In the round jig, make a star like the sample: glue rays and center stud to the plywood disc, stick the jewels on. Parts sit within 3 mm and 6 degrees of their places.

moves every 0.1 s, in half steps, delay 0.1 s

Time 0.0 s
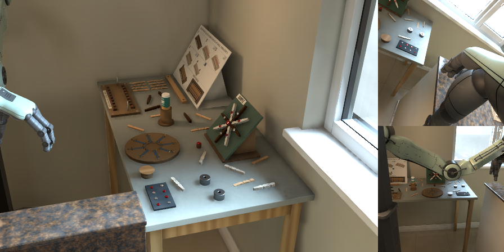C529 R390660522500600500600500501115t519487648i527625649m505626650r484626645e344643591

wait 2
Ri501500500m501500500r500488501
Ri502500500m502500500r500451492
Ri503500500m502500500r502430465
Rm502500500r503439438
Rr504471444
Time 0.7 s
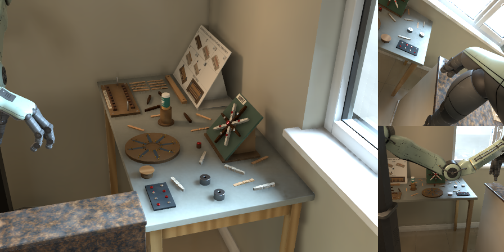C529 R390660522500600500600500501115t519487648i530625649m507626650r484564625e344643591

hold
hold
Ri500499500
R501496502t500504501i500494501m500496500
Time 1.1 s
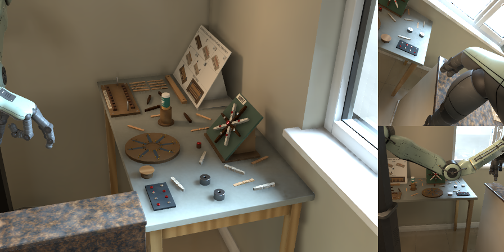C529 R390660522500600500600500501115t519487647i530625649m508626650r487548580e344643591

R506492505500498500500t500507501i500491501m500493500
R522496521500496500500t500510501i500489500m500490500
R539504539500492500500t500510500i500489500m500489500
R557522558500486500500t500510500i500490500m500489500
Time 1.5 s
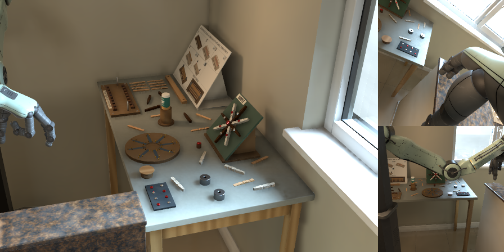C529 R393659525500600500600500503100t520496649i530613650m508617650r487548580e346646592

R571538570500484500500t500511500i501490500m500489500
R577550576502484499500t500511500i501496500m500489500
R577554576501482497500t500505500i500496500m500495500
R574558575501482497500t500504500i500496500m500495500
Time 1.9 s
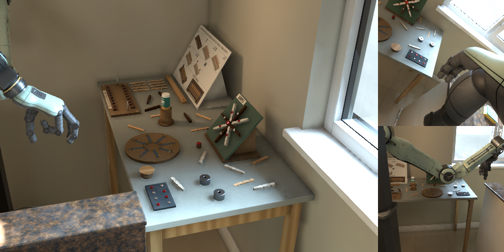C529 R409668541500600500599500515075t520509649i531603650m508603650r487548580e355656602

R574558575502482499500i500499500m500499500r500500499
R576560574502482499500t500513500i500495500m500493499r500501497
R575562572502484499500t500501500i500499500m500499500r500501500
R572564572502484499500t500506500i500496500m500496500r499500500
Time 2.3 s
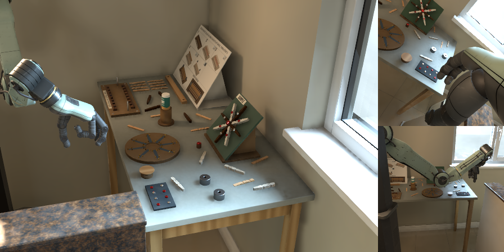C529 R425682558501600500596499529064t520516649i531599650m508598649r487549578e362664612

R569564571501484497500t500496500i500501500m500502501r500500501
R569566571501484497500m500501500
R571568570499484498500
R569570569499484498500t500498500
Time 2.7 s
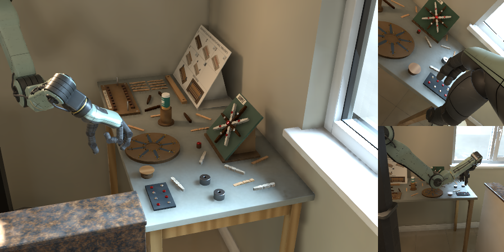C529 R439694572502600501592498539065t520514649i531599650m508599650r487549579e366669620

R567572568502484499500
R563568563501486497500
R555562554501488497500
R538546537501492497500
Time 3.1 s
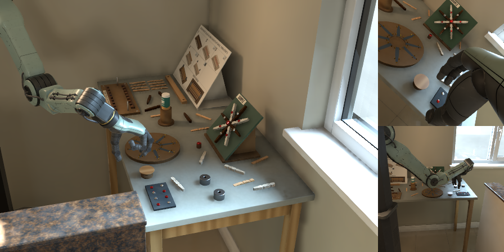C529 R456712588502600501586498551067t520513649i531599650m508599650r487549579e374671629

R522528521499496498500
R510512510
hold
R499500498
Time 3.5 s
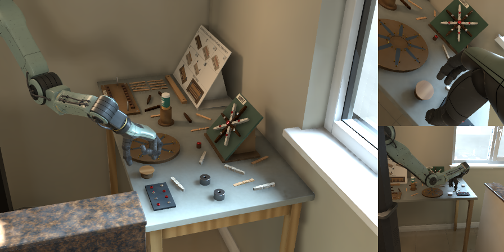C529 R460718593502600501584498553067t520513649i531599650m508599650r487549579e375671631

hold
R500502500
R505512507
R510526518
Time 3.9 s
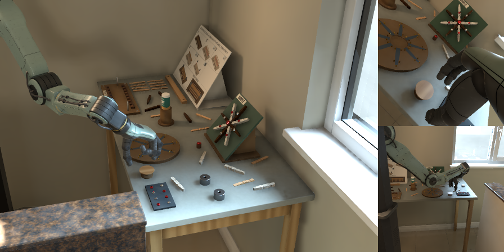C529 R460718593502600501585498553067t520513649i531599650m508599650r487549579e375671631

R514540527
R516550530
R512550524
R506546513
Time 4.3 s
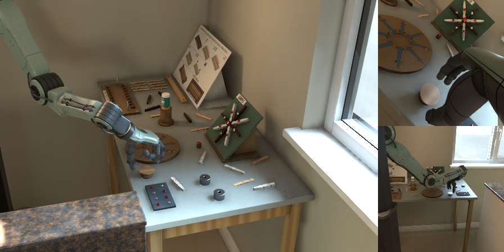C529 R463728599502600501584498553068t520513649i531599650m508599650r487549579e375673634

R503538505
R501532502
R500522500
R498512501
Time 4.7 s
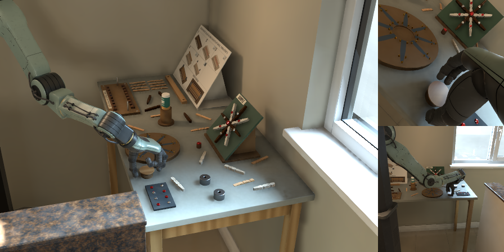C529 R464736599502600501585498553068t520513649i531599650m508599650r487549579e376673635

R500504500
hold
hold
R500494500
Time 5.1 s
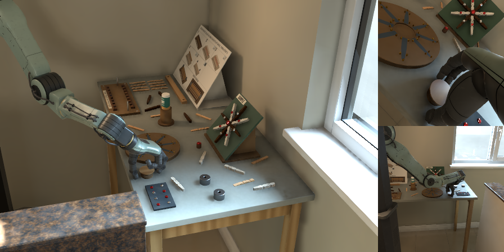C529 R464737599502600501585498553068t520513649i531599650m508599650r487549579e376673635

R500484500
R500482500
R498488501
R500494500
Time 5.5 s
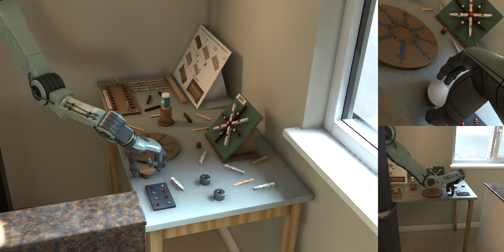C529 R464734599502600501585498553068t520513649i531599650m508599650r487549579e375674635

hold
hold
hold
Rt500502500i500499500m500498500
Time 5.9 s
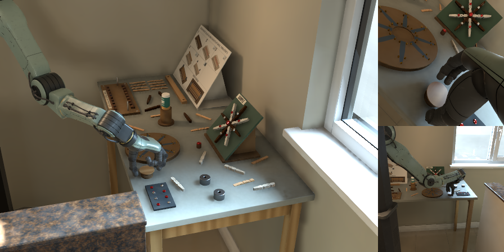C529 R464733599502600501585498553068t520513649i531599650m508599650r487549579e375673635

Rt500505500i500495500m500495500
Rt500509500i500492500m500492500
Rt500510500i500490500
Rt500503500i500499500m500498500
R499500503t500499500i500499500m500499500
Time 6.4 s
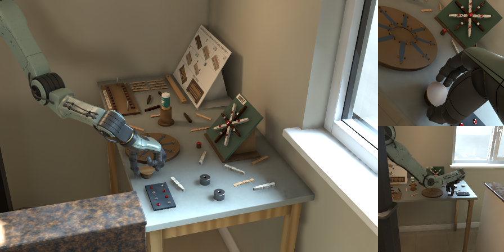C529 R464733599502600501585498553051t520521649i531591650m508592650r487549579e375673635

Ri500499500m500496500
Rt500502500i500497500m500499500
Rt500507499i500495499m500497499r500500498
Rt500503500i500497500m500498500r500500501
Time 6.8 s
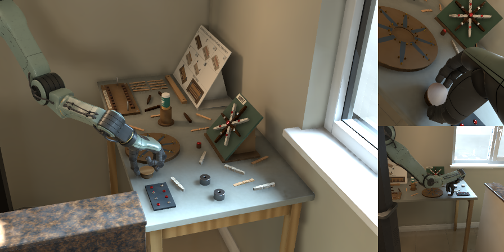C529 R464733600502600501585498553051t520520649i531590650m508590650r487549579e375674635

Rm500498500r500500501
Rt500505500i499497500m500497500r500500499
Rt501510498i499495499m500496499r500500496
Rt501511498m500496499
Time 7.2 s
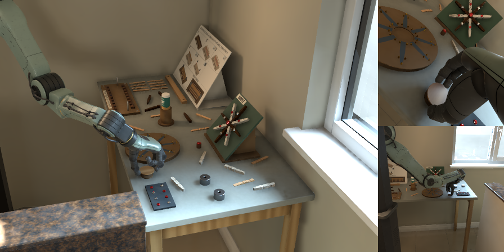C529 R464733600502600501585498553048t520522649i531588650m508589650r487549578e375674635

Rt501512498i500494499m500494499r500500496
Rr500500497
R500498500r500500497
Rr500500497
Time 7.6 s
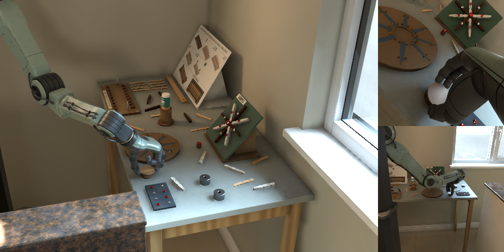C529 R464733600502600501585498553047t520523649i531588650m508589650r487549573e375674635

hold
Rt500510498r500501497
hold
hold
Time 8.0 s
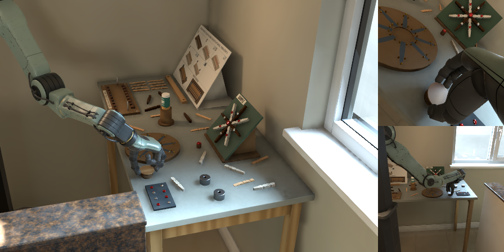C529 R464733600502600501585498553047t520522648i531588650m508589650r487550570e375674635

Rt501510499r499501498
R500496500
R499488503
R500478517500502500500t501511499r500501499
R501472536500506500500
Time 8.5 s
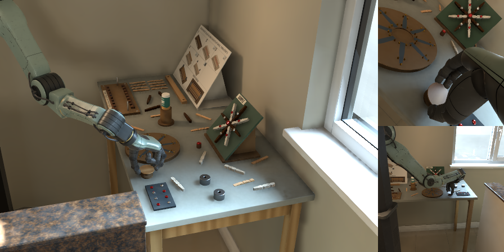C529 R464731600502600501585498553047t520522649i531588650m508588650r486551568e375675636

R503470561500510500500t501510499
R503474585500514500500m500496499
R505486601500518500500t501509499i499496500
R506496608502520499500t501508499
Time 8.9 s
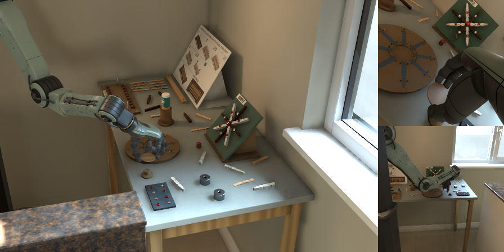C529 R465725615503600501589498545047t520522649i531588650m508588650r486551567e369684649

R506506608503518501500i499496499
R505516601501516502500t500507499m500497499r500500501
R504524580500514500500i500497499
R503526554502510499500r500499502
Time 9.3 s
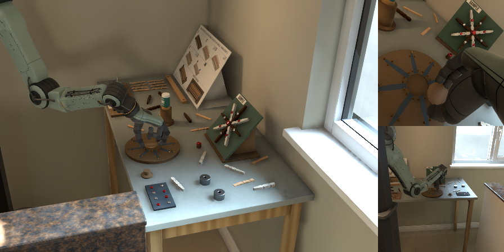C529 R466727638502600501595498532047t520522649i531588650m508588650r486551568e362690662

R501518529t500510499i499495500m500495499r500500501
R500512510t501511498i499495499r500500499
R500506500500500500500i499494499
Rt501510499i500495499
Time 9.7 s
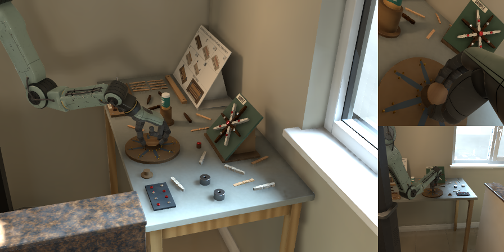C529 R466731644502600501596497529047t520522649i531588650m508589650r486551568e360691664

hold
hold
R501502504
R500502507
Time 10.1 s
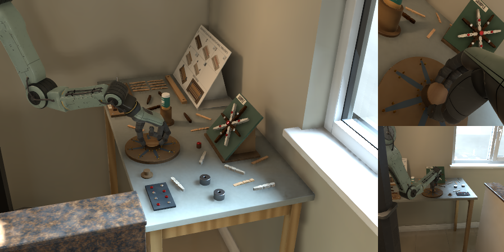C529 R466731644502600501596497529047t520522649i531588650m508588650r486551568e360691664

R500504507t500509499r500501500
R501506504i499496500m500496499
R499506503t500508499
hold
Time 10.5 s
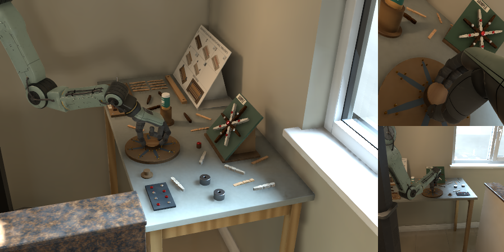C529 R466732645502600501596497529047t520522649i531588650m508588650r486552568e360692664

Rt501507499i499497499r500499501
Rm500497499
Rt500506499i500497499r500499502
Rt500507499r500499502
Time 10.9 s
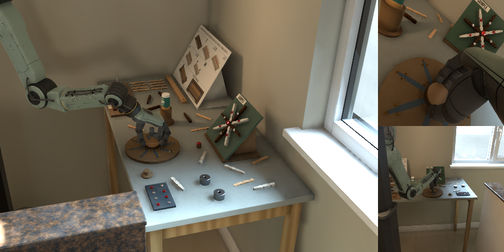C529 R466733645502600501596497529047t520522649i530588650m508588650r486551568e360692664

Rt501510499i500495500m500495499r500500501
R502500499t501512498i499495499r500500499
Rr500501498
Rt501511499
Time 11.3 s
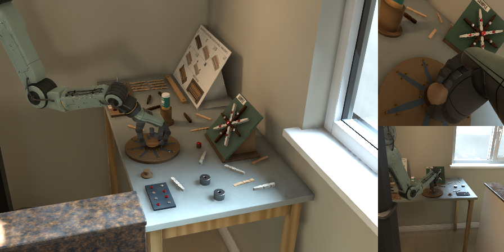C529 R466733645502600501596497529047t520522649i531588650m508588650r486551569e360692664

Rt501510499
hold
R498500501
hold
hold
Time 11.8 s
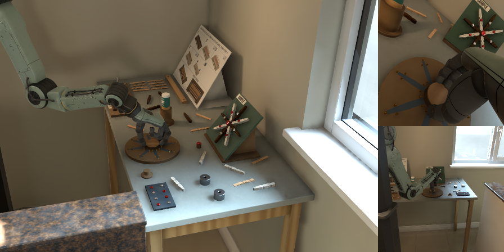C529 R466733645502600501596497529047t520522649i530588650m508588650r486551568e360692664

hold
Rt500505500i500498500m500498500
Rt501500500i500499500m500499500
Rt500499500i500501500m500501500
hold
Rt500499500i500502500m500502500
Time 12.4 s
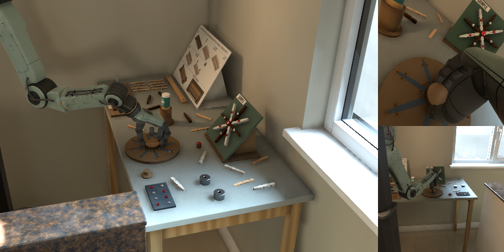C529 R466733645502600501596497529050t520520649i531588650m508589650r486552568e360692664

Ri500502500m500502500
Rt500495500i500506500m500506500r500500501
Rt500493500i500511500m500510500r500498505
R501500502i500512500m500510500r500499506
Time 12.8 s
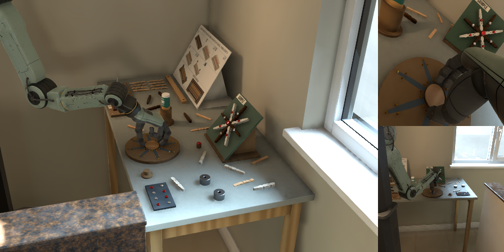C529 R466732645502600501596497529057t520516649i530590649m508593650r486551569e360692664

Rt500498500i500513500m501509500r500499506
R503502501i500505500r500499506
Ri500498500m500499500r500498505
R499492498i500496500m500496500r500499504
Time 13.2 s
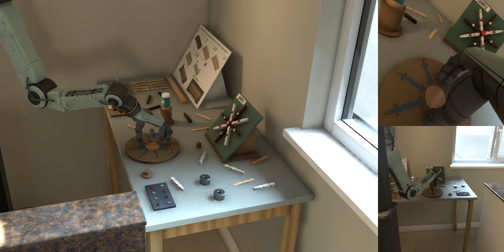C529 R466733645502600501596497529068t520514649i530601650m508602650r486549578e360692664

R498480497
R498472494t500501500
R499468488
R499474488
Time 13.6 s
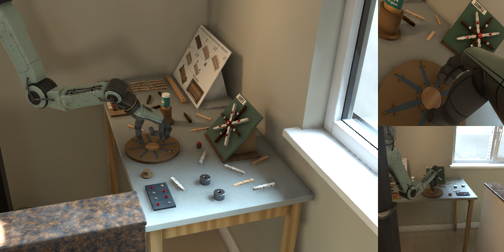C529 R466727644503600501596497529065t520514649i530598650m508598650r486549579e361691663

R498488494500500500500
hold
hold
hold
R501494502t500503499i500496500m500497500
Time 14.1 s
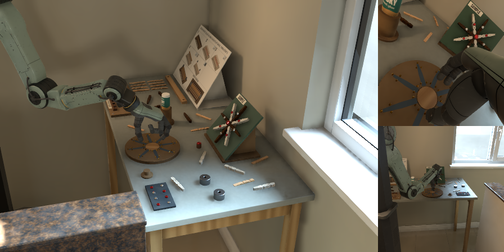C529 R466726643503600501596497529064t520515649i530598650m508598650r486549579e361691663

R501486504500502500500t500504499i500495500m500495500
R504470519500504500500t500499500i501500500m499500500
R507456539500508500500t500504500i500498500m500498500r500500499
R512446562500514500500t500501500r501500500
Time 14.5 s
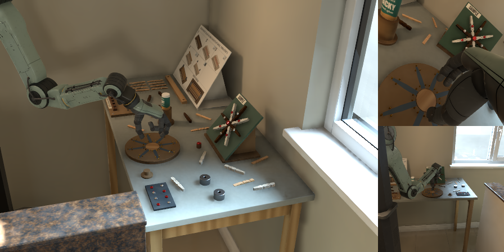C529 R466721646503600501596497527060t520516649i531595650m508595650r486549579e362691665

R514442580500518500500i500499500m500499500
R518444592500520500500t500505500i500497500m500497500r500500499
R520446598500520500500t499500500i500499500m500499500r500500501
R518452600500522500500
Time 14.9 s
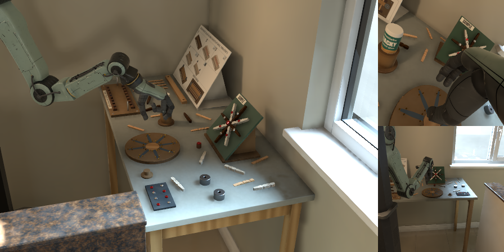C529 R470708664503600500599497513053t520521648i531593650m508593650r487549579e364691672

R518458600500522500500t500498500m500501500
R517468598501520502500
R517476588501518502500
R512486562500514500500
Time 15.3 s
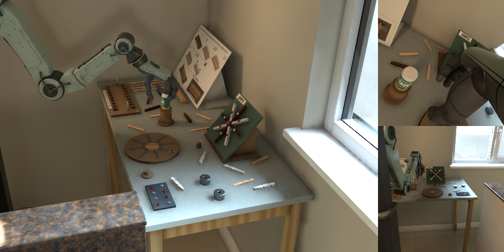C529 R473700686503600500600497496055t520519648i530593650m508593650r487549580e370689682

R507492539500508500500
R503498518
R501500504502500499500
hold
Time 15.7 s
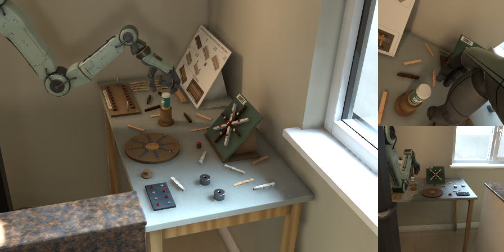C529 R475698694503600500599497490055t520519648i530593650m508593650r487549580e371688684

R499502498500500500500
R500502500t500502500i500499500m500498500
R503506508t500504500i500496500m500496500
R507510517i500499500m500498500r500500499
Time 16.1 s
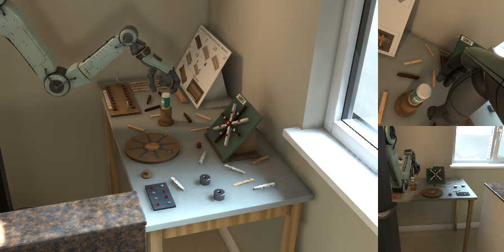C529 R475699694503600500599497490053t520520648i530592650m508592650r487549580e371688685

R510518525t500501500
R511524526i500501500m501500500
R507528517t500503500i500498500m500498500
R502530506t500501500i500499500m500499500r500500501
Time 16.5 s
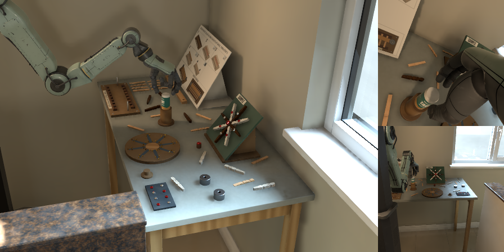C529 R477703699503600500599497490050t520522649i530591650m509591650r487549579e370688686

R500528500
R499518498t500504500i500498500m500498500r500500499
R500508500t499500500i500499500m500499500r499500500
Rt500502500m500499500
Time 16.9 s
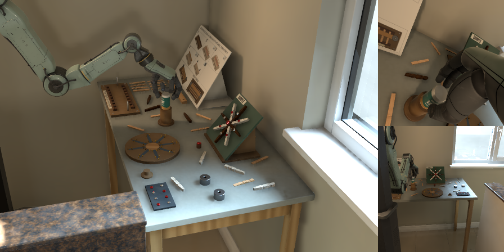C529 R477708699503600500599497490045t520525649i530589650m508589650r487549579e368689686

R500500500t500498500m500501500r500500501
hold
Rt500501500i500499500m500498500
Rt500505500i500496500m500495500
hold
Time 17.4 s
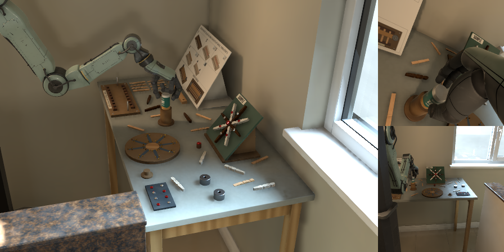C529 R477708699503600500599497490044t520524649i530588650m508588650r487549580e368689686

Rt500504500i500496500m500495500
Rt500504500i500496500m500495500
Ri500496500m500495500
Rt500504500i500496500m500495500
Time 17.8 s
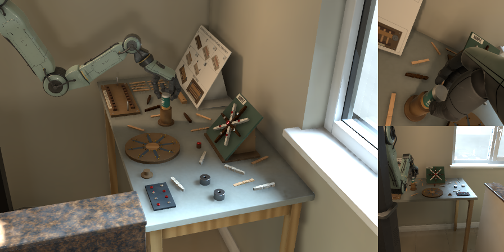C529 R477708699503600500599497490033t520530649i530583650m508581650r487549580e368689686

Rt500499500i500496500m500499500
Ri500496500m500501500
Ri500496500
Rt500504499i500501500m500498499
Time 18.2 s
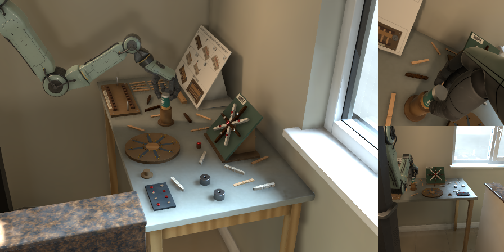C529 R477708699503600500599497490031t520529649i531579650m508580650r487549580e368689686

Rt500509499i500500499m500496499r500500497
Rt500507499r500500496
R500492500
R500480500i500497500m500496499r500500496
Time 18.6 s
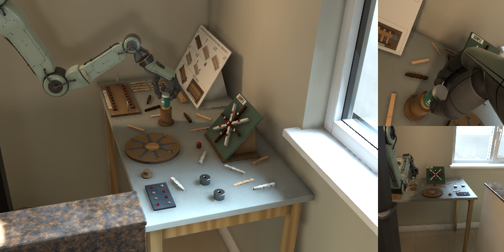C529 R477708699503600500599497490029t520532649i531580649m508580650r487549577e369689686

R500460500t500506499
R501442497r500500497
R498434487t501508498i499497499m499495498r500501497
R494436470i499496499m499494498r500501497
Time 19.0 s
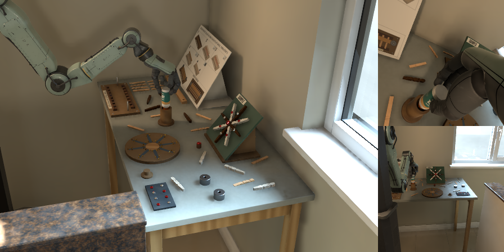C529 R477698698503600500599497490029t520532649i531579650m508579650r487549573e373687686

R488448445t501510498r500501497
R483464419500498500500r500501497
R480482404r500501497
R480498397501498502500
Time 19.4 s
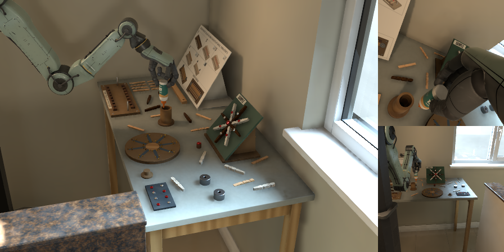C529 R474688684504600500600496491028t520532649i531579650m508579650r487550569e374686680

R479512396499496503500
R480522397
R479534400
R479544407
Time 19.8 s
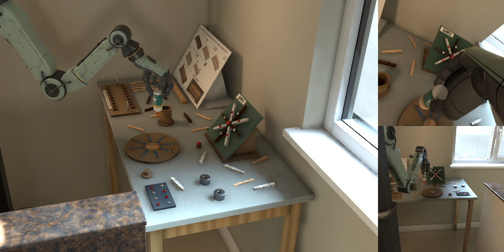C529 R470692661503600500600497493028t520532649i531579650m508579650r487551568e370688670

R484550424499498498500
R489548442
R493538466
R495524486
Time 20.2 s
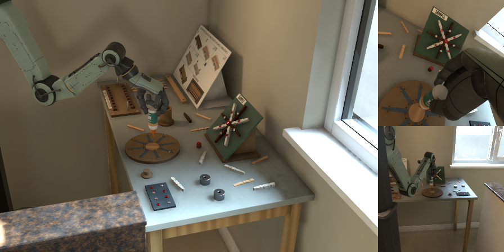C529 R466702646503600500600497494028t520532649i531579650m508579650r487551568e364690666

R498510497498500501500
R500502500
hold
hold
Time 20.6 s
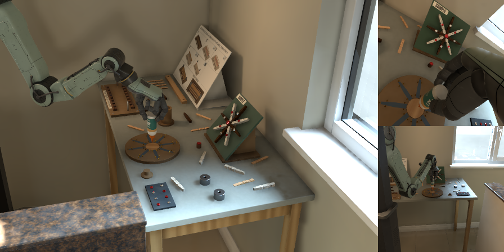C529 R466705645503600500600497494028t520532649i531579650m508579650r487551568e364690666

R501506502
R502512503
R502516503
R502518503t499509498i499495499r500501499
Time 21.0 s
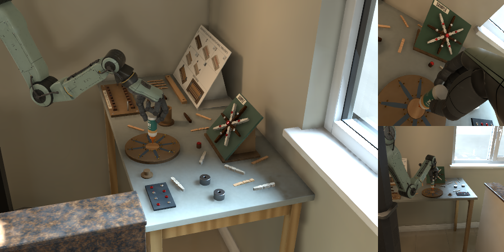C529 R467707645502600500600497494028t520532649i531579650m508579650r487551568e363691667

R501514504
R501506502
R500502500
R500500500
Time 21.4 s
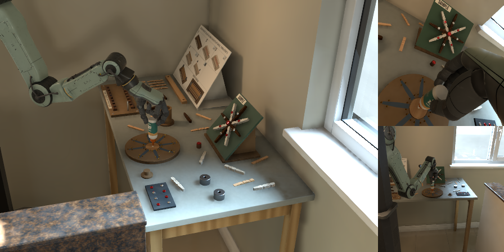C529 R467709646503600500600497494028t519532649i530578650m508579650r487552567e362691667

R509500499
R518498497
R520498498
R521500502
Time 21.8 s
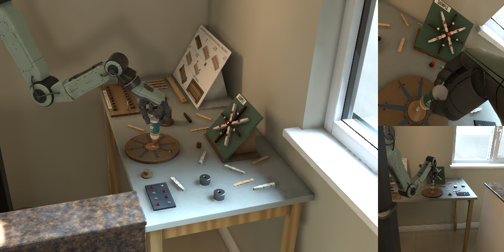C529 R470709645502600500600498494028t519532649i530578650m508579650r487552567e365690666

R509500513
R496498522
R484498523
R480498516
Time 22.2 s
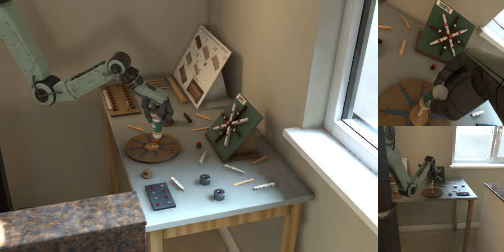C529 R471709648503600500600497494028t519532649i530578650m508579650r487552567e365690667

R475500510
R474500501
R474500491
R477500484
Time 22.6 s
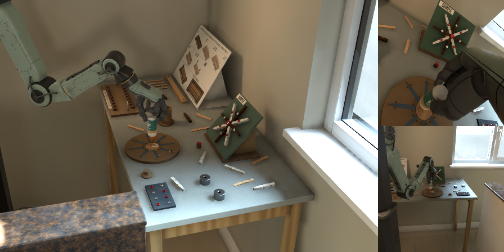C529 R464709649503600499600497494028t519532649i530578650m508579650r487552567e359692669

R485500479
R493500476
R502500474
R509498474
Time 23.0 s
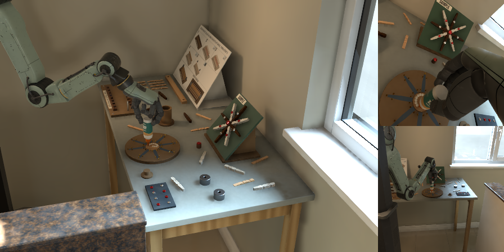C529 R462709644503600500600497494028t519532649i530578650m508579650r487552567e359692667

R517498479
R523500484
R525500495
R527498503
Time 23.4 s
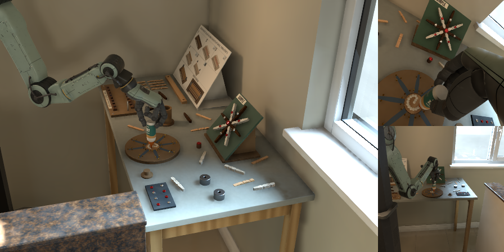C529 R467709641502600500600498494028t519532649i530578650m508579650r487552567e363690665

R524500513
R518498519t501509498m501494498
R512498521
R506500520
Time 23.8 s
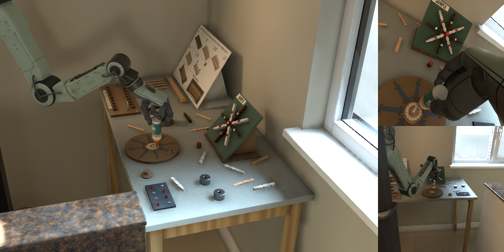C529 R471709644502600500600498494028t519532649i530578650m508579650r487552567e366689666

hold
hold
hold
R499492503
R500484507
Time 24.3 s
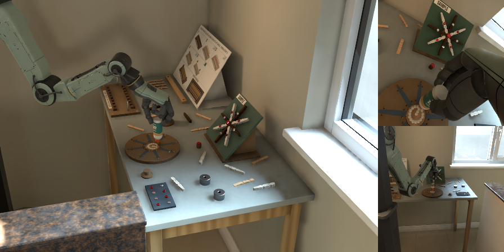C529 R472709646502600500600497494028t519532649i530578650m509579650r487552567e366689666

R503470522
R505456543
R507452570500502500500
R511452592
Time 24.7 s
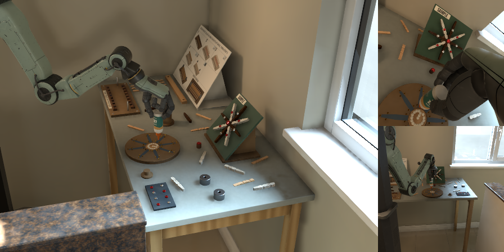C529 R472702653503600500600497494028t519532649i530578650m509579650r487552567e369688669

R510456602500502500500
R511462607
R511470611501502502500
R511478611501504502500
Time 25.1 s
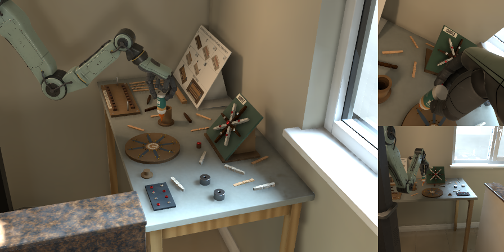C529 R475693676503600499600497492028t519532649i530578650m509579650r487552567e374686679

R511490600
R509500584t502510498
R506508554502500499500
R503518525
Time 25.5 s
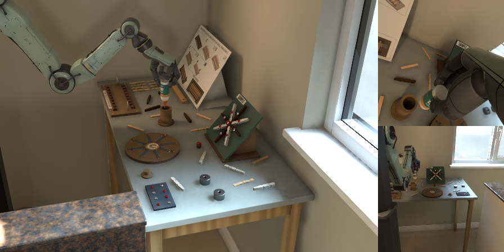C529 R477691697503600499600497491028t520532649i530578650m509579650r487552567e376685687

R498532508
R501542504
R499542503
R498536501
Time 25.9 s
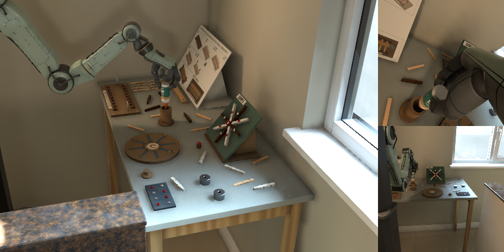C529 R477699699503600500600497490028t520532649i530578650m509578650r487552567e372687687

R500522500
R501512497
R499506498
hold
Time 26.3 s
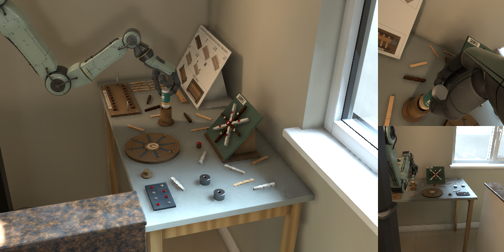C529 R477703699503600500600497491028t520532649i530578650m509578650r487552567e370688686

hold
hold
R500500500
R501502502
R501506502
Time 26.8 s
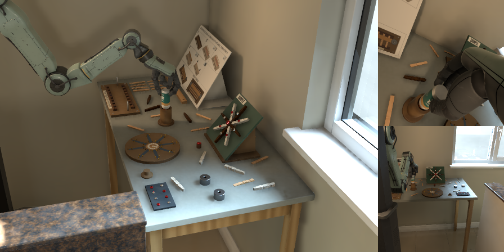C529 R477704699503600500600497491028t520532649i530578650m509578650r487552567e370688686

R500510500
R500510500
R500506500
R500502500t500510498
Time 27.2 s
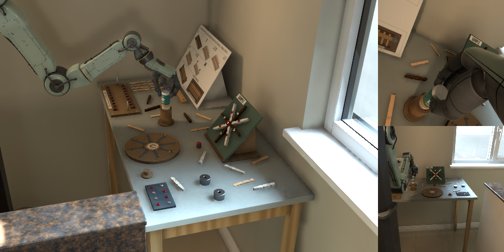C529 R477706699503600500600497491028t520532649i530578650m509578650r487552567e369688686

hold
hold
R500506500t500505499i500498499m500497499
R500514500t501500500i500500501m500499500
Rt500499500i500501500m500501500
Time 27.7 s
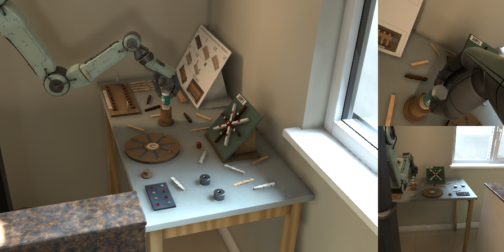C529 R477707699503600500600497491028t520531649i531578650m509579650r487552567e369689686

hold
Rt500499500i500501500m500501500
Ri500502500m500502500
Rt500495500i500505500m500506500r500500501
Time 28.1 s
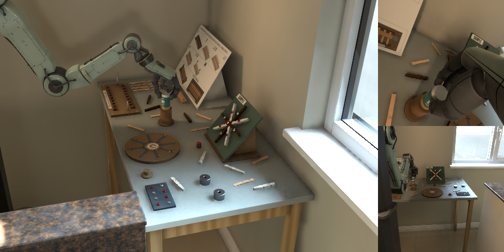C529 R477708699503600500600497491032t520529649i531580650m509580650r487552567e369689686

R500498500t499493500i500508500m500509500r500498506
R500486500t499490500i500511500m500511500
R499472498t499493500r500499506
R499464498r500499507
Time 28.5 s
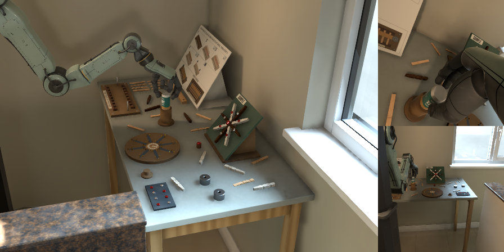C529 R477706699503600500600497491050t519521649i531590650m509590650r487550572e370688686

R499468498t500499500r500499506
R500482500r500499505
R500494500
hold
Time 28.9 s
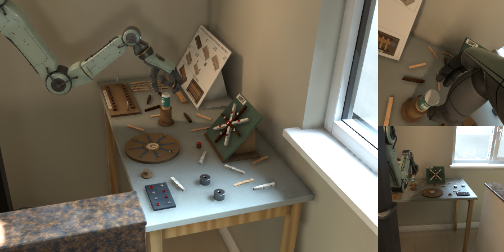C529 R477700699503600500600497490055t519519649i531593650m509593650r487549579e372687686

hold
Ri500501500
Rt500497500i499505501m499495498
Rt500487501i496516502m498476485
Rt500476500i493523500m498467466
Rt501475499i492522498m500467450
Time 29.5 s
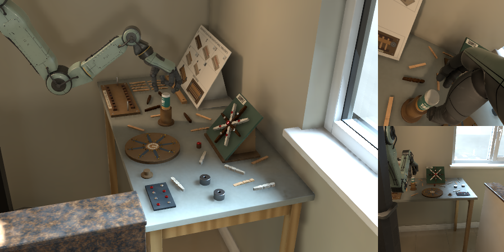C529 R477700699503600500600497491060t519511650i528604652m507577641r487549580e372687686

Rt501480498i493517497m501484458
Rt500489498m501494475
Rm501499490
hold
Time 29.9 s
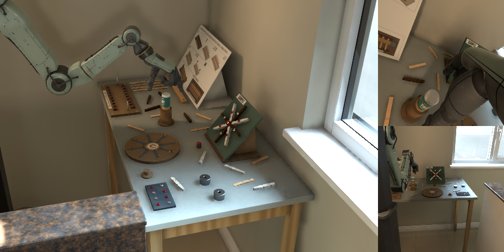C529 R477700699503600500600497490082t520487648i520624648m508553592r487549580e372687686

hold
hold
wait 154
R503498491500498500500t500502501i499493502
R511498478502494499500t500505501i499489501
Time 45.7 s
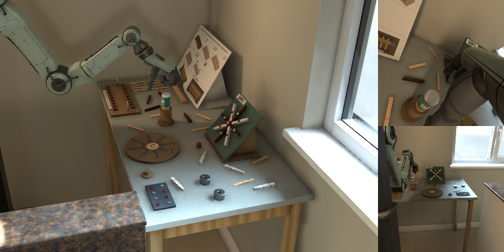C529 R477700699503600500600497491083t519487647i520625648m508552590r487549580e372687686

R524508454504488499500t500508501i500487501
R539520437507478500500t500511501i500489500
R552538437510468500500t500510501i500490500
R558552450513464501500t500507499i500489497
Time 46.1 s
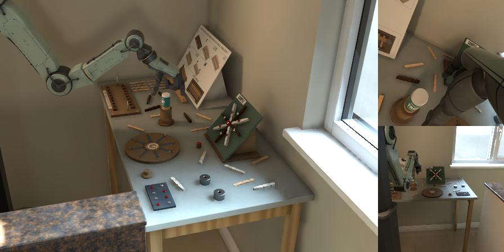C529 R484703688502600504600497504064t520497650i519609650m508552590r487549580e377685678

R553560485513464501500t500505499i500489492
R545562522512464499500t500507499i501490486
R539560549510466500500t500509500i502491484
R532558570507472500500t500510495i502491489
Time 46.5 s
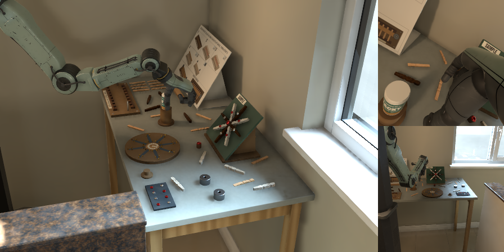C529 R495717688498599513595498532048t520506649i520594639m508552590r487549580e387678674

R522552574507478500500t501511488i502491495
R513536557504486499500t502511482i502490499
R505518535503492498500t502510484i501494499
R500508514t501509491i500494500
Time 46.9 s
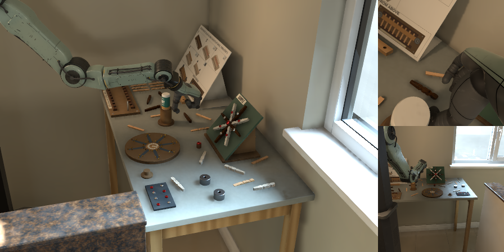C529 R499726702495599516589498545027t522520634i523582631m508552590r487549580e392674677

R498502504t500510497i500496500
Rt500508499
Rt500506500
R501500502t500502500
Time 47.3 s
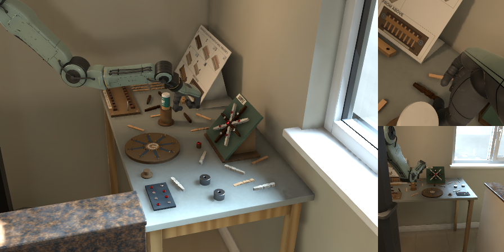C529 R499727702495598517589496546014t522531629i523577631m508552590r487549580e391674677

Rt500502500
R500502500t500503500
R500510500t500501499i500498499m500500499r500500499
R500520500t500501500i500501500m499500500r500499500
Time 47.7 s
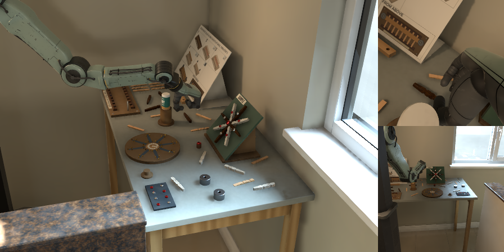C529 R499727703495598517589496546011t522535629i523577631m508552590r487549580e391674677

R500532500t500501500i500501500r500499500
R500534500i500501500m500500501r500500501
R500528500
R500518500
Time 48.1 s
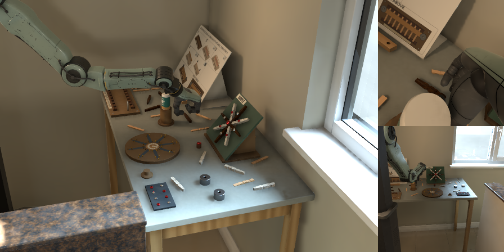C529 R499734703495598517589497546010t522535629i523577630m508552590r487548580e392674677

hold
hold
hold
hold
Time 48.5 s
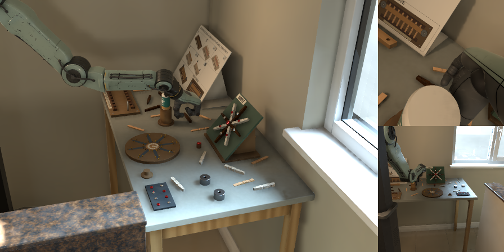C529 R499735703495598517589496546010t522536629i524577630m508552590r487548580e392674677

R503504508
R504510517
R505514525
R508520529
R505520521
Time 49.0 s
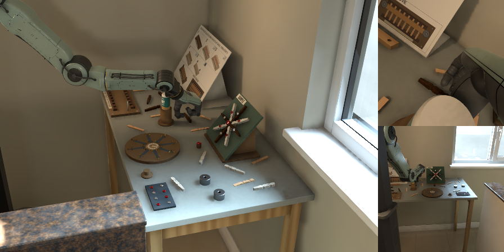C529 R500738707495598517589497546010t522536629i524577630m508552590r487548580e394672680

R502518510500500500500
R502516503
R500512500
hold
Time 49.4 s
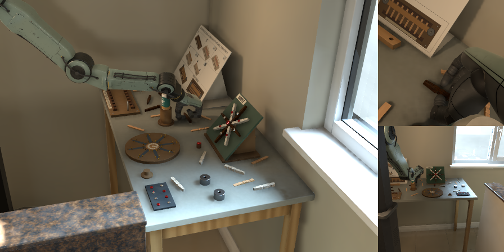C529 R501742709495598517589497546010t522536629i524577630m508552590r487548580e395671680

hold
hold
Rt500502500i500497500
Rt500504500i500495500
hold
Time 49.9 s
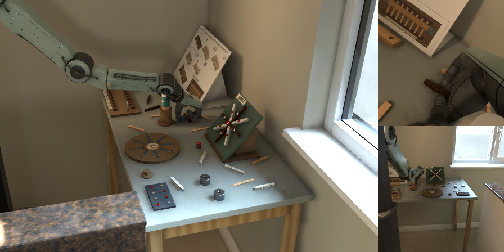C529 R501742709495598517589497546008t522537628i524576630m508552590r487548580e395671680

Ri500495500
Ri500495500
Ri500495500
Rt500502501i501495500
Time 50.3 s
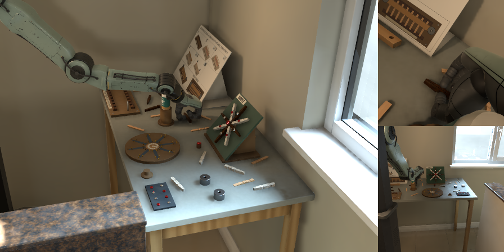C529 R501742709495598517589497546002t522540628i524570631m508552590r487548580e395671680

Rt500499500i500499499
Rt500501499i500498498m500500498r500500498
Rt501503498i501497497m500499496r500500496
Rt501504499i501495498
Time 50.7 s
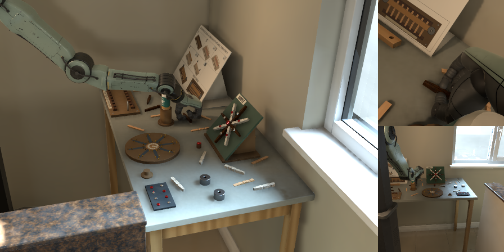C529 R501742709495598517589497546001t522540628i525568630m508552589r487548579e395671680

Rt501504499m500500496r500500496
R500498500t501505499m500500496r500500497
R500494500i501495498m500500496r500500497
R503484491t501506498m500500496r500500497
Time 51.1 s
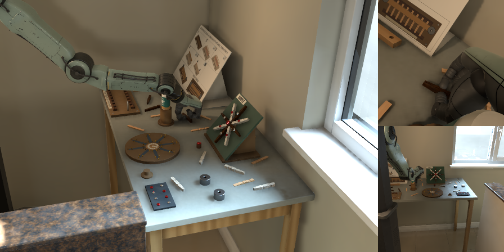C529 R501742709495598517589497546000t522541628i525567630m508552584r487548575e395671680

R505474475500502500500t500505498m500500496r500501497
R509468450500504500500t500503499i500497499m500500496r500501497
R510470423500506500500t501502500i500498499m500501498
R506474403500506500500t501502500m500502500r500501499
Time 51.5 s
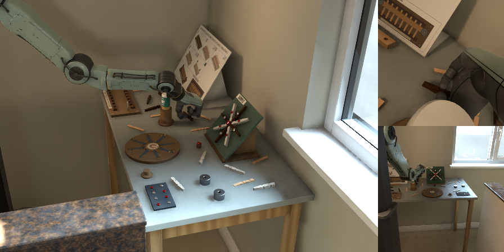C529 R502736701496598517590497544000t522541628i525567631m508552579r487549571e394671676

R495480394501508502500r500501500
R478482394501508502500m500500502r500501501
R459486399500508500500
R441490412498510501500t501504499i501496499
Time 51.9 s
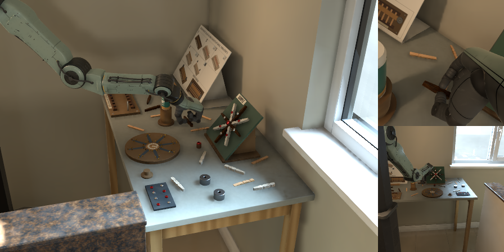C529 R499732678496598518592496538000t522541628i525568631m508553580r487550571e389675666

R423494427498510501500t501504498i501496498m500501499r500500499
R408500445500508500500t501505498i501495498m500501497r500500498
R399506460501508502500r500501497
R400512475499508503500t501505498i501494497m500500497
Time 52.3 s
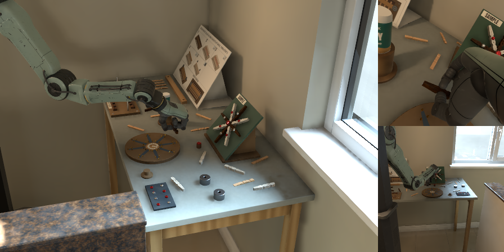C529 R481731662499598518595496531000t522541628i525567631m508554578r487551570e371687664

R408516486499506503500
R429518493t501506498
R460516499
R483512500499500503500
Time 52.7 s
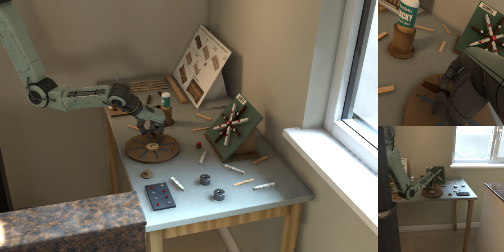C529 R464734659499598518596496527000t522541628i525567631m508553576r487552568e357693667

R496506501t501505498r500500499
Rt501503499i500497499
Rm500500502r500499501
Rm500500503r500499503
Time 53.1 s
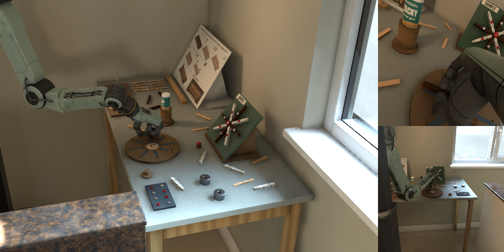C529 R463735659498598517596497527000t522541628i525567631m508553576r487552567e357693667

R500504500500502500500m500500503
R500510500500506500500m500500502r500499503
R501512497500506500500
R502508492
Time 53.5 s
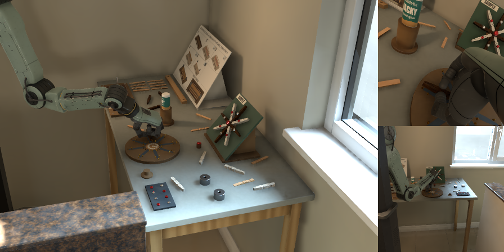C529 R462736659498598518597497525000t522541628i525568631m508553579r487550570e356693667

R503504491
R502506496
R500510500
R498510501
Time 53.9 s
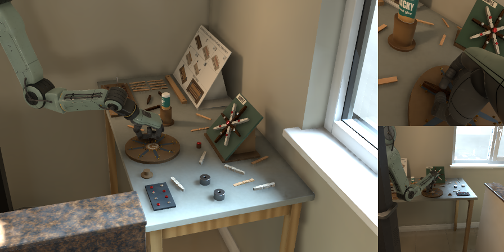C529 R463738658499598518597497524000t522541628i525568631m508553580r487550572e356693667

R500506500
R499504503
Ri501496498
Rt501504499r500501499
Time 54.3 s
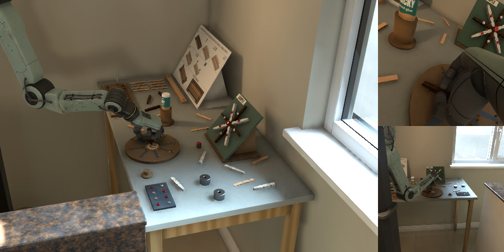C529 R463739658499598517597497524000t522541628i525567631m508553580r487550572e356693667

Rt501505498i501495497m500500498r500501498
Rr500501497
Rt501506498i501494497m500500497
Rt500503499i500497499m500500499r500500499
Rt500500501i500500501m500500502r500500502
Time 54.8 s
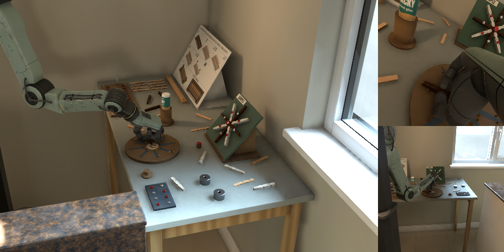C529 R463739658499598517597497524000t522541628i525567631m508553577r487551569e356693667

Rt500499500i500501500
Rt500499500
Rt500498500i500501500
Ri500501500
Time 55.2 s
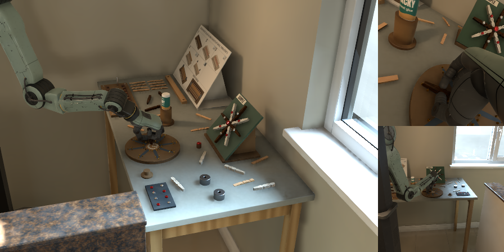C529 R463739658499598517597497524002t522540628i525569631m508553579r487551571e356693667

Rt501495501i500504500
R498502501i500505500
Rt501495501
Rt500496501
R500498500i500499500
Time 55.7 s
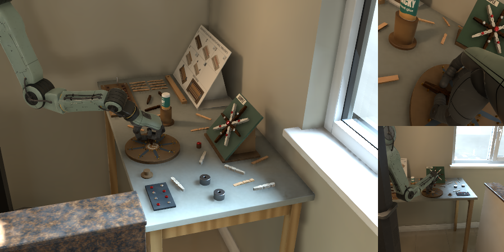C529 R463739658499598517597497524008t523537628i525573631m508553579r487551571e356693667

R500494500t500501501i499501500m500499510r500497509
R499480506t500501500i499499499
R494462516t500504499i500497498m500500505r500499505
R490446534499498498500t500501500i500501500m500500503r500500502
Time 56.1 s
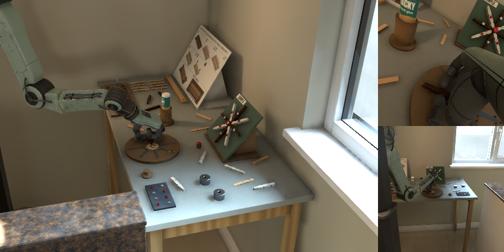C529 R463736659499598517597497524007t523536628i524573630m508552588r487548579e355694668

R485434556497496499500t500502500
R480434577496494501500
R481442591496494501500
R483452599497494499500
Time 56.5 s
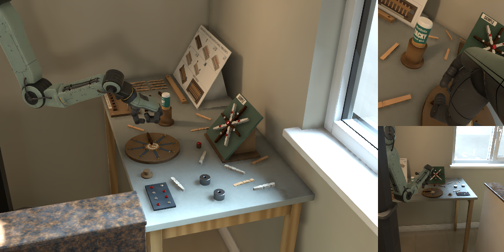C529 R459722673499599514596497527006t523538628i524574631m508552590r487548580e353695673

R485460605497492499500
R488470608497492499500
R493478609496494498500
R500488612496492498500
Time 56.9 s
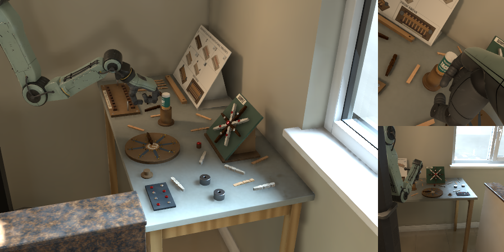C529 R456714696500599511595497532006t523538628i524574631m508552590r487548580e352695679

R504496611496492498500
R510504612496492498500
R514512612497492499500
R519522608496494498500
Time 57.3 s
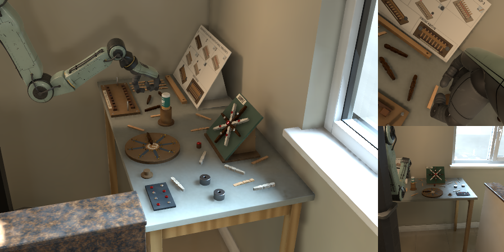C529 R457714721500600507593497538006t523538628i524574631m508552590r487548580e356694687

R523530603496494498500
R526540601498492497500
R530550596498492497500
R530556586498494497500
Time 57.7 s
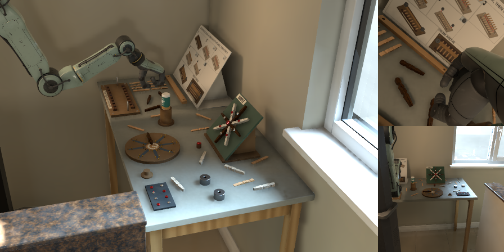C529 R462721744501600503590498543006t523538628i524574631m508552590r487548580e362691695

R529560573499496496500
R522554553499498496500
R514540531501498497500
R507522514
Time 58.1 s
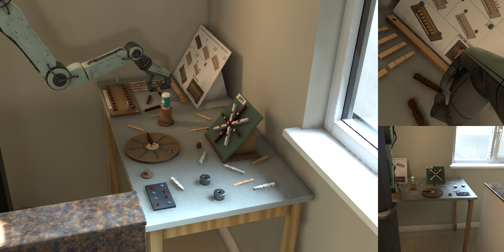C529 R468733759502600501589498545006t523539628i524574631m508552590r487548580e366688701

hold
R501502497
hold
hold
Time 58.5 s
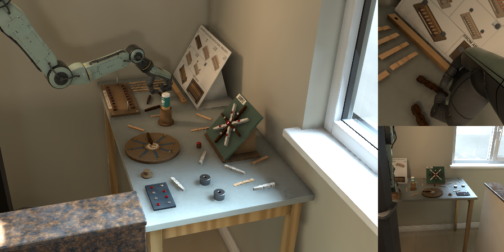C529 R468735760503600502589497546006t523539628i524574631m508552590r487548580e366688701

hold
R509508503500498500500t499498500i499502500
R517516507500496500500t499497500i499503500
R520522508500496500500
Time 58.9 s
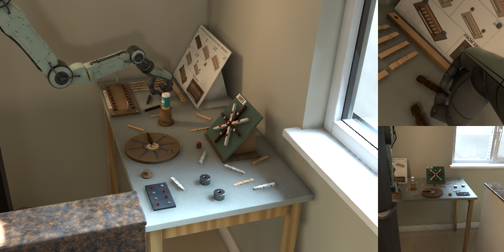C529 R470737760503600502588497547007t522538628i524575631m508552590r487548580e367687701

R519526506
R509522503
R503514501
hold
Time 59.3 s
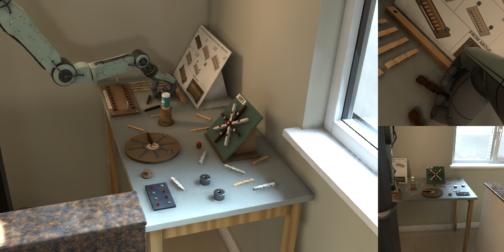C529 R473742762502600502588497548010t522536628i523577631m508552590r487548580e371685703

R500502500
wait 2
Rt500501500i500499500
Rt501504500i501495500
hold
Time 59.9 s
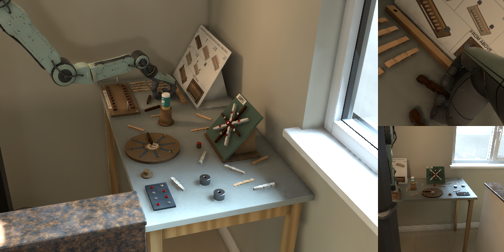C529 R473742762503600502588497548009t522536628i523577630m508552590r487548580e370685703

Ri500495500
Rt500502500i500495500
hold
Rt500502500i501496500
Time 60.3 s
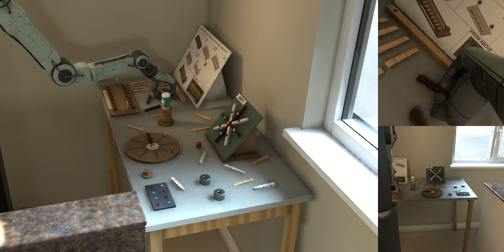C529 R473742762503600502588497548002t523540628i524570630m508552590r487548580e370685703

Rt500503500i501496500
Rt500500499i500499500m500500499
Rt500502498i500498498m500500497r500501498
Rt500504497i500496497m500499496r500500496
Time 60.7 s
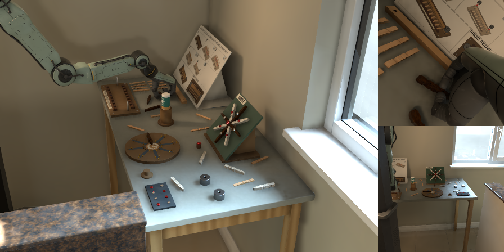C529 R473742762503600502588497548000t522540628i525568631m508552590r487548580e370685703

Rm500500496
Rt501505499i501495499m500500496r500500496
R500494500m500500496r500500497
R498488497t501505499m500500496r500500497
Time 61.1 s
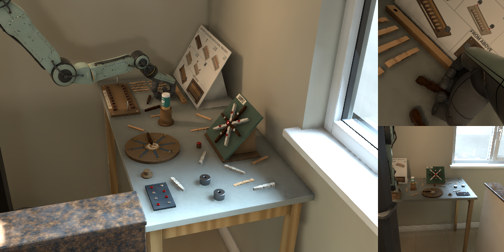C529 R473742762503600502588497548000t522541628i525567630m508552584r487548575e370685703

R490478485t501506498i501495497m500500496r500501497
R482470466i501494497m500500496r500501497
R469470441500502500500
R459474419500504500500m500501497r500501497
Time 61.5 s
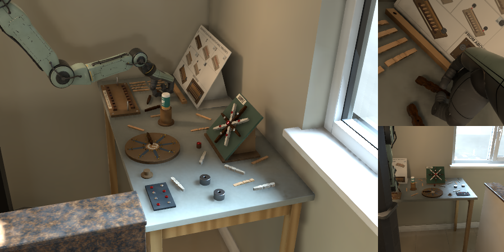C529 R470737756503600502588496548000t522542628i525567630m508552579r487549571e365689698

R454478403498506501500
R457482396498506501500
R460486394499506503500m500501498r499502498
R465488390499506503500
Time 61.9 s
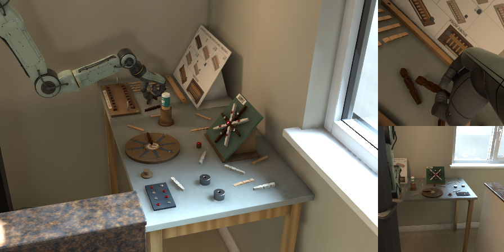C529 R460732735504600502590496544000t522542628i525567630m508553577r487550568e352695688

R471490388498506501500
R476492388498506501500
R482492386498508501500
R488494384498508501500
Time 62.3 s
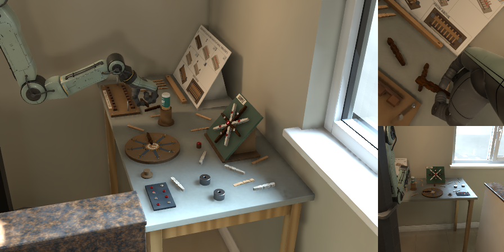C529 R454730713504600502591496540000t522542628i525567630m508554575r486552567e345697683

R495496384498506501500
R502498384498506501500
R507498383498506501500
R512500384498508501500
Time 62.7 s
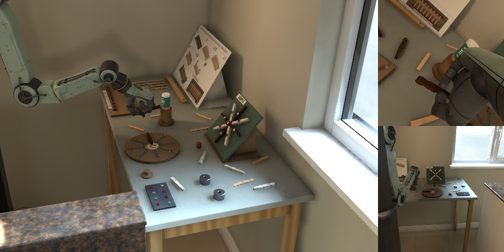C529 R453729685504600502594496535000t522542628i525567630m508554575r486552567e343697677

R519502387498508501500
R526504390498506501500
R531504391498506501500
R536506390498506501500
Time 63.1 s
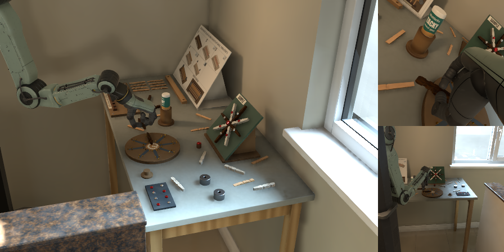C529 R458729660503600502595496530000t522542628i525567630m508554575r486552567e352695670

R541508394497506499500
R544510399497508499500
R542516410
R536518426499504498500
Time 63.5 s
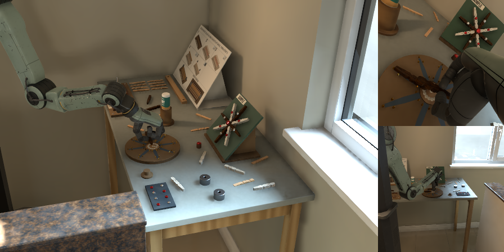C529 R466731639503600501596497526000t522542628i525567630m508554575r486552567e361691662

R526516453499504498500
R515512475
R504506492
hold
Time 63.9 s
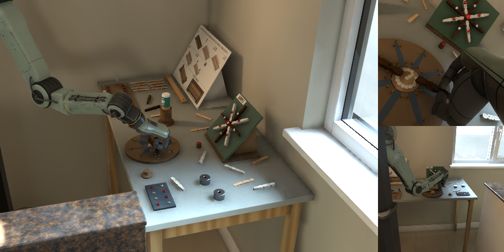C529 R472735627503600501597497524000t522542628i525567630m508554575r486552567e368686656

hold
hold
R501508502500506500500
R502512503500510500500
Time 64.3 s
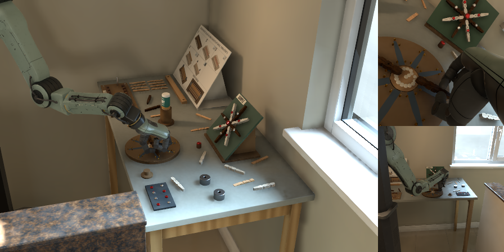C529 R472735627503600501597497523000t522542628i525567630m508554575r486552567e367687656

R498510508
R498506511
R498506508
R499508503
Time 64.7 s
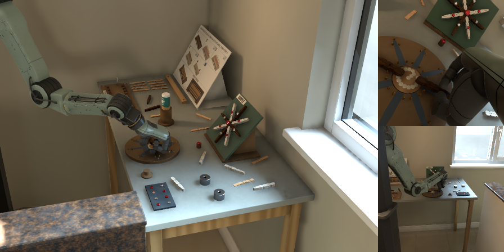C529 R472737629503600501598497520000t522542628i525567630m508554575r486552567e366688658

R500510500
R500508500
R499506498
R501504497
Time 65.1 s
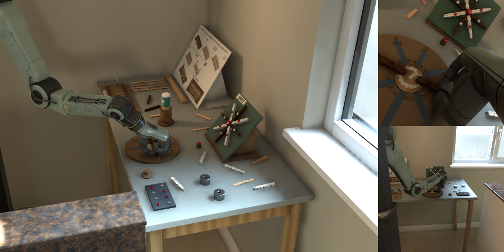C529 R472739629503600501598497520000t522542628i525567630m508554575r486552567e366688658

hold
hold
Rt501503499i500497499
Rt499500500i500499500
Rt500499500i500501500
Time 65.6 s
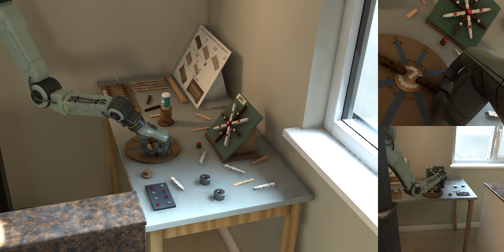C529 R472739629503600501598497520000t523541628i525567630m508554575r486552567e366688657

hold
R499502498t500499500i500502500
Ri500502500
R500502500t500496500i499504500
Rt500495500i499504500
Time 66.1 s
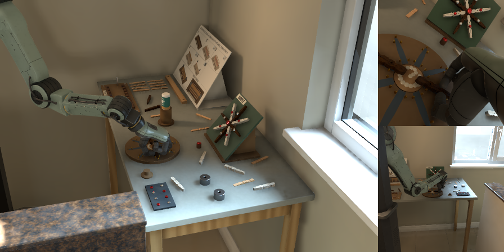C529 R472739628503600501598497520002t522540628i525569630m508554575r486552567e366688657

Ri499504500
Rt500497501i500503501
R500498500i499504501m499499514r501496513
R500494500i500502501
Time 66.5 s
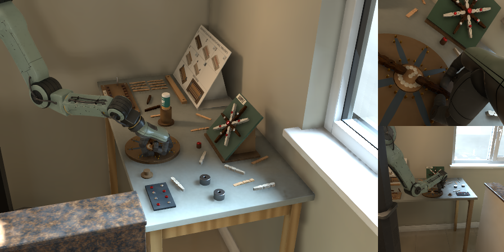C529 R472739628503600501598497520008t522536628i524573630m508554576r486552567e366688657

R500486500t500501500i500498500m500499511r501498510
R500474500t500504499i501495498m500500499r500501499
R500460500t500501500i499500500m500500501r500500501
R500450500i500501500
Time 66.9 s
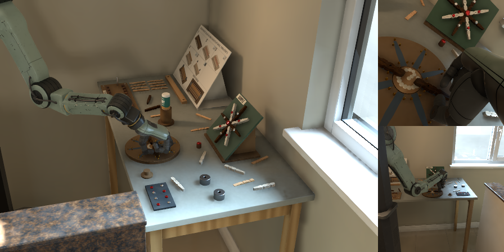C529 R472735628503600501598497520005t522537628i524571629m508552587r487549577e366688657

R500454500t500501501i500503501
R502466499
R502480499i500501500
hold
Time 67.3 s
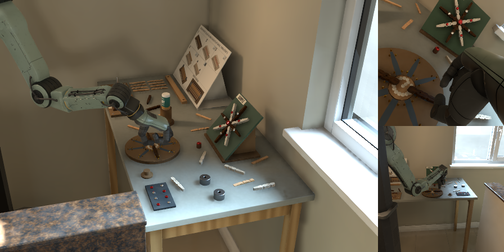C529 R472726628503600501598497520006t522538629i524574630m508552589r487548580e367687657

hold
hold
B503500500
B511500500
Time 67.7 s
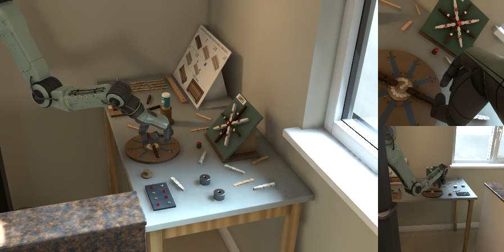C529 R472725628503600501598497520006t522538629i524574630m508552589r487548580e368687657

B521500500
B532500500
R506504501 B542500501
B549500501
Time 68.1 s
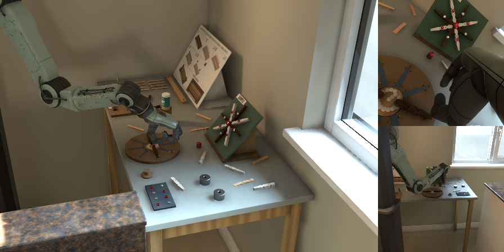C529 R486725628503600501598496520006t522538629i524574630m508552589r487548580e381687657

B553500501
B555500501
B555500501
B552500500
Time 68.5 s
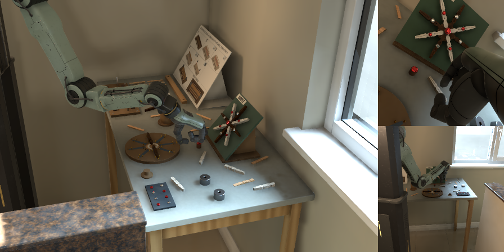C529 R510725629503600501598497520006t522538629i524574630m508552589r487548580e405687657

B547500500
B540500500
B530500501
B519500501
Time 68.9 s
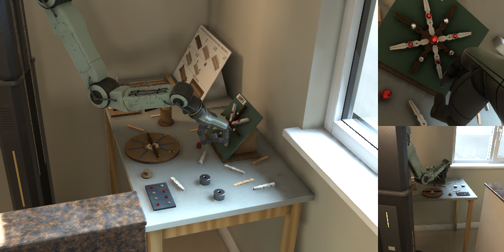C529 R527726629503600501598497520006t522538629i524574630m508552589r487548580e420687657

B508500500
hold
hold
hold
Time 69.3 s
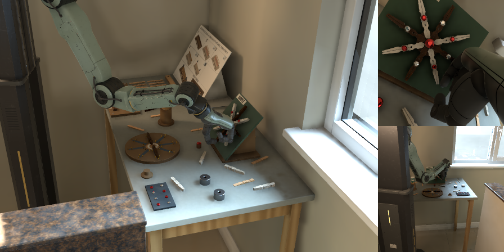C529 R530725630503600501598497520006t522538629i524574630m508552589r487548580e425687657

hold
R497500499500504500500t500498500i499502500
R486496497500510500500t500497500i499503500
R469496494500522500500
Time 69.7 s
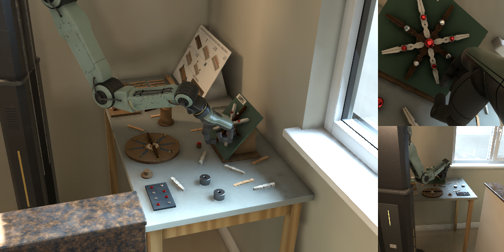C529 R529725629503600501598497518007t522538629i524575630m508552589r487548580e425687658

R457502494500534500500
R448516492500542500500
R444528493500546500500
R444536493498544501500
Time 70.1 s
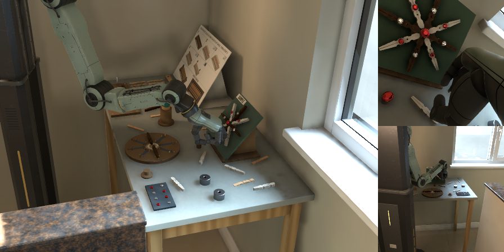C529 R518728627504600500599496486010t522536629i523577630m508552589r487548580e411694665

R451538493498540501500
R465532495498528501500
R479524498498516501500
R492512498500508500500
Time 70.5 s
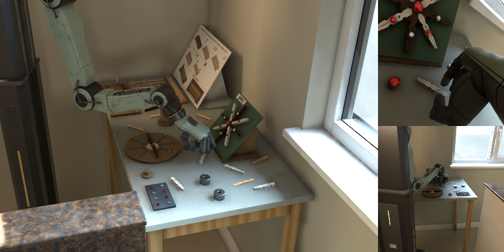C529 R510735626503600499593497464010t522536629i523577630m508552589r487548580e402697670

hold
hold
R508504504
R517510510
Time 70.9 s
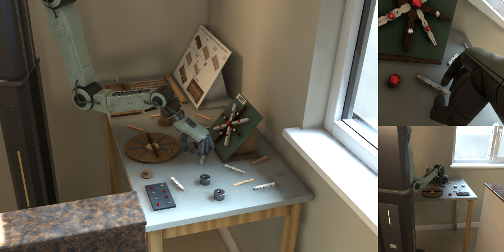C529 R510735626503600499593497463010t522536629i523577630m508552589r487548580e402697670

R525514515498498501500
R529516517
R524518513500498500500
R512520506
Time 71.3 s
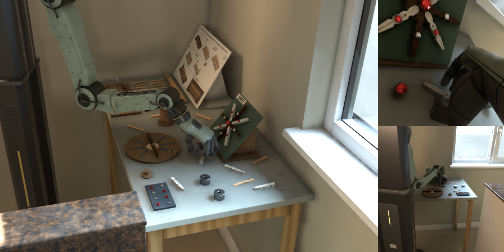C529 R515739629502600499593497464010t522536629i523577630m508552589r487548580e406696670

R504518502
R501512502
hold
hold
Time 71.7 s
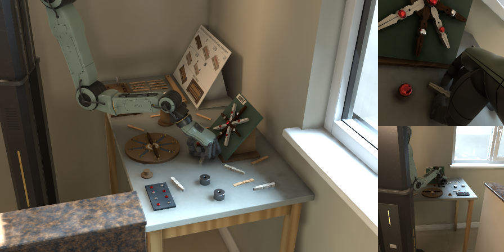C529 R516742630503600499593497465010t522536629i523577630m508552589r487548580e406696670

R500502500
hold
Rt500504500i500497500
Rt500505500i500495500
hold
Ri501495500
Ri501496500
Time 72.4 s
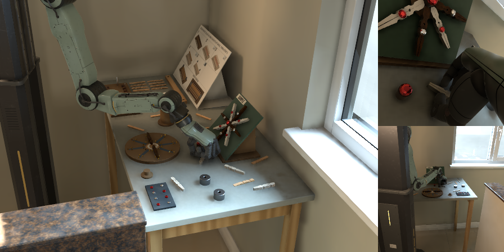C529 R516742630503600499593497465003t522540628i524573630m508552589r487548580e406696670

Ri501496500
Rt500502500i500496500
Rt500503500i500496500
Rt500500499i499500500
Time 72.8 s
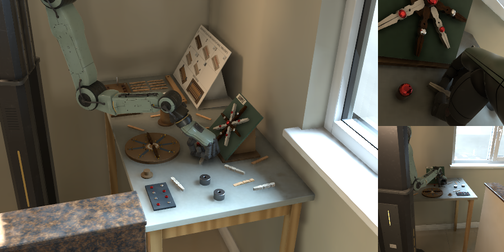C529 R516742630503600499593497465001t522541628i525569630m508552589r487548580e406696670

Rt500502499i500498499m500500498r500500498
Rt501504497i501496497m500500496r500500496
Rt501505498i501496498
R500498500t501506498i501495498m500500496r500500496
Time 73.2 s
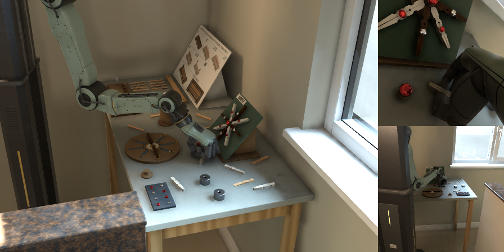C529 R516742630503600499593497465000t522542628i525568630m508552587r487548577e406696670

R498492501m500500496r500500497
R492482503500494500500m500500496r500500497
R479472508500486500500m500500496r500500497
R457468515500474500500m500500496r500501497
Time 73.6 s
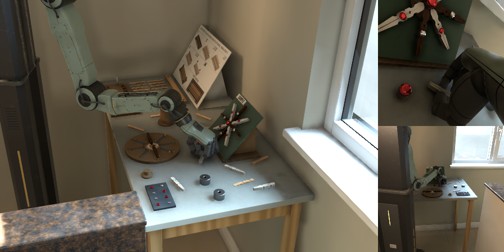C529 R515739630503600499595497468000t522542628i525568630m508552582r487548573e404696670

R434468521500460500500
R417472528500450500500m500500497r500501497
R412480532503446501500
R411486533501444502500m500501498r500501498
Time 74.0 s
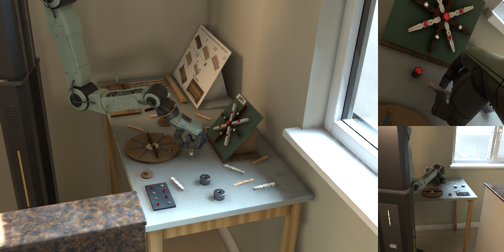C529 R499733636504600499600496499000t522542628i525568630m508553578r487549570e394698674

R408488532501442502500
R408492532502442503500m500501499r499502499
R406496533502442503500
R406502533502442503500
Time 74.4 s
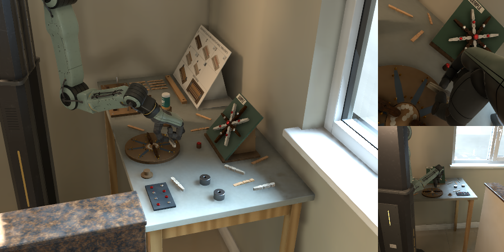C529 R482731642504600500593496536000t522542628i525568630m508554576r487551568e388699676

R408506532502442503500
R412510532502446503500
R423516529501452502500
R442518521501464504500
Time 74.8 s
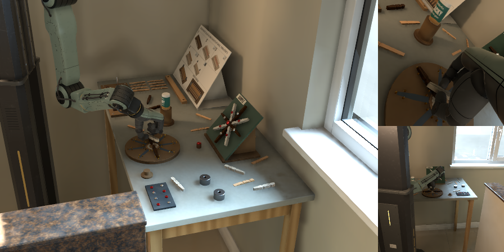C529 R461732650504600502570496572000t522542628i525568630m508554576r486552568e382699680

R466516511501478504500
R485512506502490503500
R494506502501496502500
hold
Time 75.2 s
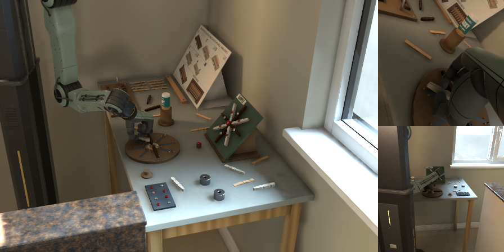C529 R452735653502600503555496584000t522542628i525568630m508554576r486552568e380699682

R500500500499500503500
hold
hold
R500506500500498500500
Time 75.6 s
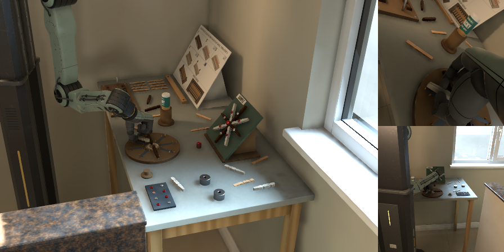C529 R452735653501600503554497584000t522542628i525568630m508554576r486552568e381699682

R498510501
R503510498500498500500
R508506494
R507506495
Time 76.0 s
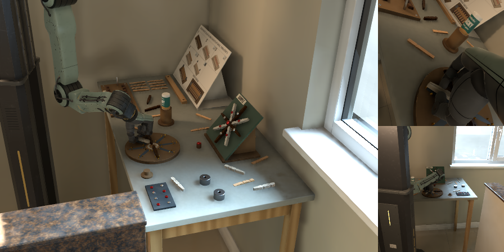C529 R453737653501600503553497585000t522542628i525568630m508554576r486552568e381699681

R502508499
R500508500
R500508500
R498506501
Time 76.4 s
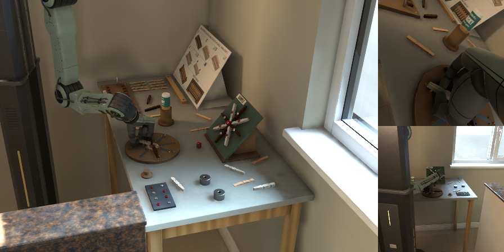C529 R453739652501600503553497585000t522542628i525568630m508554576r486552568e381699681

hold
hold
Rt500502500i500497499
R498502501t499500500i500499500
Rt500499500i500501500
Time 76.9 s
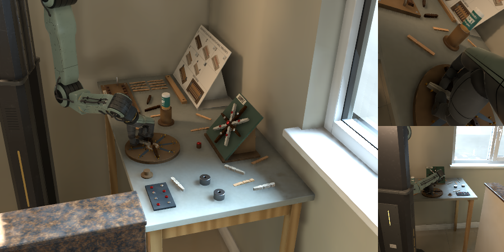C529 R453739652501600503553497585000t522542628i525568630m508554576r486552568e381699682

R498502501
Rt501499500i500502500
Rt501498500i500502500
Rt501497500i500504500
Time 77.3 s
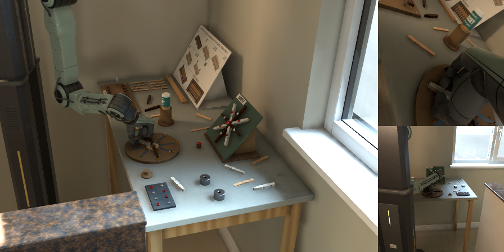C529 R453739652501600503553497585002t522541628i525569630m508554576r486552568e381699682

Rt500496500
hold
Ri499502501
R500498500
R500492500t500498501i499502501m500499514r501497512
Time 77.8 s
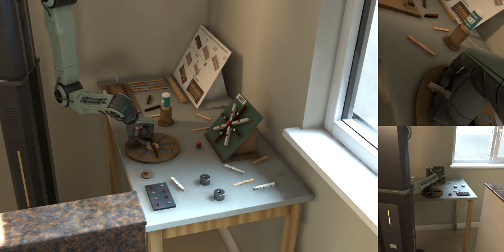C529 R453739652501600503553497585007t522537628i524573630m508554576r486552568e381699682

R509482503501498497500t500501500i500499500m500499513r501497511
R527472508501496497500t501504499i501496498m500500507r500498506
R554470514499490498500t500501500i500500501m500500503r500500503
R581474522499484498500t500501501i500502501m500500502
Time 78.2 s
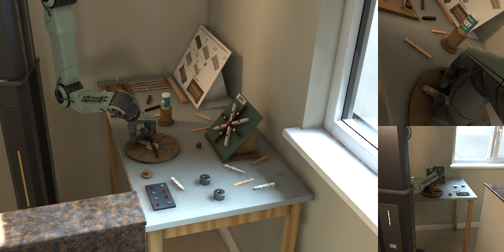C529 R457734654502600502551497586004t523539627i524572629m508553587r486549577e385699678

R600480528499480498500
R609488534499478496500
R612492542501476494500
R610492550500472493500
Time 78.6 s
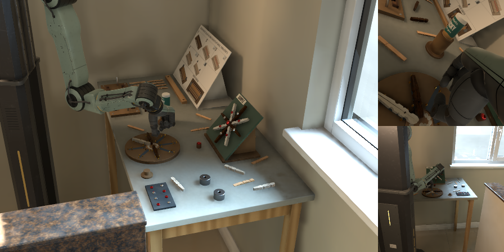C529 R480731660503600501537498593006t523539629i524575631m508552590r487549580e402697670

R601494559500468493500
R596496568500466493500
R582496580500462490500
R561496594500456490500
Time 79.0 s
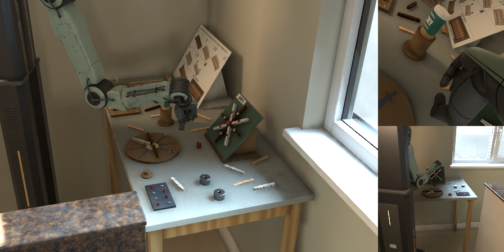C529 R502730674507600502512497599006t523539629i524575631m508552590r487549580e422691669

R531498605502454492500
R500500609503456491500
R472500607503458491500
R447502602503460493500
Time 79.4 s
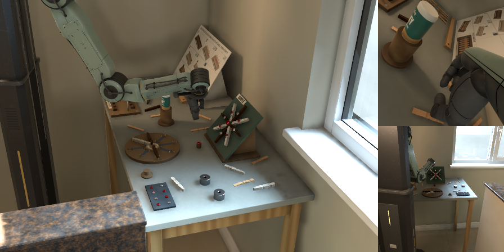C529 R507729698512599505477497597006t523539629i524575631m508552590r487549580e427689676

R432504596503464493500
R419504587504468495500
R413506582505472497500
R407508577505474497500
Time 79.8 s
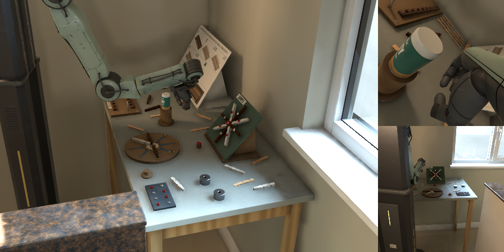C529 R491730719515598510452498588006t523539629i524575631m508552590r487549580e417693683

R409510568503478498500
R414516562504480499500
R431518548503484501500
R456516528503492501500
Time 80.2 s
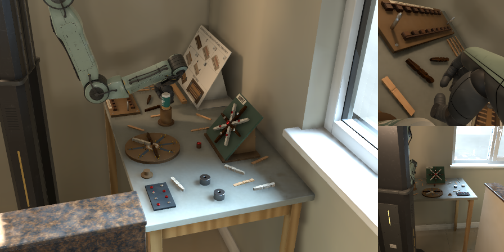C529 R472733734515598514438498579006t523539629i524575631m508552590r487549580e404697686

R477510513503496501500
hold
R498502501
R500502500
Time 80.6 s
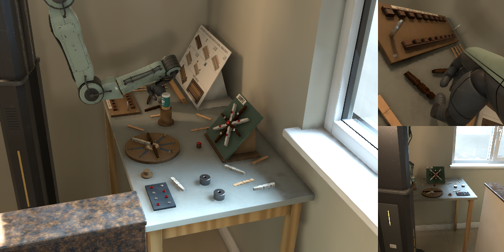C529 R467734737515598515436497577006t523539629i524575631m508552590r487549580e402697685

hold
R497502495t499497500i499503500
R488506489500502500500
R477510482500506500500t500497500
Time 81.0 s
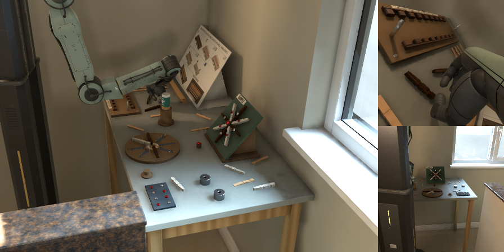C529 R467735736514598516436497577008t522537629i524576631m508552590r487549580e400697685

R468516476500508500500
R468520476500508500500
R477524482500506500500
R489522491
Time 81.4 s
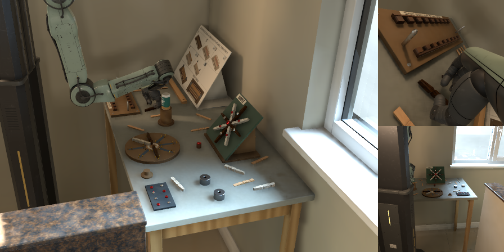C529 R460739731515598515441497580010t522535629i523577631m508552590r487549580e391699682

R498518497
R502510499
R500504500
hold
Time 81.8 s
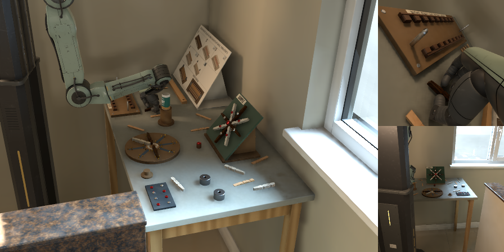C529 R460742730515598515441497581010t522535629i523578630m508552590r487549580e390699682

hold
Rt500503500i501497500
Rt500505500i501495500
hold
Ri500496500
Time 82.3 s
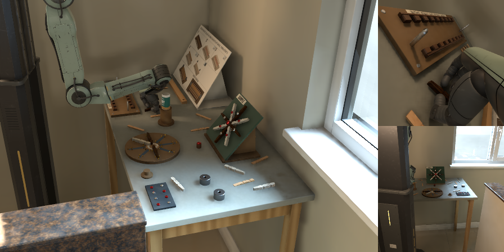C529 R459742730515598515441497581005t522539628i524574630m508552590r487549580e390699682

Ri500496501
Ri500496501
Rt500502500i500496501
Rt500504500i501496501
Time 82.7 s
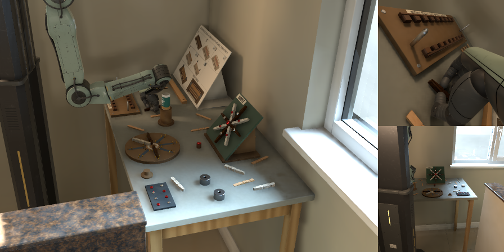C529 R459742730515598515441497581002t522540629i524570630m508552590r487549580e390699682

Rt500499500i500500501
Rt500501499i500499499m500500499r500500499
Rt500503498i500496498m500500496r500500496
Rt501506497
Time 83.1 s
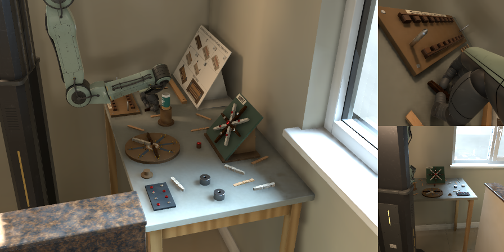C529 R459742730515598515441497581001t522541629i524569630m508553589r487549579e390699682

R501500497m500500496r500500496
R502494499i501495498m500500496r500500497
R512484499500506500500t501504499i501496499m500500496r500500497
R531472496500516500500t500502499i500498499m500500496r500500497
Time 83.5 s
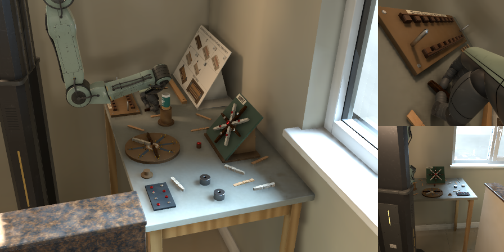C529 R460741730515598515441497581000t522542628i525568630m508553584r487549575e390699682

R556468493500528500500t500502500m500500496r500501497
R582468489500542500500i500498499
R598472483500552500500m500500499r500501499
R601478481500556500500m500500501
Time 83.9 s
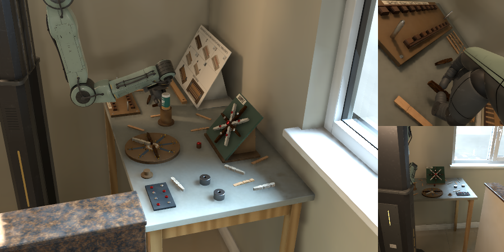C529 R475734728518598510465497593000t522542629i524568630m508553579r487550571e399698682

R597480479499560498500t501503499i501497499
R591482476501560497500t501504498m500501499r500501499
R583486472501560497500i501496498m500501497r500501498
R577486471499562498500t501505498
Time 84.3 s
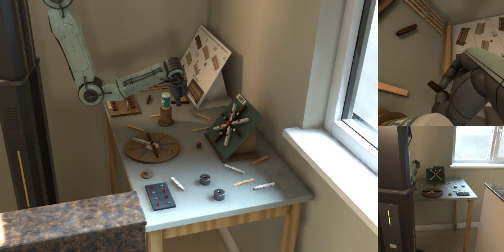C529 R496730722520598502509497600000t522542628i525568630m508553579r487550570e405697682

R569488469499562498500t501505498i501495498m500500498r500501498
R560490468499560496500
R553490464498560497500t501505498i501494498m500500499
R544492462499560498500t501506498i500494497
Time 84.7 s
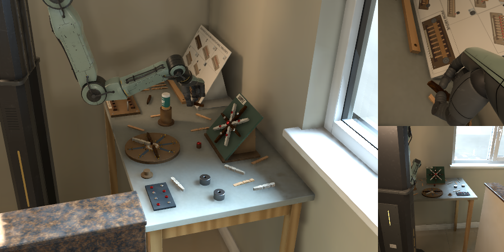C529 R511727715518598492553497585000t522542628i525568630m508554577r487552568e407696683

R538494459499560498500
R529494458498560497500
R521496456498560497500
R514498454499560498500
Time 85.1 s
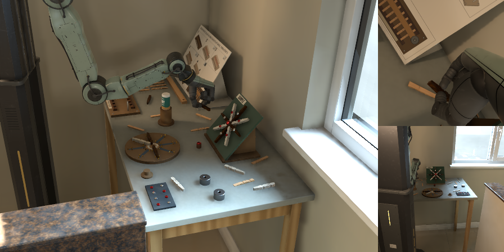C529 R518726706513598485582497557000t522542629i524568631m508554576r487552568e407696683

R507498451497560499500
R501498448497562499500
R492500447497562499500
R484502445497560499500
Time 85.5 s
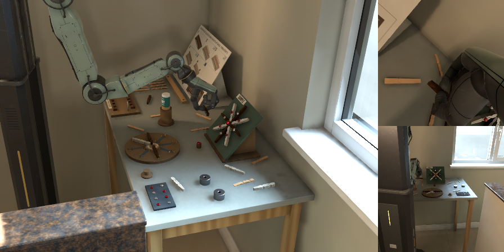C529 R520725694504598480600497507000t522542629i524568631m508554576r487552568e407696684

R476504444497560499500
R468504440498560501500
R461506437498560501500
R454508434498562501500
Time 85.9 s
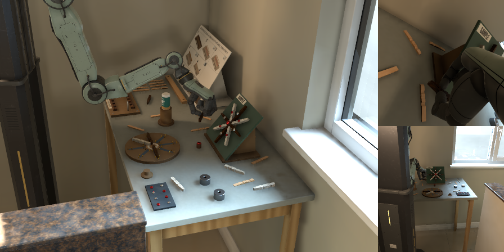C529 R515726682496598480595497468000t522542629i524568631m508554576r487552568e406696684

R446508433497560502500
R438510431497560502500
R429514430498562501500
R423516427498562501500
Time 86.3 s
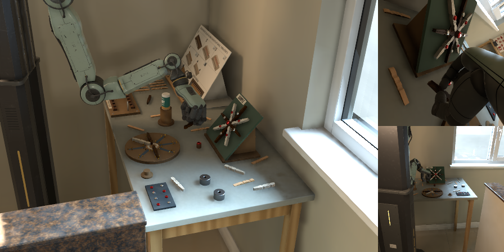C529 R501728666487598485566497425000t522542629i524568631m508554576r487552568e403697683

R423520431498556504500
R428524438498548504500
R443524452499538503500
R463520472499522503500
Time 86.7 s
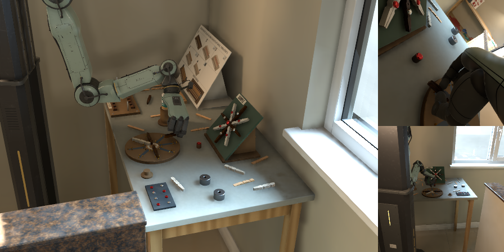C529 R485732651482598491531497405000t522542629i524568631m508554576r487552568e398698681

R481514486498510504500
Rt501505498i501495497
Rt501503499i501497498
Rm500500502r500499501
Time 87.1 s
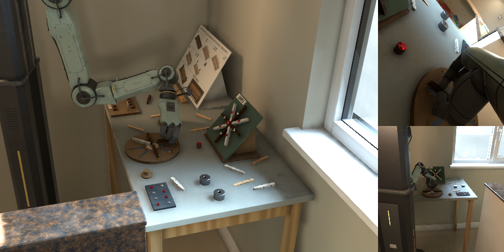C529 R482735649481598492524497403000t522542629i524568630m508554576r487552568e398698680

Rm500500503r500499502
R497502499i500497499r500499503
R497508499500496500500m500499502
R494510499500494500500
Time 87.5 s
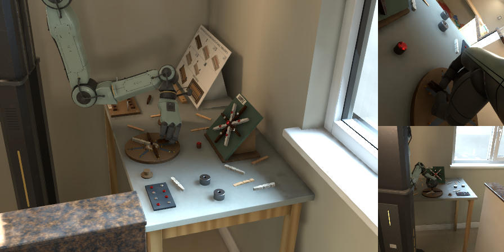C529 R482735649480598492524497403000t523542629i525568631m508554579r487550570e397698680

R489506498
R491504497
R496508498
R499510498
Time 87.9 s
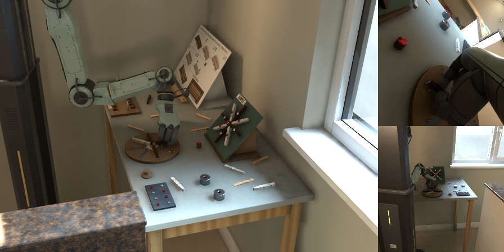C529 R480737648481598491526497404000t523542629i524568631m508553580r487550571e395698680

R500510500
R501506502
R501504502
R503504501
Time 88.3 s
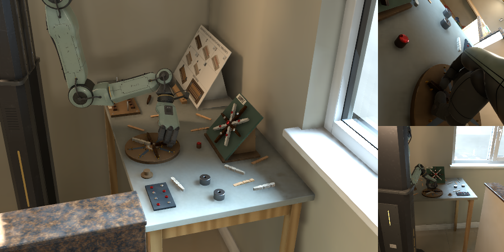C529 R480738648481598491526497404000t523542629i524568630m508553580r487550571e395698680

Ri501496498
Rt501505498m500501498r500500498
Ri501495498r500501498
Rt501506498m500501497r500501497
Rt500503499i500497499m500500499r500501500
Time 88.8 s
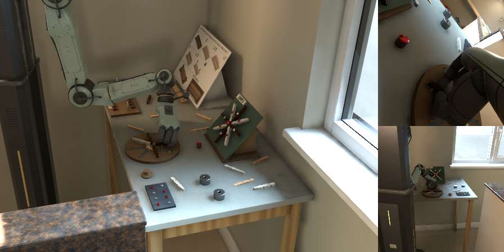C529 R480738648481598491526497404000t522542629i525568630m508554578r487551569e395698680

Rt500499500i500499500m500499502r500499502
R501502502i500501500r500499502
hold
Rt500499500i500502500
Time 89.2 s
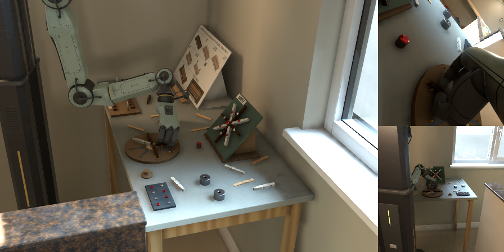C529 R480738648481598491526497404001t522541629i525569630m508553579r487550570e395698680

Rt500498500i500502500
Rt501496500i500504500
hold
Rt500496500i499504500
Rt500497501
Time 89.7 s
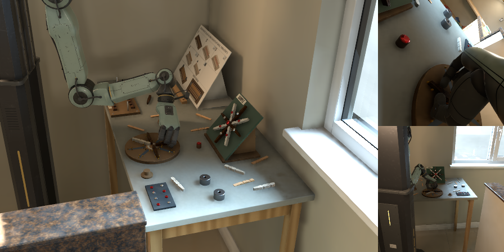C529 R480738648481598491526497404006t523538628i525572630m508553579r487550570e395698680

Ri499502501
Rt500500501i500502501m500500510r500498509
Rt500502500i500499500m500500509
Rt500504499i500496499m500500503r500499503
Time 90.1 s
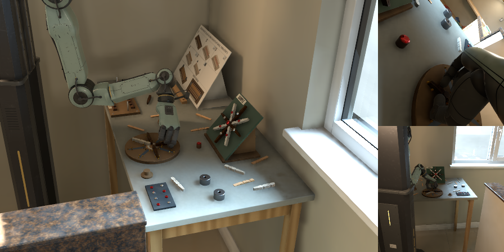C529 R480738648481598491526497404008t523537629i524574630m508552587r487548577e395698680

Rt500505498m500500496r500500496
R500498500i501496498m500500496r500500496
R500492500t500499501i500503501m500500503r500500504
R508482494500504500500i499504502m500501504
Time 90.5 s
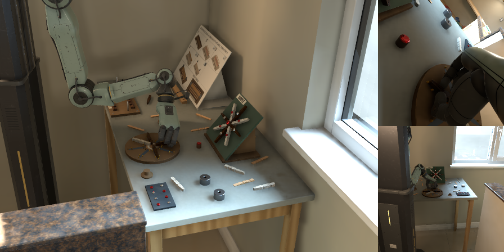C529 R480738648481598491526497404002t523541627i525571629m508552584r487548575e395698680

R523470487501510497500m500501504
R545468474502520496500m500500503
R565474457501534494500
R578482441500544493500
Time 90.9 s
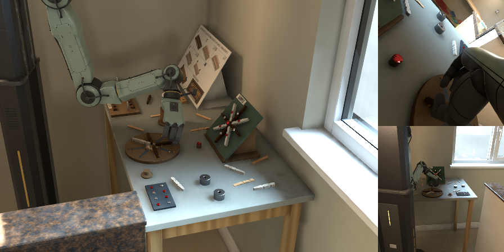C529 R489732643483598495510497401006t522538629i524574631m508552589r487549579e409696679

R577490429500552493500
R565494421499556491500
R548496415496556491500
R527498413496556491500
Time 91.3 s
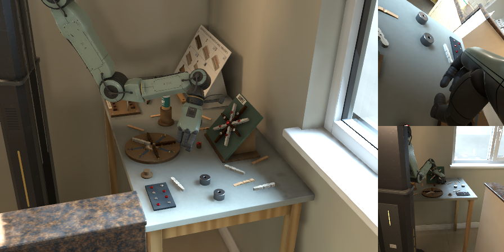C529 R504731626488599501468497405006t523538629i524574631m508552590r487549579e433685671

R508500409496556491500
R488502406494556492500
R470504401493554493500
R459510406493550493500
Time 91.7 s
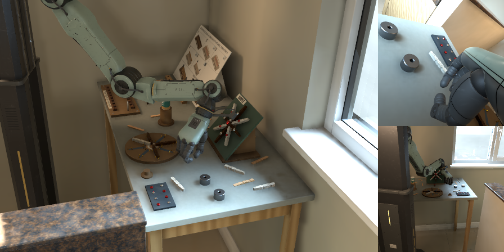C529 R503731605494600501431497428006t523538629i524574631m508552590r487549579e443676658

R452516417494544495500
R457518438495534496500
R471514462496520498500
R485510481497510499500
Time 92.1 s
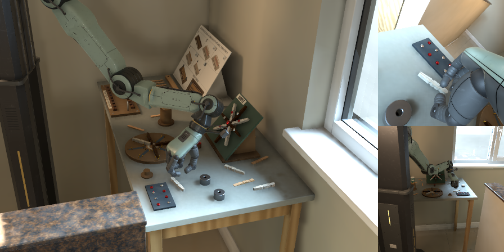C529 R495735591498600499415497447006t523538629i524574631m508552590r487549579e444673650

hold
R500500500
hold
hold
R500504493t500497500i500503500
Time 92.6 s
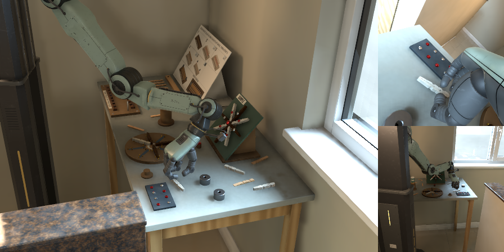C529 R494735589498600499414497450006t523538629i524574631m508552590r487549579e443673649

R499510484500498500500
R495514475
R495516472500498500500
R496518481
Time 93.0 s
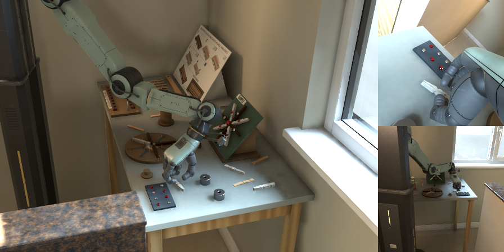C529 R493738584497600499414497449010t522536629i524577631m508552590r487549579e444671646

R497520492
R499516498
R500510500
R500508500500498500500
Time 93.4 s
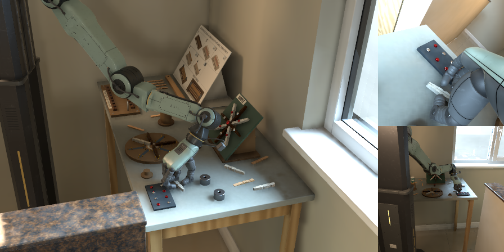C529 R492741583497600498414497449010t522536629i524577631m508552590r487549579e445670645

hold
hold
R500504500
R500502500
Ri500499500
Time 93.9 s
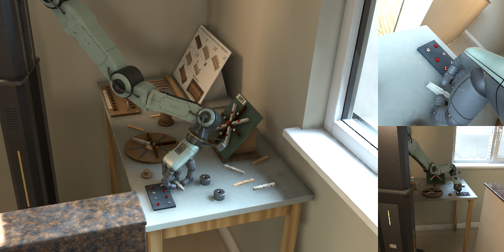C529 R492741583497600498415496448010t522536629i523577630m508552590r487549579e445670646

hold
hold
Rt500504500i500497500
Rt500505500i501495500
hold
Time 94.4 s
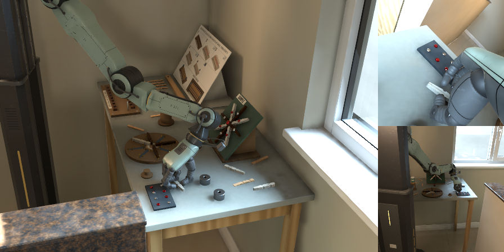C529 R492741583497600498415496448007t522538629i524575631m508552590r487549579e444670646

Ri501495500
Ri501495500
Rt500501500i500495500
R500500500t500502500i500495500
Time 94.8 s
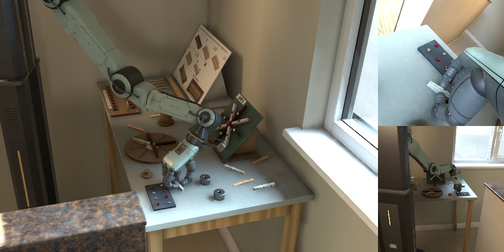C529 R492742583497600498415497448001t523540629i525569631m508552590r487549579e444671646

Rt500499500i499500500
Rt500502499i500499499m500500499r500500499
Rt500504497i501497497m500499496r500500496
Rt500506497i501495497
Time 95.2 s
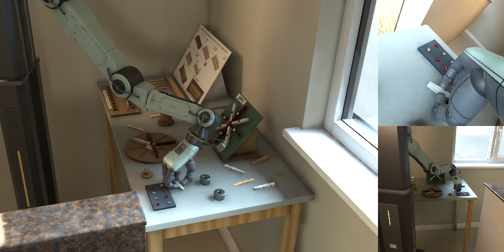C529 R493742583497600499415497448000t522541628i525568630m508552588r487549578e444671646

Rm500500496r500500496
R500496500i501495498m500500496r500500497
R500492500t501505499m500500496r500500497
R497482507500496500500m500500496r500500497
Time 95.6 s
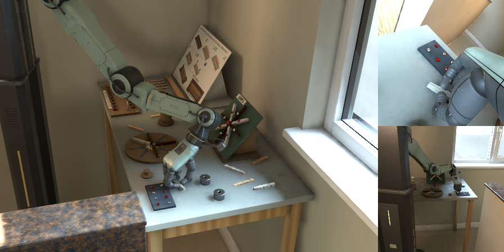C529 R493741583497600499415497448000t522542628i525568630m508552583r487549573e444671646

R495468518500486500500i501495498m500500496r500501497
R493464529500478500500
R490464538500472500500t501505498m500500497r500501497
R489466544500468500500
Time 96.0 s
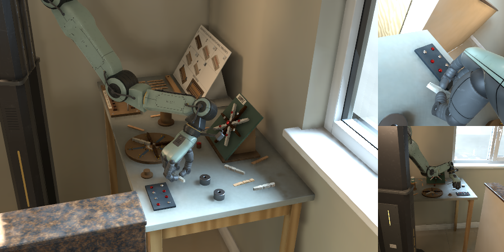C529 R491733589498600498424497435000t522542628i525568630m508552579r487550570e437679653

R487468548500464500500m500501498r500501498
R486466554498458501500
R485466559498454501500m500502498r499502499
R482464566501450502500
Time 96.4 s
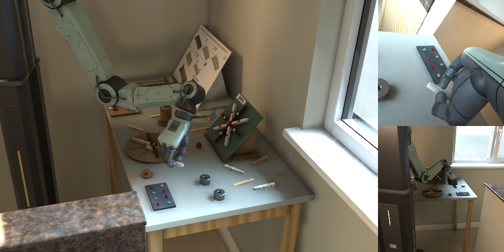C529 R488726600499600497447497415000t522542628i525568630m508553577r487551568e424689663

R481464571501446502500
R482464573500444500500
R482466573500444500500
R482466573500444500500
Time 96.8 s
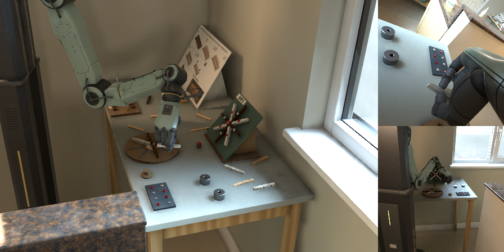C529 R485718614500600497482497402000t522542628i525568630m508554576r486552568e413694670

R482468573501442502500
R484470572501442502500
R484470572502444499500
R484472575502444499500
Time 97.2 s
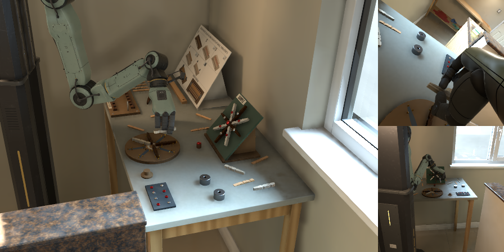C529 R481711630501600496525496403000t522542628i525568630m508554576r486552568e398698677

R482476573503442501500
R484478572503442501500
R485478574502444499500
R486484571502448499500
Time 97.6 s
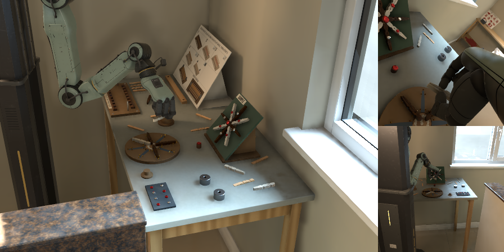C529 R477706646502600497563496423000t522542628i525568630m508554576r486552568e386699680

R487488562500452500500
R492494545503464501500
R495498528503478501500
hold
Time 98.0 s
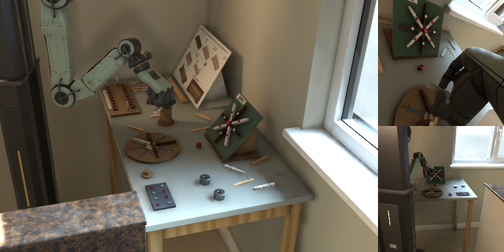C529 R475703658503600498584497446000t522542628i525568630m508554576r486552568e378699681

R499500503
hold
hold
R500504500
R500514500e500514500
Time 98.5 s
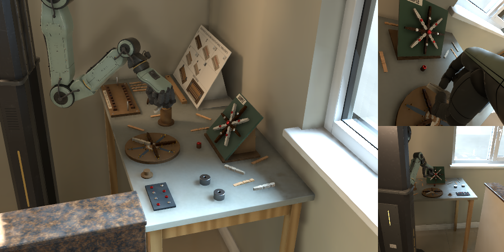C529 R475703659503600498585497448000t522542628i525568630m508554576r486552568e377699681

R500526500e502530499
R500538500e500538500
R501548502e491538501
R500548500e493538500
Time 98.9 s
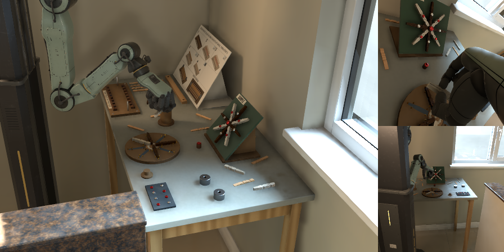C529 R475711659503600498585497448000t522542628i525568630m508554576r486552568e376706681

R500544500e496540501
R500540500e498540501
R500538500e500540500
R500536500e500540500
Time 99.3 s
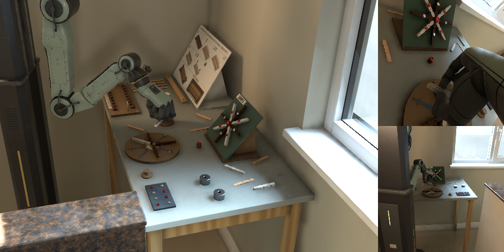C529 R475719659503600498585497448000t522542628i525568630m508554576r486552568e376713681

R500536500e502540499
R500538500e500540500
R500538500e500540500
R500538500e500540500
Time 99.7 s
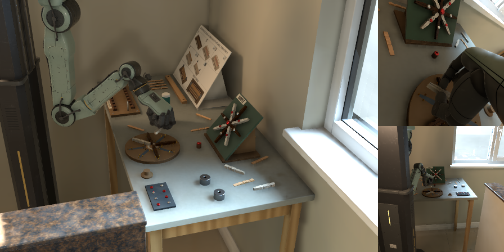C529 R475729659503600498585497448000t522542628i525568630m508554576r486552568e376724681

R500534500e504540499
R500522500e509536499
Rt502505498i500494497
hold
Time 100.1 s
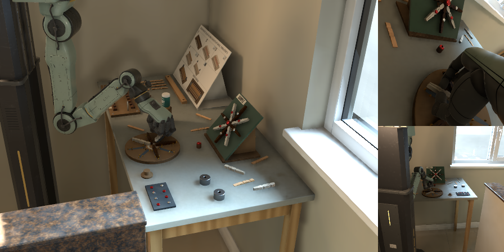C529 R475735659503600498585497448000t522542628i525568630m508554576r486552568e377731681

hold
hold
R500508500500494500500
R499514498500490500500
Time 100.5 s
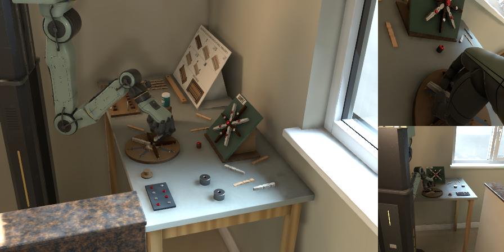C529 R475735659503600498585497448000t523542628i525567630m508554576r486552568e377730681

R495512493
R494506492500498500500
R495506493
R499510498
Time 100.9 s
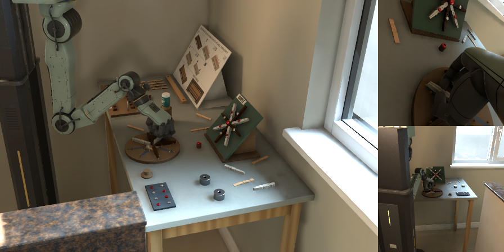C529 R474737658503600498588497452000t523542628i525567630m508554576r486552568e375730682

R500510500
R500508500
R501506502
hold
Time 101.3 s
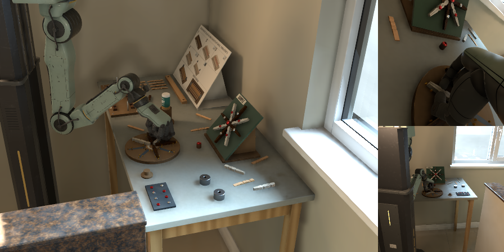C529 R474739658503600498587497452000t523541628i525567630m508554576r486552568e373730682

R501506502
hold
hold
Rt500503499i500497499
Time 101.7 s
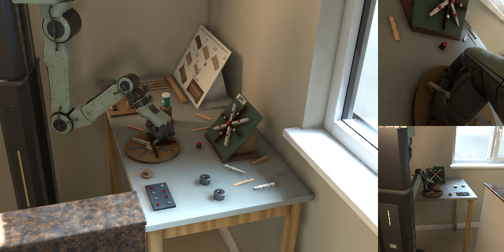C529 R474739658503600498587497452001t523541628i525567630m508554576r486552568e373730682

R501504502t500500501i500499500
Rt500499500i500501500
hold
Rt501499500i500502500
Rt501498500
Rt500496500i499504500
Rt500495500
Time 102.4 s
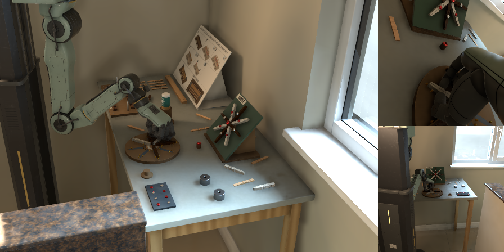C529 R474739658503600498587497452003t523540628i525569630m508554576r486552568e373730682

Ri499504501
Rt500496501
R497498499t499498502i499504502m499498514r501496512
R497494499t499498501i500502501
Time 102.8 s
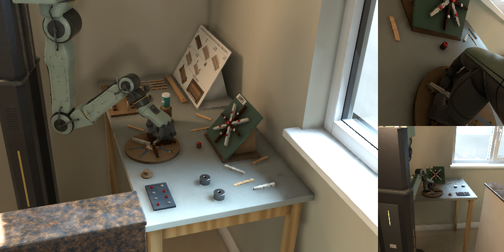C529 R474739658503600498587497452007t524537627i524572630m508554576r486552568e374730682

R499480491t498501500i500499499m500499510r501498509
R500462478502502499500t499503499i501495498m500501499r500501499
R502454454502506499500t500505498i501495497m500500496r500500496
R509456425502508499500i500496499m500500496r500500496
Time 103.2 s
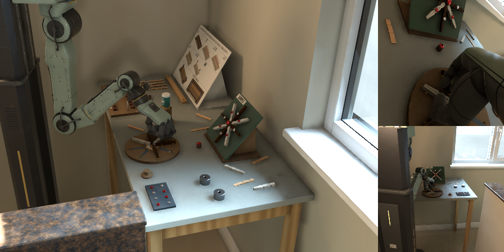C529 R474733654503600499587497450004t522538628i524571629m508552587r487549577e380731681

R515466402502512499500t500500501i499504502m500500503r500499504
R519478387502516499500m500500503r500500505
R526484382503516498500
R534488384503518498500m500500502
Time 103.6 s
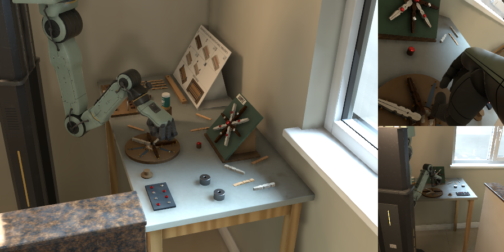C529 R478726632505600501581497442004t523539628i524573630m508552588r487548579e395729673

R545492389501518497500
R555496394501520497500
R567496400502520496500
R578498409502520496500
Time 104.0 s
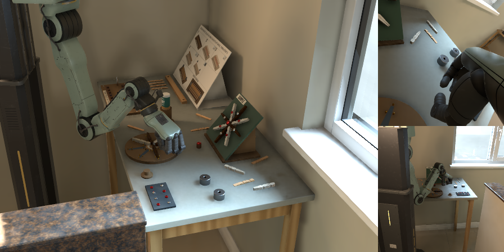C529 R489725608506600504572498431005t523539628i524574631m508552589r487548580e410725659

R589500421499522496500
R600502433499522496500
R607502448501522494500
R612504459500520493500
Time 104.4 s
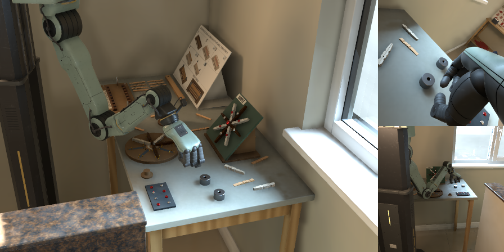C529 R506725592509599505562499422005t523539628i524574631m508552589r487548580e422718651

R617506472498518494500
R615508483498518494500
R610510494498516494500
R604512503498514494500
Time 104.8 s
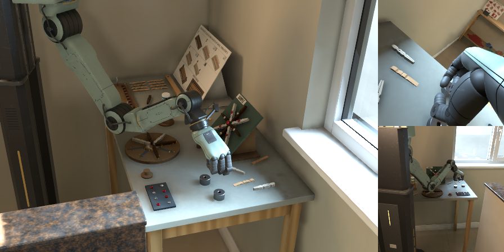C529 R534726584513599505549498413005t523539628i524574631m508552589r487548580e442704645

R598514508498512494500
R587520510499512496500
R578526511499510496500
R567530512499508496500
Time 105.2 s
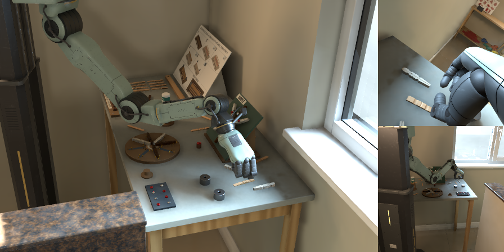C529 R554730584515599505540498408005t523539628i524574631m508552589r487548580e455691645

R547528511
R526522509498502497500
R513514508
hold
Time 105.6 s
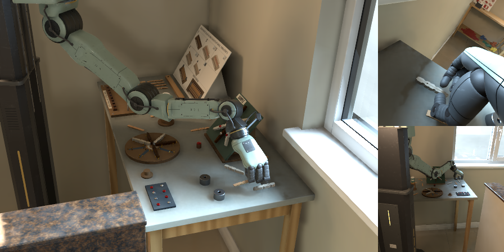C529 R562735586517599504537498407005t523539628i524574631m508552589r487548580e459686645

hold
hold
hold
R507506493500502500500t500499500
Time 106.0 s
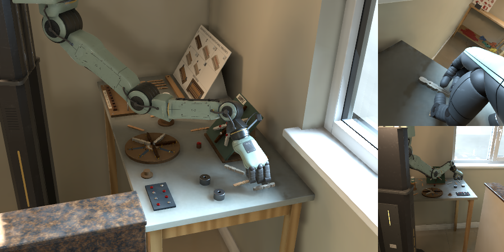C529 R563736586517598504537497407005t523539628i524574631m508552589r487548580e459687646

R514514485t500497501i500503500
R516522484500502500500
R514526485t500498500
R509522492
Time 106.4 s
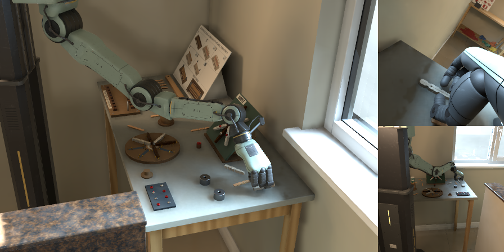C529 R566740583517599504536497407009t523536629i524577631m508552589r487548580e463679643

R502516499
hold
hold
Rt500499501
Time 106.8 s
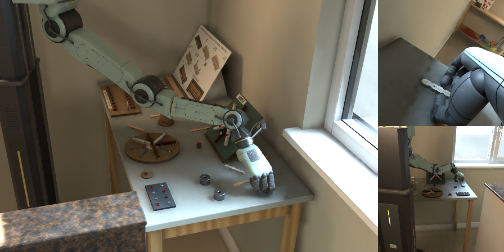C529 R566742583517598504536497407009t523536628i524577631m508552589r487548580e464678643

hold
Rt500501501i500498500
Rt499504501i500495500
Ri500495500
Rt500503500i501495500
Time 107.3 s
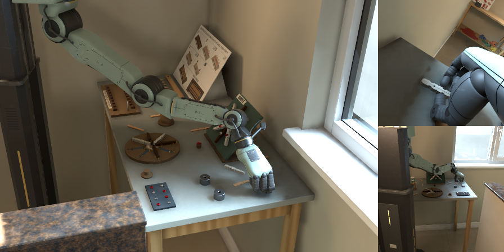C529 R566742583517598504536497407004t522539629i524573631m508552589r487548580e464678643

Ri501495500
Rt500501500i500495500
Rt500502500i500495500
Rt500499500i500499499
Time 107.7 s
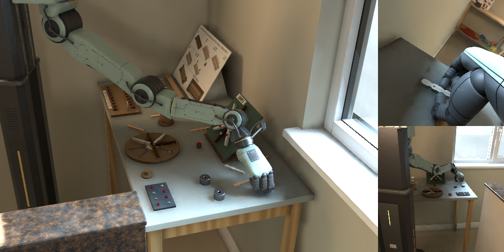C529 R566742583517598504536497407001t522540629i524568631m508552589r487548580e464678643

Rt500501499i500498498m500500499r500500498
Rt500504498i501496497m500500496r500500496
Ri501495497
R500496500t501505499i501494498m500500496r500500496
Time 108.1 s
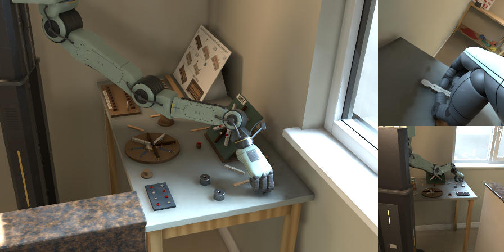C529 R566742583517598504536497407000t522541628i525568630m508552586r487549577e464678643

R497488499m500500496r500500497
R487476499500498500500i501496498m500500496r500500497
R475468503500494500500t500503499i500498499m500500496r500500497
R463470506500492500500t500502499m500500497r500501497
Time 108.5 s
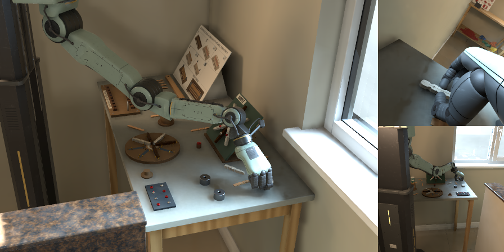C529 R564739583517598504537497407000t522541628i525567631m508552582r487549573e462681643

R453478506500490500500t500503499i500497499m500501497
R449484506500486500500i501496498r500501498
R444484507500486500500t501504498i501495497m500501498r500501498
R435486511501484502500t501505498m500501498r500501498
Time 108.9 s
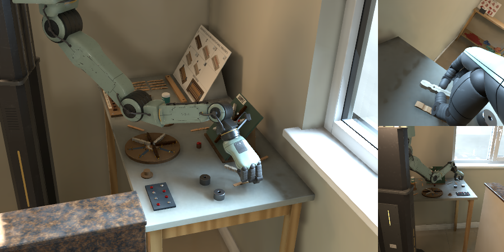C529 R554734584517598504545496411000t522541628i525567631m508553578r487550570e452694645

R425490515501480502500i501495497m500501498r500501498
R419492517503480501500t501506498i501494497r499501498
R410492521503478501500m500500499
R399494526501474502500
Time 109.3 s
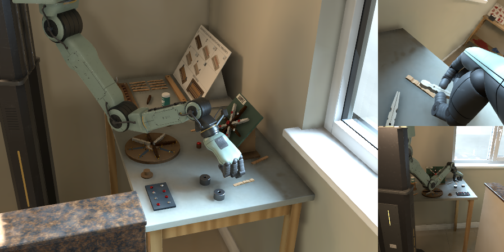C529 R534731589517598507559496420000t522541628i525567631m508554576r486551568e435710648

R394494532501472502500
R391494539501470502500
R391496544502470503500
R392496548504470502500
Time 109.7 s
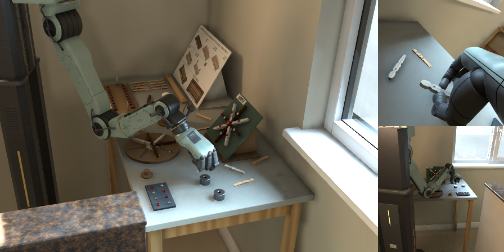C529 R510729597514598510575496434000t522541628i525567631m508554576r486551567e418720653

R394496551504474502500
R395498556501478502500
R397500562501486502500
R399502565502494503500
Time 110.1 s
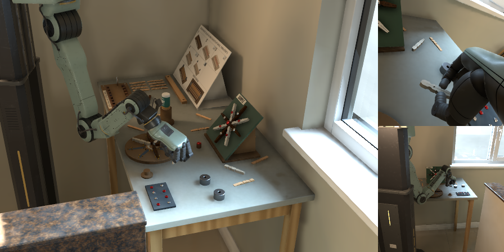C529 R487729610513598512585495447000t522541628i525567631m508554576r486551567e402727662

R403504570502496503500
R406508572
R416516565
R431526555
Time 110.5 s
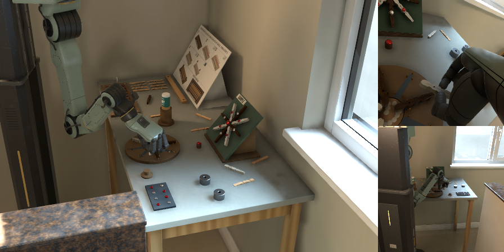C529 R466730625513598512585495448000t522541628i525567631m508554576r486551567e385731678

R456526538
R478522520t501505498i501495498
R491514508t501504499
R498506501t500502499i500497499
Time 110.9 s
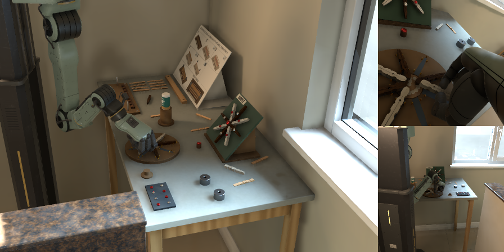C529 R459735631512598513585496448000t522541628i525567631m508554576r486551567e377730686

Rm500499502r501500502
Rm500499503r501499503
Rm500499504
R500504500500502500500
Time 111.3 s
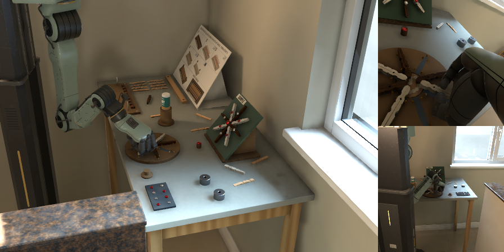C529 R459735630512598513585497448000t522541628i524567631m508553579r487550570e377730686

R500510500500504500500
R501510504r500500501
R504506509
R503506508
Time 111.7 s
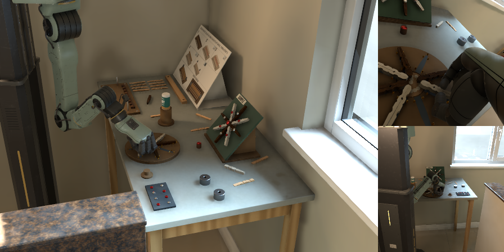C529 R460737631512598513585497447000t522541628i524567631m508553580r487550571e376730687

R502508503
R501508502
R500508500
R499506498
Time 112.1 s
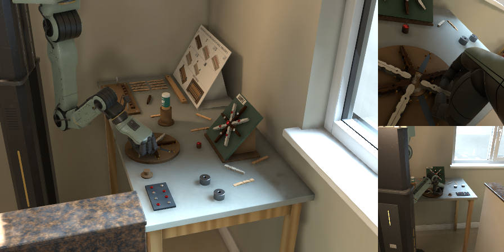C529 R460739632512598513585497447000t522541628i524567631m508553580r487550571e375730688

R498502497
Rt501503499i501497498
R499502498t501504499i501496498
Rm500501498r500500498
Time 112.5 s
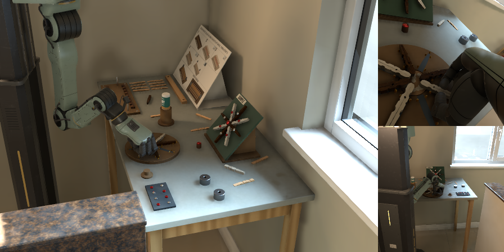C529 R460739632512598513585497447000t523541628i525567631m508553580r487550571e374730689

Rt500505499i501495498m500501497r500501498
hold
Rt500502499i500498499m500499501r500500501
Rt500499500i499500500
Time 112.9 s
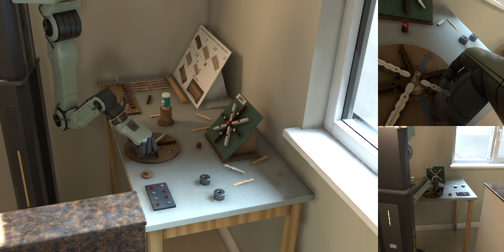C529 R460739632512598513585497447000t523541628i525567631m508553578r487551569e374730689

Ri500501500m500499502
Rt500499500i500501500m500500501
Rt500498500i500502500
Rt500497500i500503500
Rt500495500i499504500
Ri500504500
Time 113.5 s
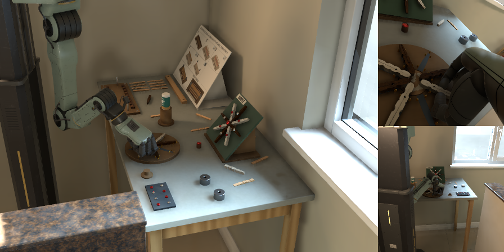C529 R460739631512598513585497447003t523539627i525570631m508553580r487551571e374730689

hold
R500500500t500498501
R502496499t500500502i499502500m500500510r500498509
R502490499t499499501i499501500
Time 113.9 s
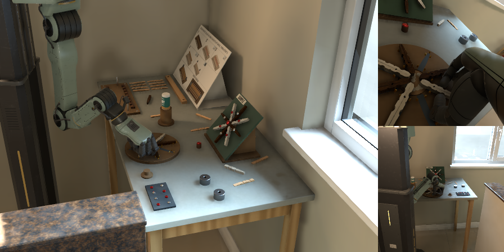C529 R460739631512598513585497447008t523536627i525573630m508553580r487551571e375730688

R514476495498494501500t500502500i500498499m500500506r500499506
R530464491497486502500t500504498i501495498m500500497r500501498
R552462484495474503500t500502500i500501500m500500501r500500501
R571464475492462503500t500501501
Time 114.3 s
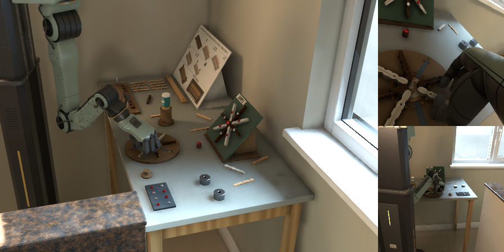C529 R464733630510599512588497454004t522538628i525571629m508552586r487549577e384731679

R584468471491456504500t500500501i499503501m500500503
R593474469490452502500
R599480468488448501500
R603486465487446499500
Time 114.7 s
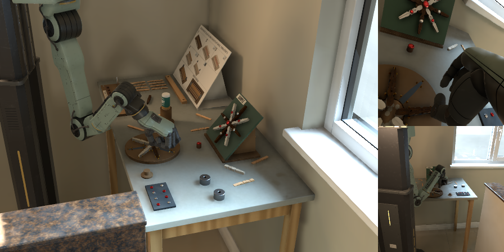C529 R484727623504600506599497487006t522538628i524574630m508552589r487549580e405726660

R604492464486446497500
R602498468488446496500
R598500469488448494500
R592504471488452494500
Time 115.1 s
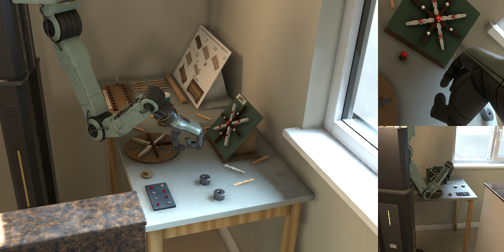C529 R507725616503600498595498530006t522538628i524574630m508552589r487549580e424715646

R584510474490456492500
R577514474492460491500
R571516475492464491500
R567516478492466491500
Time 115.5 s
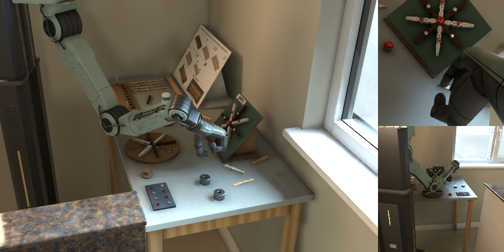C529 R523727610508599493582497557006t522538628i524574630m508552589r487549580e435706640

R560518481493468493500
R549520483495474493500
R545522484495476493500
R543522485495478493500
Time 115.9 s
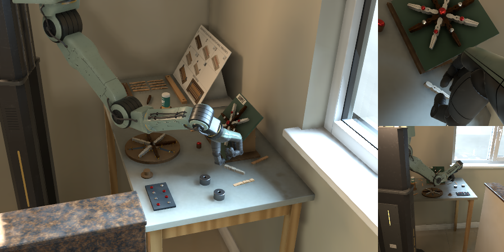C529 R538731605515599492564497577006t522538628i524574630m508552589r487549580e448691632

R535520488497482495500
R523518491497486495500
R511510495
hold
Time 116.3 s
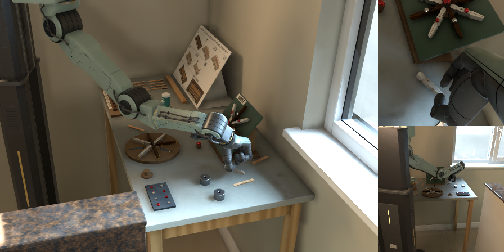C529 R545735603519598492553497585006t522538628i524574630m508552589r487549580e453682629

R500500500
hold
R501504502t500498500i500502500
R504510509500504500500t500497500i500503500
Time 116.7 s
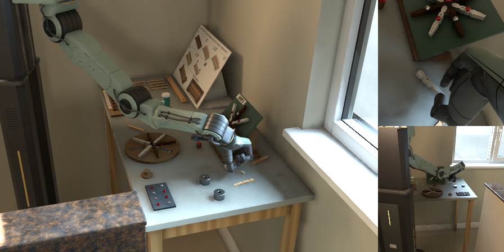C529 R546735603519598491553497585006t522538628i524574630m508552589r487549580e453682629

R507516517500508500500
R510522518500508500500
R509526513500506500500
R503522508
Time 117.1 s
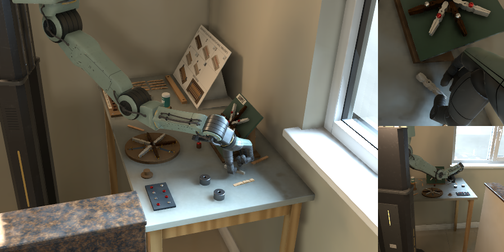C529 R547739606519598491557497582010t522536628i524577630m508552589r487549580e452685632

R499516503
hold
hold
Rt500502500i500499500
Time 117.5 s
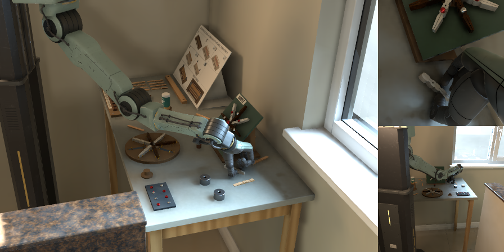C529 R548742607519598491558497582010t522536628i524577630m508552589r487549580e452686633

Rt500505500i500496500
Ri500496501
Ri500496501
Ri501496501
Ri501495500
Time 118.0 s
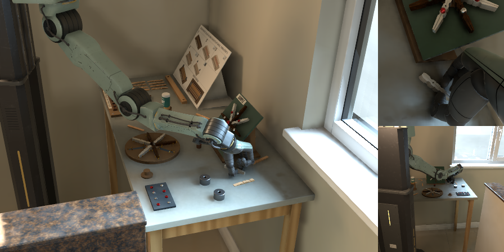C529 R547742607519598491558497582003t522540628i524573630m508552589r487549580e452686633

Rt500502500i501495500
Rt500503500i500495500
Rt500499500i499500500
Rt500501499i500499499m500500499r500500499
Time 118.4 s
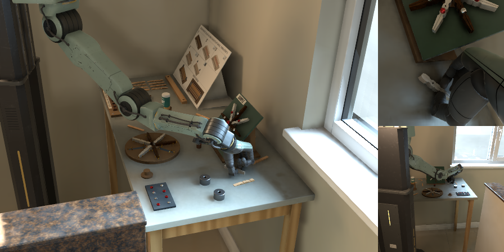C529 R548741607519598491558497582000t522541629i525568630m508552589r487549580e452686633

R501504497t501504498i501497498m500500496r500500496
Rt501505497i501496498
Rt501505498i501495499m500500496r500500496
Rt500505498m500500496r500500497
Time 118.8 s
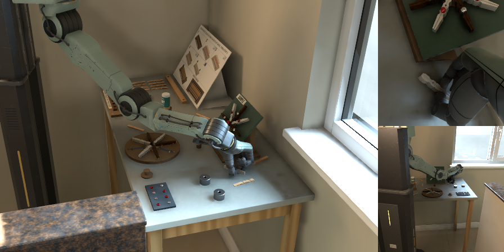C529 R548742607519598491558497582000t523542628i525568629m508552586r487549576e452686632

Rm500500496r500500497
Rm500500496r500500497
Rm500500496r500501497
hold
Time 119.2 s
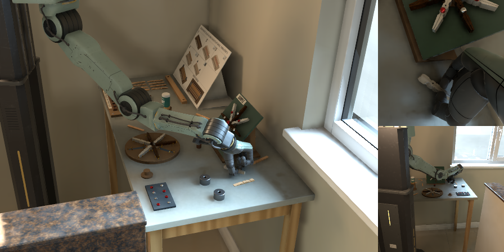C529 R548742607519598491558497582000t522542628i525568630m508552581r487549572e452686632

Ri500495498m500500497r500501497
hold
R500502500m500501498r500501497
R500498500
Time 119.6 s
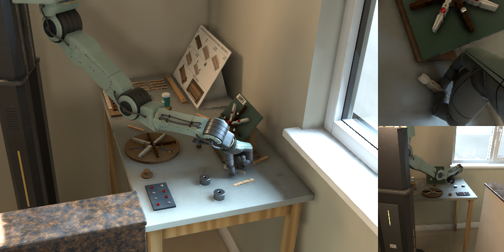C529 R547742607519598491558497582000t522542628i525568630m508552577r487550569e452686632

R500490500
R500476500
R500468500
R500470500
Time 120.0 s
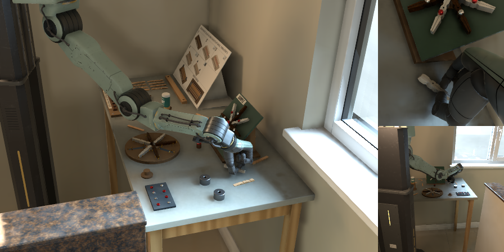C529 R547738607519598491558497582000t522542628i525568630m508553576r487551568e452686632

R500478500
R500490500
hold
hold
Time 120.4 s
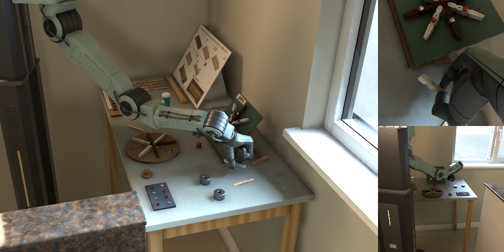C529 R547735607519598491558497582000t522542628i525568630m508553576r487551568e452686632

R500498500
R500490500e500492500
R500478500e500478500
R500464500e500464500
R500454500e500458500
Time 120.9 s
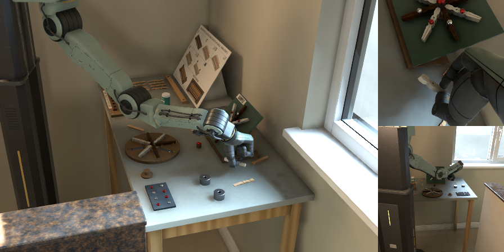C529 R548731606519598491558497582000t522542628i525568630m508553576r487551568e453681632

R500448500e500458500
R498454501e500460500
R498462501e500460500
R500460500e500458500
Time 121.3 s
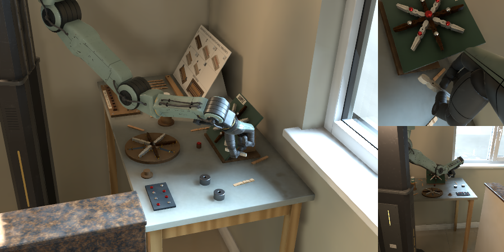C529 R547720607519598491558497582000t522542628i525568630m508553576r487551568e453672632

R500460500e500458500
R500458500e500458500
R500460500e500460500
R500462500e500462500
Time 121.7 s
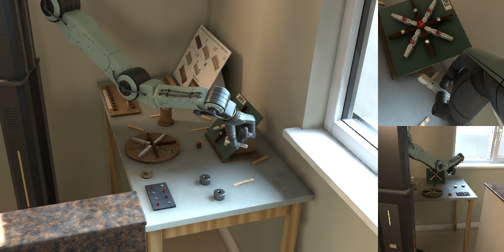C529 R547712606519598491558497582000t522542628i525568630m508553576r487551568e453665632

R500462500e500462500
R500466500e500462500
R500478500e498466501
R499492503e498482501
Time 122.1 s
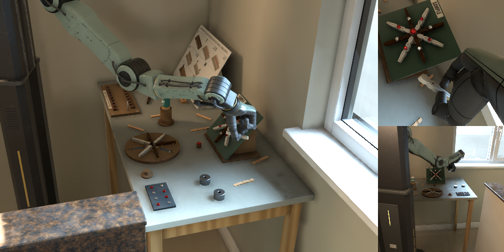C529 R548703606519598491558497582000t522542628i525568630m508553576r487551568e453654632

hold
R500500500
hold
hold
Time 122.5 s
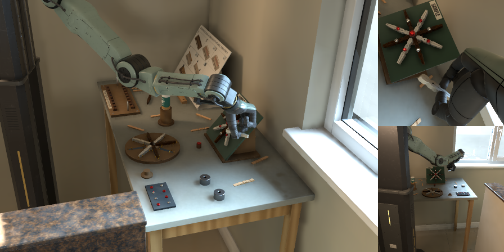C529 R547703607519598491558497582000t522542628i525568630m508553576r487551568e452654632

R491498504
R476498512
R456506521500498500500
R439512528
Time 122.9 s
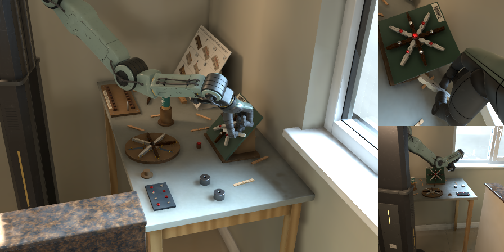C529 R542703609519598490557497582000t522542628i525568630m508553576r487551568e448661635

R423520536500498500500
R412528542501496502500
R404538544
R403544546501496502500
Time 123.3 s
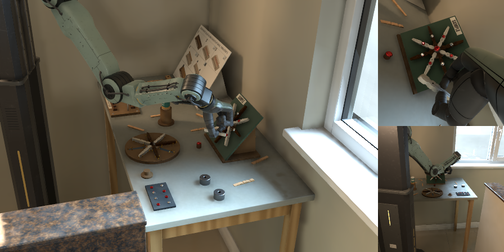C529 R523709618520598490556497583000t522542628i525568630m508553576r487551568e433678643

R403548546t502505499m500501499r499501500
R403550546501496502500
R403554546
R404558544501496502500
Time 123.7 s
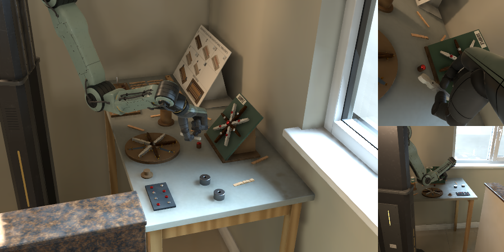C529 R502720628520598491554497584000t523542628i525568630m508554575r486552567e414691655

R414560540
R426558537
R445548526501498502500
R469534514
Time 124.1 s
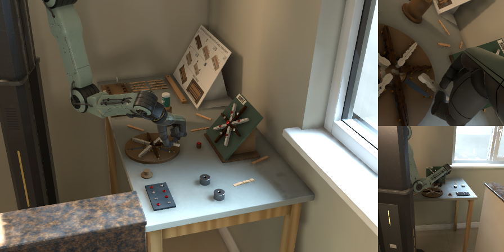C529 R485732635520598491553497585000t523542628i525568630m508554575r486552567e399697666

R487520506
R497508502
hold
hold
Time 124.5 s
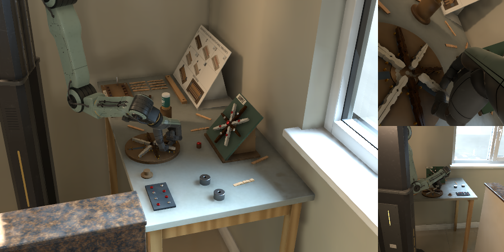C529 R483735636520598492552497585000t523542628i525568630m508554575r486552567e397697667

hold
R500504500501498502500
R498510501501496502500
R495508503
R492504506
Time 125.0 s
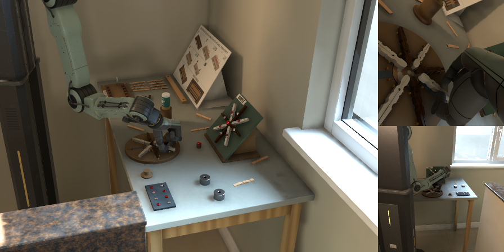C529 R483736636519598493551497586000t523542628i525568630m508554575r486552567e397697667

R493506505
R497508502
R500510500
R502508499
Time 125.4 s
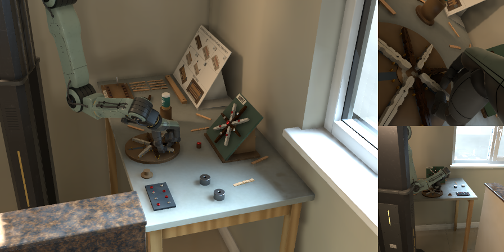C529 R482738637519598492551497586000t523542628i525568630m508554575r486552567e396697668

R502506499
hold
R502502499
hold
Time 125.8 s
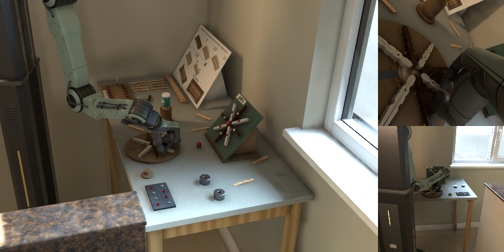C529 R482738637519598493551497586000t523542628i525568630m508554575r486552567e397697668

hold
Rt500503499i501497499
Rt499500500i500499500
Rt500499500i500501500
Rt500499500
Ri500502500
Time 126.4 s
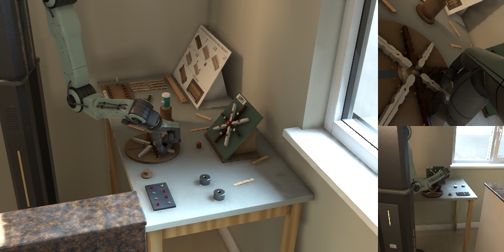C529 R482738637519598493551497586001t523541628i525569630m508554575r486552567e397697668

Rt501498500
Rt500496500i499504500
Rt500496500
R500500500t500496500i499504500
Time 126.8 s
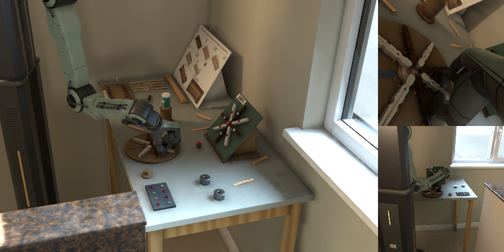C529 R482739637519598493551497586006t523538628i524571629m508554575r486552567e397697668

Rt500497501
R500496500t500499501
R500492500t499500501i499502501m500498514r501497512
R500476507t499502499i500499500m500498513
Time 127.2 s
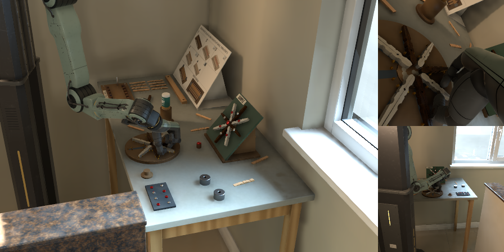C529 R482738637519598492551497586008t523536629i524574630m508553578r486551570e397697668

R501456519500504500500t500504498i501496499m500499508r500498506
R502436535500510500500t500501500i500500501m499501504r500500503
R501424558500516500500t500502500i500499500m500500501r500500501
R502422577500522500500t500500501i500502501m500500502r500500503
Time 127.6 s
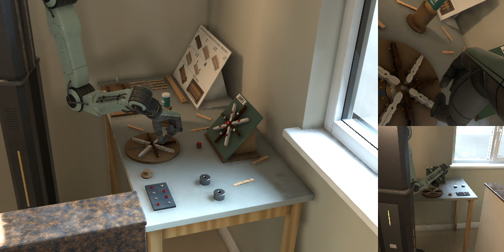C529 R483724644519598491557497582005t522538628i524573630m508552589r487548579e395698671

R499430590500528500500i500501500m500500501r500500501
R497440597500528500500
R494450597502528499500
R492460593502528499500
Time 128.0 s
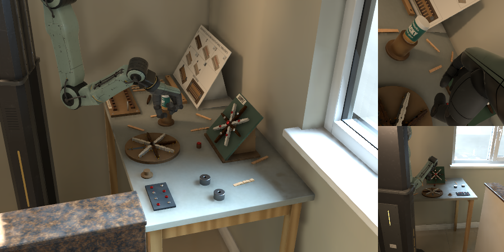C529 R482712662516598486571498570005t522539628i524574630m508552589r487548580e389699677

R490472585502524499500
R489480576502522499500
R489484571502522499500
R487490570502520499500
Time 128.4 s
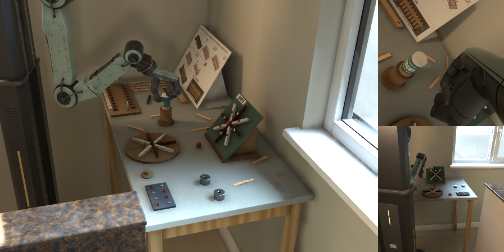C529 R479705683513598483585498553005t522539629i524574630m508552589r487548580e379699681

R485494566502518499500
R484496565502518499500
R483498563502520499500
R480504562502520499500
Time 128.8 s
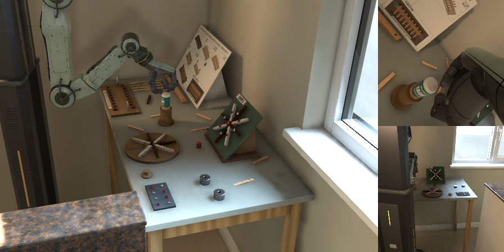C529 R476704697511598482592497539005t522539629i524574630m508552589r487548580e375699679

R480506562502518499500
R480508562501518502500
R478512564501520502500
R478518564500520500500
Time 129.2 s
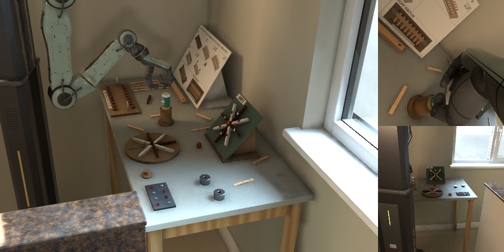C529 R471706709508598480596497526005t522539629i524574630m508552589r487548580e375699677

R476520563500518500500
R471524564501520502500
R467532569501522502500
R467538572501522502500
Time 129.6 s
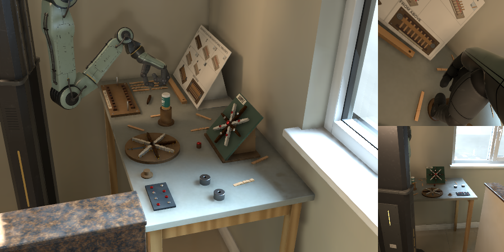C529 R464712726505598479600497508005t522539629i524574630m508552589r487548580e380699677

R460550576501524502500
R455564580501526502500
R458572573503524501500
R464574561503520501500
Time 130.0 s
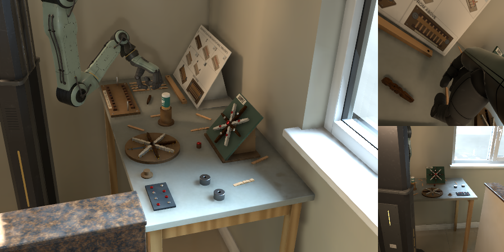C529 R456723741502598478600496491005t522539629i524574630m508552589r487548580e383699682

R474560540501514502500
R486538522501508502500
R494520509
hold
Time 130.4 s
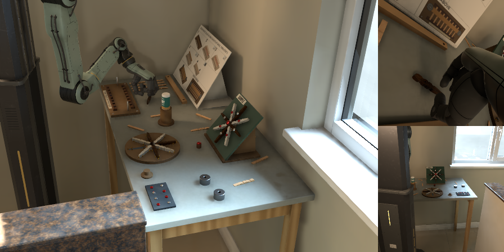C529 R451735749500598478598496482005t522539629i524574630m508552589r487548580e385699686

hold
hold
R509508499t500499500i500501500
R518516497t500497500i499503500
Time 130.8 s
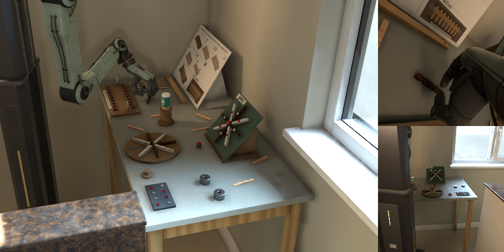C529 R451736749499598479598497482005t522539629i524574630m508552589r487548580e385699686

R518522497
R515526497
R509524499
R502516499
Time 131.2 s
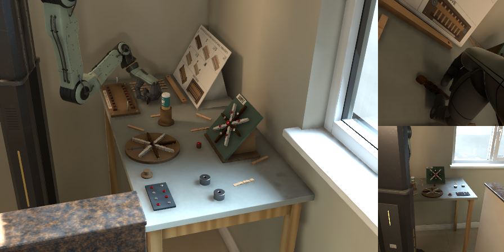C529 R455741748499598479598497482010t522536628i523577630m508552590r487548580e386699686

hold
hold
Rt500501500i500499500
Rt500505500i501496500
hold
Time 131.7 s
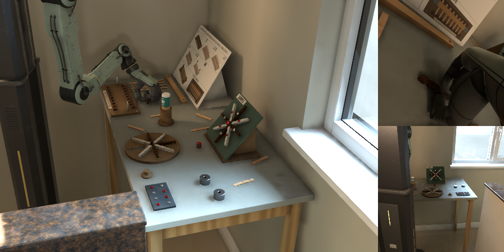C529 R455742748500598479598497482008t522537628i524576630m508552590r487548580e385699686

Ri501496500
Ri500496501
R500502500i500496501
Rt500501500i500496501
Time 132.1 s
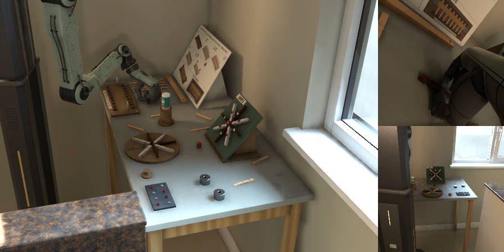C529 R455742748500598479598497482001t522541628i524571630m508552590r487548580e386699686

Rt500503500i500496500
Rt499500500i500500501
Rt500501499i500499499m500500499
Rt501503498i501497498m500500497r500500497
Rt501505498i501495498m500500496r500500496
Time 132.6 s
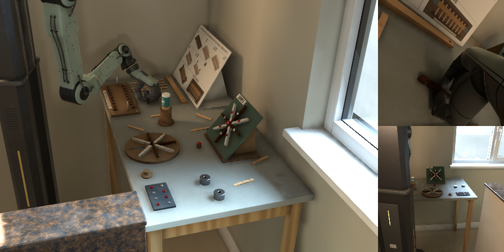C529 R455742748499598479598497482000t522542628i525569630m508552588r487548579e385699686

Rm500500496
R500498500t500505498m500500496r500500497
R500492500m500500496r500500497
R500480500i501495498m500500496r500500497
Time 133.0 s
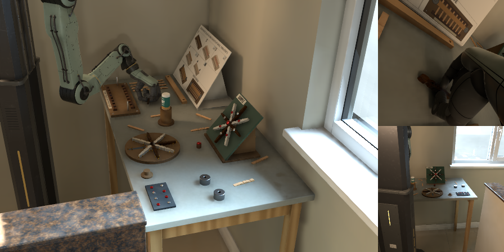C529 R455741748499598479598497482000t522543628i525569630m508553583r487549574e386699686

R500466500m500500496r500501497
R500454500m500500496r500501497
R500450500t501503499i500497499m500500497r500501497
R500460500t501502500i500498500m500501498
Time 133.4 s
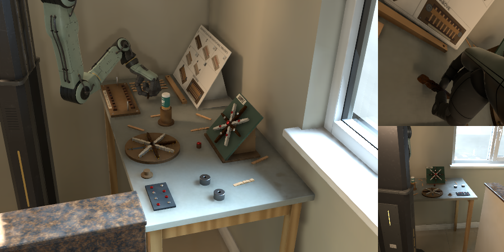C529 R455733748499598479598497482000t522543628i525568630m508553579r487550571e386699687

R501474502i500497499m500501500r500501499
R500486500t500503499
hold
hold
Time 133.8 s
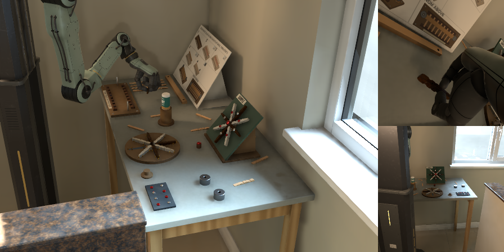C529 R455728748499598479598497482000t522542628i524569631m508554578r487550570e387699689

hold
B496500500
B486500500
B472500500
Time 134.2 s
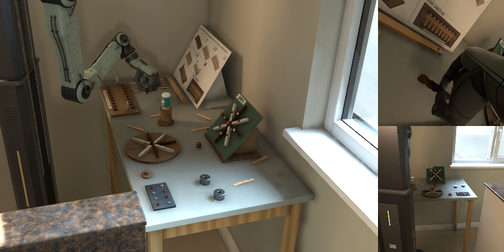C529 R453729748499598479598497482000t522542628i524569631m508554578r487551570e384699689

B461500500
B456500500
B458500500
B467500500
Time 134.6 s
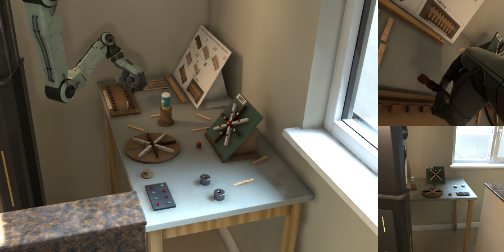C529 R433728748500598479598496482000t522542628i524569631m508554578r487551570e366699688

B481500500
hold
hold
hold
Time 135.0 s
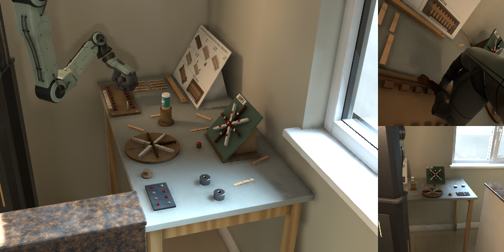C529 R429728748500598479598496482000t522542628i524569631m508554578r487551570e361699688

hold
hold
hold
hold
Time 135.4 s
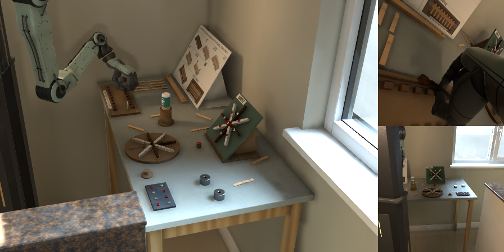C529 R429728748499598479598497482000t522542628i524569631m508554578r487551570e361699688

hold
hold
hold
R500492490
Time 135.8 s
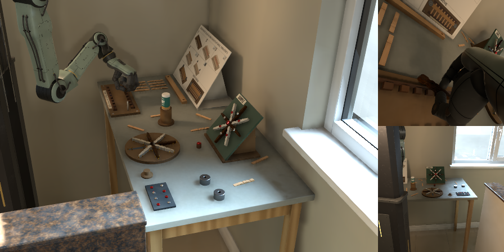C529 R429728748499598479598497482000t522542628i524569631m508554578r487551570e361699688

R505486475
R511478449
R515472424
R518474403t501504499i501496498
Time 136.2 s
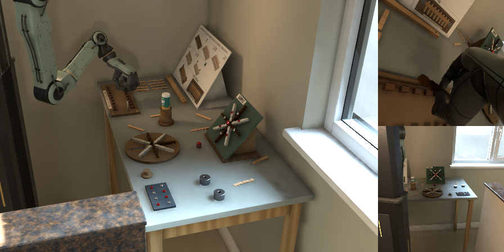C529 R431724740499598479598497482000t522542628i524569631m508554578r487551570e360699685

R519478390i501495498m500500499r500501499
R521484386499504498500t501505498
R521490386499512498500i501494497m500500498r500501498
R521494386497524499500t501506497
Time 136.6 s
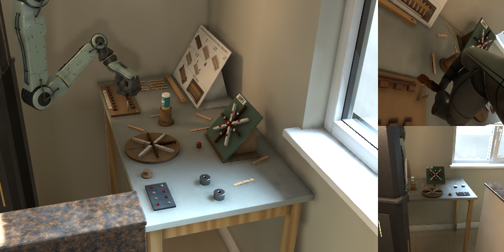C529 R435720715498598480598497480000t522543629i525568631m508554577r487551569e351699674

R519498387497536499500
R520504389497546499500t501506498
R520506389496552498500
R521510386496554498500
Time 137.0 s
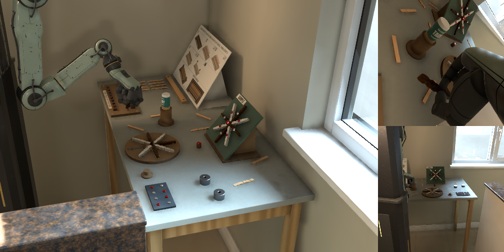C529 R440720687491598482585498448000t523543629i525568630m508554576r487552568e346698674

R521514386497554499500
R521516390497554499500
R520520391497554499500
R521526393497552499500
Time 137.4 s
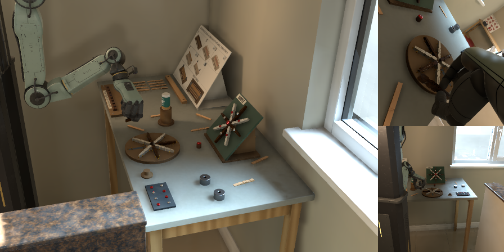C529 R444724662484598487557499418000t523543629i525568630m508554576r487552568e353699679

R520532396496550501500
R517538405494546499500
R514538422496538498500
R511530449497524499500
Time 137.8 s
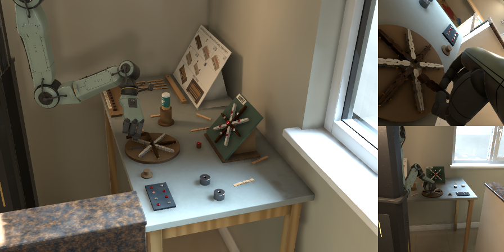C529 R447731644481598492529498404000t523543629i525568630m508554576r487552568e361699680

R507520475497512499500
R504512492
R502504499497502499500
hold
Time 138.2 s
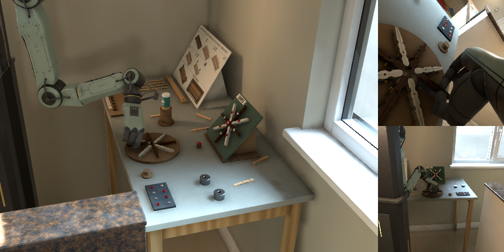C529 R448735639480598493521497402000t523543629i525568630m508554576r487552568e365699679

hold
R503504501
R504508502
R507506503500498500500
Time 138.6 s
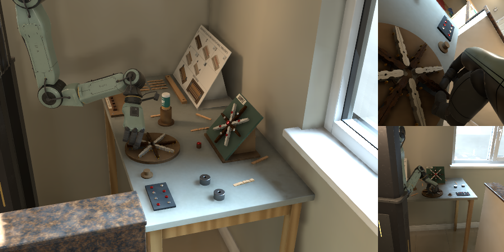C529 R448735639480598493520497402000t523543629i525568630m508554576r487552568e365699679

R509504503
R507506503
R503510501
R500510500
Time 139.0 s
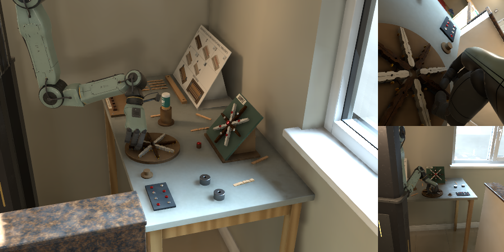C529 R450737639480598493521497402000t523543629i525568630m508554576r487552568e366699679

R500508500
R497504499
R497502499
R497502499
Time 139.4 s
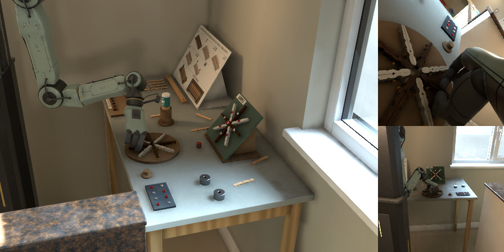C529 R449738639480598493521497402000t523543629i525568630m508554576r487552568e366699679

hold
hold
Rt500503499i500497499
Rt500501500i500499500
Rt500499500i500501500
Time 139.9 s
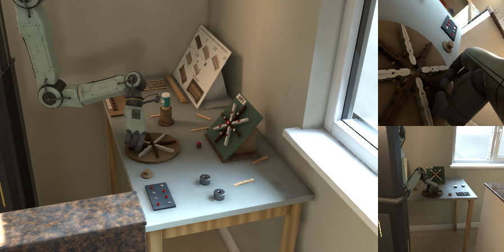C529 R449738639480598493521497402000t523542629i524568630m508554576r487552568e366699679

hold
Rt500499500i500501500
Rt500499500i500502500
Rt500496500i499504500
Rt500495500i499505500
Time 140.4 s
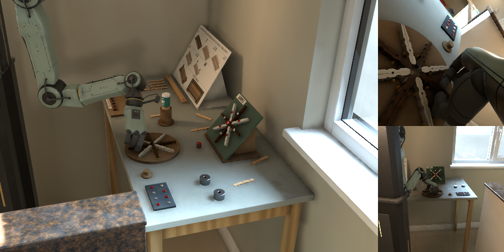C529 R449738639480598493521497402002t522541629i525570630m508554576r487552568e366699679

hold
hold
R500496500
R502492499i500501501m500499514r500497512
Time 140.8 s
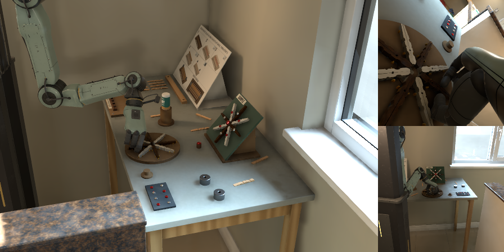C529 R449738639480598493521497402008t522537628i524574630m508554576r487552568e366699679

R508482502t500502499i500498499m500499512r500497511
R518468505501500497500t500505498i501496498m500500506r500498506
R539460507501502494500t499500500i500500501m500500503r500500503
R563456510501502494500t500501500i500499500m500500502
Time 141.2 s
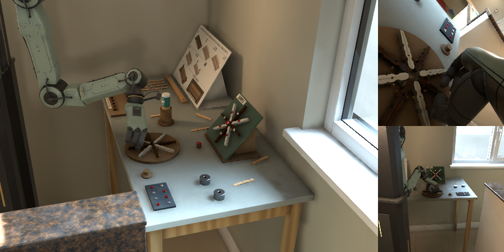C529 R452733640482598493521497402004t522539627i524572629m508553586r487549577e371698679

R583460515503502493500t500499501i499502501r500500503
R595470517502502492500
R600480518502502489500m500500501
R603488519502500489500
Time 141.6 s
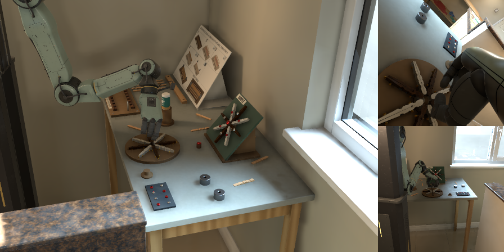C529 R471725643487599494519497402005t522539628i524574630m508552589r487549580e389694679

R603498519502500489500
R603508519504502488500
R599520519502502489500
R587528517502500489500
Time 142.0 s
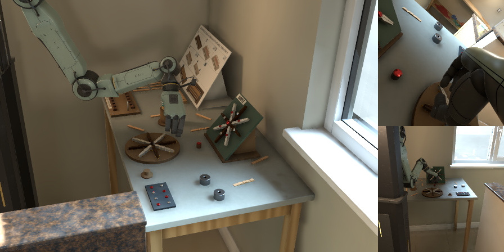C529 R495726648495600496518497402006t522538628i524574630m508552590r487549580e406686680

R567530512500500490500
R542524508500500493500
R521514505501500494500
R506506501
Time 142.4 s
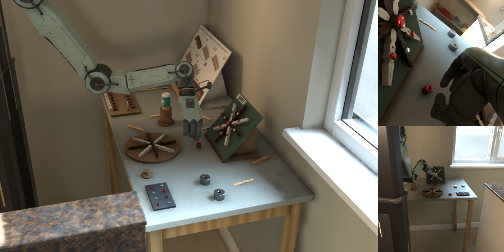C529 R508732650499600497517497402006t522538628i524574630m508552590r487549580e413682681

hold
hold
hold
R505508494t500496500i500504500
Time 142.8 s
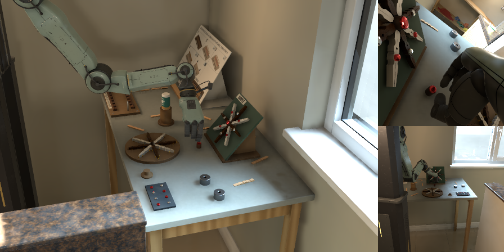C529 R508732650500600497517497402006t522538628i524574630m508552590r487549580e413682680

R511516488t500493501i499507500
R514524488t500493501i499507500
R510528490t500496500
R504524495
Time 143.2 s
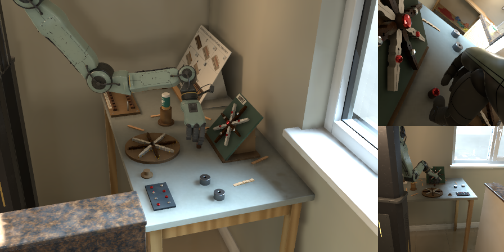C529 R511736648500600497517497402015t522532629i523581630m508552590r487549580e415681680

R499514498
R500506500
hold
hold
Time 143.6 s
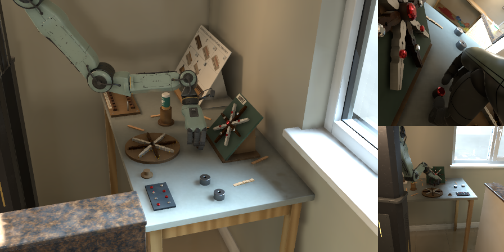C529 R511739648500600497517497402016t522531628i523582630m508552590r487549580e415681679

Rt500501500i500499500
Rt500505500i500495500
hold
Ri501495500
Ri501495500
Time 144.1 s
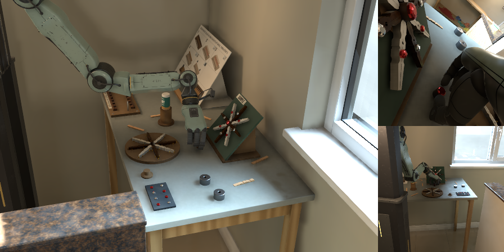C529 R511739648500600497517497402010t522536628i523577630m508552590r487549580e415681679

Rt500501500i501495500
Rt500502500i500495500
Rt500503500i500495500
Rt500499500i500499500
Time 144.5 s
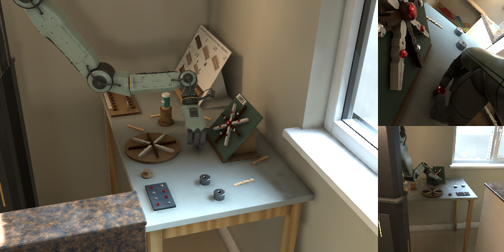C529 R511739648500600497517497402005t522537629i524572631m508552590r487549580e415681679

Rt500501499i500498499m500500498r500500498
Rt501504498i501496497m500499496r500500496
hold
Rt501506498i501494498m500500496r500500496
R500494500m500500496r500500497
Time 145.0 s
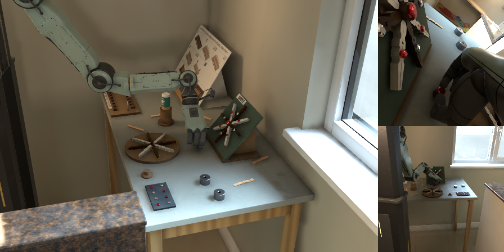C529 R511739648500600497517497402005t522537628i524571630m508551586r487549576e415681679

R497488499m500500496r500500497
R487478499t500506498m500500496r500500497
R472470498500502500500m500500496r500501497
R443466495500504500500
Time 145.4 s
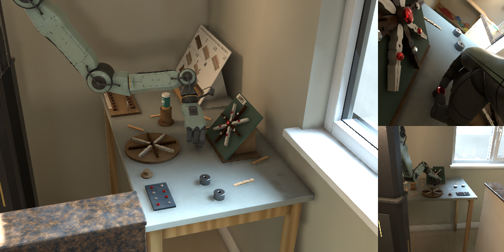C529 R509735648501600497517497401004t522538628i524570631m508552581r487549572e412683679

R421466494500504500500i501494497m500501497r500501497
R405474493500506500500
R399482492499506503500
R397492491499506503500m500501498r500501498
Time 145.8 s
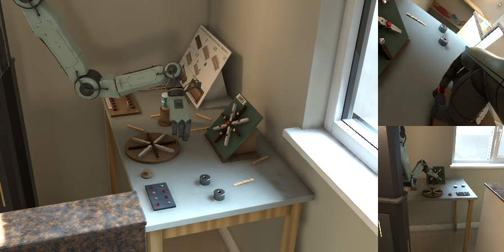C529 R491729646502600497513497401005t522538628i524570631m508553577r487550569e395691679

R399500492501506502500
R409510492499506503500
R425518494
R453520496
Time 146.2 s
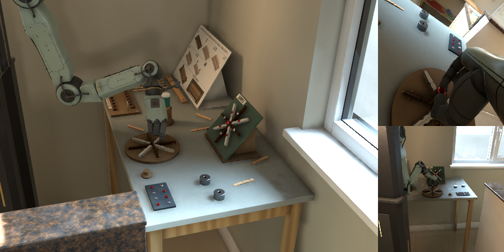C529 R470729644501600497509497400005t522538628i524570631m508554576r487551567e378697679

R479516498501502502500
R493508500
hold
hold
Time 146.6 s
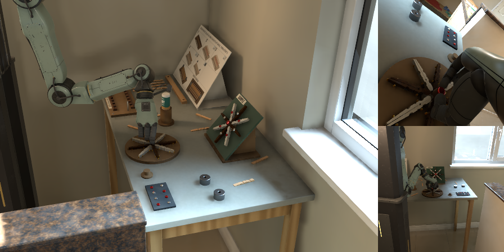C529 R465732644500600497508497400005t522538628i524570631m508554576r487551567e375697679

R502502499
R501508497
R501510497
R500510500
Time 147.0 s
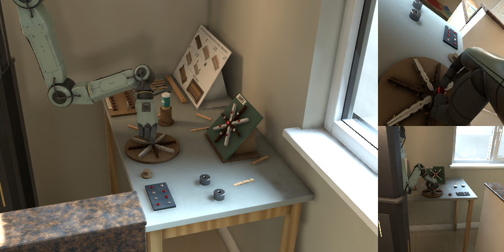C529 R465733644500600497508497400005t522538628i524570631m508554576r487551567e375697679

R500512500
R500514500
R500510500
R500508500
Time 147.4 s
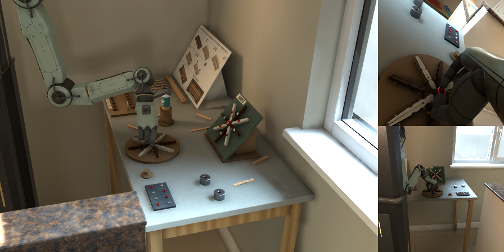C529 R465736644500600497508497400005t522538628i524570630m508554576r487551567e374697679

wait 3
Rt501503499i501497499
R500502500t500501500i500499500
Rt500499500i500501500
hold
Rt500499500i500501500
Rt500498500i500501500
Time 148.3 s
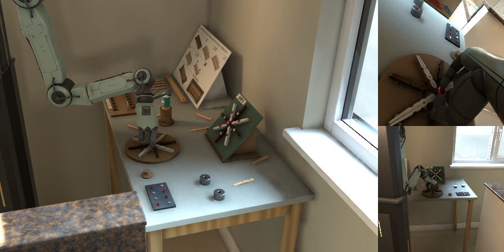C529 R465736644500600497508497400007t522536628i524572630m508554576r487551567e374697679

Rt500494500i499506500m500500501r500500501
Rt500494500i498509500m500499506r500498506
Rt500495500i498509500m500499507r500497508
Rt501497501i499507500m500500507r500498508
R500498500m500500507r500500506
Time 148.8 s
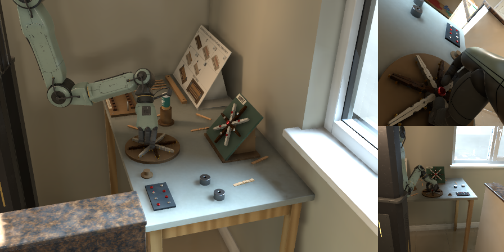C529 R465736644500600497508497400017t522530628i523580630m508552582r487548574e374697679

R500492500m500500506r500500504
R503482491t500501500i500498500m500500505r500500503
R505470475499504498500t499503500i500496501
R510468452500508500500t499504500
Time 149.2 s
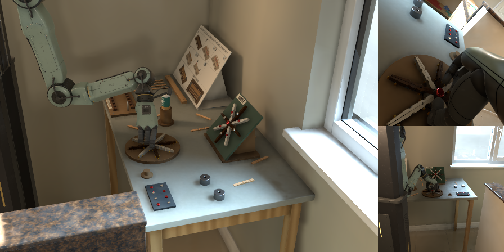C529 R466733642500600497508497400019t523529629i523582630m508553589r487548579e376697679

R517474423500512500500i500498500
R521484400500516500500t500502500
R523494389498518501500
R522500385498518501500
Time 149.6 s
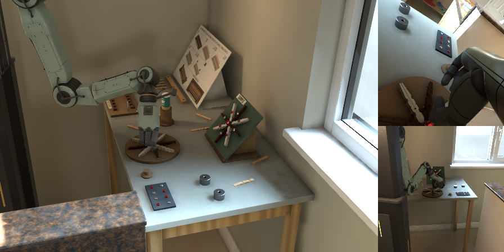C529 R469728624500600498498498400014t522533629i523579631m508553589r487548580e387694673

R522502385497518499500
R522504385497518499500
R522508385499520498500
R524512391499518498500
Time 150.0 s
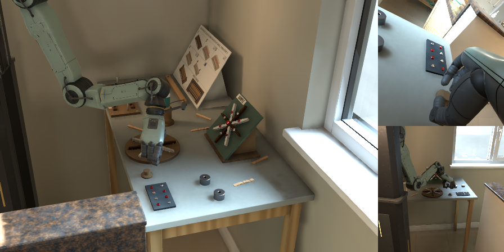C529 R474729601499600498485497401013t522533629i523579631m508553589r487548580e396690664

R522520402497516499500
R515522424497512499500
R509518453496508498500
R505512479
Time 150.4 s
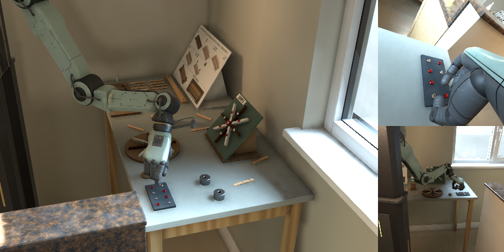C529 R478733578498600498473498404013t522533629i523579631m508553589r487548580e409680651

R502506496499500498500
hold
R500500500
hold
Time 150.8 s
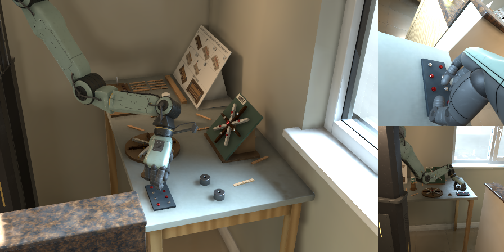C529 R479735577499600497472497404013t522533629i523579631m508553589r487548580e409680651

R502502499t500502500i500497500
R501504497t500504500i500495500
R501504494
R503506491t500503500i500497500
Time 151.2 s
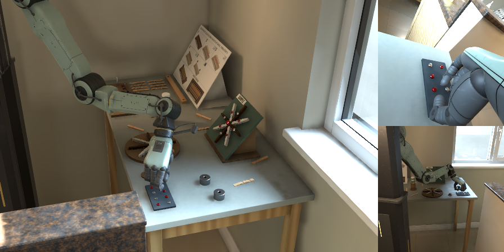C529 R479735576499600497472497404009t522536629i523576631m508553589r487548580e409680651

R505508489t500498499
R503510491t501500499i501497499m500500499r500500499
R503510491i500499500m499500500r500500501
R502512492t500499500i500499500r500501500
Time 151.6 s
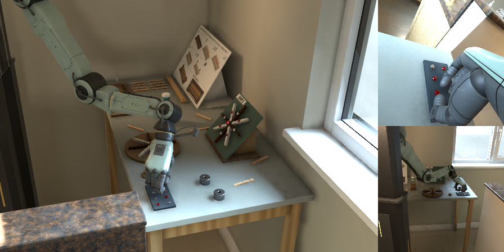C529 R480738574499600497472497404007t523537628i524573630m508553589r487548579e410678649

R501512494t500502499i500498499m500500499r500500499
R501514497t500502501i500501500m500500501r500500499
R500510500r500499500
Rm500500501r500500501
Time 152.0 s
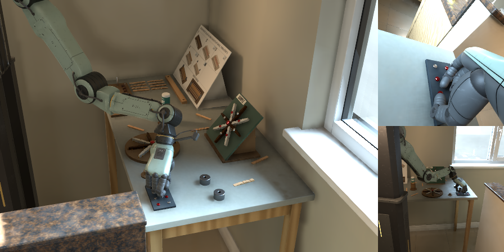C529 R480740573499600497472497404005t523538628i524573630m508553589r487548579e411678648

hold
Rt499500500
hold
Rt499503500i500497500
Rt500504500i500495500
R500502500
Rt500499500i500496500
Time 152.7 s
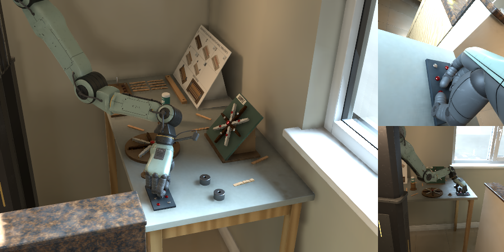C529 R480740573499600497472497404001t522542628i524570630m508553590r487548580e411678649

Rt500498500i500496500
Ri500496500
Ri500496501
Ri500496501
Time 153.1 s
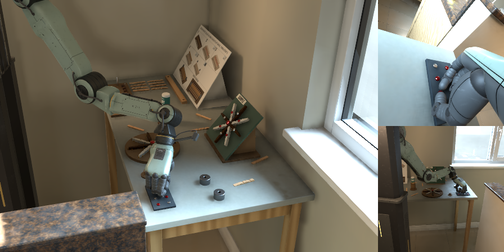C529 R480740573499600497472497404000t522540628i525565630m508552589r487548580e411678648

Rt500503500i500499500m500500499r500500499
Ri500499499m500500496r500500497
Rt500505499i500498499r500500496
Rt501504499m500500496
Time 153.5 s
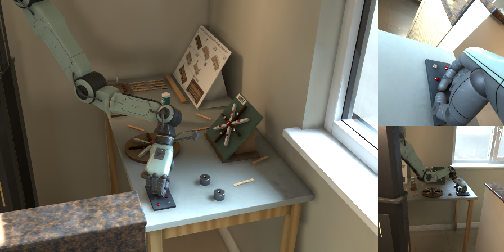C529 R480740573499600497472497404000t522541629i525565631m508553586r487549577e411678648

Rm500500496r500500497
Rr500501497
Rm500500497
hold
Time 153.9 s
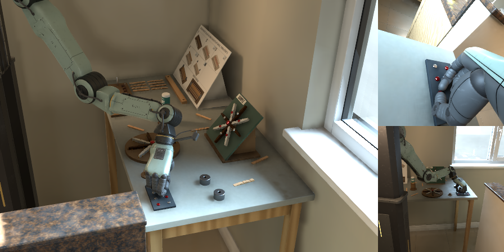C529 R480740573499600497472497404000t522541629i525565631m508553582r487549573e411678649

hold
R501502502i500498499r500500499
R501498502
R503494505m500500501
R506486513t500503499r500500501
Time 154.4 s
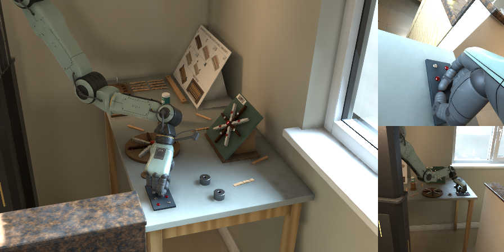C529 R480739573499600497472497404000t522542629i525566631m508553581r487549572e411678649

R510480525500498500500m500500502
R516476537500496500500r500500502
R521476551500496500500i500498499
R524478566500494500500m500500501
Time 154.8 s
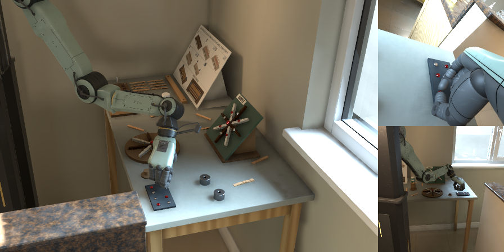C529 R484734582500600497474497403000t522542629i525566631m508553583r487549574e411679653

R522484577501494502500t500502499
R518486582501494502500
R512488584500492500500
R505492584500492500500
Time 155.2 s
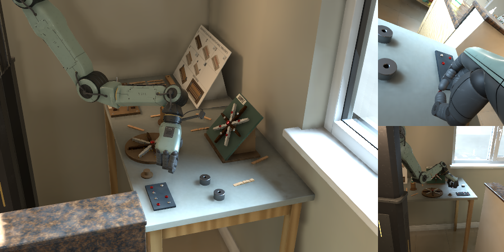C529 R488731597500600497479497402000t522542629i525566631m508552584r487549574e410681659

R498494584501494502500
R490496585501494502500
R483500585502492499500
R477504582502492499500
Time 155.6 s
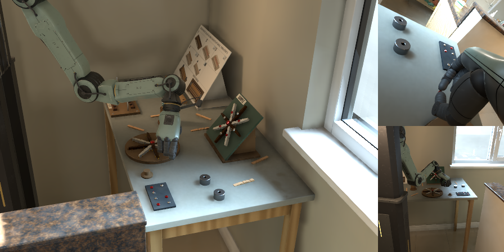C529 R486730616500600496484496401000t522542629i525566631m508552584r487549574e405686668

R470508577501494502500
R470512569501494502500
R474516557501494502500
R478518542
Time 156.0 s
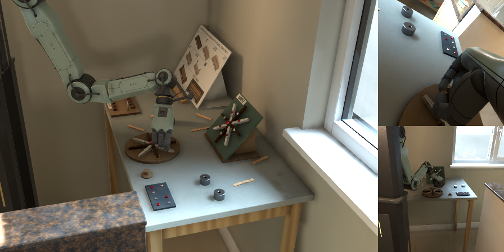C529 R480732633500600496490496401000t522542629i525566631m508552584r487549574e396691675

R485516525
R490512514503498501500
R497508507
R498506501
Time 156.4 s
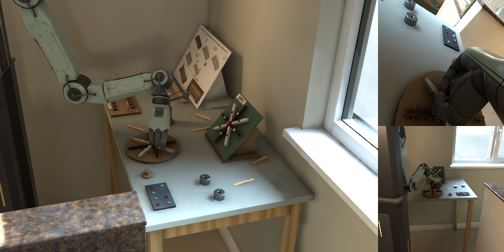C529 R477735638500600497491497400000t522542629i525566631m508552584r487549574e391693677

hold
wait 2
R502502499t500501499i500499499
R502504499t501500500i500499500
Rt500499500i500501500
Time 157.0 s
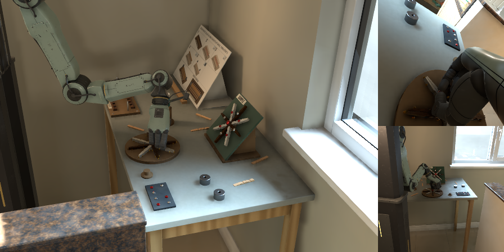C529 R477736638500600497491497400000t522542629i525566631m508552584r487549574e391693677

R500500500t500499500
R498494501t500498500i500502500
R497488502i500503500
R499490516t500495500i499507500m500500502r500499502
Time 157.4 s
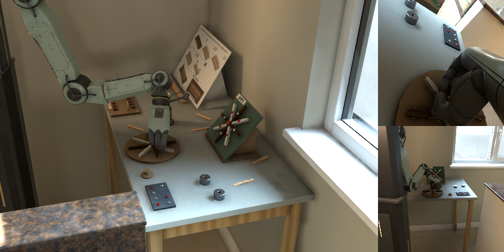C529 R477735638500600497491497400001t522540629i525567631m508553584r487549574e391693677

R501494526t500497500i499507500m500500503r500499504
R500498522t500499500
R501498512m500500503r500500503
hold
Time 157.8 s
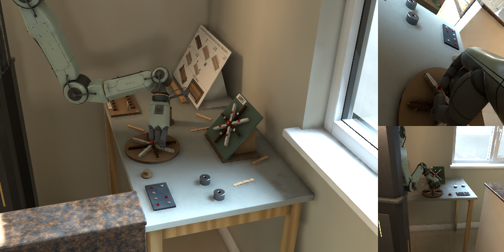C529 R477734642500600497491497400007t522537629i524574631m508553587r487548578e391693678

Rt500501500m500500502
hold
Rm500500501
R500502500
R501506502
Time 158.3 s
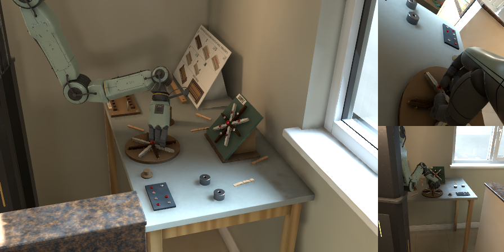C529 R477734642500600497491497400006t522538629i524575631m508552589r487549579e391693678

R501510502
R500508500
hold
R498498501
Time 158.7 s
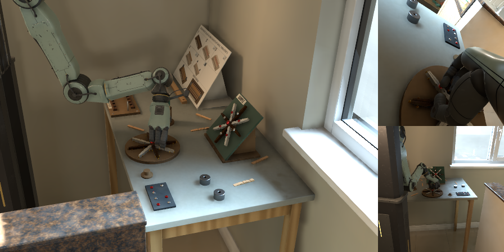C529 R477735642500600497491497400006t522538629i524574630m508552589r487549579e391693679

R499492498
R499480484500502500500
R496470466500504500500
R491472441500506500500
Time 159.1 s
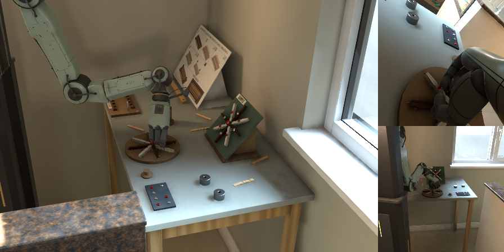C529 R477732640500600497490497401006t522538629i524575631m508552589r487549579e392693677

R488480416500508500500
R485490401500510500500
R486498395498510501500
R485502394497510499500
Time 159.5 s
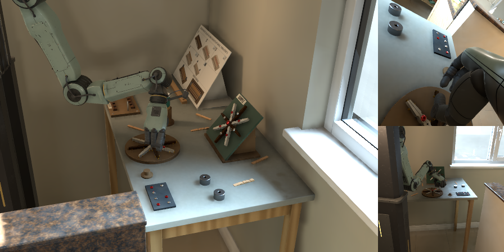C529 R474728621499600498484498401006t522538629i524575631m508552589r487549579e394692671

R485504394497512499500
R485506394497512499500
R485510394497510499500
R486516405499510498500
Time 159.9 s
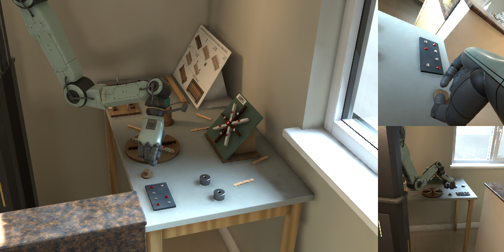C529 R471730597499600497475497403006t522538629i524575631m508552589r487549579e397689662

R487522419500508500500
R493520444497506499500
R496516469
R499508488
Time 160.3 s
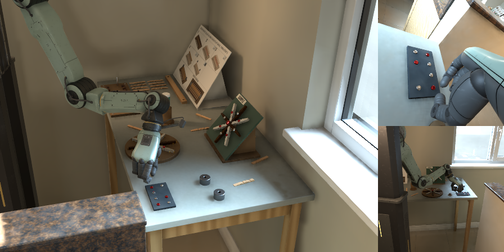C529 R468734582499600498470497405006t522538629i524575631m508552589r487549579e399687656

hold
R501500502500500500500
hold
R500502500
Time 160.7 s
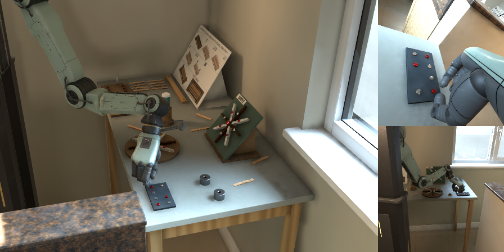C529 R468735581499600497470497405006t522538629i524575631m508552589r487549579e399686656

R501508494
R503514491
R505518489
R505522489
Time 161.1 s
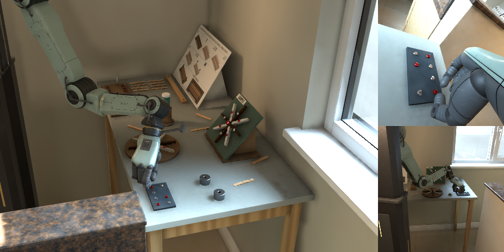C529 R469737579499600497470497405006t522538629i524575631m508552589r487549579e400686655

R503518493
R501510497
R500504500
hold
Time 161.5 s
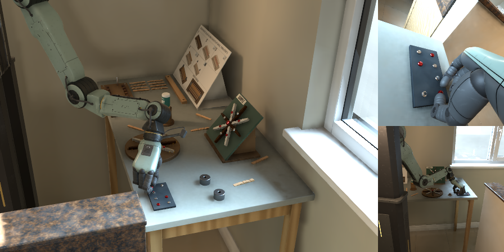C529 R469740578499600497470497405006t522538629i524574631m508552589r487549579e401685654

hold
Rt500503500i500496500
Rt500504500i500495500
hold
Rt500503500i500495500
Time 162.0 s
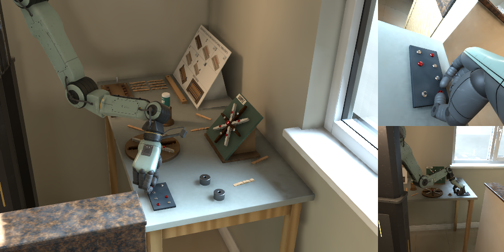C529 R469740578499600497470497405001t522541629i524571630m508552589r487549579e401685654

Rt500498500i500495500
hold
Ri500495500
Rt500502499i500499499
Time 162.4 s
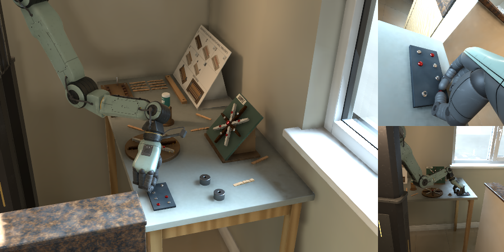C529 R469740578499600497470497405000t522541629i525566630m508552589r487549579e401685654

Rt500503499i500499499m500500497r500500497
Rt500504499i500499499m500500496r500500496
hold
Rm500500496r500500497
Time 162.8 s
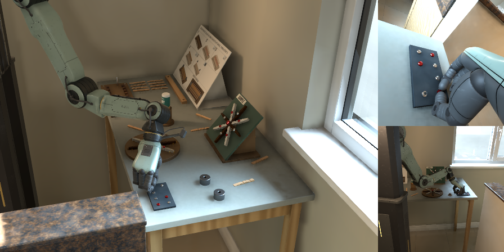C529 R469740578499600497470497405000t522542628i525566630m508552586r487549576e401685654

Rm500500496r500501497
hold
hold
R500500500
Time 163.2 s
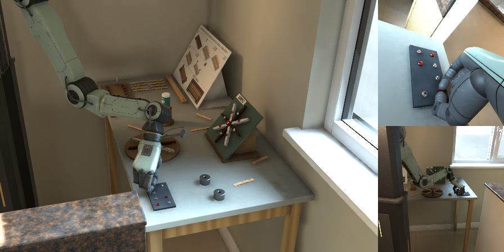C529 R469740578499600497470497405000t522542628i525566630m508552582r487550573e401685654

R498498501
R497490507
R497482517t500502500m500500501r500500501
R496478532
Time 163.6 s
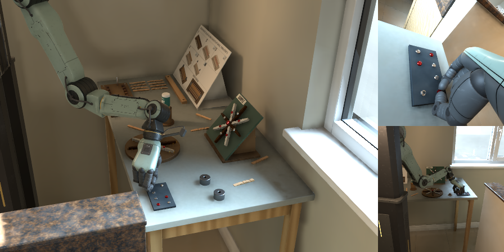C529 R469739579499600497470497405000t522542628i525566630m508552582r487550573e400686654

R491476547
R488476564500496500500m500500501r500500501
R488478577500494500500
R484482586501490502500t501501499m500500501
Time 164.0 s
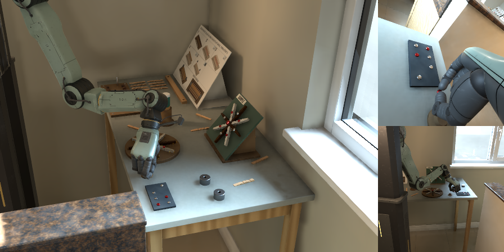C529 R466733593500600497472497404000t522542629i525566630m508552583r487550574e394690662

R483486592501484502500
R482492593501478502500
R482498593501474502500
R484504589500472500500
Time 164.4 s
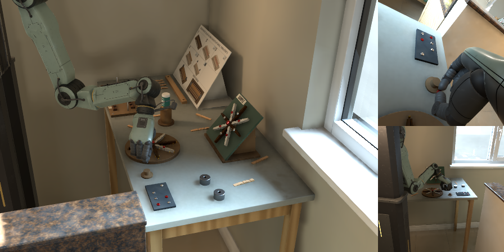C529 R463731611500600496485496401000t522542629i525566630m508552584r487550574e386694670

R485510583502474499500
R489514571503478501500
R492516555501482502500
R495516535501488502500
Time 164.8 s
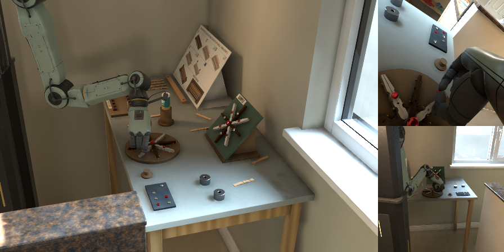C529 R460733629500600496504496400000t522542629i525566630m508552584r487550574e373698677

R496516522503492501500
R500510510
R499506503
hold
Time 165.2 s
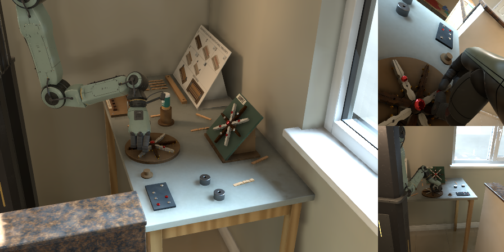C529 R459735633500600497509497400000t522542629i525566630m508552584r487550574e369698678

hold
hold
R499502498i500499500
Rt500501500i500499500
R499502498t500499500i500501500
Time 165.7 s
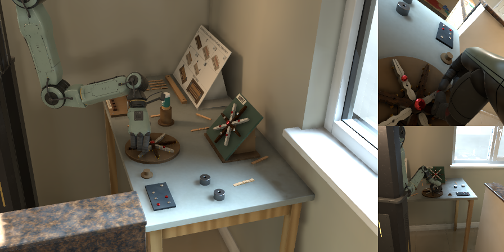C529 R459736633500600497509497400000t522542629i525566631m508552584r487550574e369698678

R500500500
R500494500t500498500i500502500
R501488502t500498500i500502500
R500490514t500495500i499507500m500500502r500499502
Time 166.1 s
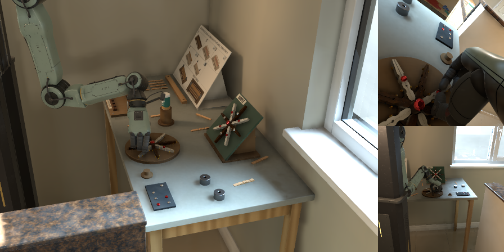C529 R459735633500600497508497400000t522540629i525567631m508552584r487550574e370698678

R498494526t500497500m500500503r500499504
R498496521t500499500i499505500m500500505r500499504
R498498511m500500503r500500503
R501500504m499500502
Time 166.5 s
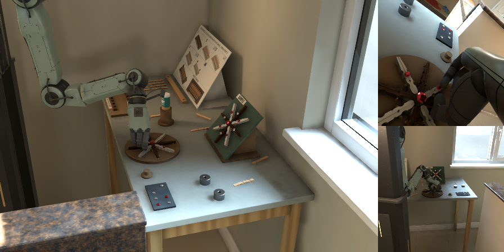C529 R459734637500600497508497400006t522538629i524574631m508552588r487548579e369698678

Rm499500501r500500501
hold
hold
R498506501
R498512501
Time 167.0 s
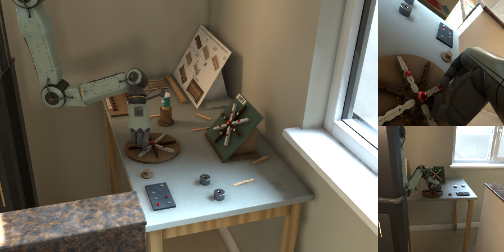C529 R459734637500600497508497400006t522538629i524574631m508552589r487548579e369698679

hold
hold
R501498502
R501490497
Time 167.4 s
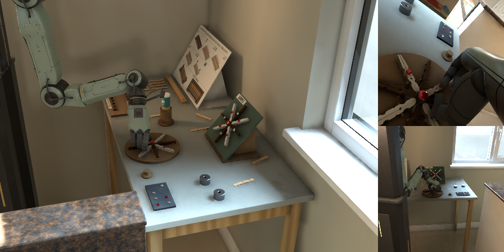C529 R459735637500600497508497400006t522538629i524574630m508552589r487548579e369698679

R503478483500502500500
R507470464500504500500
R512474436500506500500
R516480414500510500500
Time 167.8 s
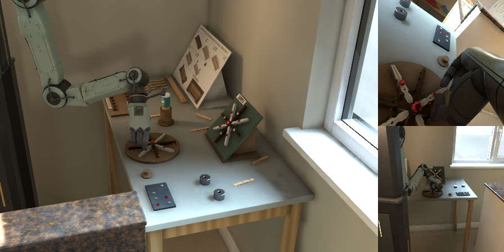C529 R460730629500600497506497400006t522538629i524574630m508552589r487548579e373698677

R518490400500512500500
R518496393497512499500
R519502390497512499500
R520504391497512499500
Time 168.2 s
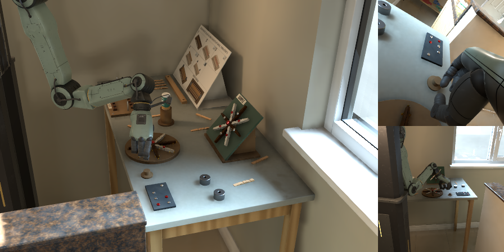C529 R464729606500600498497498400006t522538629i524574630m508552589r487548579e384695669

R520506391497512499500
R518510393499512498500
R517516401499510498500
R515522417497508499500
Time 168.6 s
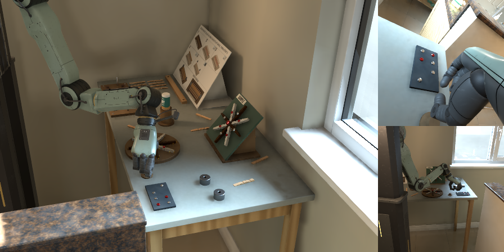C529 R468731582499600498488498401006t522538629i524574630m508552589r487548580e395689657

R509520443497506499500
R504516468497504499500
R504510488
hold
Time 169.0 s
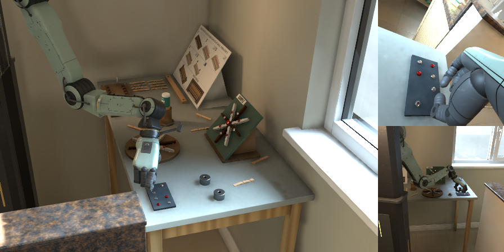C529 R470735574499600497485497401006t522538629i524574630m508552589r487548580e399686653

hold
hold
R503506493
R505512487
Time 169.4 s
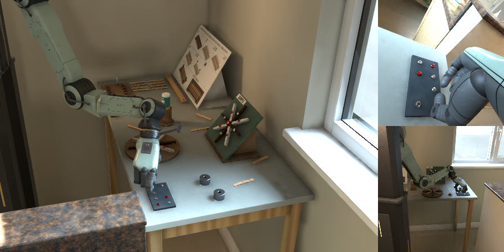C529 R470735573499600497485497401006t522538629i524574630m508552589r487548580e399686653

R506518484
R507522485
R504518492
R502512499
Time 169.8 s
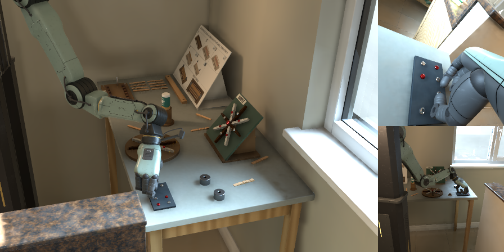C529 R472740570499600497485497401006t522538629i524574630m508552589r487548580e401684651

R500506500
hold
hold
Rt500503500i500497500
Rt500504500i501495500
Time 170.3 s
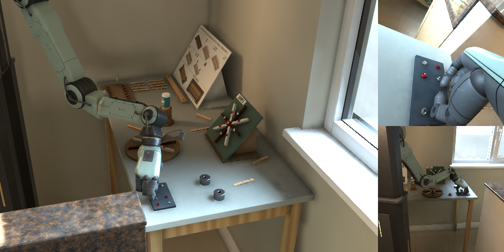C529 R472740570500600497485497401005t522539629i524574630m508552589r487548580e401684651

hold
Rt500499500i501495500
Rt500498500i500495500
hold
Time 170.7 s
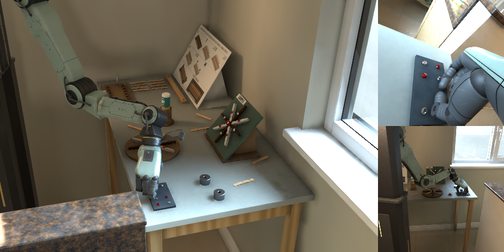C529 R472740570500600497485497401000t522541628i525568630m507552589r487548580e401684651

Ri500496501
R499502503t500501500i500500501
Rt500504499i500499499m500500498r500500498
Rt500505499i500498499m501500496r500500496
Ri500498499
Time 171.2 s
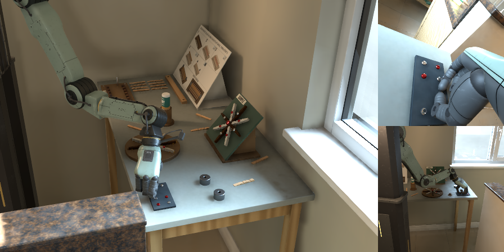C529 R472740570500600497485497401000t522541628i525565630m508552589r487548579e401684651

Rm500500496r500500496
Rm500500497
Rm500500497r500501497
Rm500501498
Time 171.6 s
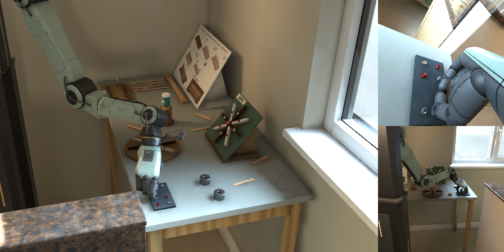C529 R472740570500600497485497401000t522541628i525565630m508552583r487549574e401684651

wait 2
R500500500t500502499
R498498501i500498499
R497492507m500500501r500500501
R497484514
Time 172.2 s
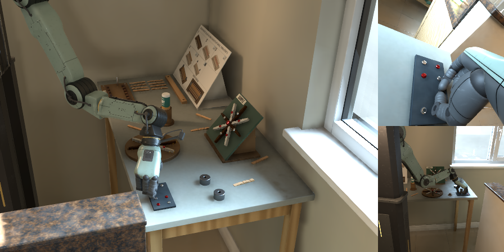C529 R471739571499600497485497401000t522541629i525565630m508553582r487549573e400685651

R494478526500498500500
R490476541500496500500m500499501r500500501
R487476558500494500500i500499500
R481480571500492500500m500500501r500500501
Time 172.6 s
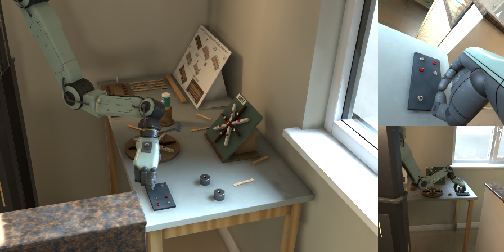C529 R469734580500600496488496401000t522541628i525566631m508552583r487549574e396689657

R478484581501492502500m500500501
R478486588501492502500i500498499
R478488588501492502500
R478492588503492501500
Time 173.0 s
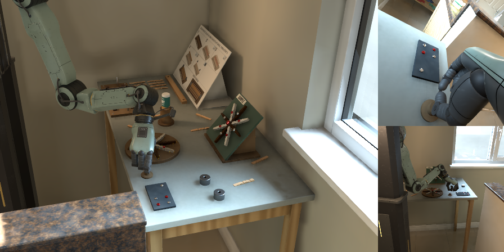C529 R464731598500600496494496400000t522542628i525566631m508552584r487549574e386694667

R478496588503490501500
R478498588501490502500
R478500588501492502500
R480504587503492501500
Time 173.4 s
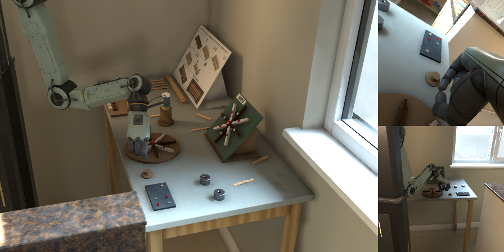C529 R459730618500600496501496400000t522542628i525566631m508552584r487549574e375697674

R480510584503492501500
R481514579503492501500
R484516565503494501500
R488518550500494500500
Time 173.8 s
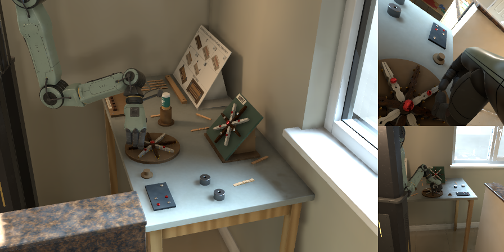C529 R455732633500600497506497400000t522542628i525566631m508552584r487549574e368698678

R492516535
R496514519503498501500
R498510508
R499506503
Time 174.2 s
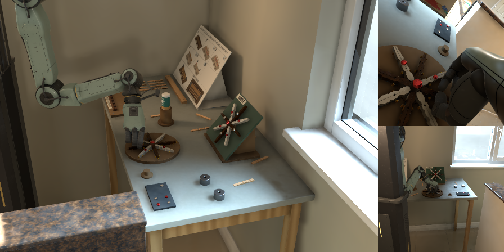C529 R454735640500600497508497400000t522542628i525566631m508552584r487549574e363699679

R500502500
hold
hold
R500502500t500501500i500499499
Rt500501500i500499500
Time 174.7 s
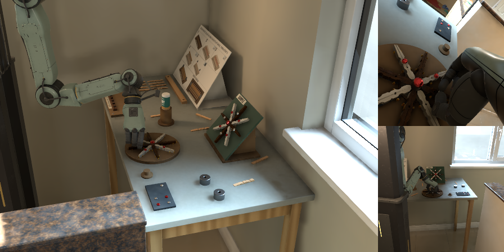C529 R454736640500600497509497400000t522542628i525566631m508552584r487549574e363699679

Rt500499500i500501500
hold
R497494499t500498500i500502500
R497488502t500496500i499507500m500500502r500499502
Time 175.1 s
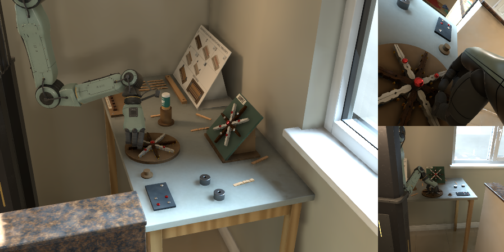C529 R454736640500600497509497400000t522541628i525566631m508552584r487549574e363699679

R496490515t500496500i499508500m500500503r500499504
R497494527t500498500r500499504
R498498521m500500503r500500503
R500500510t500501500m500500503
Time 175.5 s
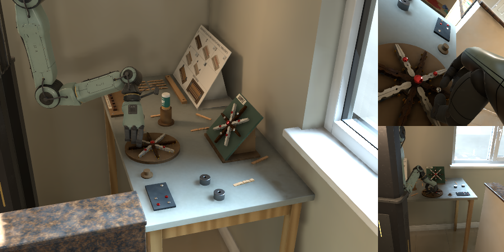C529 R453734643500600497508497400007t522537628i524574631m508552587r487548578e362699680

R499500503r500500501
hold
hold
R501506502
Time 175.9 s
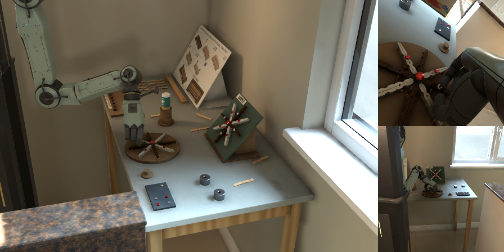C529 R453734644500600497509497400006t522538628i524575631m508552589r487548579e362699680

R501510502
R500508500
hold
R500498500
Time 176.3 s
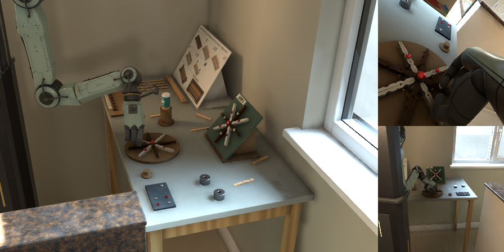C529 R453735645500600497508497400006t522538628i524574630m508552589r487548579e362699680

R501490497
R505478482500502500500
R510470462500504500500
R517472433500506500500
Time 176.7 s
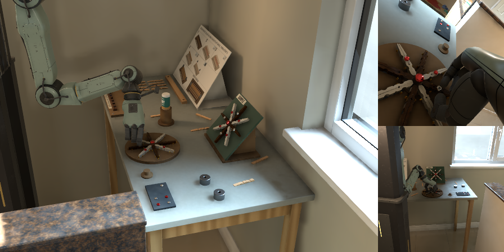C529 R453732642500600497507497400006t522538628i524575631m508552589r487548579e365699679

R522478409500508500500
R525488395498510501500
R529496390498512501500
R529500387497512499500
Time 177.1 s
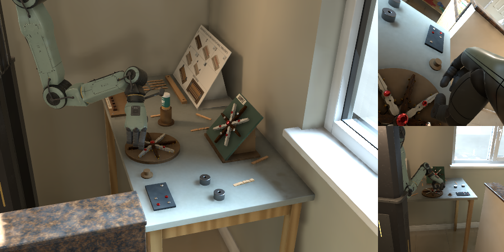C529 R458728621500600498501498400006t522538628i524575631m508552589r487548579e377697674

R528502386497510499500
R526504387497510499500
R527504389499512498500
R527506389499512498500
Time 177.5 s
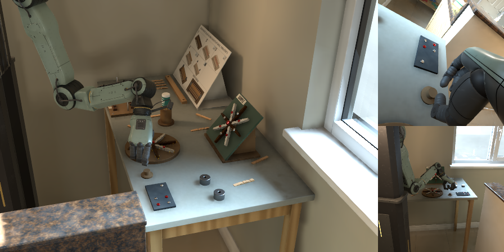C529 R465729596499600498492498400006t522538628i524575631m508552589r487548579e390692663

R529510390497510499500
R525518400496510498500
R523522414496508498500
R515520441497506499500
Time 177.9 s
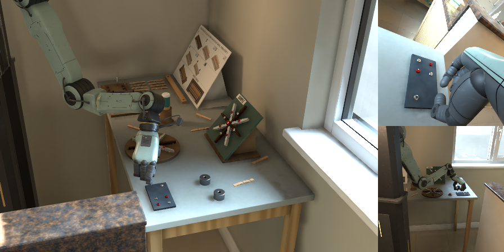C529 R470732573499600498484498401006t522538628i524575631m508552589r487548579e401684650

R509516467
R504510488
hold
hold
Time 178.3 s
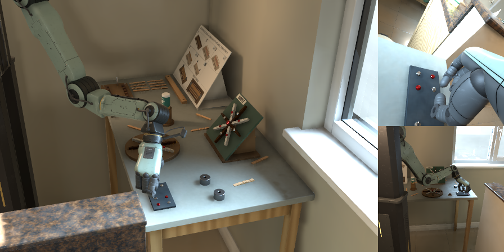C529 R472735566499600497482497402006t522538628i524575631m508552589r487548579e403682648

R504506495
R506514488
R507520483
R507522485
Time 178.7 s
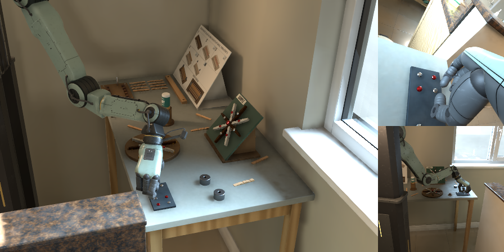C529 R473737564499600497482497402006t522538628i524575631m508552589r487548579e405681646

R504518492
R501512497
R498506501
hold
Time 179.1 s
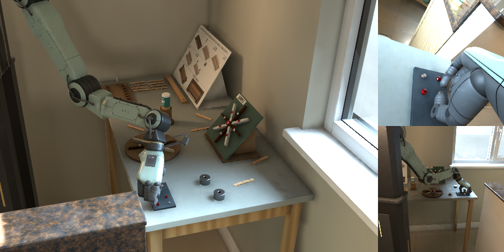C529 R474740563499600497482497402006t522538628i524574630m508552589r487548579e406680645

hold
hold
Rt500503500i500497500
Rt500504500i500495500
hold
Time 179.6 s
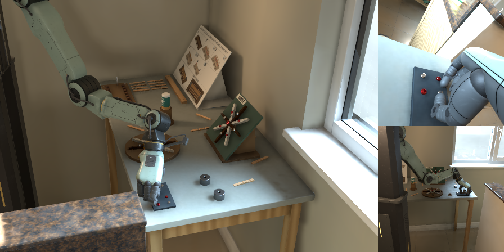C529 R474740563499600497482497402003t522540628i524572630m508552589r487548579e405680645

Rt500503500i500496500
Rt500498500i500496500
Ri500496500
Ri500496500
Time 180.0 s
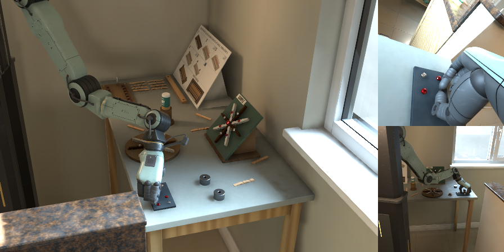C529 R474740563499600497482497402000t522541628i525567630m508552589r487548579e405680645

Ri500496501
Rt501502500i500500501
Rt501503499i500499499m500500497r500500497
Ri500500499m500499496r500500496
Rt500504499i500498499
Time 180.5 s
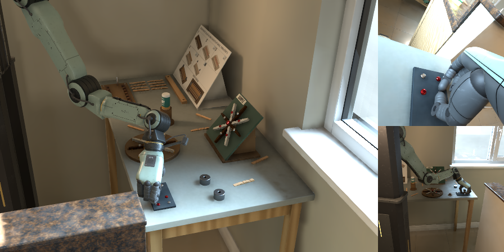C529 R474740563499600497482497402000t522541628i525566630m508552588r487548578e405680645

Rm500500496r500500497
Rr500501497
Rm500500497
Rt500502499m500501498
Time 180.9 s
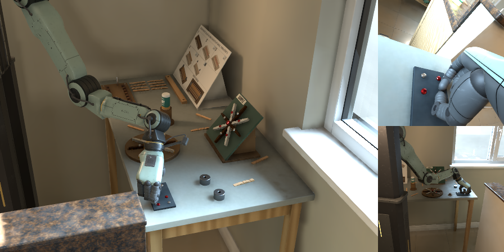C529 R474740563499600497482497402000t522542628i525566630m508552583r487549574e405680645

R500500500
R501494504i500498500m500501500
R502488510t500502500r500500501
R503482522500496500500m500500501
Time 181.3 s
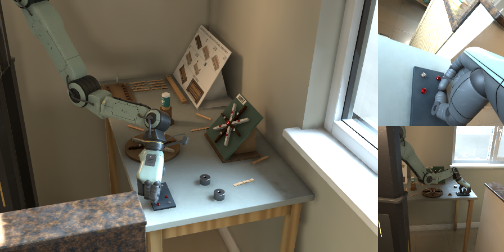C529 R474739564499600497482497402000t522542628i525566631m508553582r487549573e405680646

R501478536500494500500m500500502
R500476553500492500500r500500501
R505476570500490500500
R505480581500488500500
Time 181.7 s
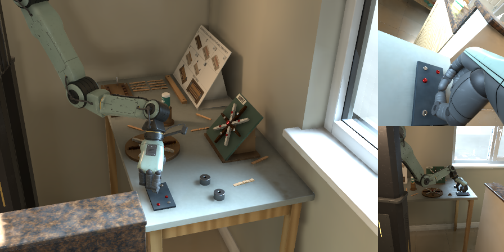C529 R475734575500600496489496401000t522542629i525566631m508553584r487549574e401685653

R504484590501486502500
R505488591501486502500
R506490593500486500500
R504492594503488501500
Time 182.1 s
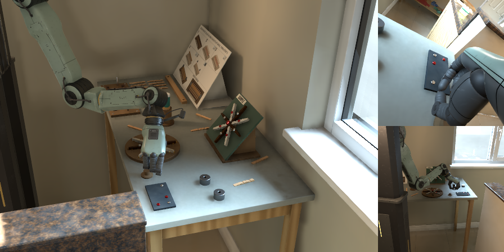C529 R475730595500600496499496400000t522542629i525566631m508553584r487549575e394690663

R504494594503486501500
R506498593501486502500
R506500593501486502500
R506502593502486499500
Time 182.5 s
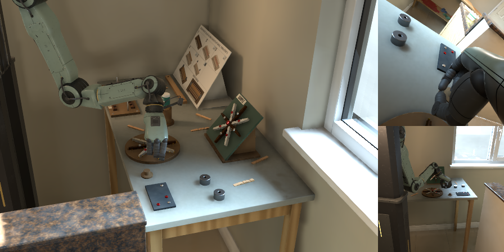C529 R476729616500600496510496401000t522542629i525566631m508553584r487549575e389694671

R506504593503486501500
R505508591503486501500
R507510588502488499500
R504516575501490502500
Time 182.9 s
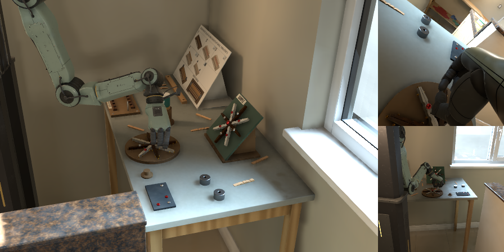C529 R478731636501600496520496402000t522542629i525566631m508553584r487549575e384695677

R503518561501490502500
R504518544503492501500
R502514528
R500512514502498499500
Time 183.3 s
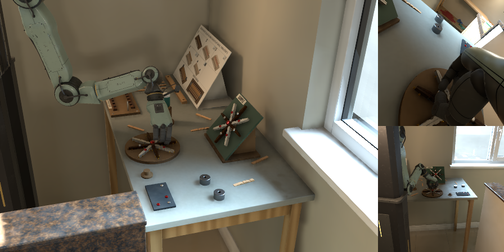C529 R478734647500600497525497403000t522542629i525566631m508553584r487549575e382696679

R499508506
R501504502
hold
hold
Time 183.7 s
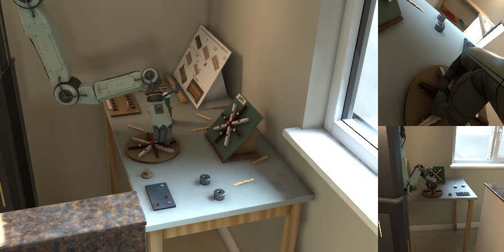C529 R478736648501600497525497403000t522542629i525566631m508553584r487549575e381696679

hold
R499500498t500501499i500499499
R499502498t500499500i500499500
Ri500501500
R500500500t500499500
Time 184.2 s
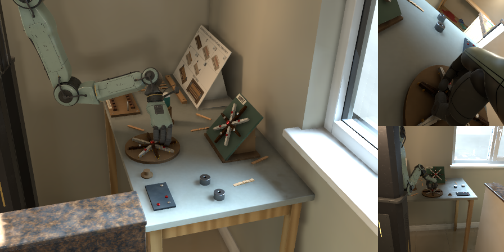C529 R478736647501600497525497403000t522541629i525566631m508553584r487549575e381696679

R500494500t500498500i500502500
R497488502t500498500i499504500m500500501r500500501
R493488515t500495500i499508500m500500502r500499503
R491494526t500497500m500500503r500499504
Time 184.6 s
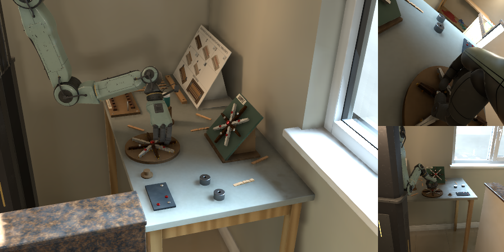C529 R477734649501600497525497403004t522539629i524570631m508553585r487549576e381696680

R494498519t500499500
R497500509t500501500m499500503r500500502
hold
Rt500501500r500500501
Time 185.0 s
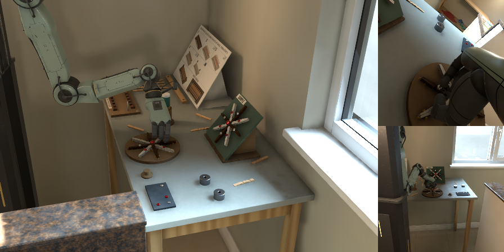C529 R476734651501600497525497403007t522538629i524575631m508553588r487548579e380696680

R500500500m500500501
hold
hold
R499506503
R499512503
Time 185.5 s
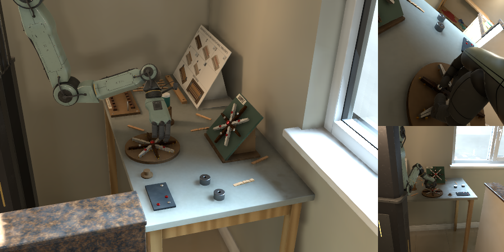C529 R476734652501600497525497403006t522538629i524575631m508553589r487548580e380696680

hold
hold
R500498500
R501490497i500499500
R499478481i500499500
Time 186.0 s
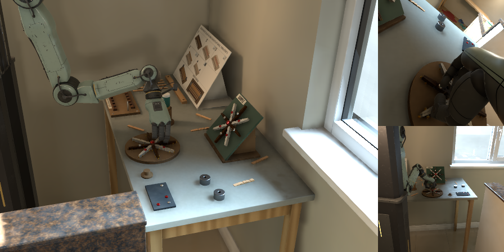C529 R476735652501600497526497403006t522538629i524575631m508553589r487548580e380696680

R499468460
R498470431500498500500
R497478405
R497486390500498500500
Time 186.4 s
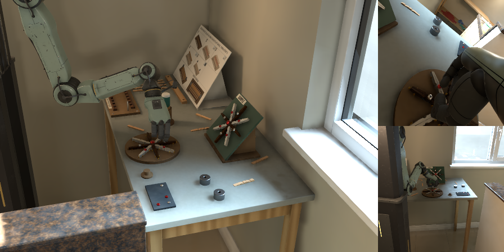C529 R476729640501600497526497404006t522538629i524574631m508553589r487548580e381696677

R496492386
R495498384497498499500
R494502382497498499500
R496502381497498499500
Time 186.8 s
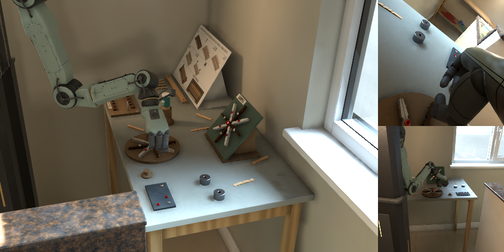C529 R475727615501600498528498404006t522538629i524574631m508553589r487548580e385695670

R497504383499498498500
R497504383499498498500
R495506384497498499500
R495508384497498499500
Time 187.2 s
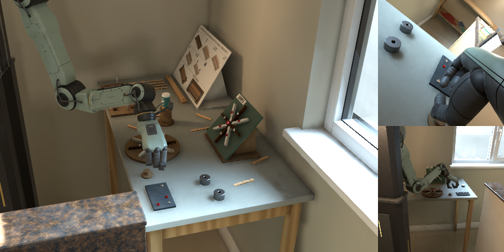C529 R474728588501600498530498404006t522538629i524574631m508553589r487548580e390691659

R496512386497498499500
R498518395
R497522412499498498500
R497520439
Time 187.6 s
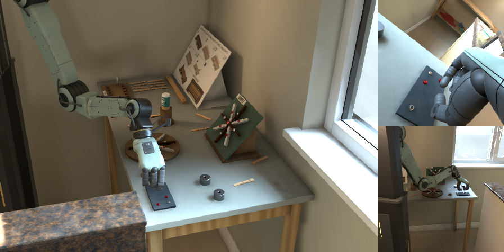C529 R474732564500600498531498405006t522538629i524574631m508553589r487548580e395686647

R499516467
R501510487
R502504499497500499500
hold
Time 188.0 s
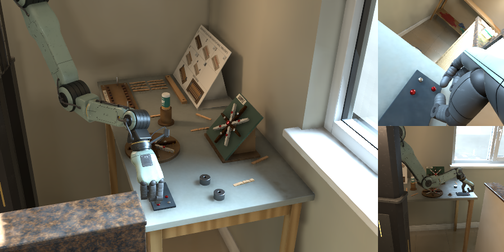C529 R473735557501600498531498405006t522538629i524574631m508553589r487548580e396684644

hold
R507506495
R512512492
R515518490
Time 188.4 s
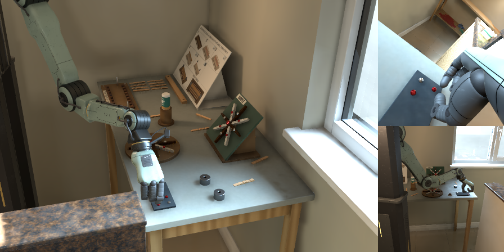C529 R474736557501600497532497405006t522538629i524574631m508553589r487548580e397683643

R515522490
R508520494
R502512499
R500506500
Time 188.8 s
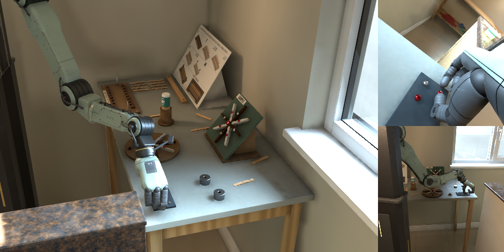C529 R477740555501600497532497405006t522538629i524574631m508553589r487548580e399682642

hold
hold
Rt500503500i500497500
Rt500504500i500495500
hold
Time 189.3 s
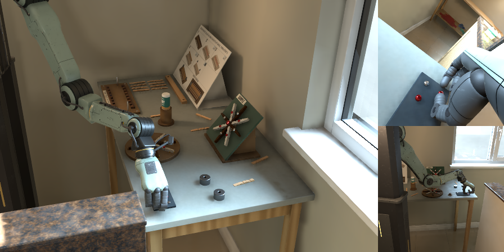C529 R477740555501600497532497405004t522540629i524572630m508553589r487548580e399682642

Rt501500500i500495500
Rt500498500i500495500
hold
Ri501496500
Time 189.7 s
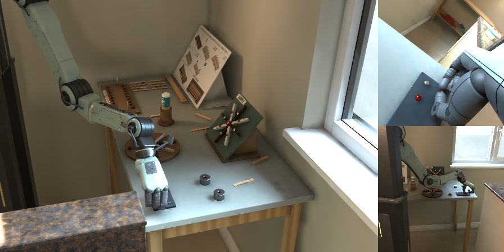C529 R477740555501600497532497405000t522541628i525567630m508553589r487548580e399682642

Rt500502500i500499500
Rt500504499i500499499m500500497r500500497
Ri500499499m500500496r500500496
hold
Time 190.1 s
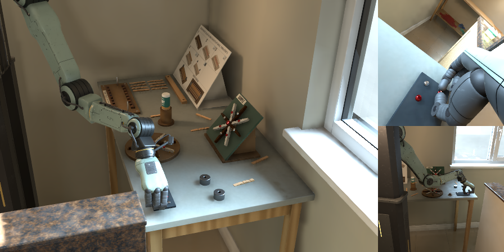C529 R477740555501600497532497405000t522541628i525565630m508553589r487548579e399682642

Rm500500496r500500496
hold
hold
R498500501m500500498r500501499
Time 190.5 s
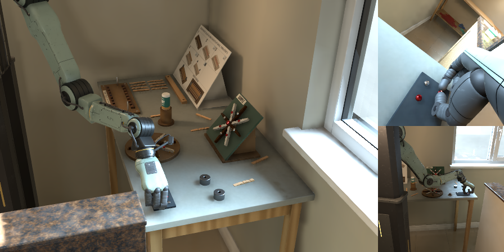C529 R477740555501600497532497405000t522541628i525565630m508553583r487548574e399682642

R498498501m500500499
R497492507
R496484515i500499500m500500501r500500501
R492478530
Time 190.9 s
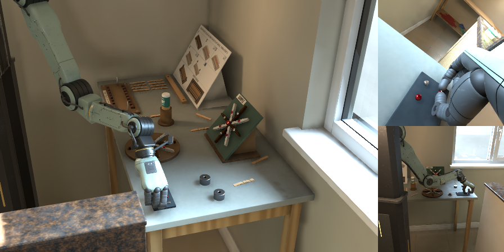C529 R476739555501600497532497405000t522541628i525565630m508553582r487549573e398682642

R490478546500498500500t500502500
R487478562m500500501r500500501
R483478577500496500500
R480482587501496502500i501497499
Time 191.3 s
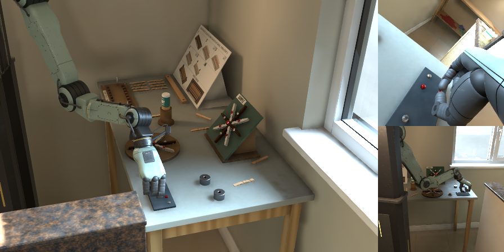C529 R474734567502600497533496406000t522542629i525566631m508553583r487549574e391689652

R479486590501496502500m500500501
R481488591
R479492592503498501500
R479494592503496501500
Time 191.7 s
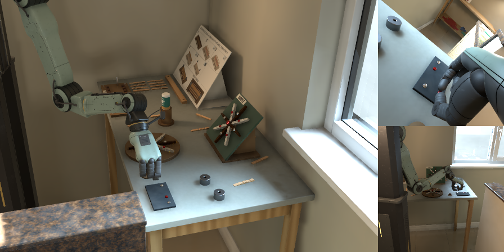C529 R469730587502600496535496406000t522541629i525565631m508553584r487549574e382694664

R479494592501496502500
R478496595501496502500
R480498594
R480500594501496502500
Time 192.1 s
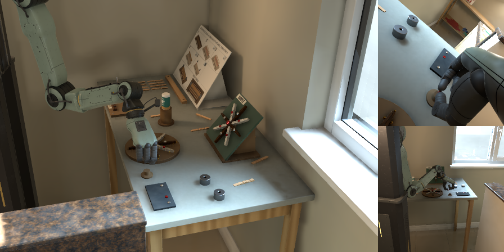C529 R464729608502600496537496407000t522541629i525565631m508553584r487549574e372698673

R480502594
R479506592503498501500
R479508592503496501500
R479512590
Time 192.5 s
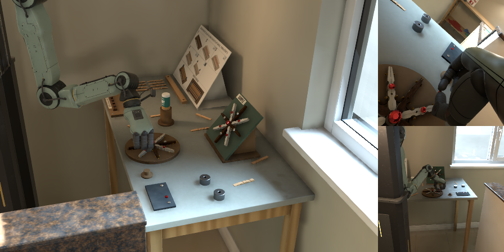C529 R460730629502600496539496408000t522541629i525565631m508553584r487549574e362699679

R482514583503496501500
R485516569
R489518554
R492518535
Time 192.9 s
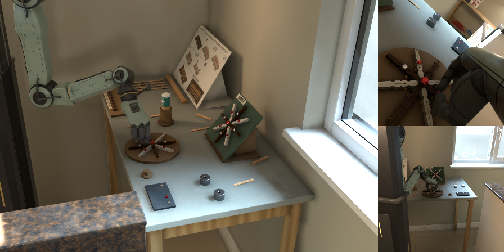C529 R456733646502600496541496409000t522541629i525565631m508553584r487549574e355699680

R495516521501498502500
R498512511
hold
Rt501503499i500498499r500500501
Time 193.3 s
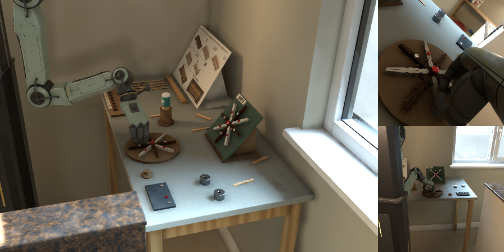C529 R455735650501600497542496409000t522541629i525565631m508553584r487549574e353699680

R500500500
hold
hold
R500502500t500501499i500499499
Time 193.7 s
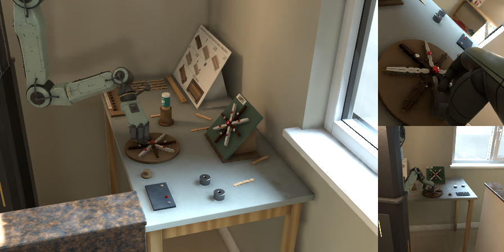C529 R455736650501600497542497409000t522541629i525565631m508553584r487549575e353699680

R502504499t499500500i500499500
Rt500499500i500501500
R500500500t500499500
R497494499t500498500i500502500
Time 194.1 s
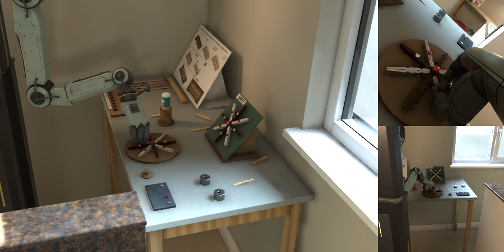C529 R455736650501600497542497409000t522541629i525565631m508553584r487549575e354699680

R496488501t500498500i500502500
R492490513t500496500i499508500m500500502r500500502
R487494524m500500503r500499503
R489498520t500499500m500500504r500499503
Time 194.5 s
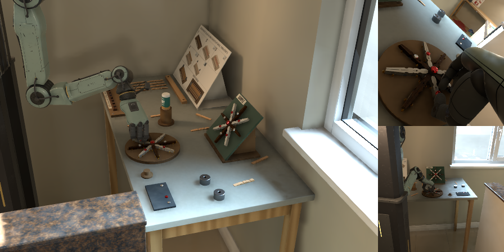C529 R453734651501600497542497409005t522538629i525571631m508553585r487549576e352699680

R497498509t500501500m500500503
R499500503m500500502r500500502
Rr500500501
R500500500m500500501
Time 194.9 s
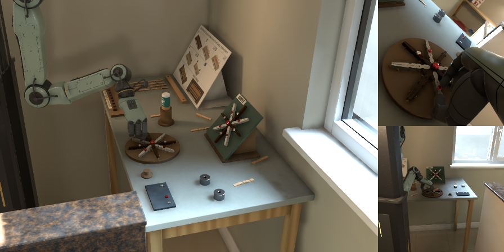C529 R452734653501600497542497409006t522538629i524574631m508553589r487548579e351699680

Ri500500499
hold
R500506500
R499512503
hold
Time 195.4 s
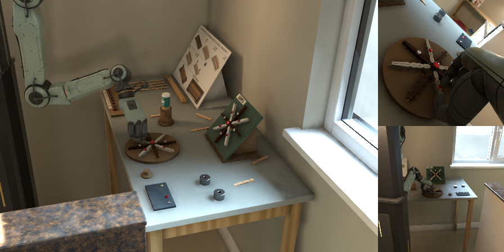C529 R452735654501600497542497409006t522538629i524574630m508553589r487548580e351699680

hold
R499498498
R499490496i499500501
R505476482
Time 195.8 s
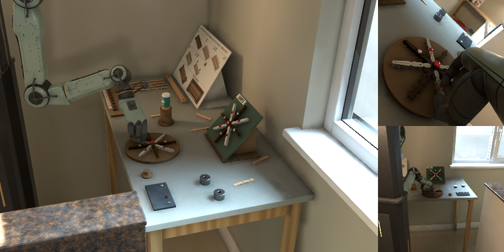C529 R452734653501600497542497409006t522538629i524574630m508553589r487548580e351699680

R512468465500496500500
R520470438500492500500
R527478413500492500500
R531488398500492500500
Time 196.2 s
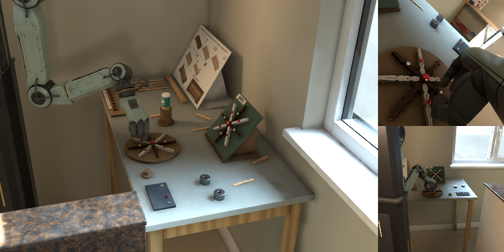C529 R455729643501600497546497411006t522538629i524574631m508553589r487548580e355699680

R532494392499490498500
R534498391499490498500
R534500391497490499500
R533500390497490499500
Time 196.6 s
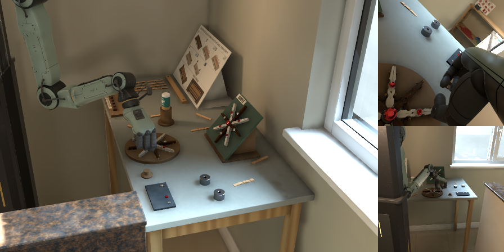C529 R464728616501600498553498415006t522538629i524574631m508553589r487548580e369698674

R533502390499488498500
R534504391499488498500
R532506392497490499500
R534508391496490498500
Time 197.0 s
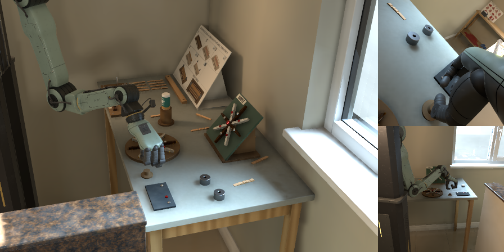C529 R471728592501600499560498420006t522538629i524574631m508553589r487548580e381694662

R534512394498490497500
R530518403499492498500
R525522417499492498500
R517522444
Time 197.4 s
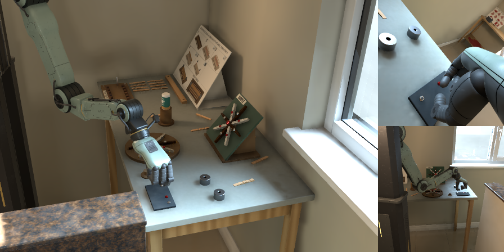C529 R478732570501600499566498425006t522538629i524574631m508553589r487548580e391688648

R510516469497498499500
R505508489
R502504499
R499502503499500498500
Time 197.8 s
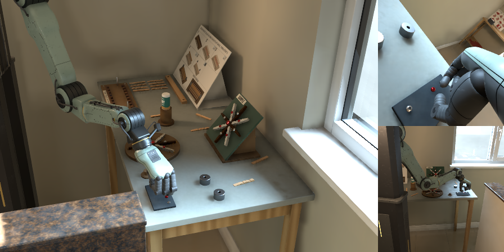C529 R479734566502600498567497426006t522538629i524574631m508553589r487548580e393686646

hold
R502502499
R509508499
R514512500
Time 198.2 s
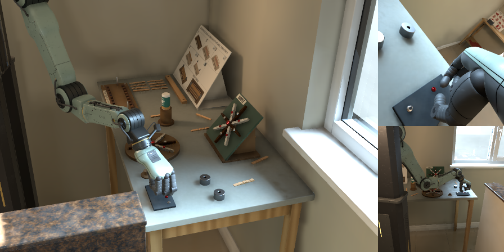C529 R480735566502600498567497426006t522538629i524574631m508553589r487548580e393686646

R518518497
R517522496
R510518498
R503512501
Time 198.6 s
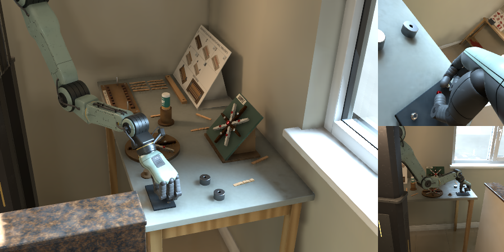C529 R483740565502600498567497426006t522538629i524574631m508553589r487548580e395685644

hold
R498504501
Rt501500500
hold
Rt500501500i500498500
Rt500504500i501495500
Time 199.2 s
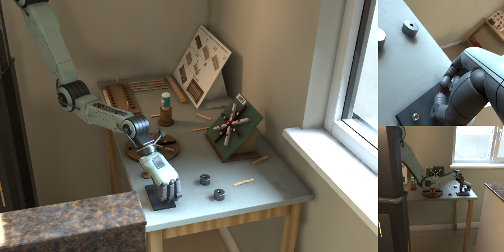C529 R483740565502600498567497426006t522538629i524574631m508553589r487548580e395685644

hold
Rt500504500i501495500
Rt500498500i500495500
Ri500495500
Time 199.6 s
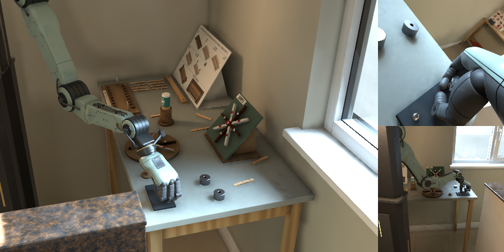C529 R483740565502600498567497426000t522542629i525568630m508553589r487548580e395685644

Ri500495500
Rt500502500i500499500
Rt500504499i500499499m500500497r500501497
Rm500500496r500500496
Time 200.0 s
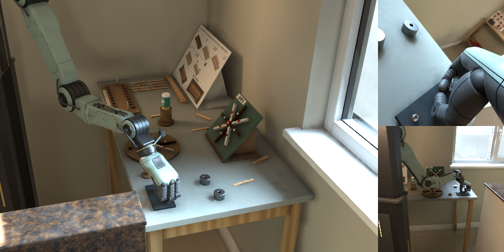C529 R483740565502600498567497426000t522541629i525565630m508553589r487549579e395685644

Rt500504499i500498499
Rm500500496r500500497
Rm500500496r500501497
hold
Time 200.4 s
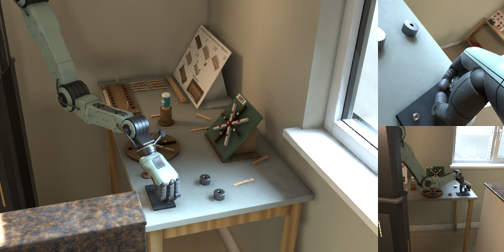C529 R483740565502600498567497426000t522542629i525566630m508553583r487549574e395685644

R500500500t500502499
R501498502
R499490506i500498499m500500501
R498482511r500500501
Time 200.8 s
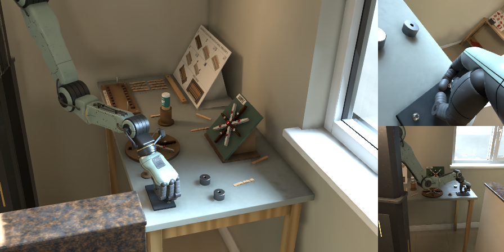C529 R483739566502600498567497426000t522541629i525566631m508553582r487549573e395685645

R497476524500498500500
R496474539500496500500m500500501
R494476558500496500500r500500501
R491478572501496502500
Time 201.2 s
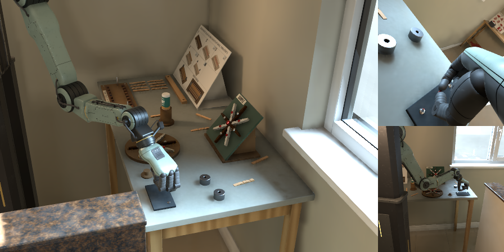C529 R482734574503600497568496427000t522541629i525566631m508553583r487549574e392688650

R491482582501494502500m500500501
R490488587500492500500
R489492590500492500500
R491494592503494501500
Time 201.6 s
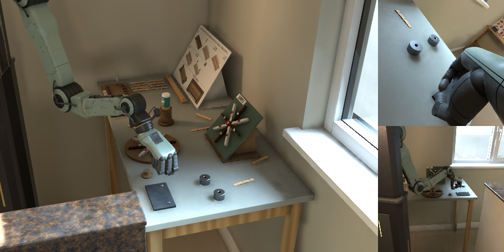C529 R480730593503600497572496431000t522541629i525566631m508553584r487549575e384693661

R491496592503494501500
R489496590501494502500
R489496590501494502500
R491498592503492501500
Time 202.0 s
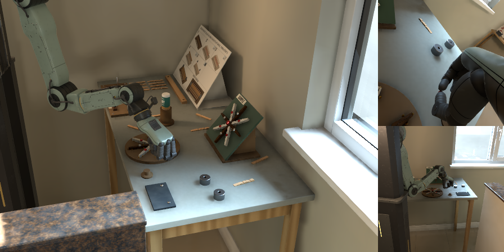C529 R477729613503600497575496434000t522541629i525566631m508553584r487549575e377697670

R491498592503492501500
R491498592501494502500
R491500592500494500500
R489504590503492501500
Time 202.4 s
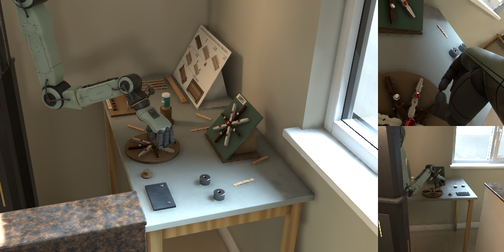C529 R475729634503600497578496438000t522541629i525566631m508553584r487549575e369698676

R489510586503492501500
R492514576
R493518561501496502500
R496520547501496502500
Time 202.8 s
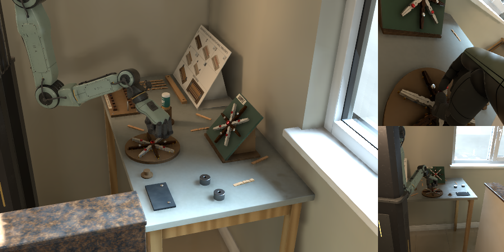C529 R473732651502600497581497441000t522541629i525566631m508553584r487549575e363699679

R496520529502496499500
R499516516502498499500
R500512507
R499506503
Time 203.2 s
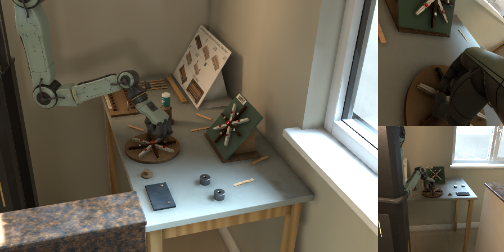C529 R472735655503600498582497442000t522541629i525566631m508553584r487549575e360699679

hold
hold
R502502499t501501500i500499500
R502504499t500501500
R502502499t500499500i500501500
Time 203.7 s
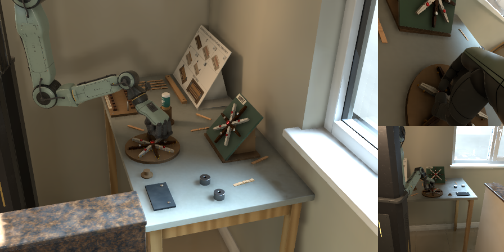C529 R473736655503600498582497442000t522542629i525566631m508553584r487549575e360699679

hold
R499494498t500498500i500502500
R496488498t500497500i499505500m500500502r500500502
R486488505t500496500i499507500m500500503r500499503
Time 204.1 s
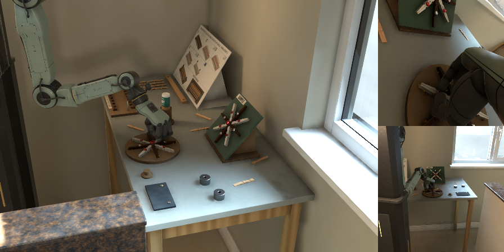C529 R473735655503600498582497442000t522540629i525567631m508553584r487549575e360699679

R477494513t500498500i499506500r500499504
R482498513m500500503
R492498506t500501500r500500502
hold
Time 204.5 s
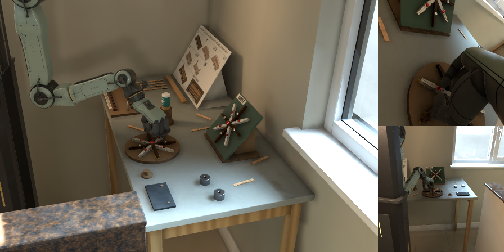C529 R469734657503600498582496442006t522538629i524574631m508553588r487548579e357699680

hold
R500500500
Rm499500501
R498500501
R498506501m500500501
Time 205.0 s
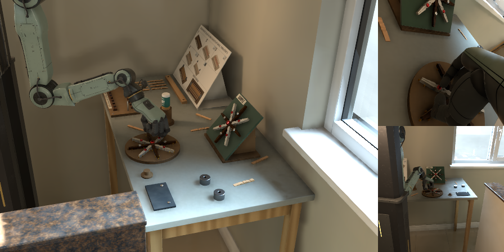C529 R469734657503600498582497442006t522538629i524574631m508552589r487549579e357699680

R498512501
hold
hold
R500498500
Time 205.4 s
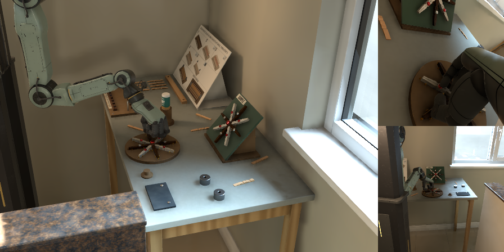C529 R468735657503600498582497442006t522538629i524574630m508552590r487549579e356699680

R501490497
R503478483500498500500
R505468465
R507470437500496500500
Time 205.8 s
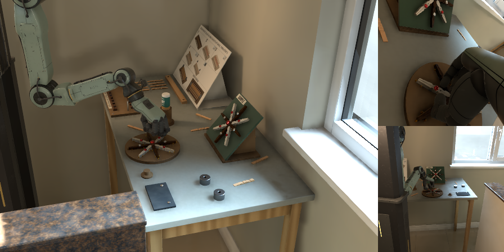C529 R469731653503600498582497443006t522538629i524574631m508552590r487549579e358699680

R512476412500492500500
R514486398500492500500
R515492392500492500500
R514496390498492501500
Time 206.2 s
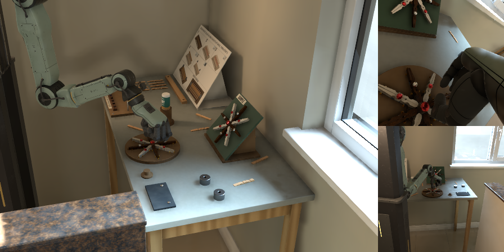C529 R472727632503600499586497448006t522538629i524574631m508552590r487549579e367698676

R514498390497492499500
R514502390499492498500
R514502390500492500500
R514502390497492499500
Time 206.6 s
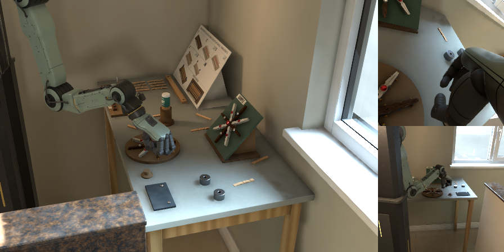C529 R475727607502600500589498454006t522538629i524574631m508552590r487549579e378696665

R514502390497492499500
R512504392499492498500
R514506390499492498500
R515510392497492499500
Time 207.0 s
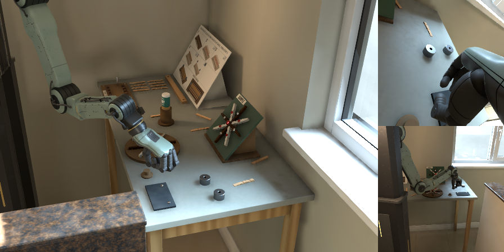C529 R478729582503600500592497461006t522538629i524574631m508552590r487549579e387689650

R515512395497492499500
R513516403500494500500
R511520417499496498500
R507522444497496499500
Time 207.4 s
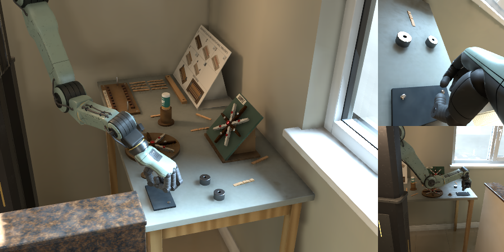C529 R481731563502600500594498465006t522538629i524574631m508552590r487549579e394682636

R505518472
R503508491
hold
R501500502499500498500
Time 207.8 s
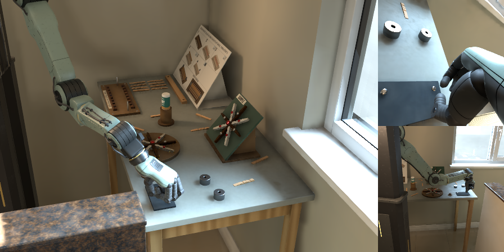C529 R482734557502600499594497467006t522538629i524574631m508552590r487549579e397676630

hold
hold
R508506502
R515512504
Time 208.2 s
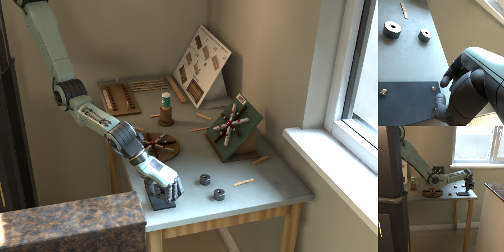C529 R483735557503600499594497467006t522538629i524574631m508552590r487549579e397676630

R519518506
R518524505
R511520502
R503512501
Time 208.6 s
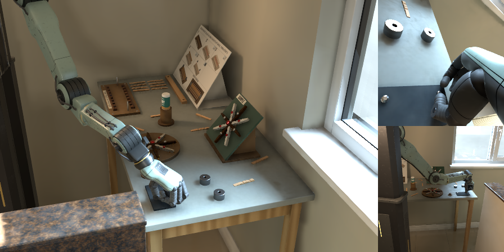C529 R486740558503600499594497467006t522538629i524574631m508552590r487549579e399675629

hold
hold
Rt500503500i500497500
Rt500504500i500495500
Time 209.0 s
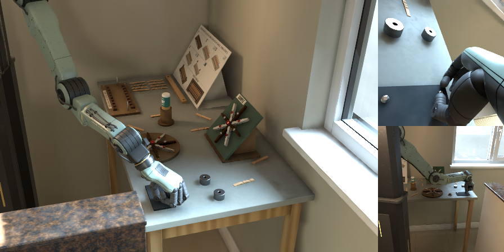C529 R486740558503600499594497467005t522539629i524574630m508552590r487549579e399675629

Rt500504500
Rt501500500i500495500
Rt500498500i500495500
hold
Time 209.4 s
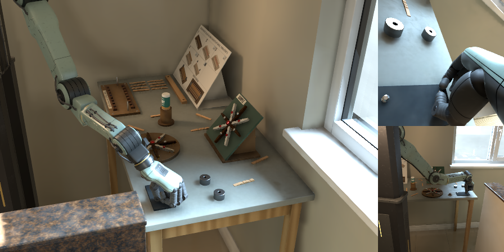C529 R486740558503600499594497467000t522541629i524568630m508552590r487549579e399675629

Ri501496500
Rt500502500i500499500m500500499
Rt500504499i500499499m500500496r500500497
Ri500498499r500500496
Rm500500496
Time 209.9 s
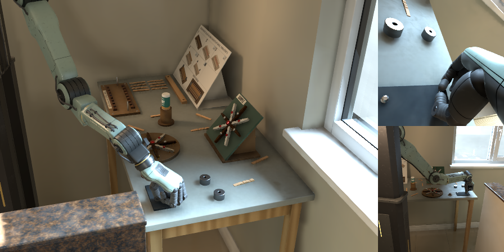C529 R486740558503600499594497467000t522541628i525565630m508553587r487549578e399675629

Rt501503499m500500496r500500497
Rm500500496r500501497
hold
hold
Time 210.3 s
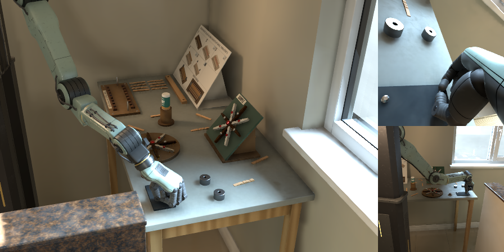C529 R486740558503600499594497467000t522541629i525565630m508553583r487549574e399675629

R500500500i500498499r500500499
R501498502
R499492506500498500500
R498484511500494500500i500499499m500500501r500500501
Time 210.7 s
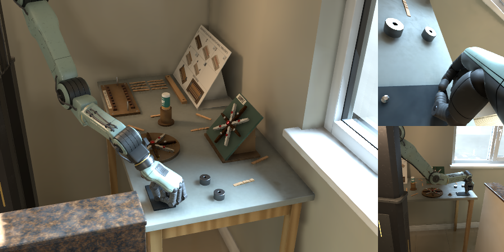C529 R486740558503600499594497467000t522541629i525565630m508553582r487549572e399675630

R495480525500488500500t500502499
R492478537500482500500r500500502
R491478550500474500500m500500501
R489480561500468500500
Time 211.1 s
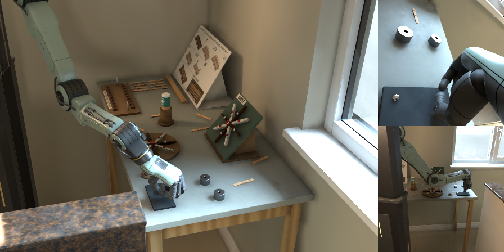C529 R485735564503600499597497478000t522541629i525566630m508553583r487549574e396679633

R487484570503466501500m500500501
R487486572503464501500
R486488571501464502500
R486490571501464502500
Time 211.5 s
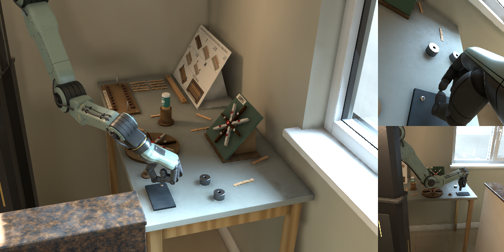C529 R482732580503600499600497504000t522542629i525566630m508552584r487549574e393683639

R487492572503462501500
R487494572503462501500
R485496574503464501500
R485498574503464501500
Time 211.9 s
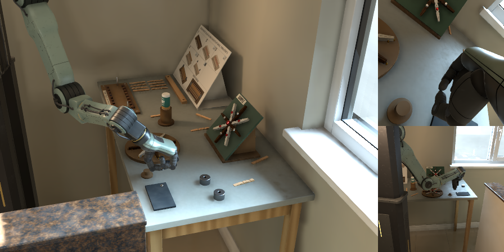C529 R478730596503600500595497532000t522542629i525566630m508552584r487549574e391686644

R485500574503464501500
R486502575501464502500
R487502572501464502500
R487504572503462501500
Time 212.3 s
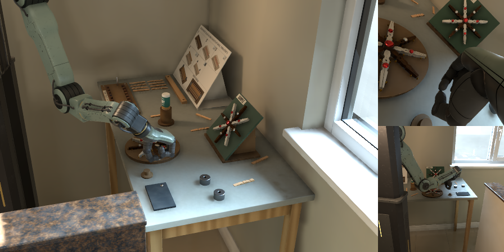C529 R475730612503600501583497556000t522542629i525566630m508552584r487549574e390689649

R486508571503464501500
R488512567501468502500
R490514556501472502500
R491516543503478501500
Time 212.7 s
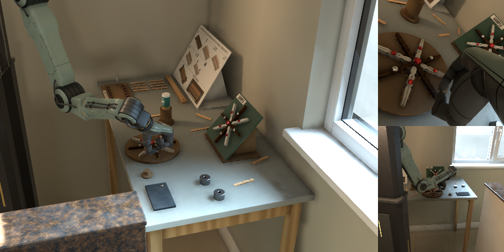C529 R472732627502600501565497576000t522542629i525566630m508552584r487549574e389690654

R493516529503486501500
R497514517501492502500
R500508507500496500500
R501504502
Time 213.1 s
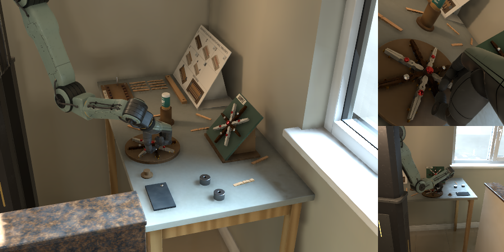C529 R471735633501600502558497582000t522542629i525566630m508552584r487549574e389691655

R500502500
hold
hold
R500502500t500501500i500499500
R501504502t500501500i500499500
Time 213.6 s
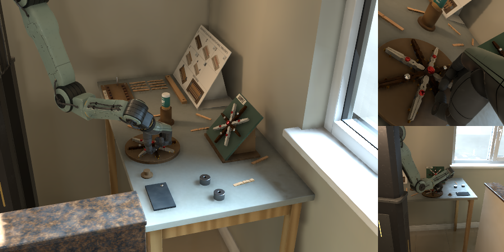C529 R471736633502600502557497582000t522542629i525566630m508552584r487549574e389691655

R501502502t500499500i500501500
R500498500
R502492499t500498500i500502500
R499488496t500496500i499507500m500500502r500499502
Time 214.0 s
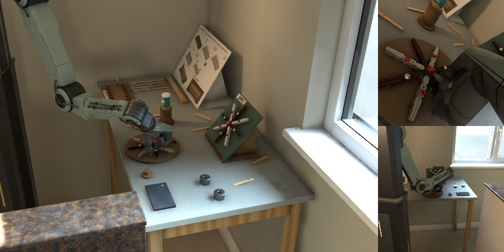C529 R471736633502600502558497582000t522541629i525567630m508552584r487549574e389691655

R493490486i499507500m500500503r500499504
R487494477t500498500m500499504
R487498482t500501500m500500503r500500503
R493500490t500501500m499500503
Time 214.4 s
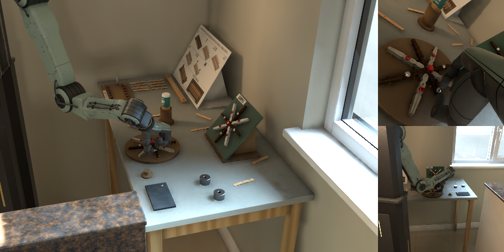C529 R470734630502600502558497582006t522538629i524573630m508552587r487548578e389690654

hold
hold
hold
R499504498
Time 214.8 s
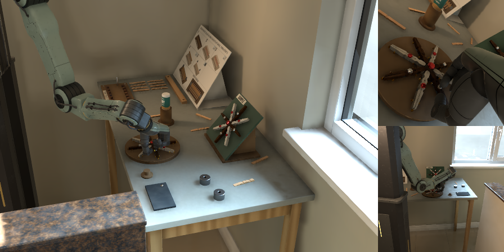C529 R469734629502600502558497582005t522538629i524574630m508552589r487549579e389690653

R499510498
hold
hold
R498498501
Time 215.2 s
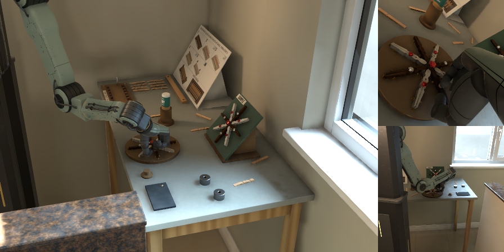C529 R469735628502600502558497582005t522538629i524574630m508552589r487549579e389690653

R499490498500502500500i500501501
R503478483500508500500
R507472464500516500500
R510474437500530500500
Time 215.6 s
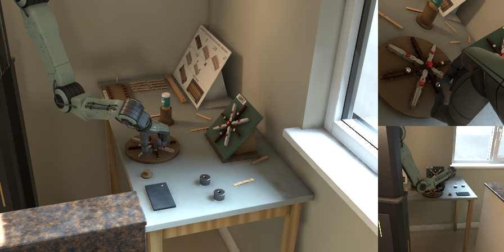C529 R469731625502600502563497578006t522538629i524575631m507552590r487549579e389690652

R512482416500542500500
R514492400500550500500
R515500395500552500500
R515506395500554500500
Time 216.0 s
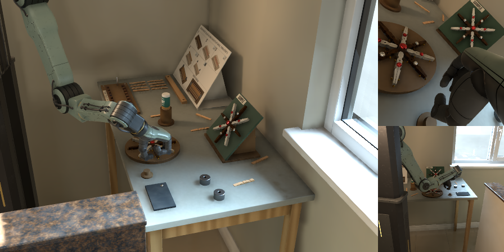C529 R472729604502600502586497551006t522538629i524575631m507552590r487549579e390687644

R515510395497552499500
R514518405497548499500
R512520419497542499500
R507520444497530499500
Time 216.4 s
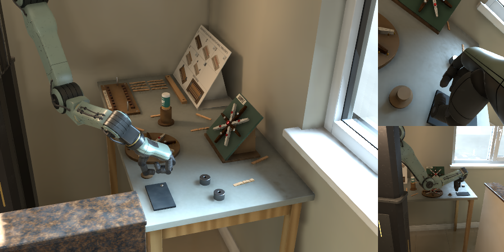C529 R475732583502600502599497516006t522538629i524575631m507552590r487549579e391683638

R504516468496516498500
R502510489
R502504499497502499500
hold
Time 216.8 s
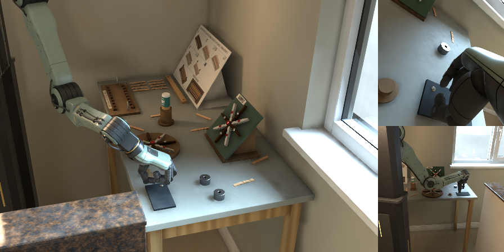C529 R476735578503600501600497509006t522538629i524575631m507552590r487549579e391683637

hold
R506506505
R512512511
R515520514
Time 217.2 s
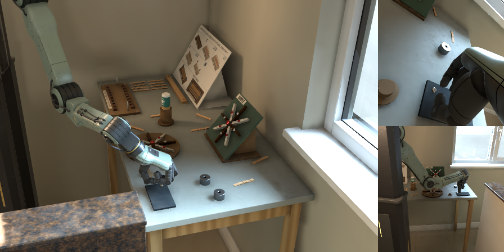C529 R477736579503600500600497509006t522538629i524575631m507552590r487549579e391683637

R514522513
R507520507
R501512502
R500506500
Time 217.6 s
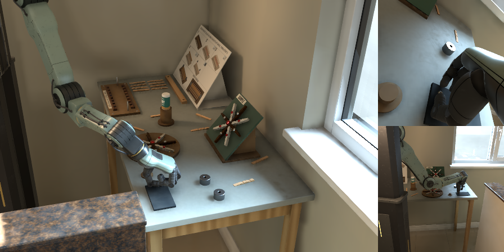C529 R479740581503600500600497509006t522538629i524574631m507552590r487549579e392683638

hold
hold
Rt500503500i500497500
Rt500505500i500495500
hold
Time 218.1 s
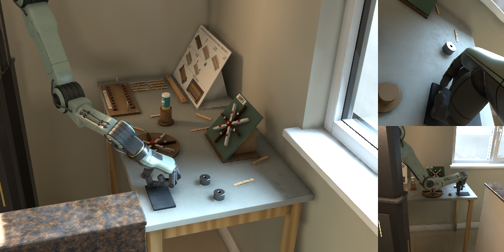C529 R479740581503600500600497509004t522540628i524573630m507552590r487549579e392683638

Rt500499500i500495500
Ri500495500
hold
Ri500496500
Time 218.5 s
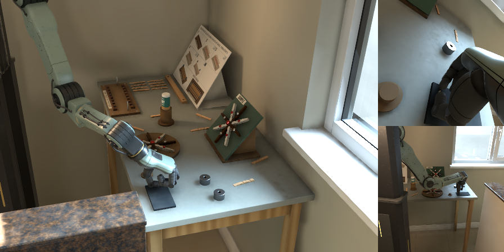C529 R479740581503600500600497509000t522540628i525567630m508552589r487549579e392683638

R498502501t500501500i500500501
Rt500503499i500499499m500500498r500500499
Rt500504499i500499499m501500496r500500496
Ri500498499
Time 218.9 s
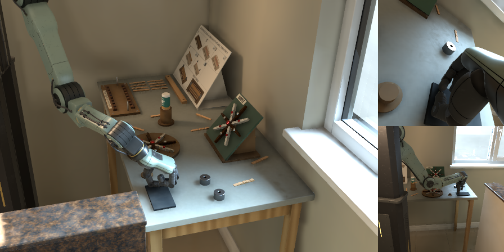C529 R479740581503600500600497509000t522541628i525565630m508552588r487549579e392683638

Rm500500496r500500496
Rm500500496r500501497
hold
Rm500501498r500501498
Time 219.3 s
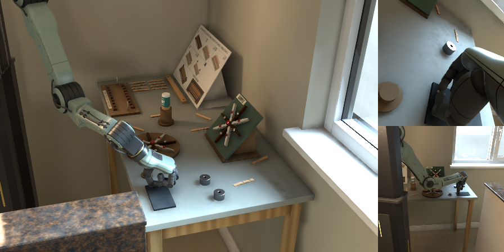C529 R479740581503600500600497509000t522542628i525565630m508552584r487549574e392683638

hold
R500498500t501502500i500499500
R499494503r500500501
R498486508m500500501
R497478517i500498499
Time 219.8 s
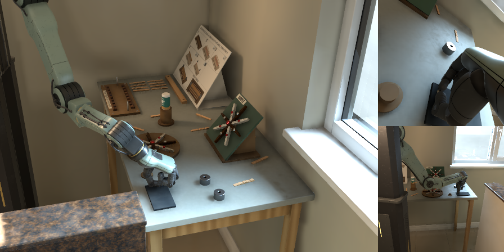C529 R479740581503600500600497509000t522542629i525566630m508553582r487550572e392684639

R493472529m500499502r500499501
R491468543
R488468560
R486470571r500500501
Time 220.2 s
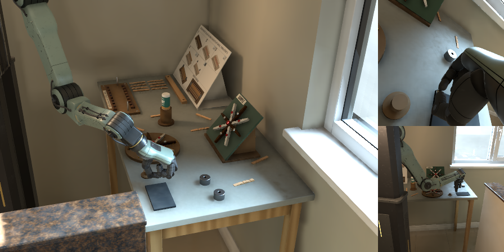C529 R477733589503600500600497509000t522542629i525566630m508552584r487549574e388688646

R484474579
R482478583
R482482586
R483488587
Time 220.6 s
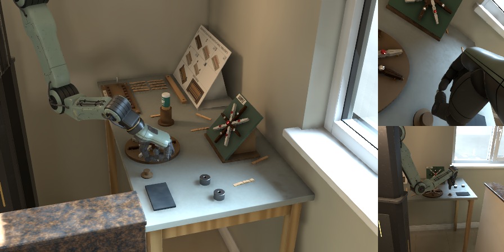C529 R474727607503600499600497509000t522542629i525566630m508552584r487549575e381694658

R483494587
R483498585
R483500585
R483506587
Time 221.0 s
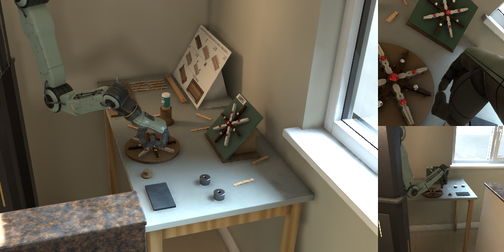C529 R470726624503600499600497509000t522542629i525566630m508552584r487549575e374697666

R482512586
R481516581
R484522575
R487526565
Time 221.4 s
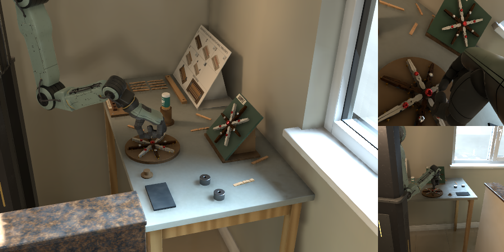C529 R466728642503600500600497509000t522542629i525566630m508552584r487549575e364699676

R489526551
R492524535
R496520522
R498514511
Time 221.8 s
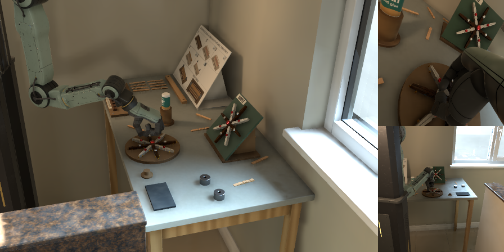C529 R463734655503600500600497509000t522542629i525566630m508552584r487549575e355699681

R499508503
hold
hold
hold
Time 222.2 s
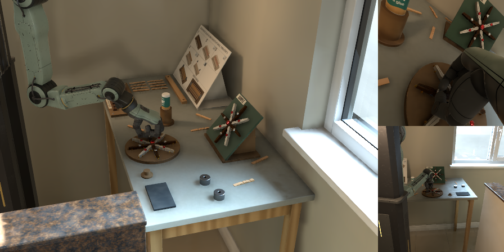C529 R463736656503600500600497509000t522542629i525566630m508552584r487549575e355699681

R500502500t500501500i500499500
R501504502t500501500i500499500
Rt500499500i500501500
R500500500
R501494502t500498500i500502500
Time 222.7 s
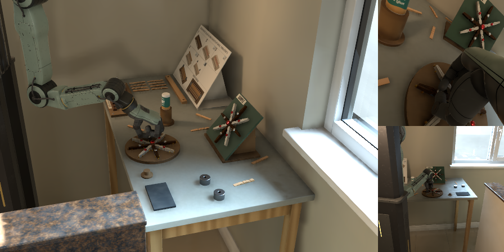C529 R463736656503600500600497509000t522542629i525566631m508552584r487549575e355699681

R498488501t500496500i499506500m500500502r500500502
R486488500t500496500i499507500m500500503r500499503
R473494497t500498500i499506500r500499504
R476498497m500500503
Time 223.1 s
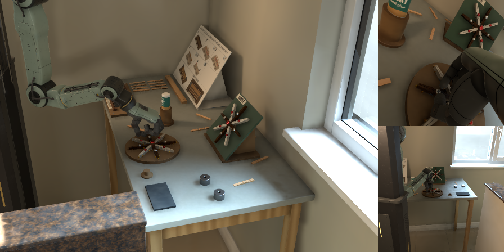C529 R461734656503600500600497509005t522538629i524573631m508552586r487548578e353699682

R489498498m500500503
hold
hold
hold
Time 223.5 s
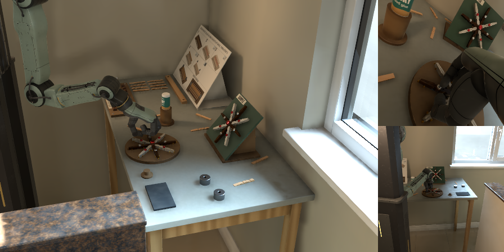C529 R459734655503600500600497509006t522538629i524574631m508552589r487548579e352699682

R498500501r500500501
hold
hold
R500506500
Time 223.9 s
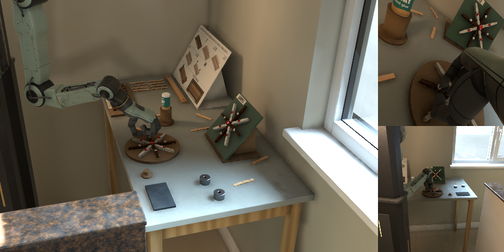C529 R459734655503600500600497509006t522538629i524574631m508552589r487548580e352699682

R498512501
hold
R498504501
hold
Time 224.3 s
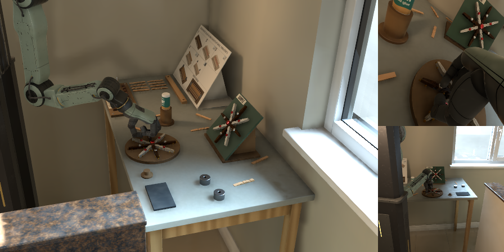C529 R459735656503600500600497509006t522538629i524574630m508552589r487548580e351699683

hold
R500496500t500496500i499505501
R499488498t500493501i499510501
R496470491t500490501i498512500
R492452481t500489501i499510499
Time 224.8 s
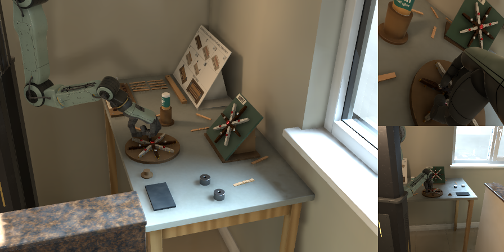C529 R459733655503600500600497509014t522533629i523581631m508552589r487548580e352699682

R487438463t499489502i498509502
R481430445499500503500t498489508i498509509
R478428433501500504500t497493507i498507509
R473432426501500504500t497497505
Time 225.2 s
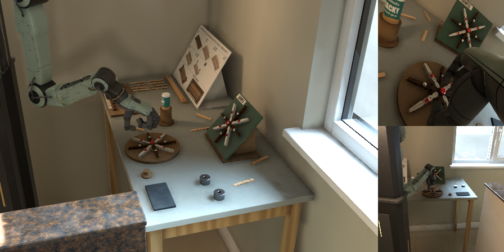C529 R455719646503600500600497509034t521520635i520594637m508552589r487548580e359699679

R471442423t498499502
R474452428t499499502
R481470445499500506500t501499501
R488484465
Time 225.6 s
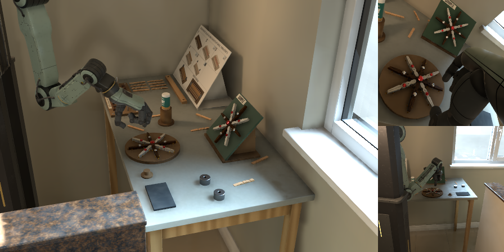C529 R450708632502600500600498509037t518518638i520595640m508552589r487548580e366698672

R494494485
hold
hold
R500500500
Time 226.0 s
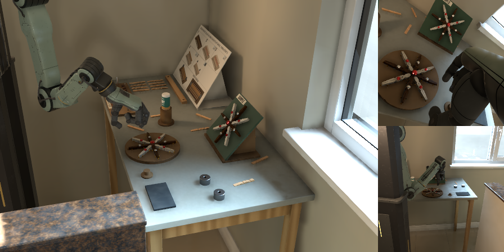C529 R448706627500600500600500509038t519517639i520595640m508552589r487548580e368698669

hold
hold
hold
hold
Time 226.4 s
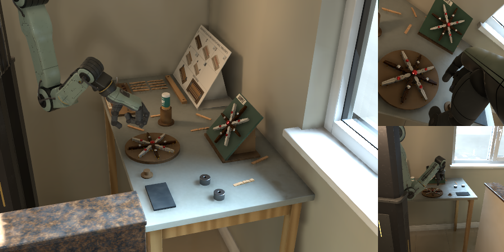C529 R448706627500600500600500509038t519517639i520595640m508552589r487548580e368698669

hold
hold
hold
hold
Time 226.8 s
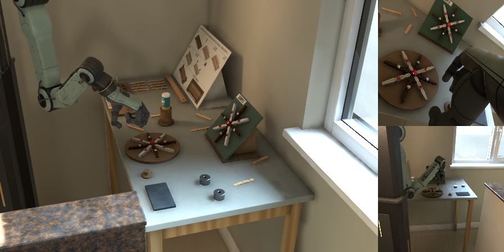C529 R448706627500600500600500509038t519517639i520595640m508552589r487548580e368698669

done
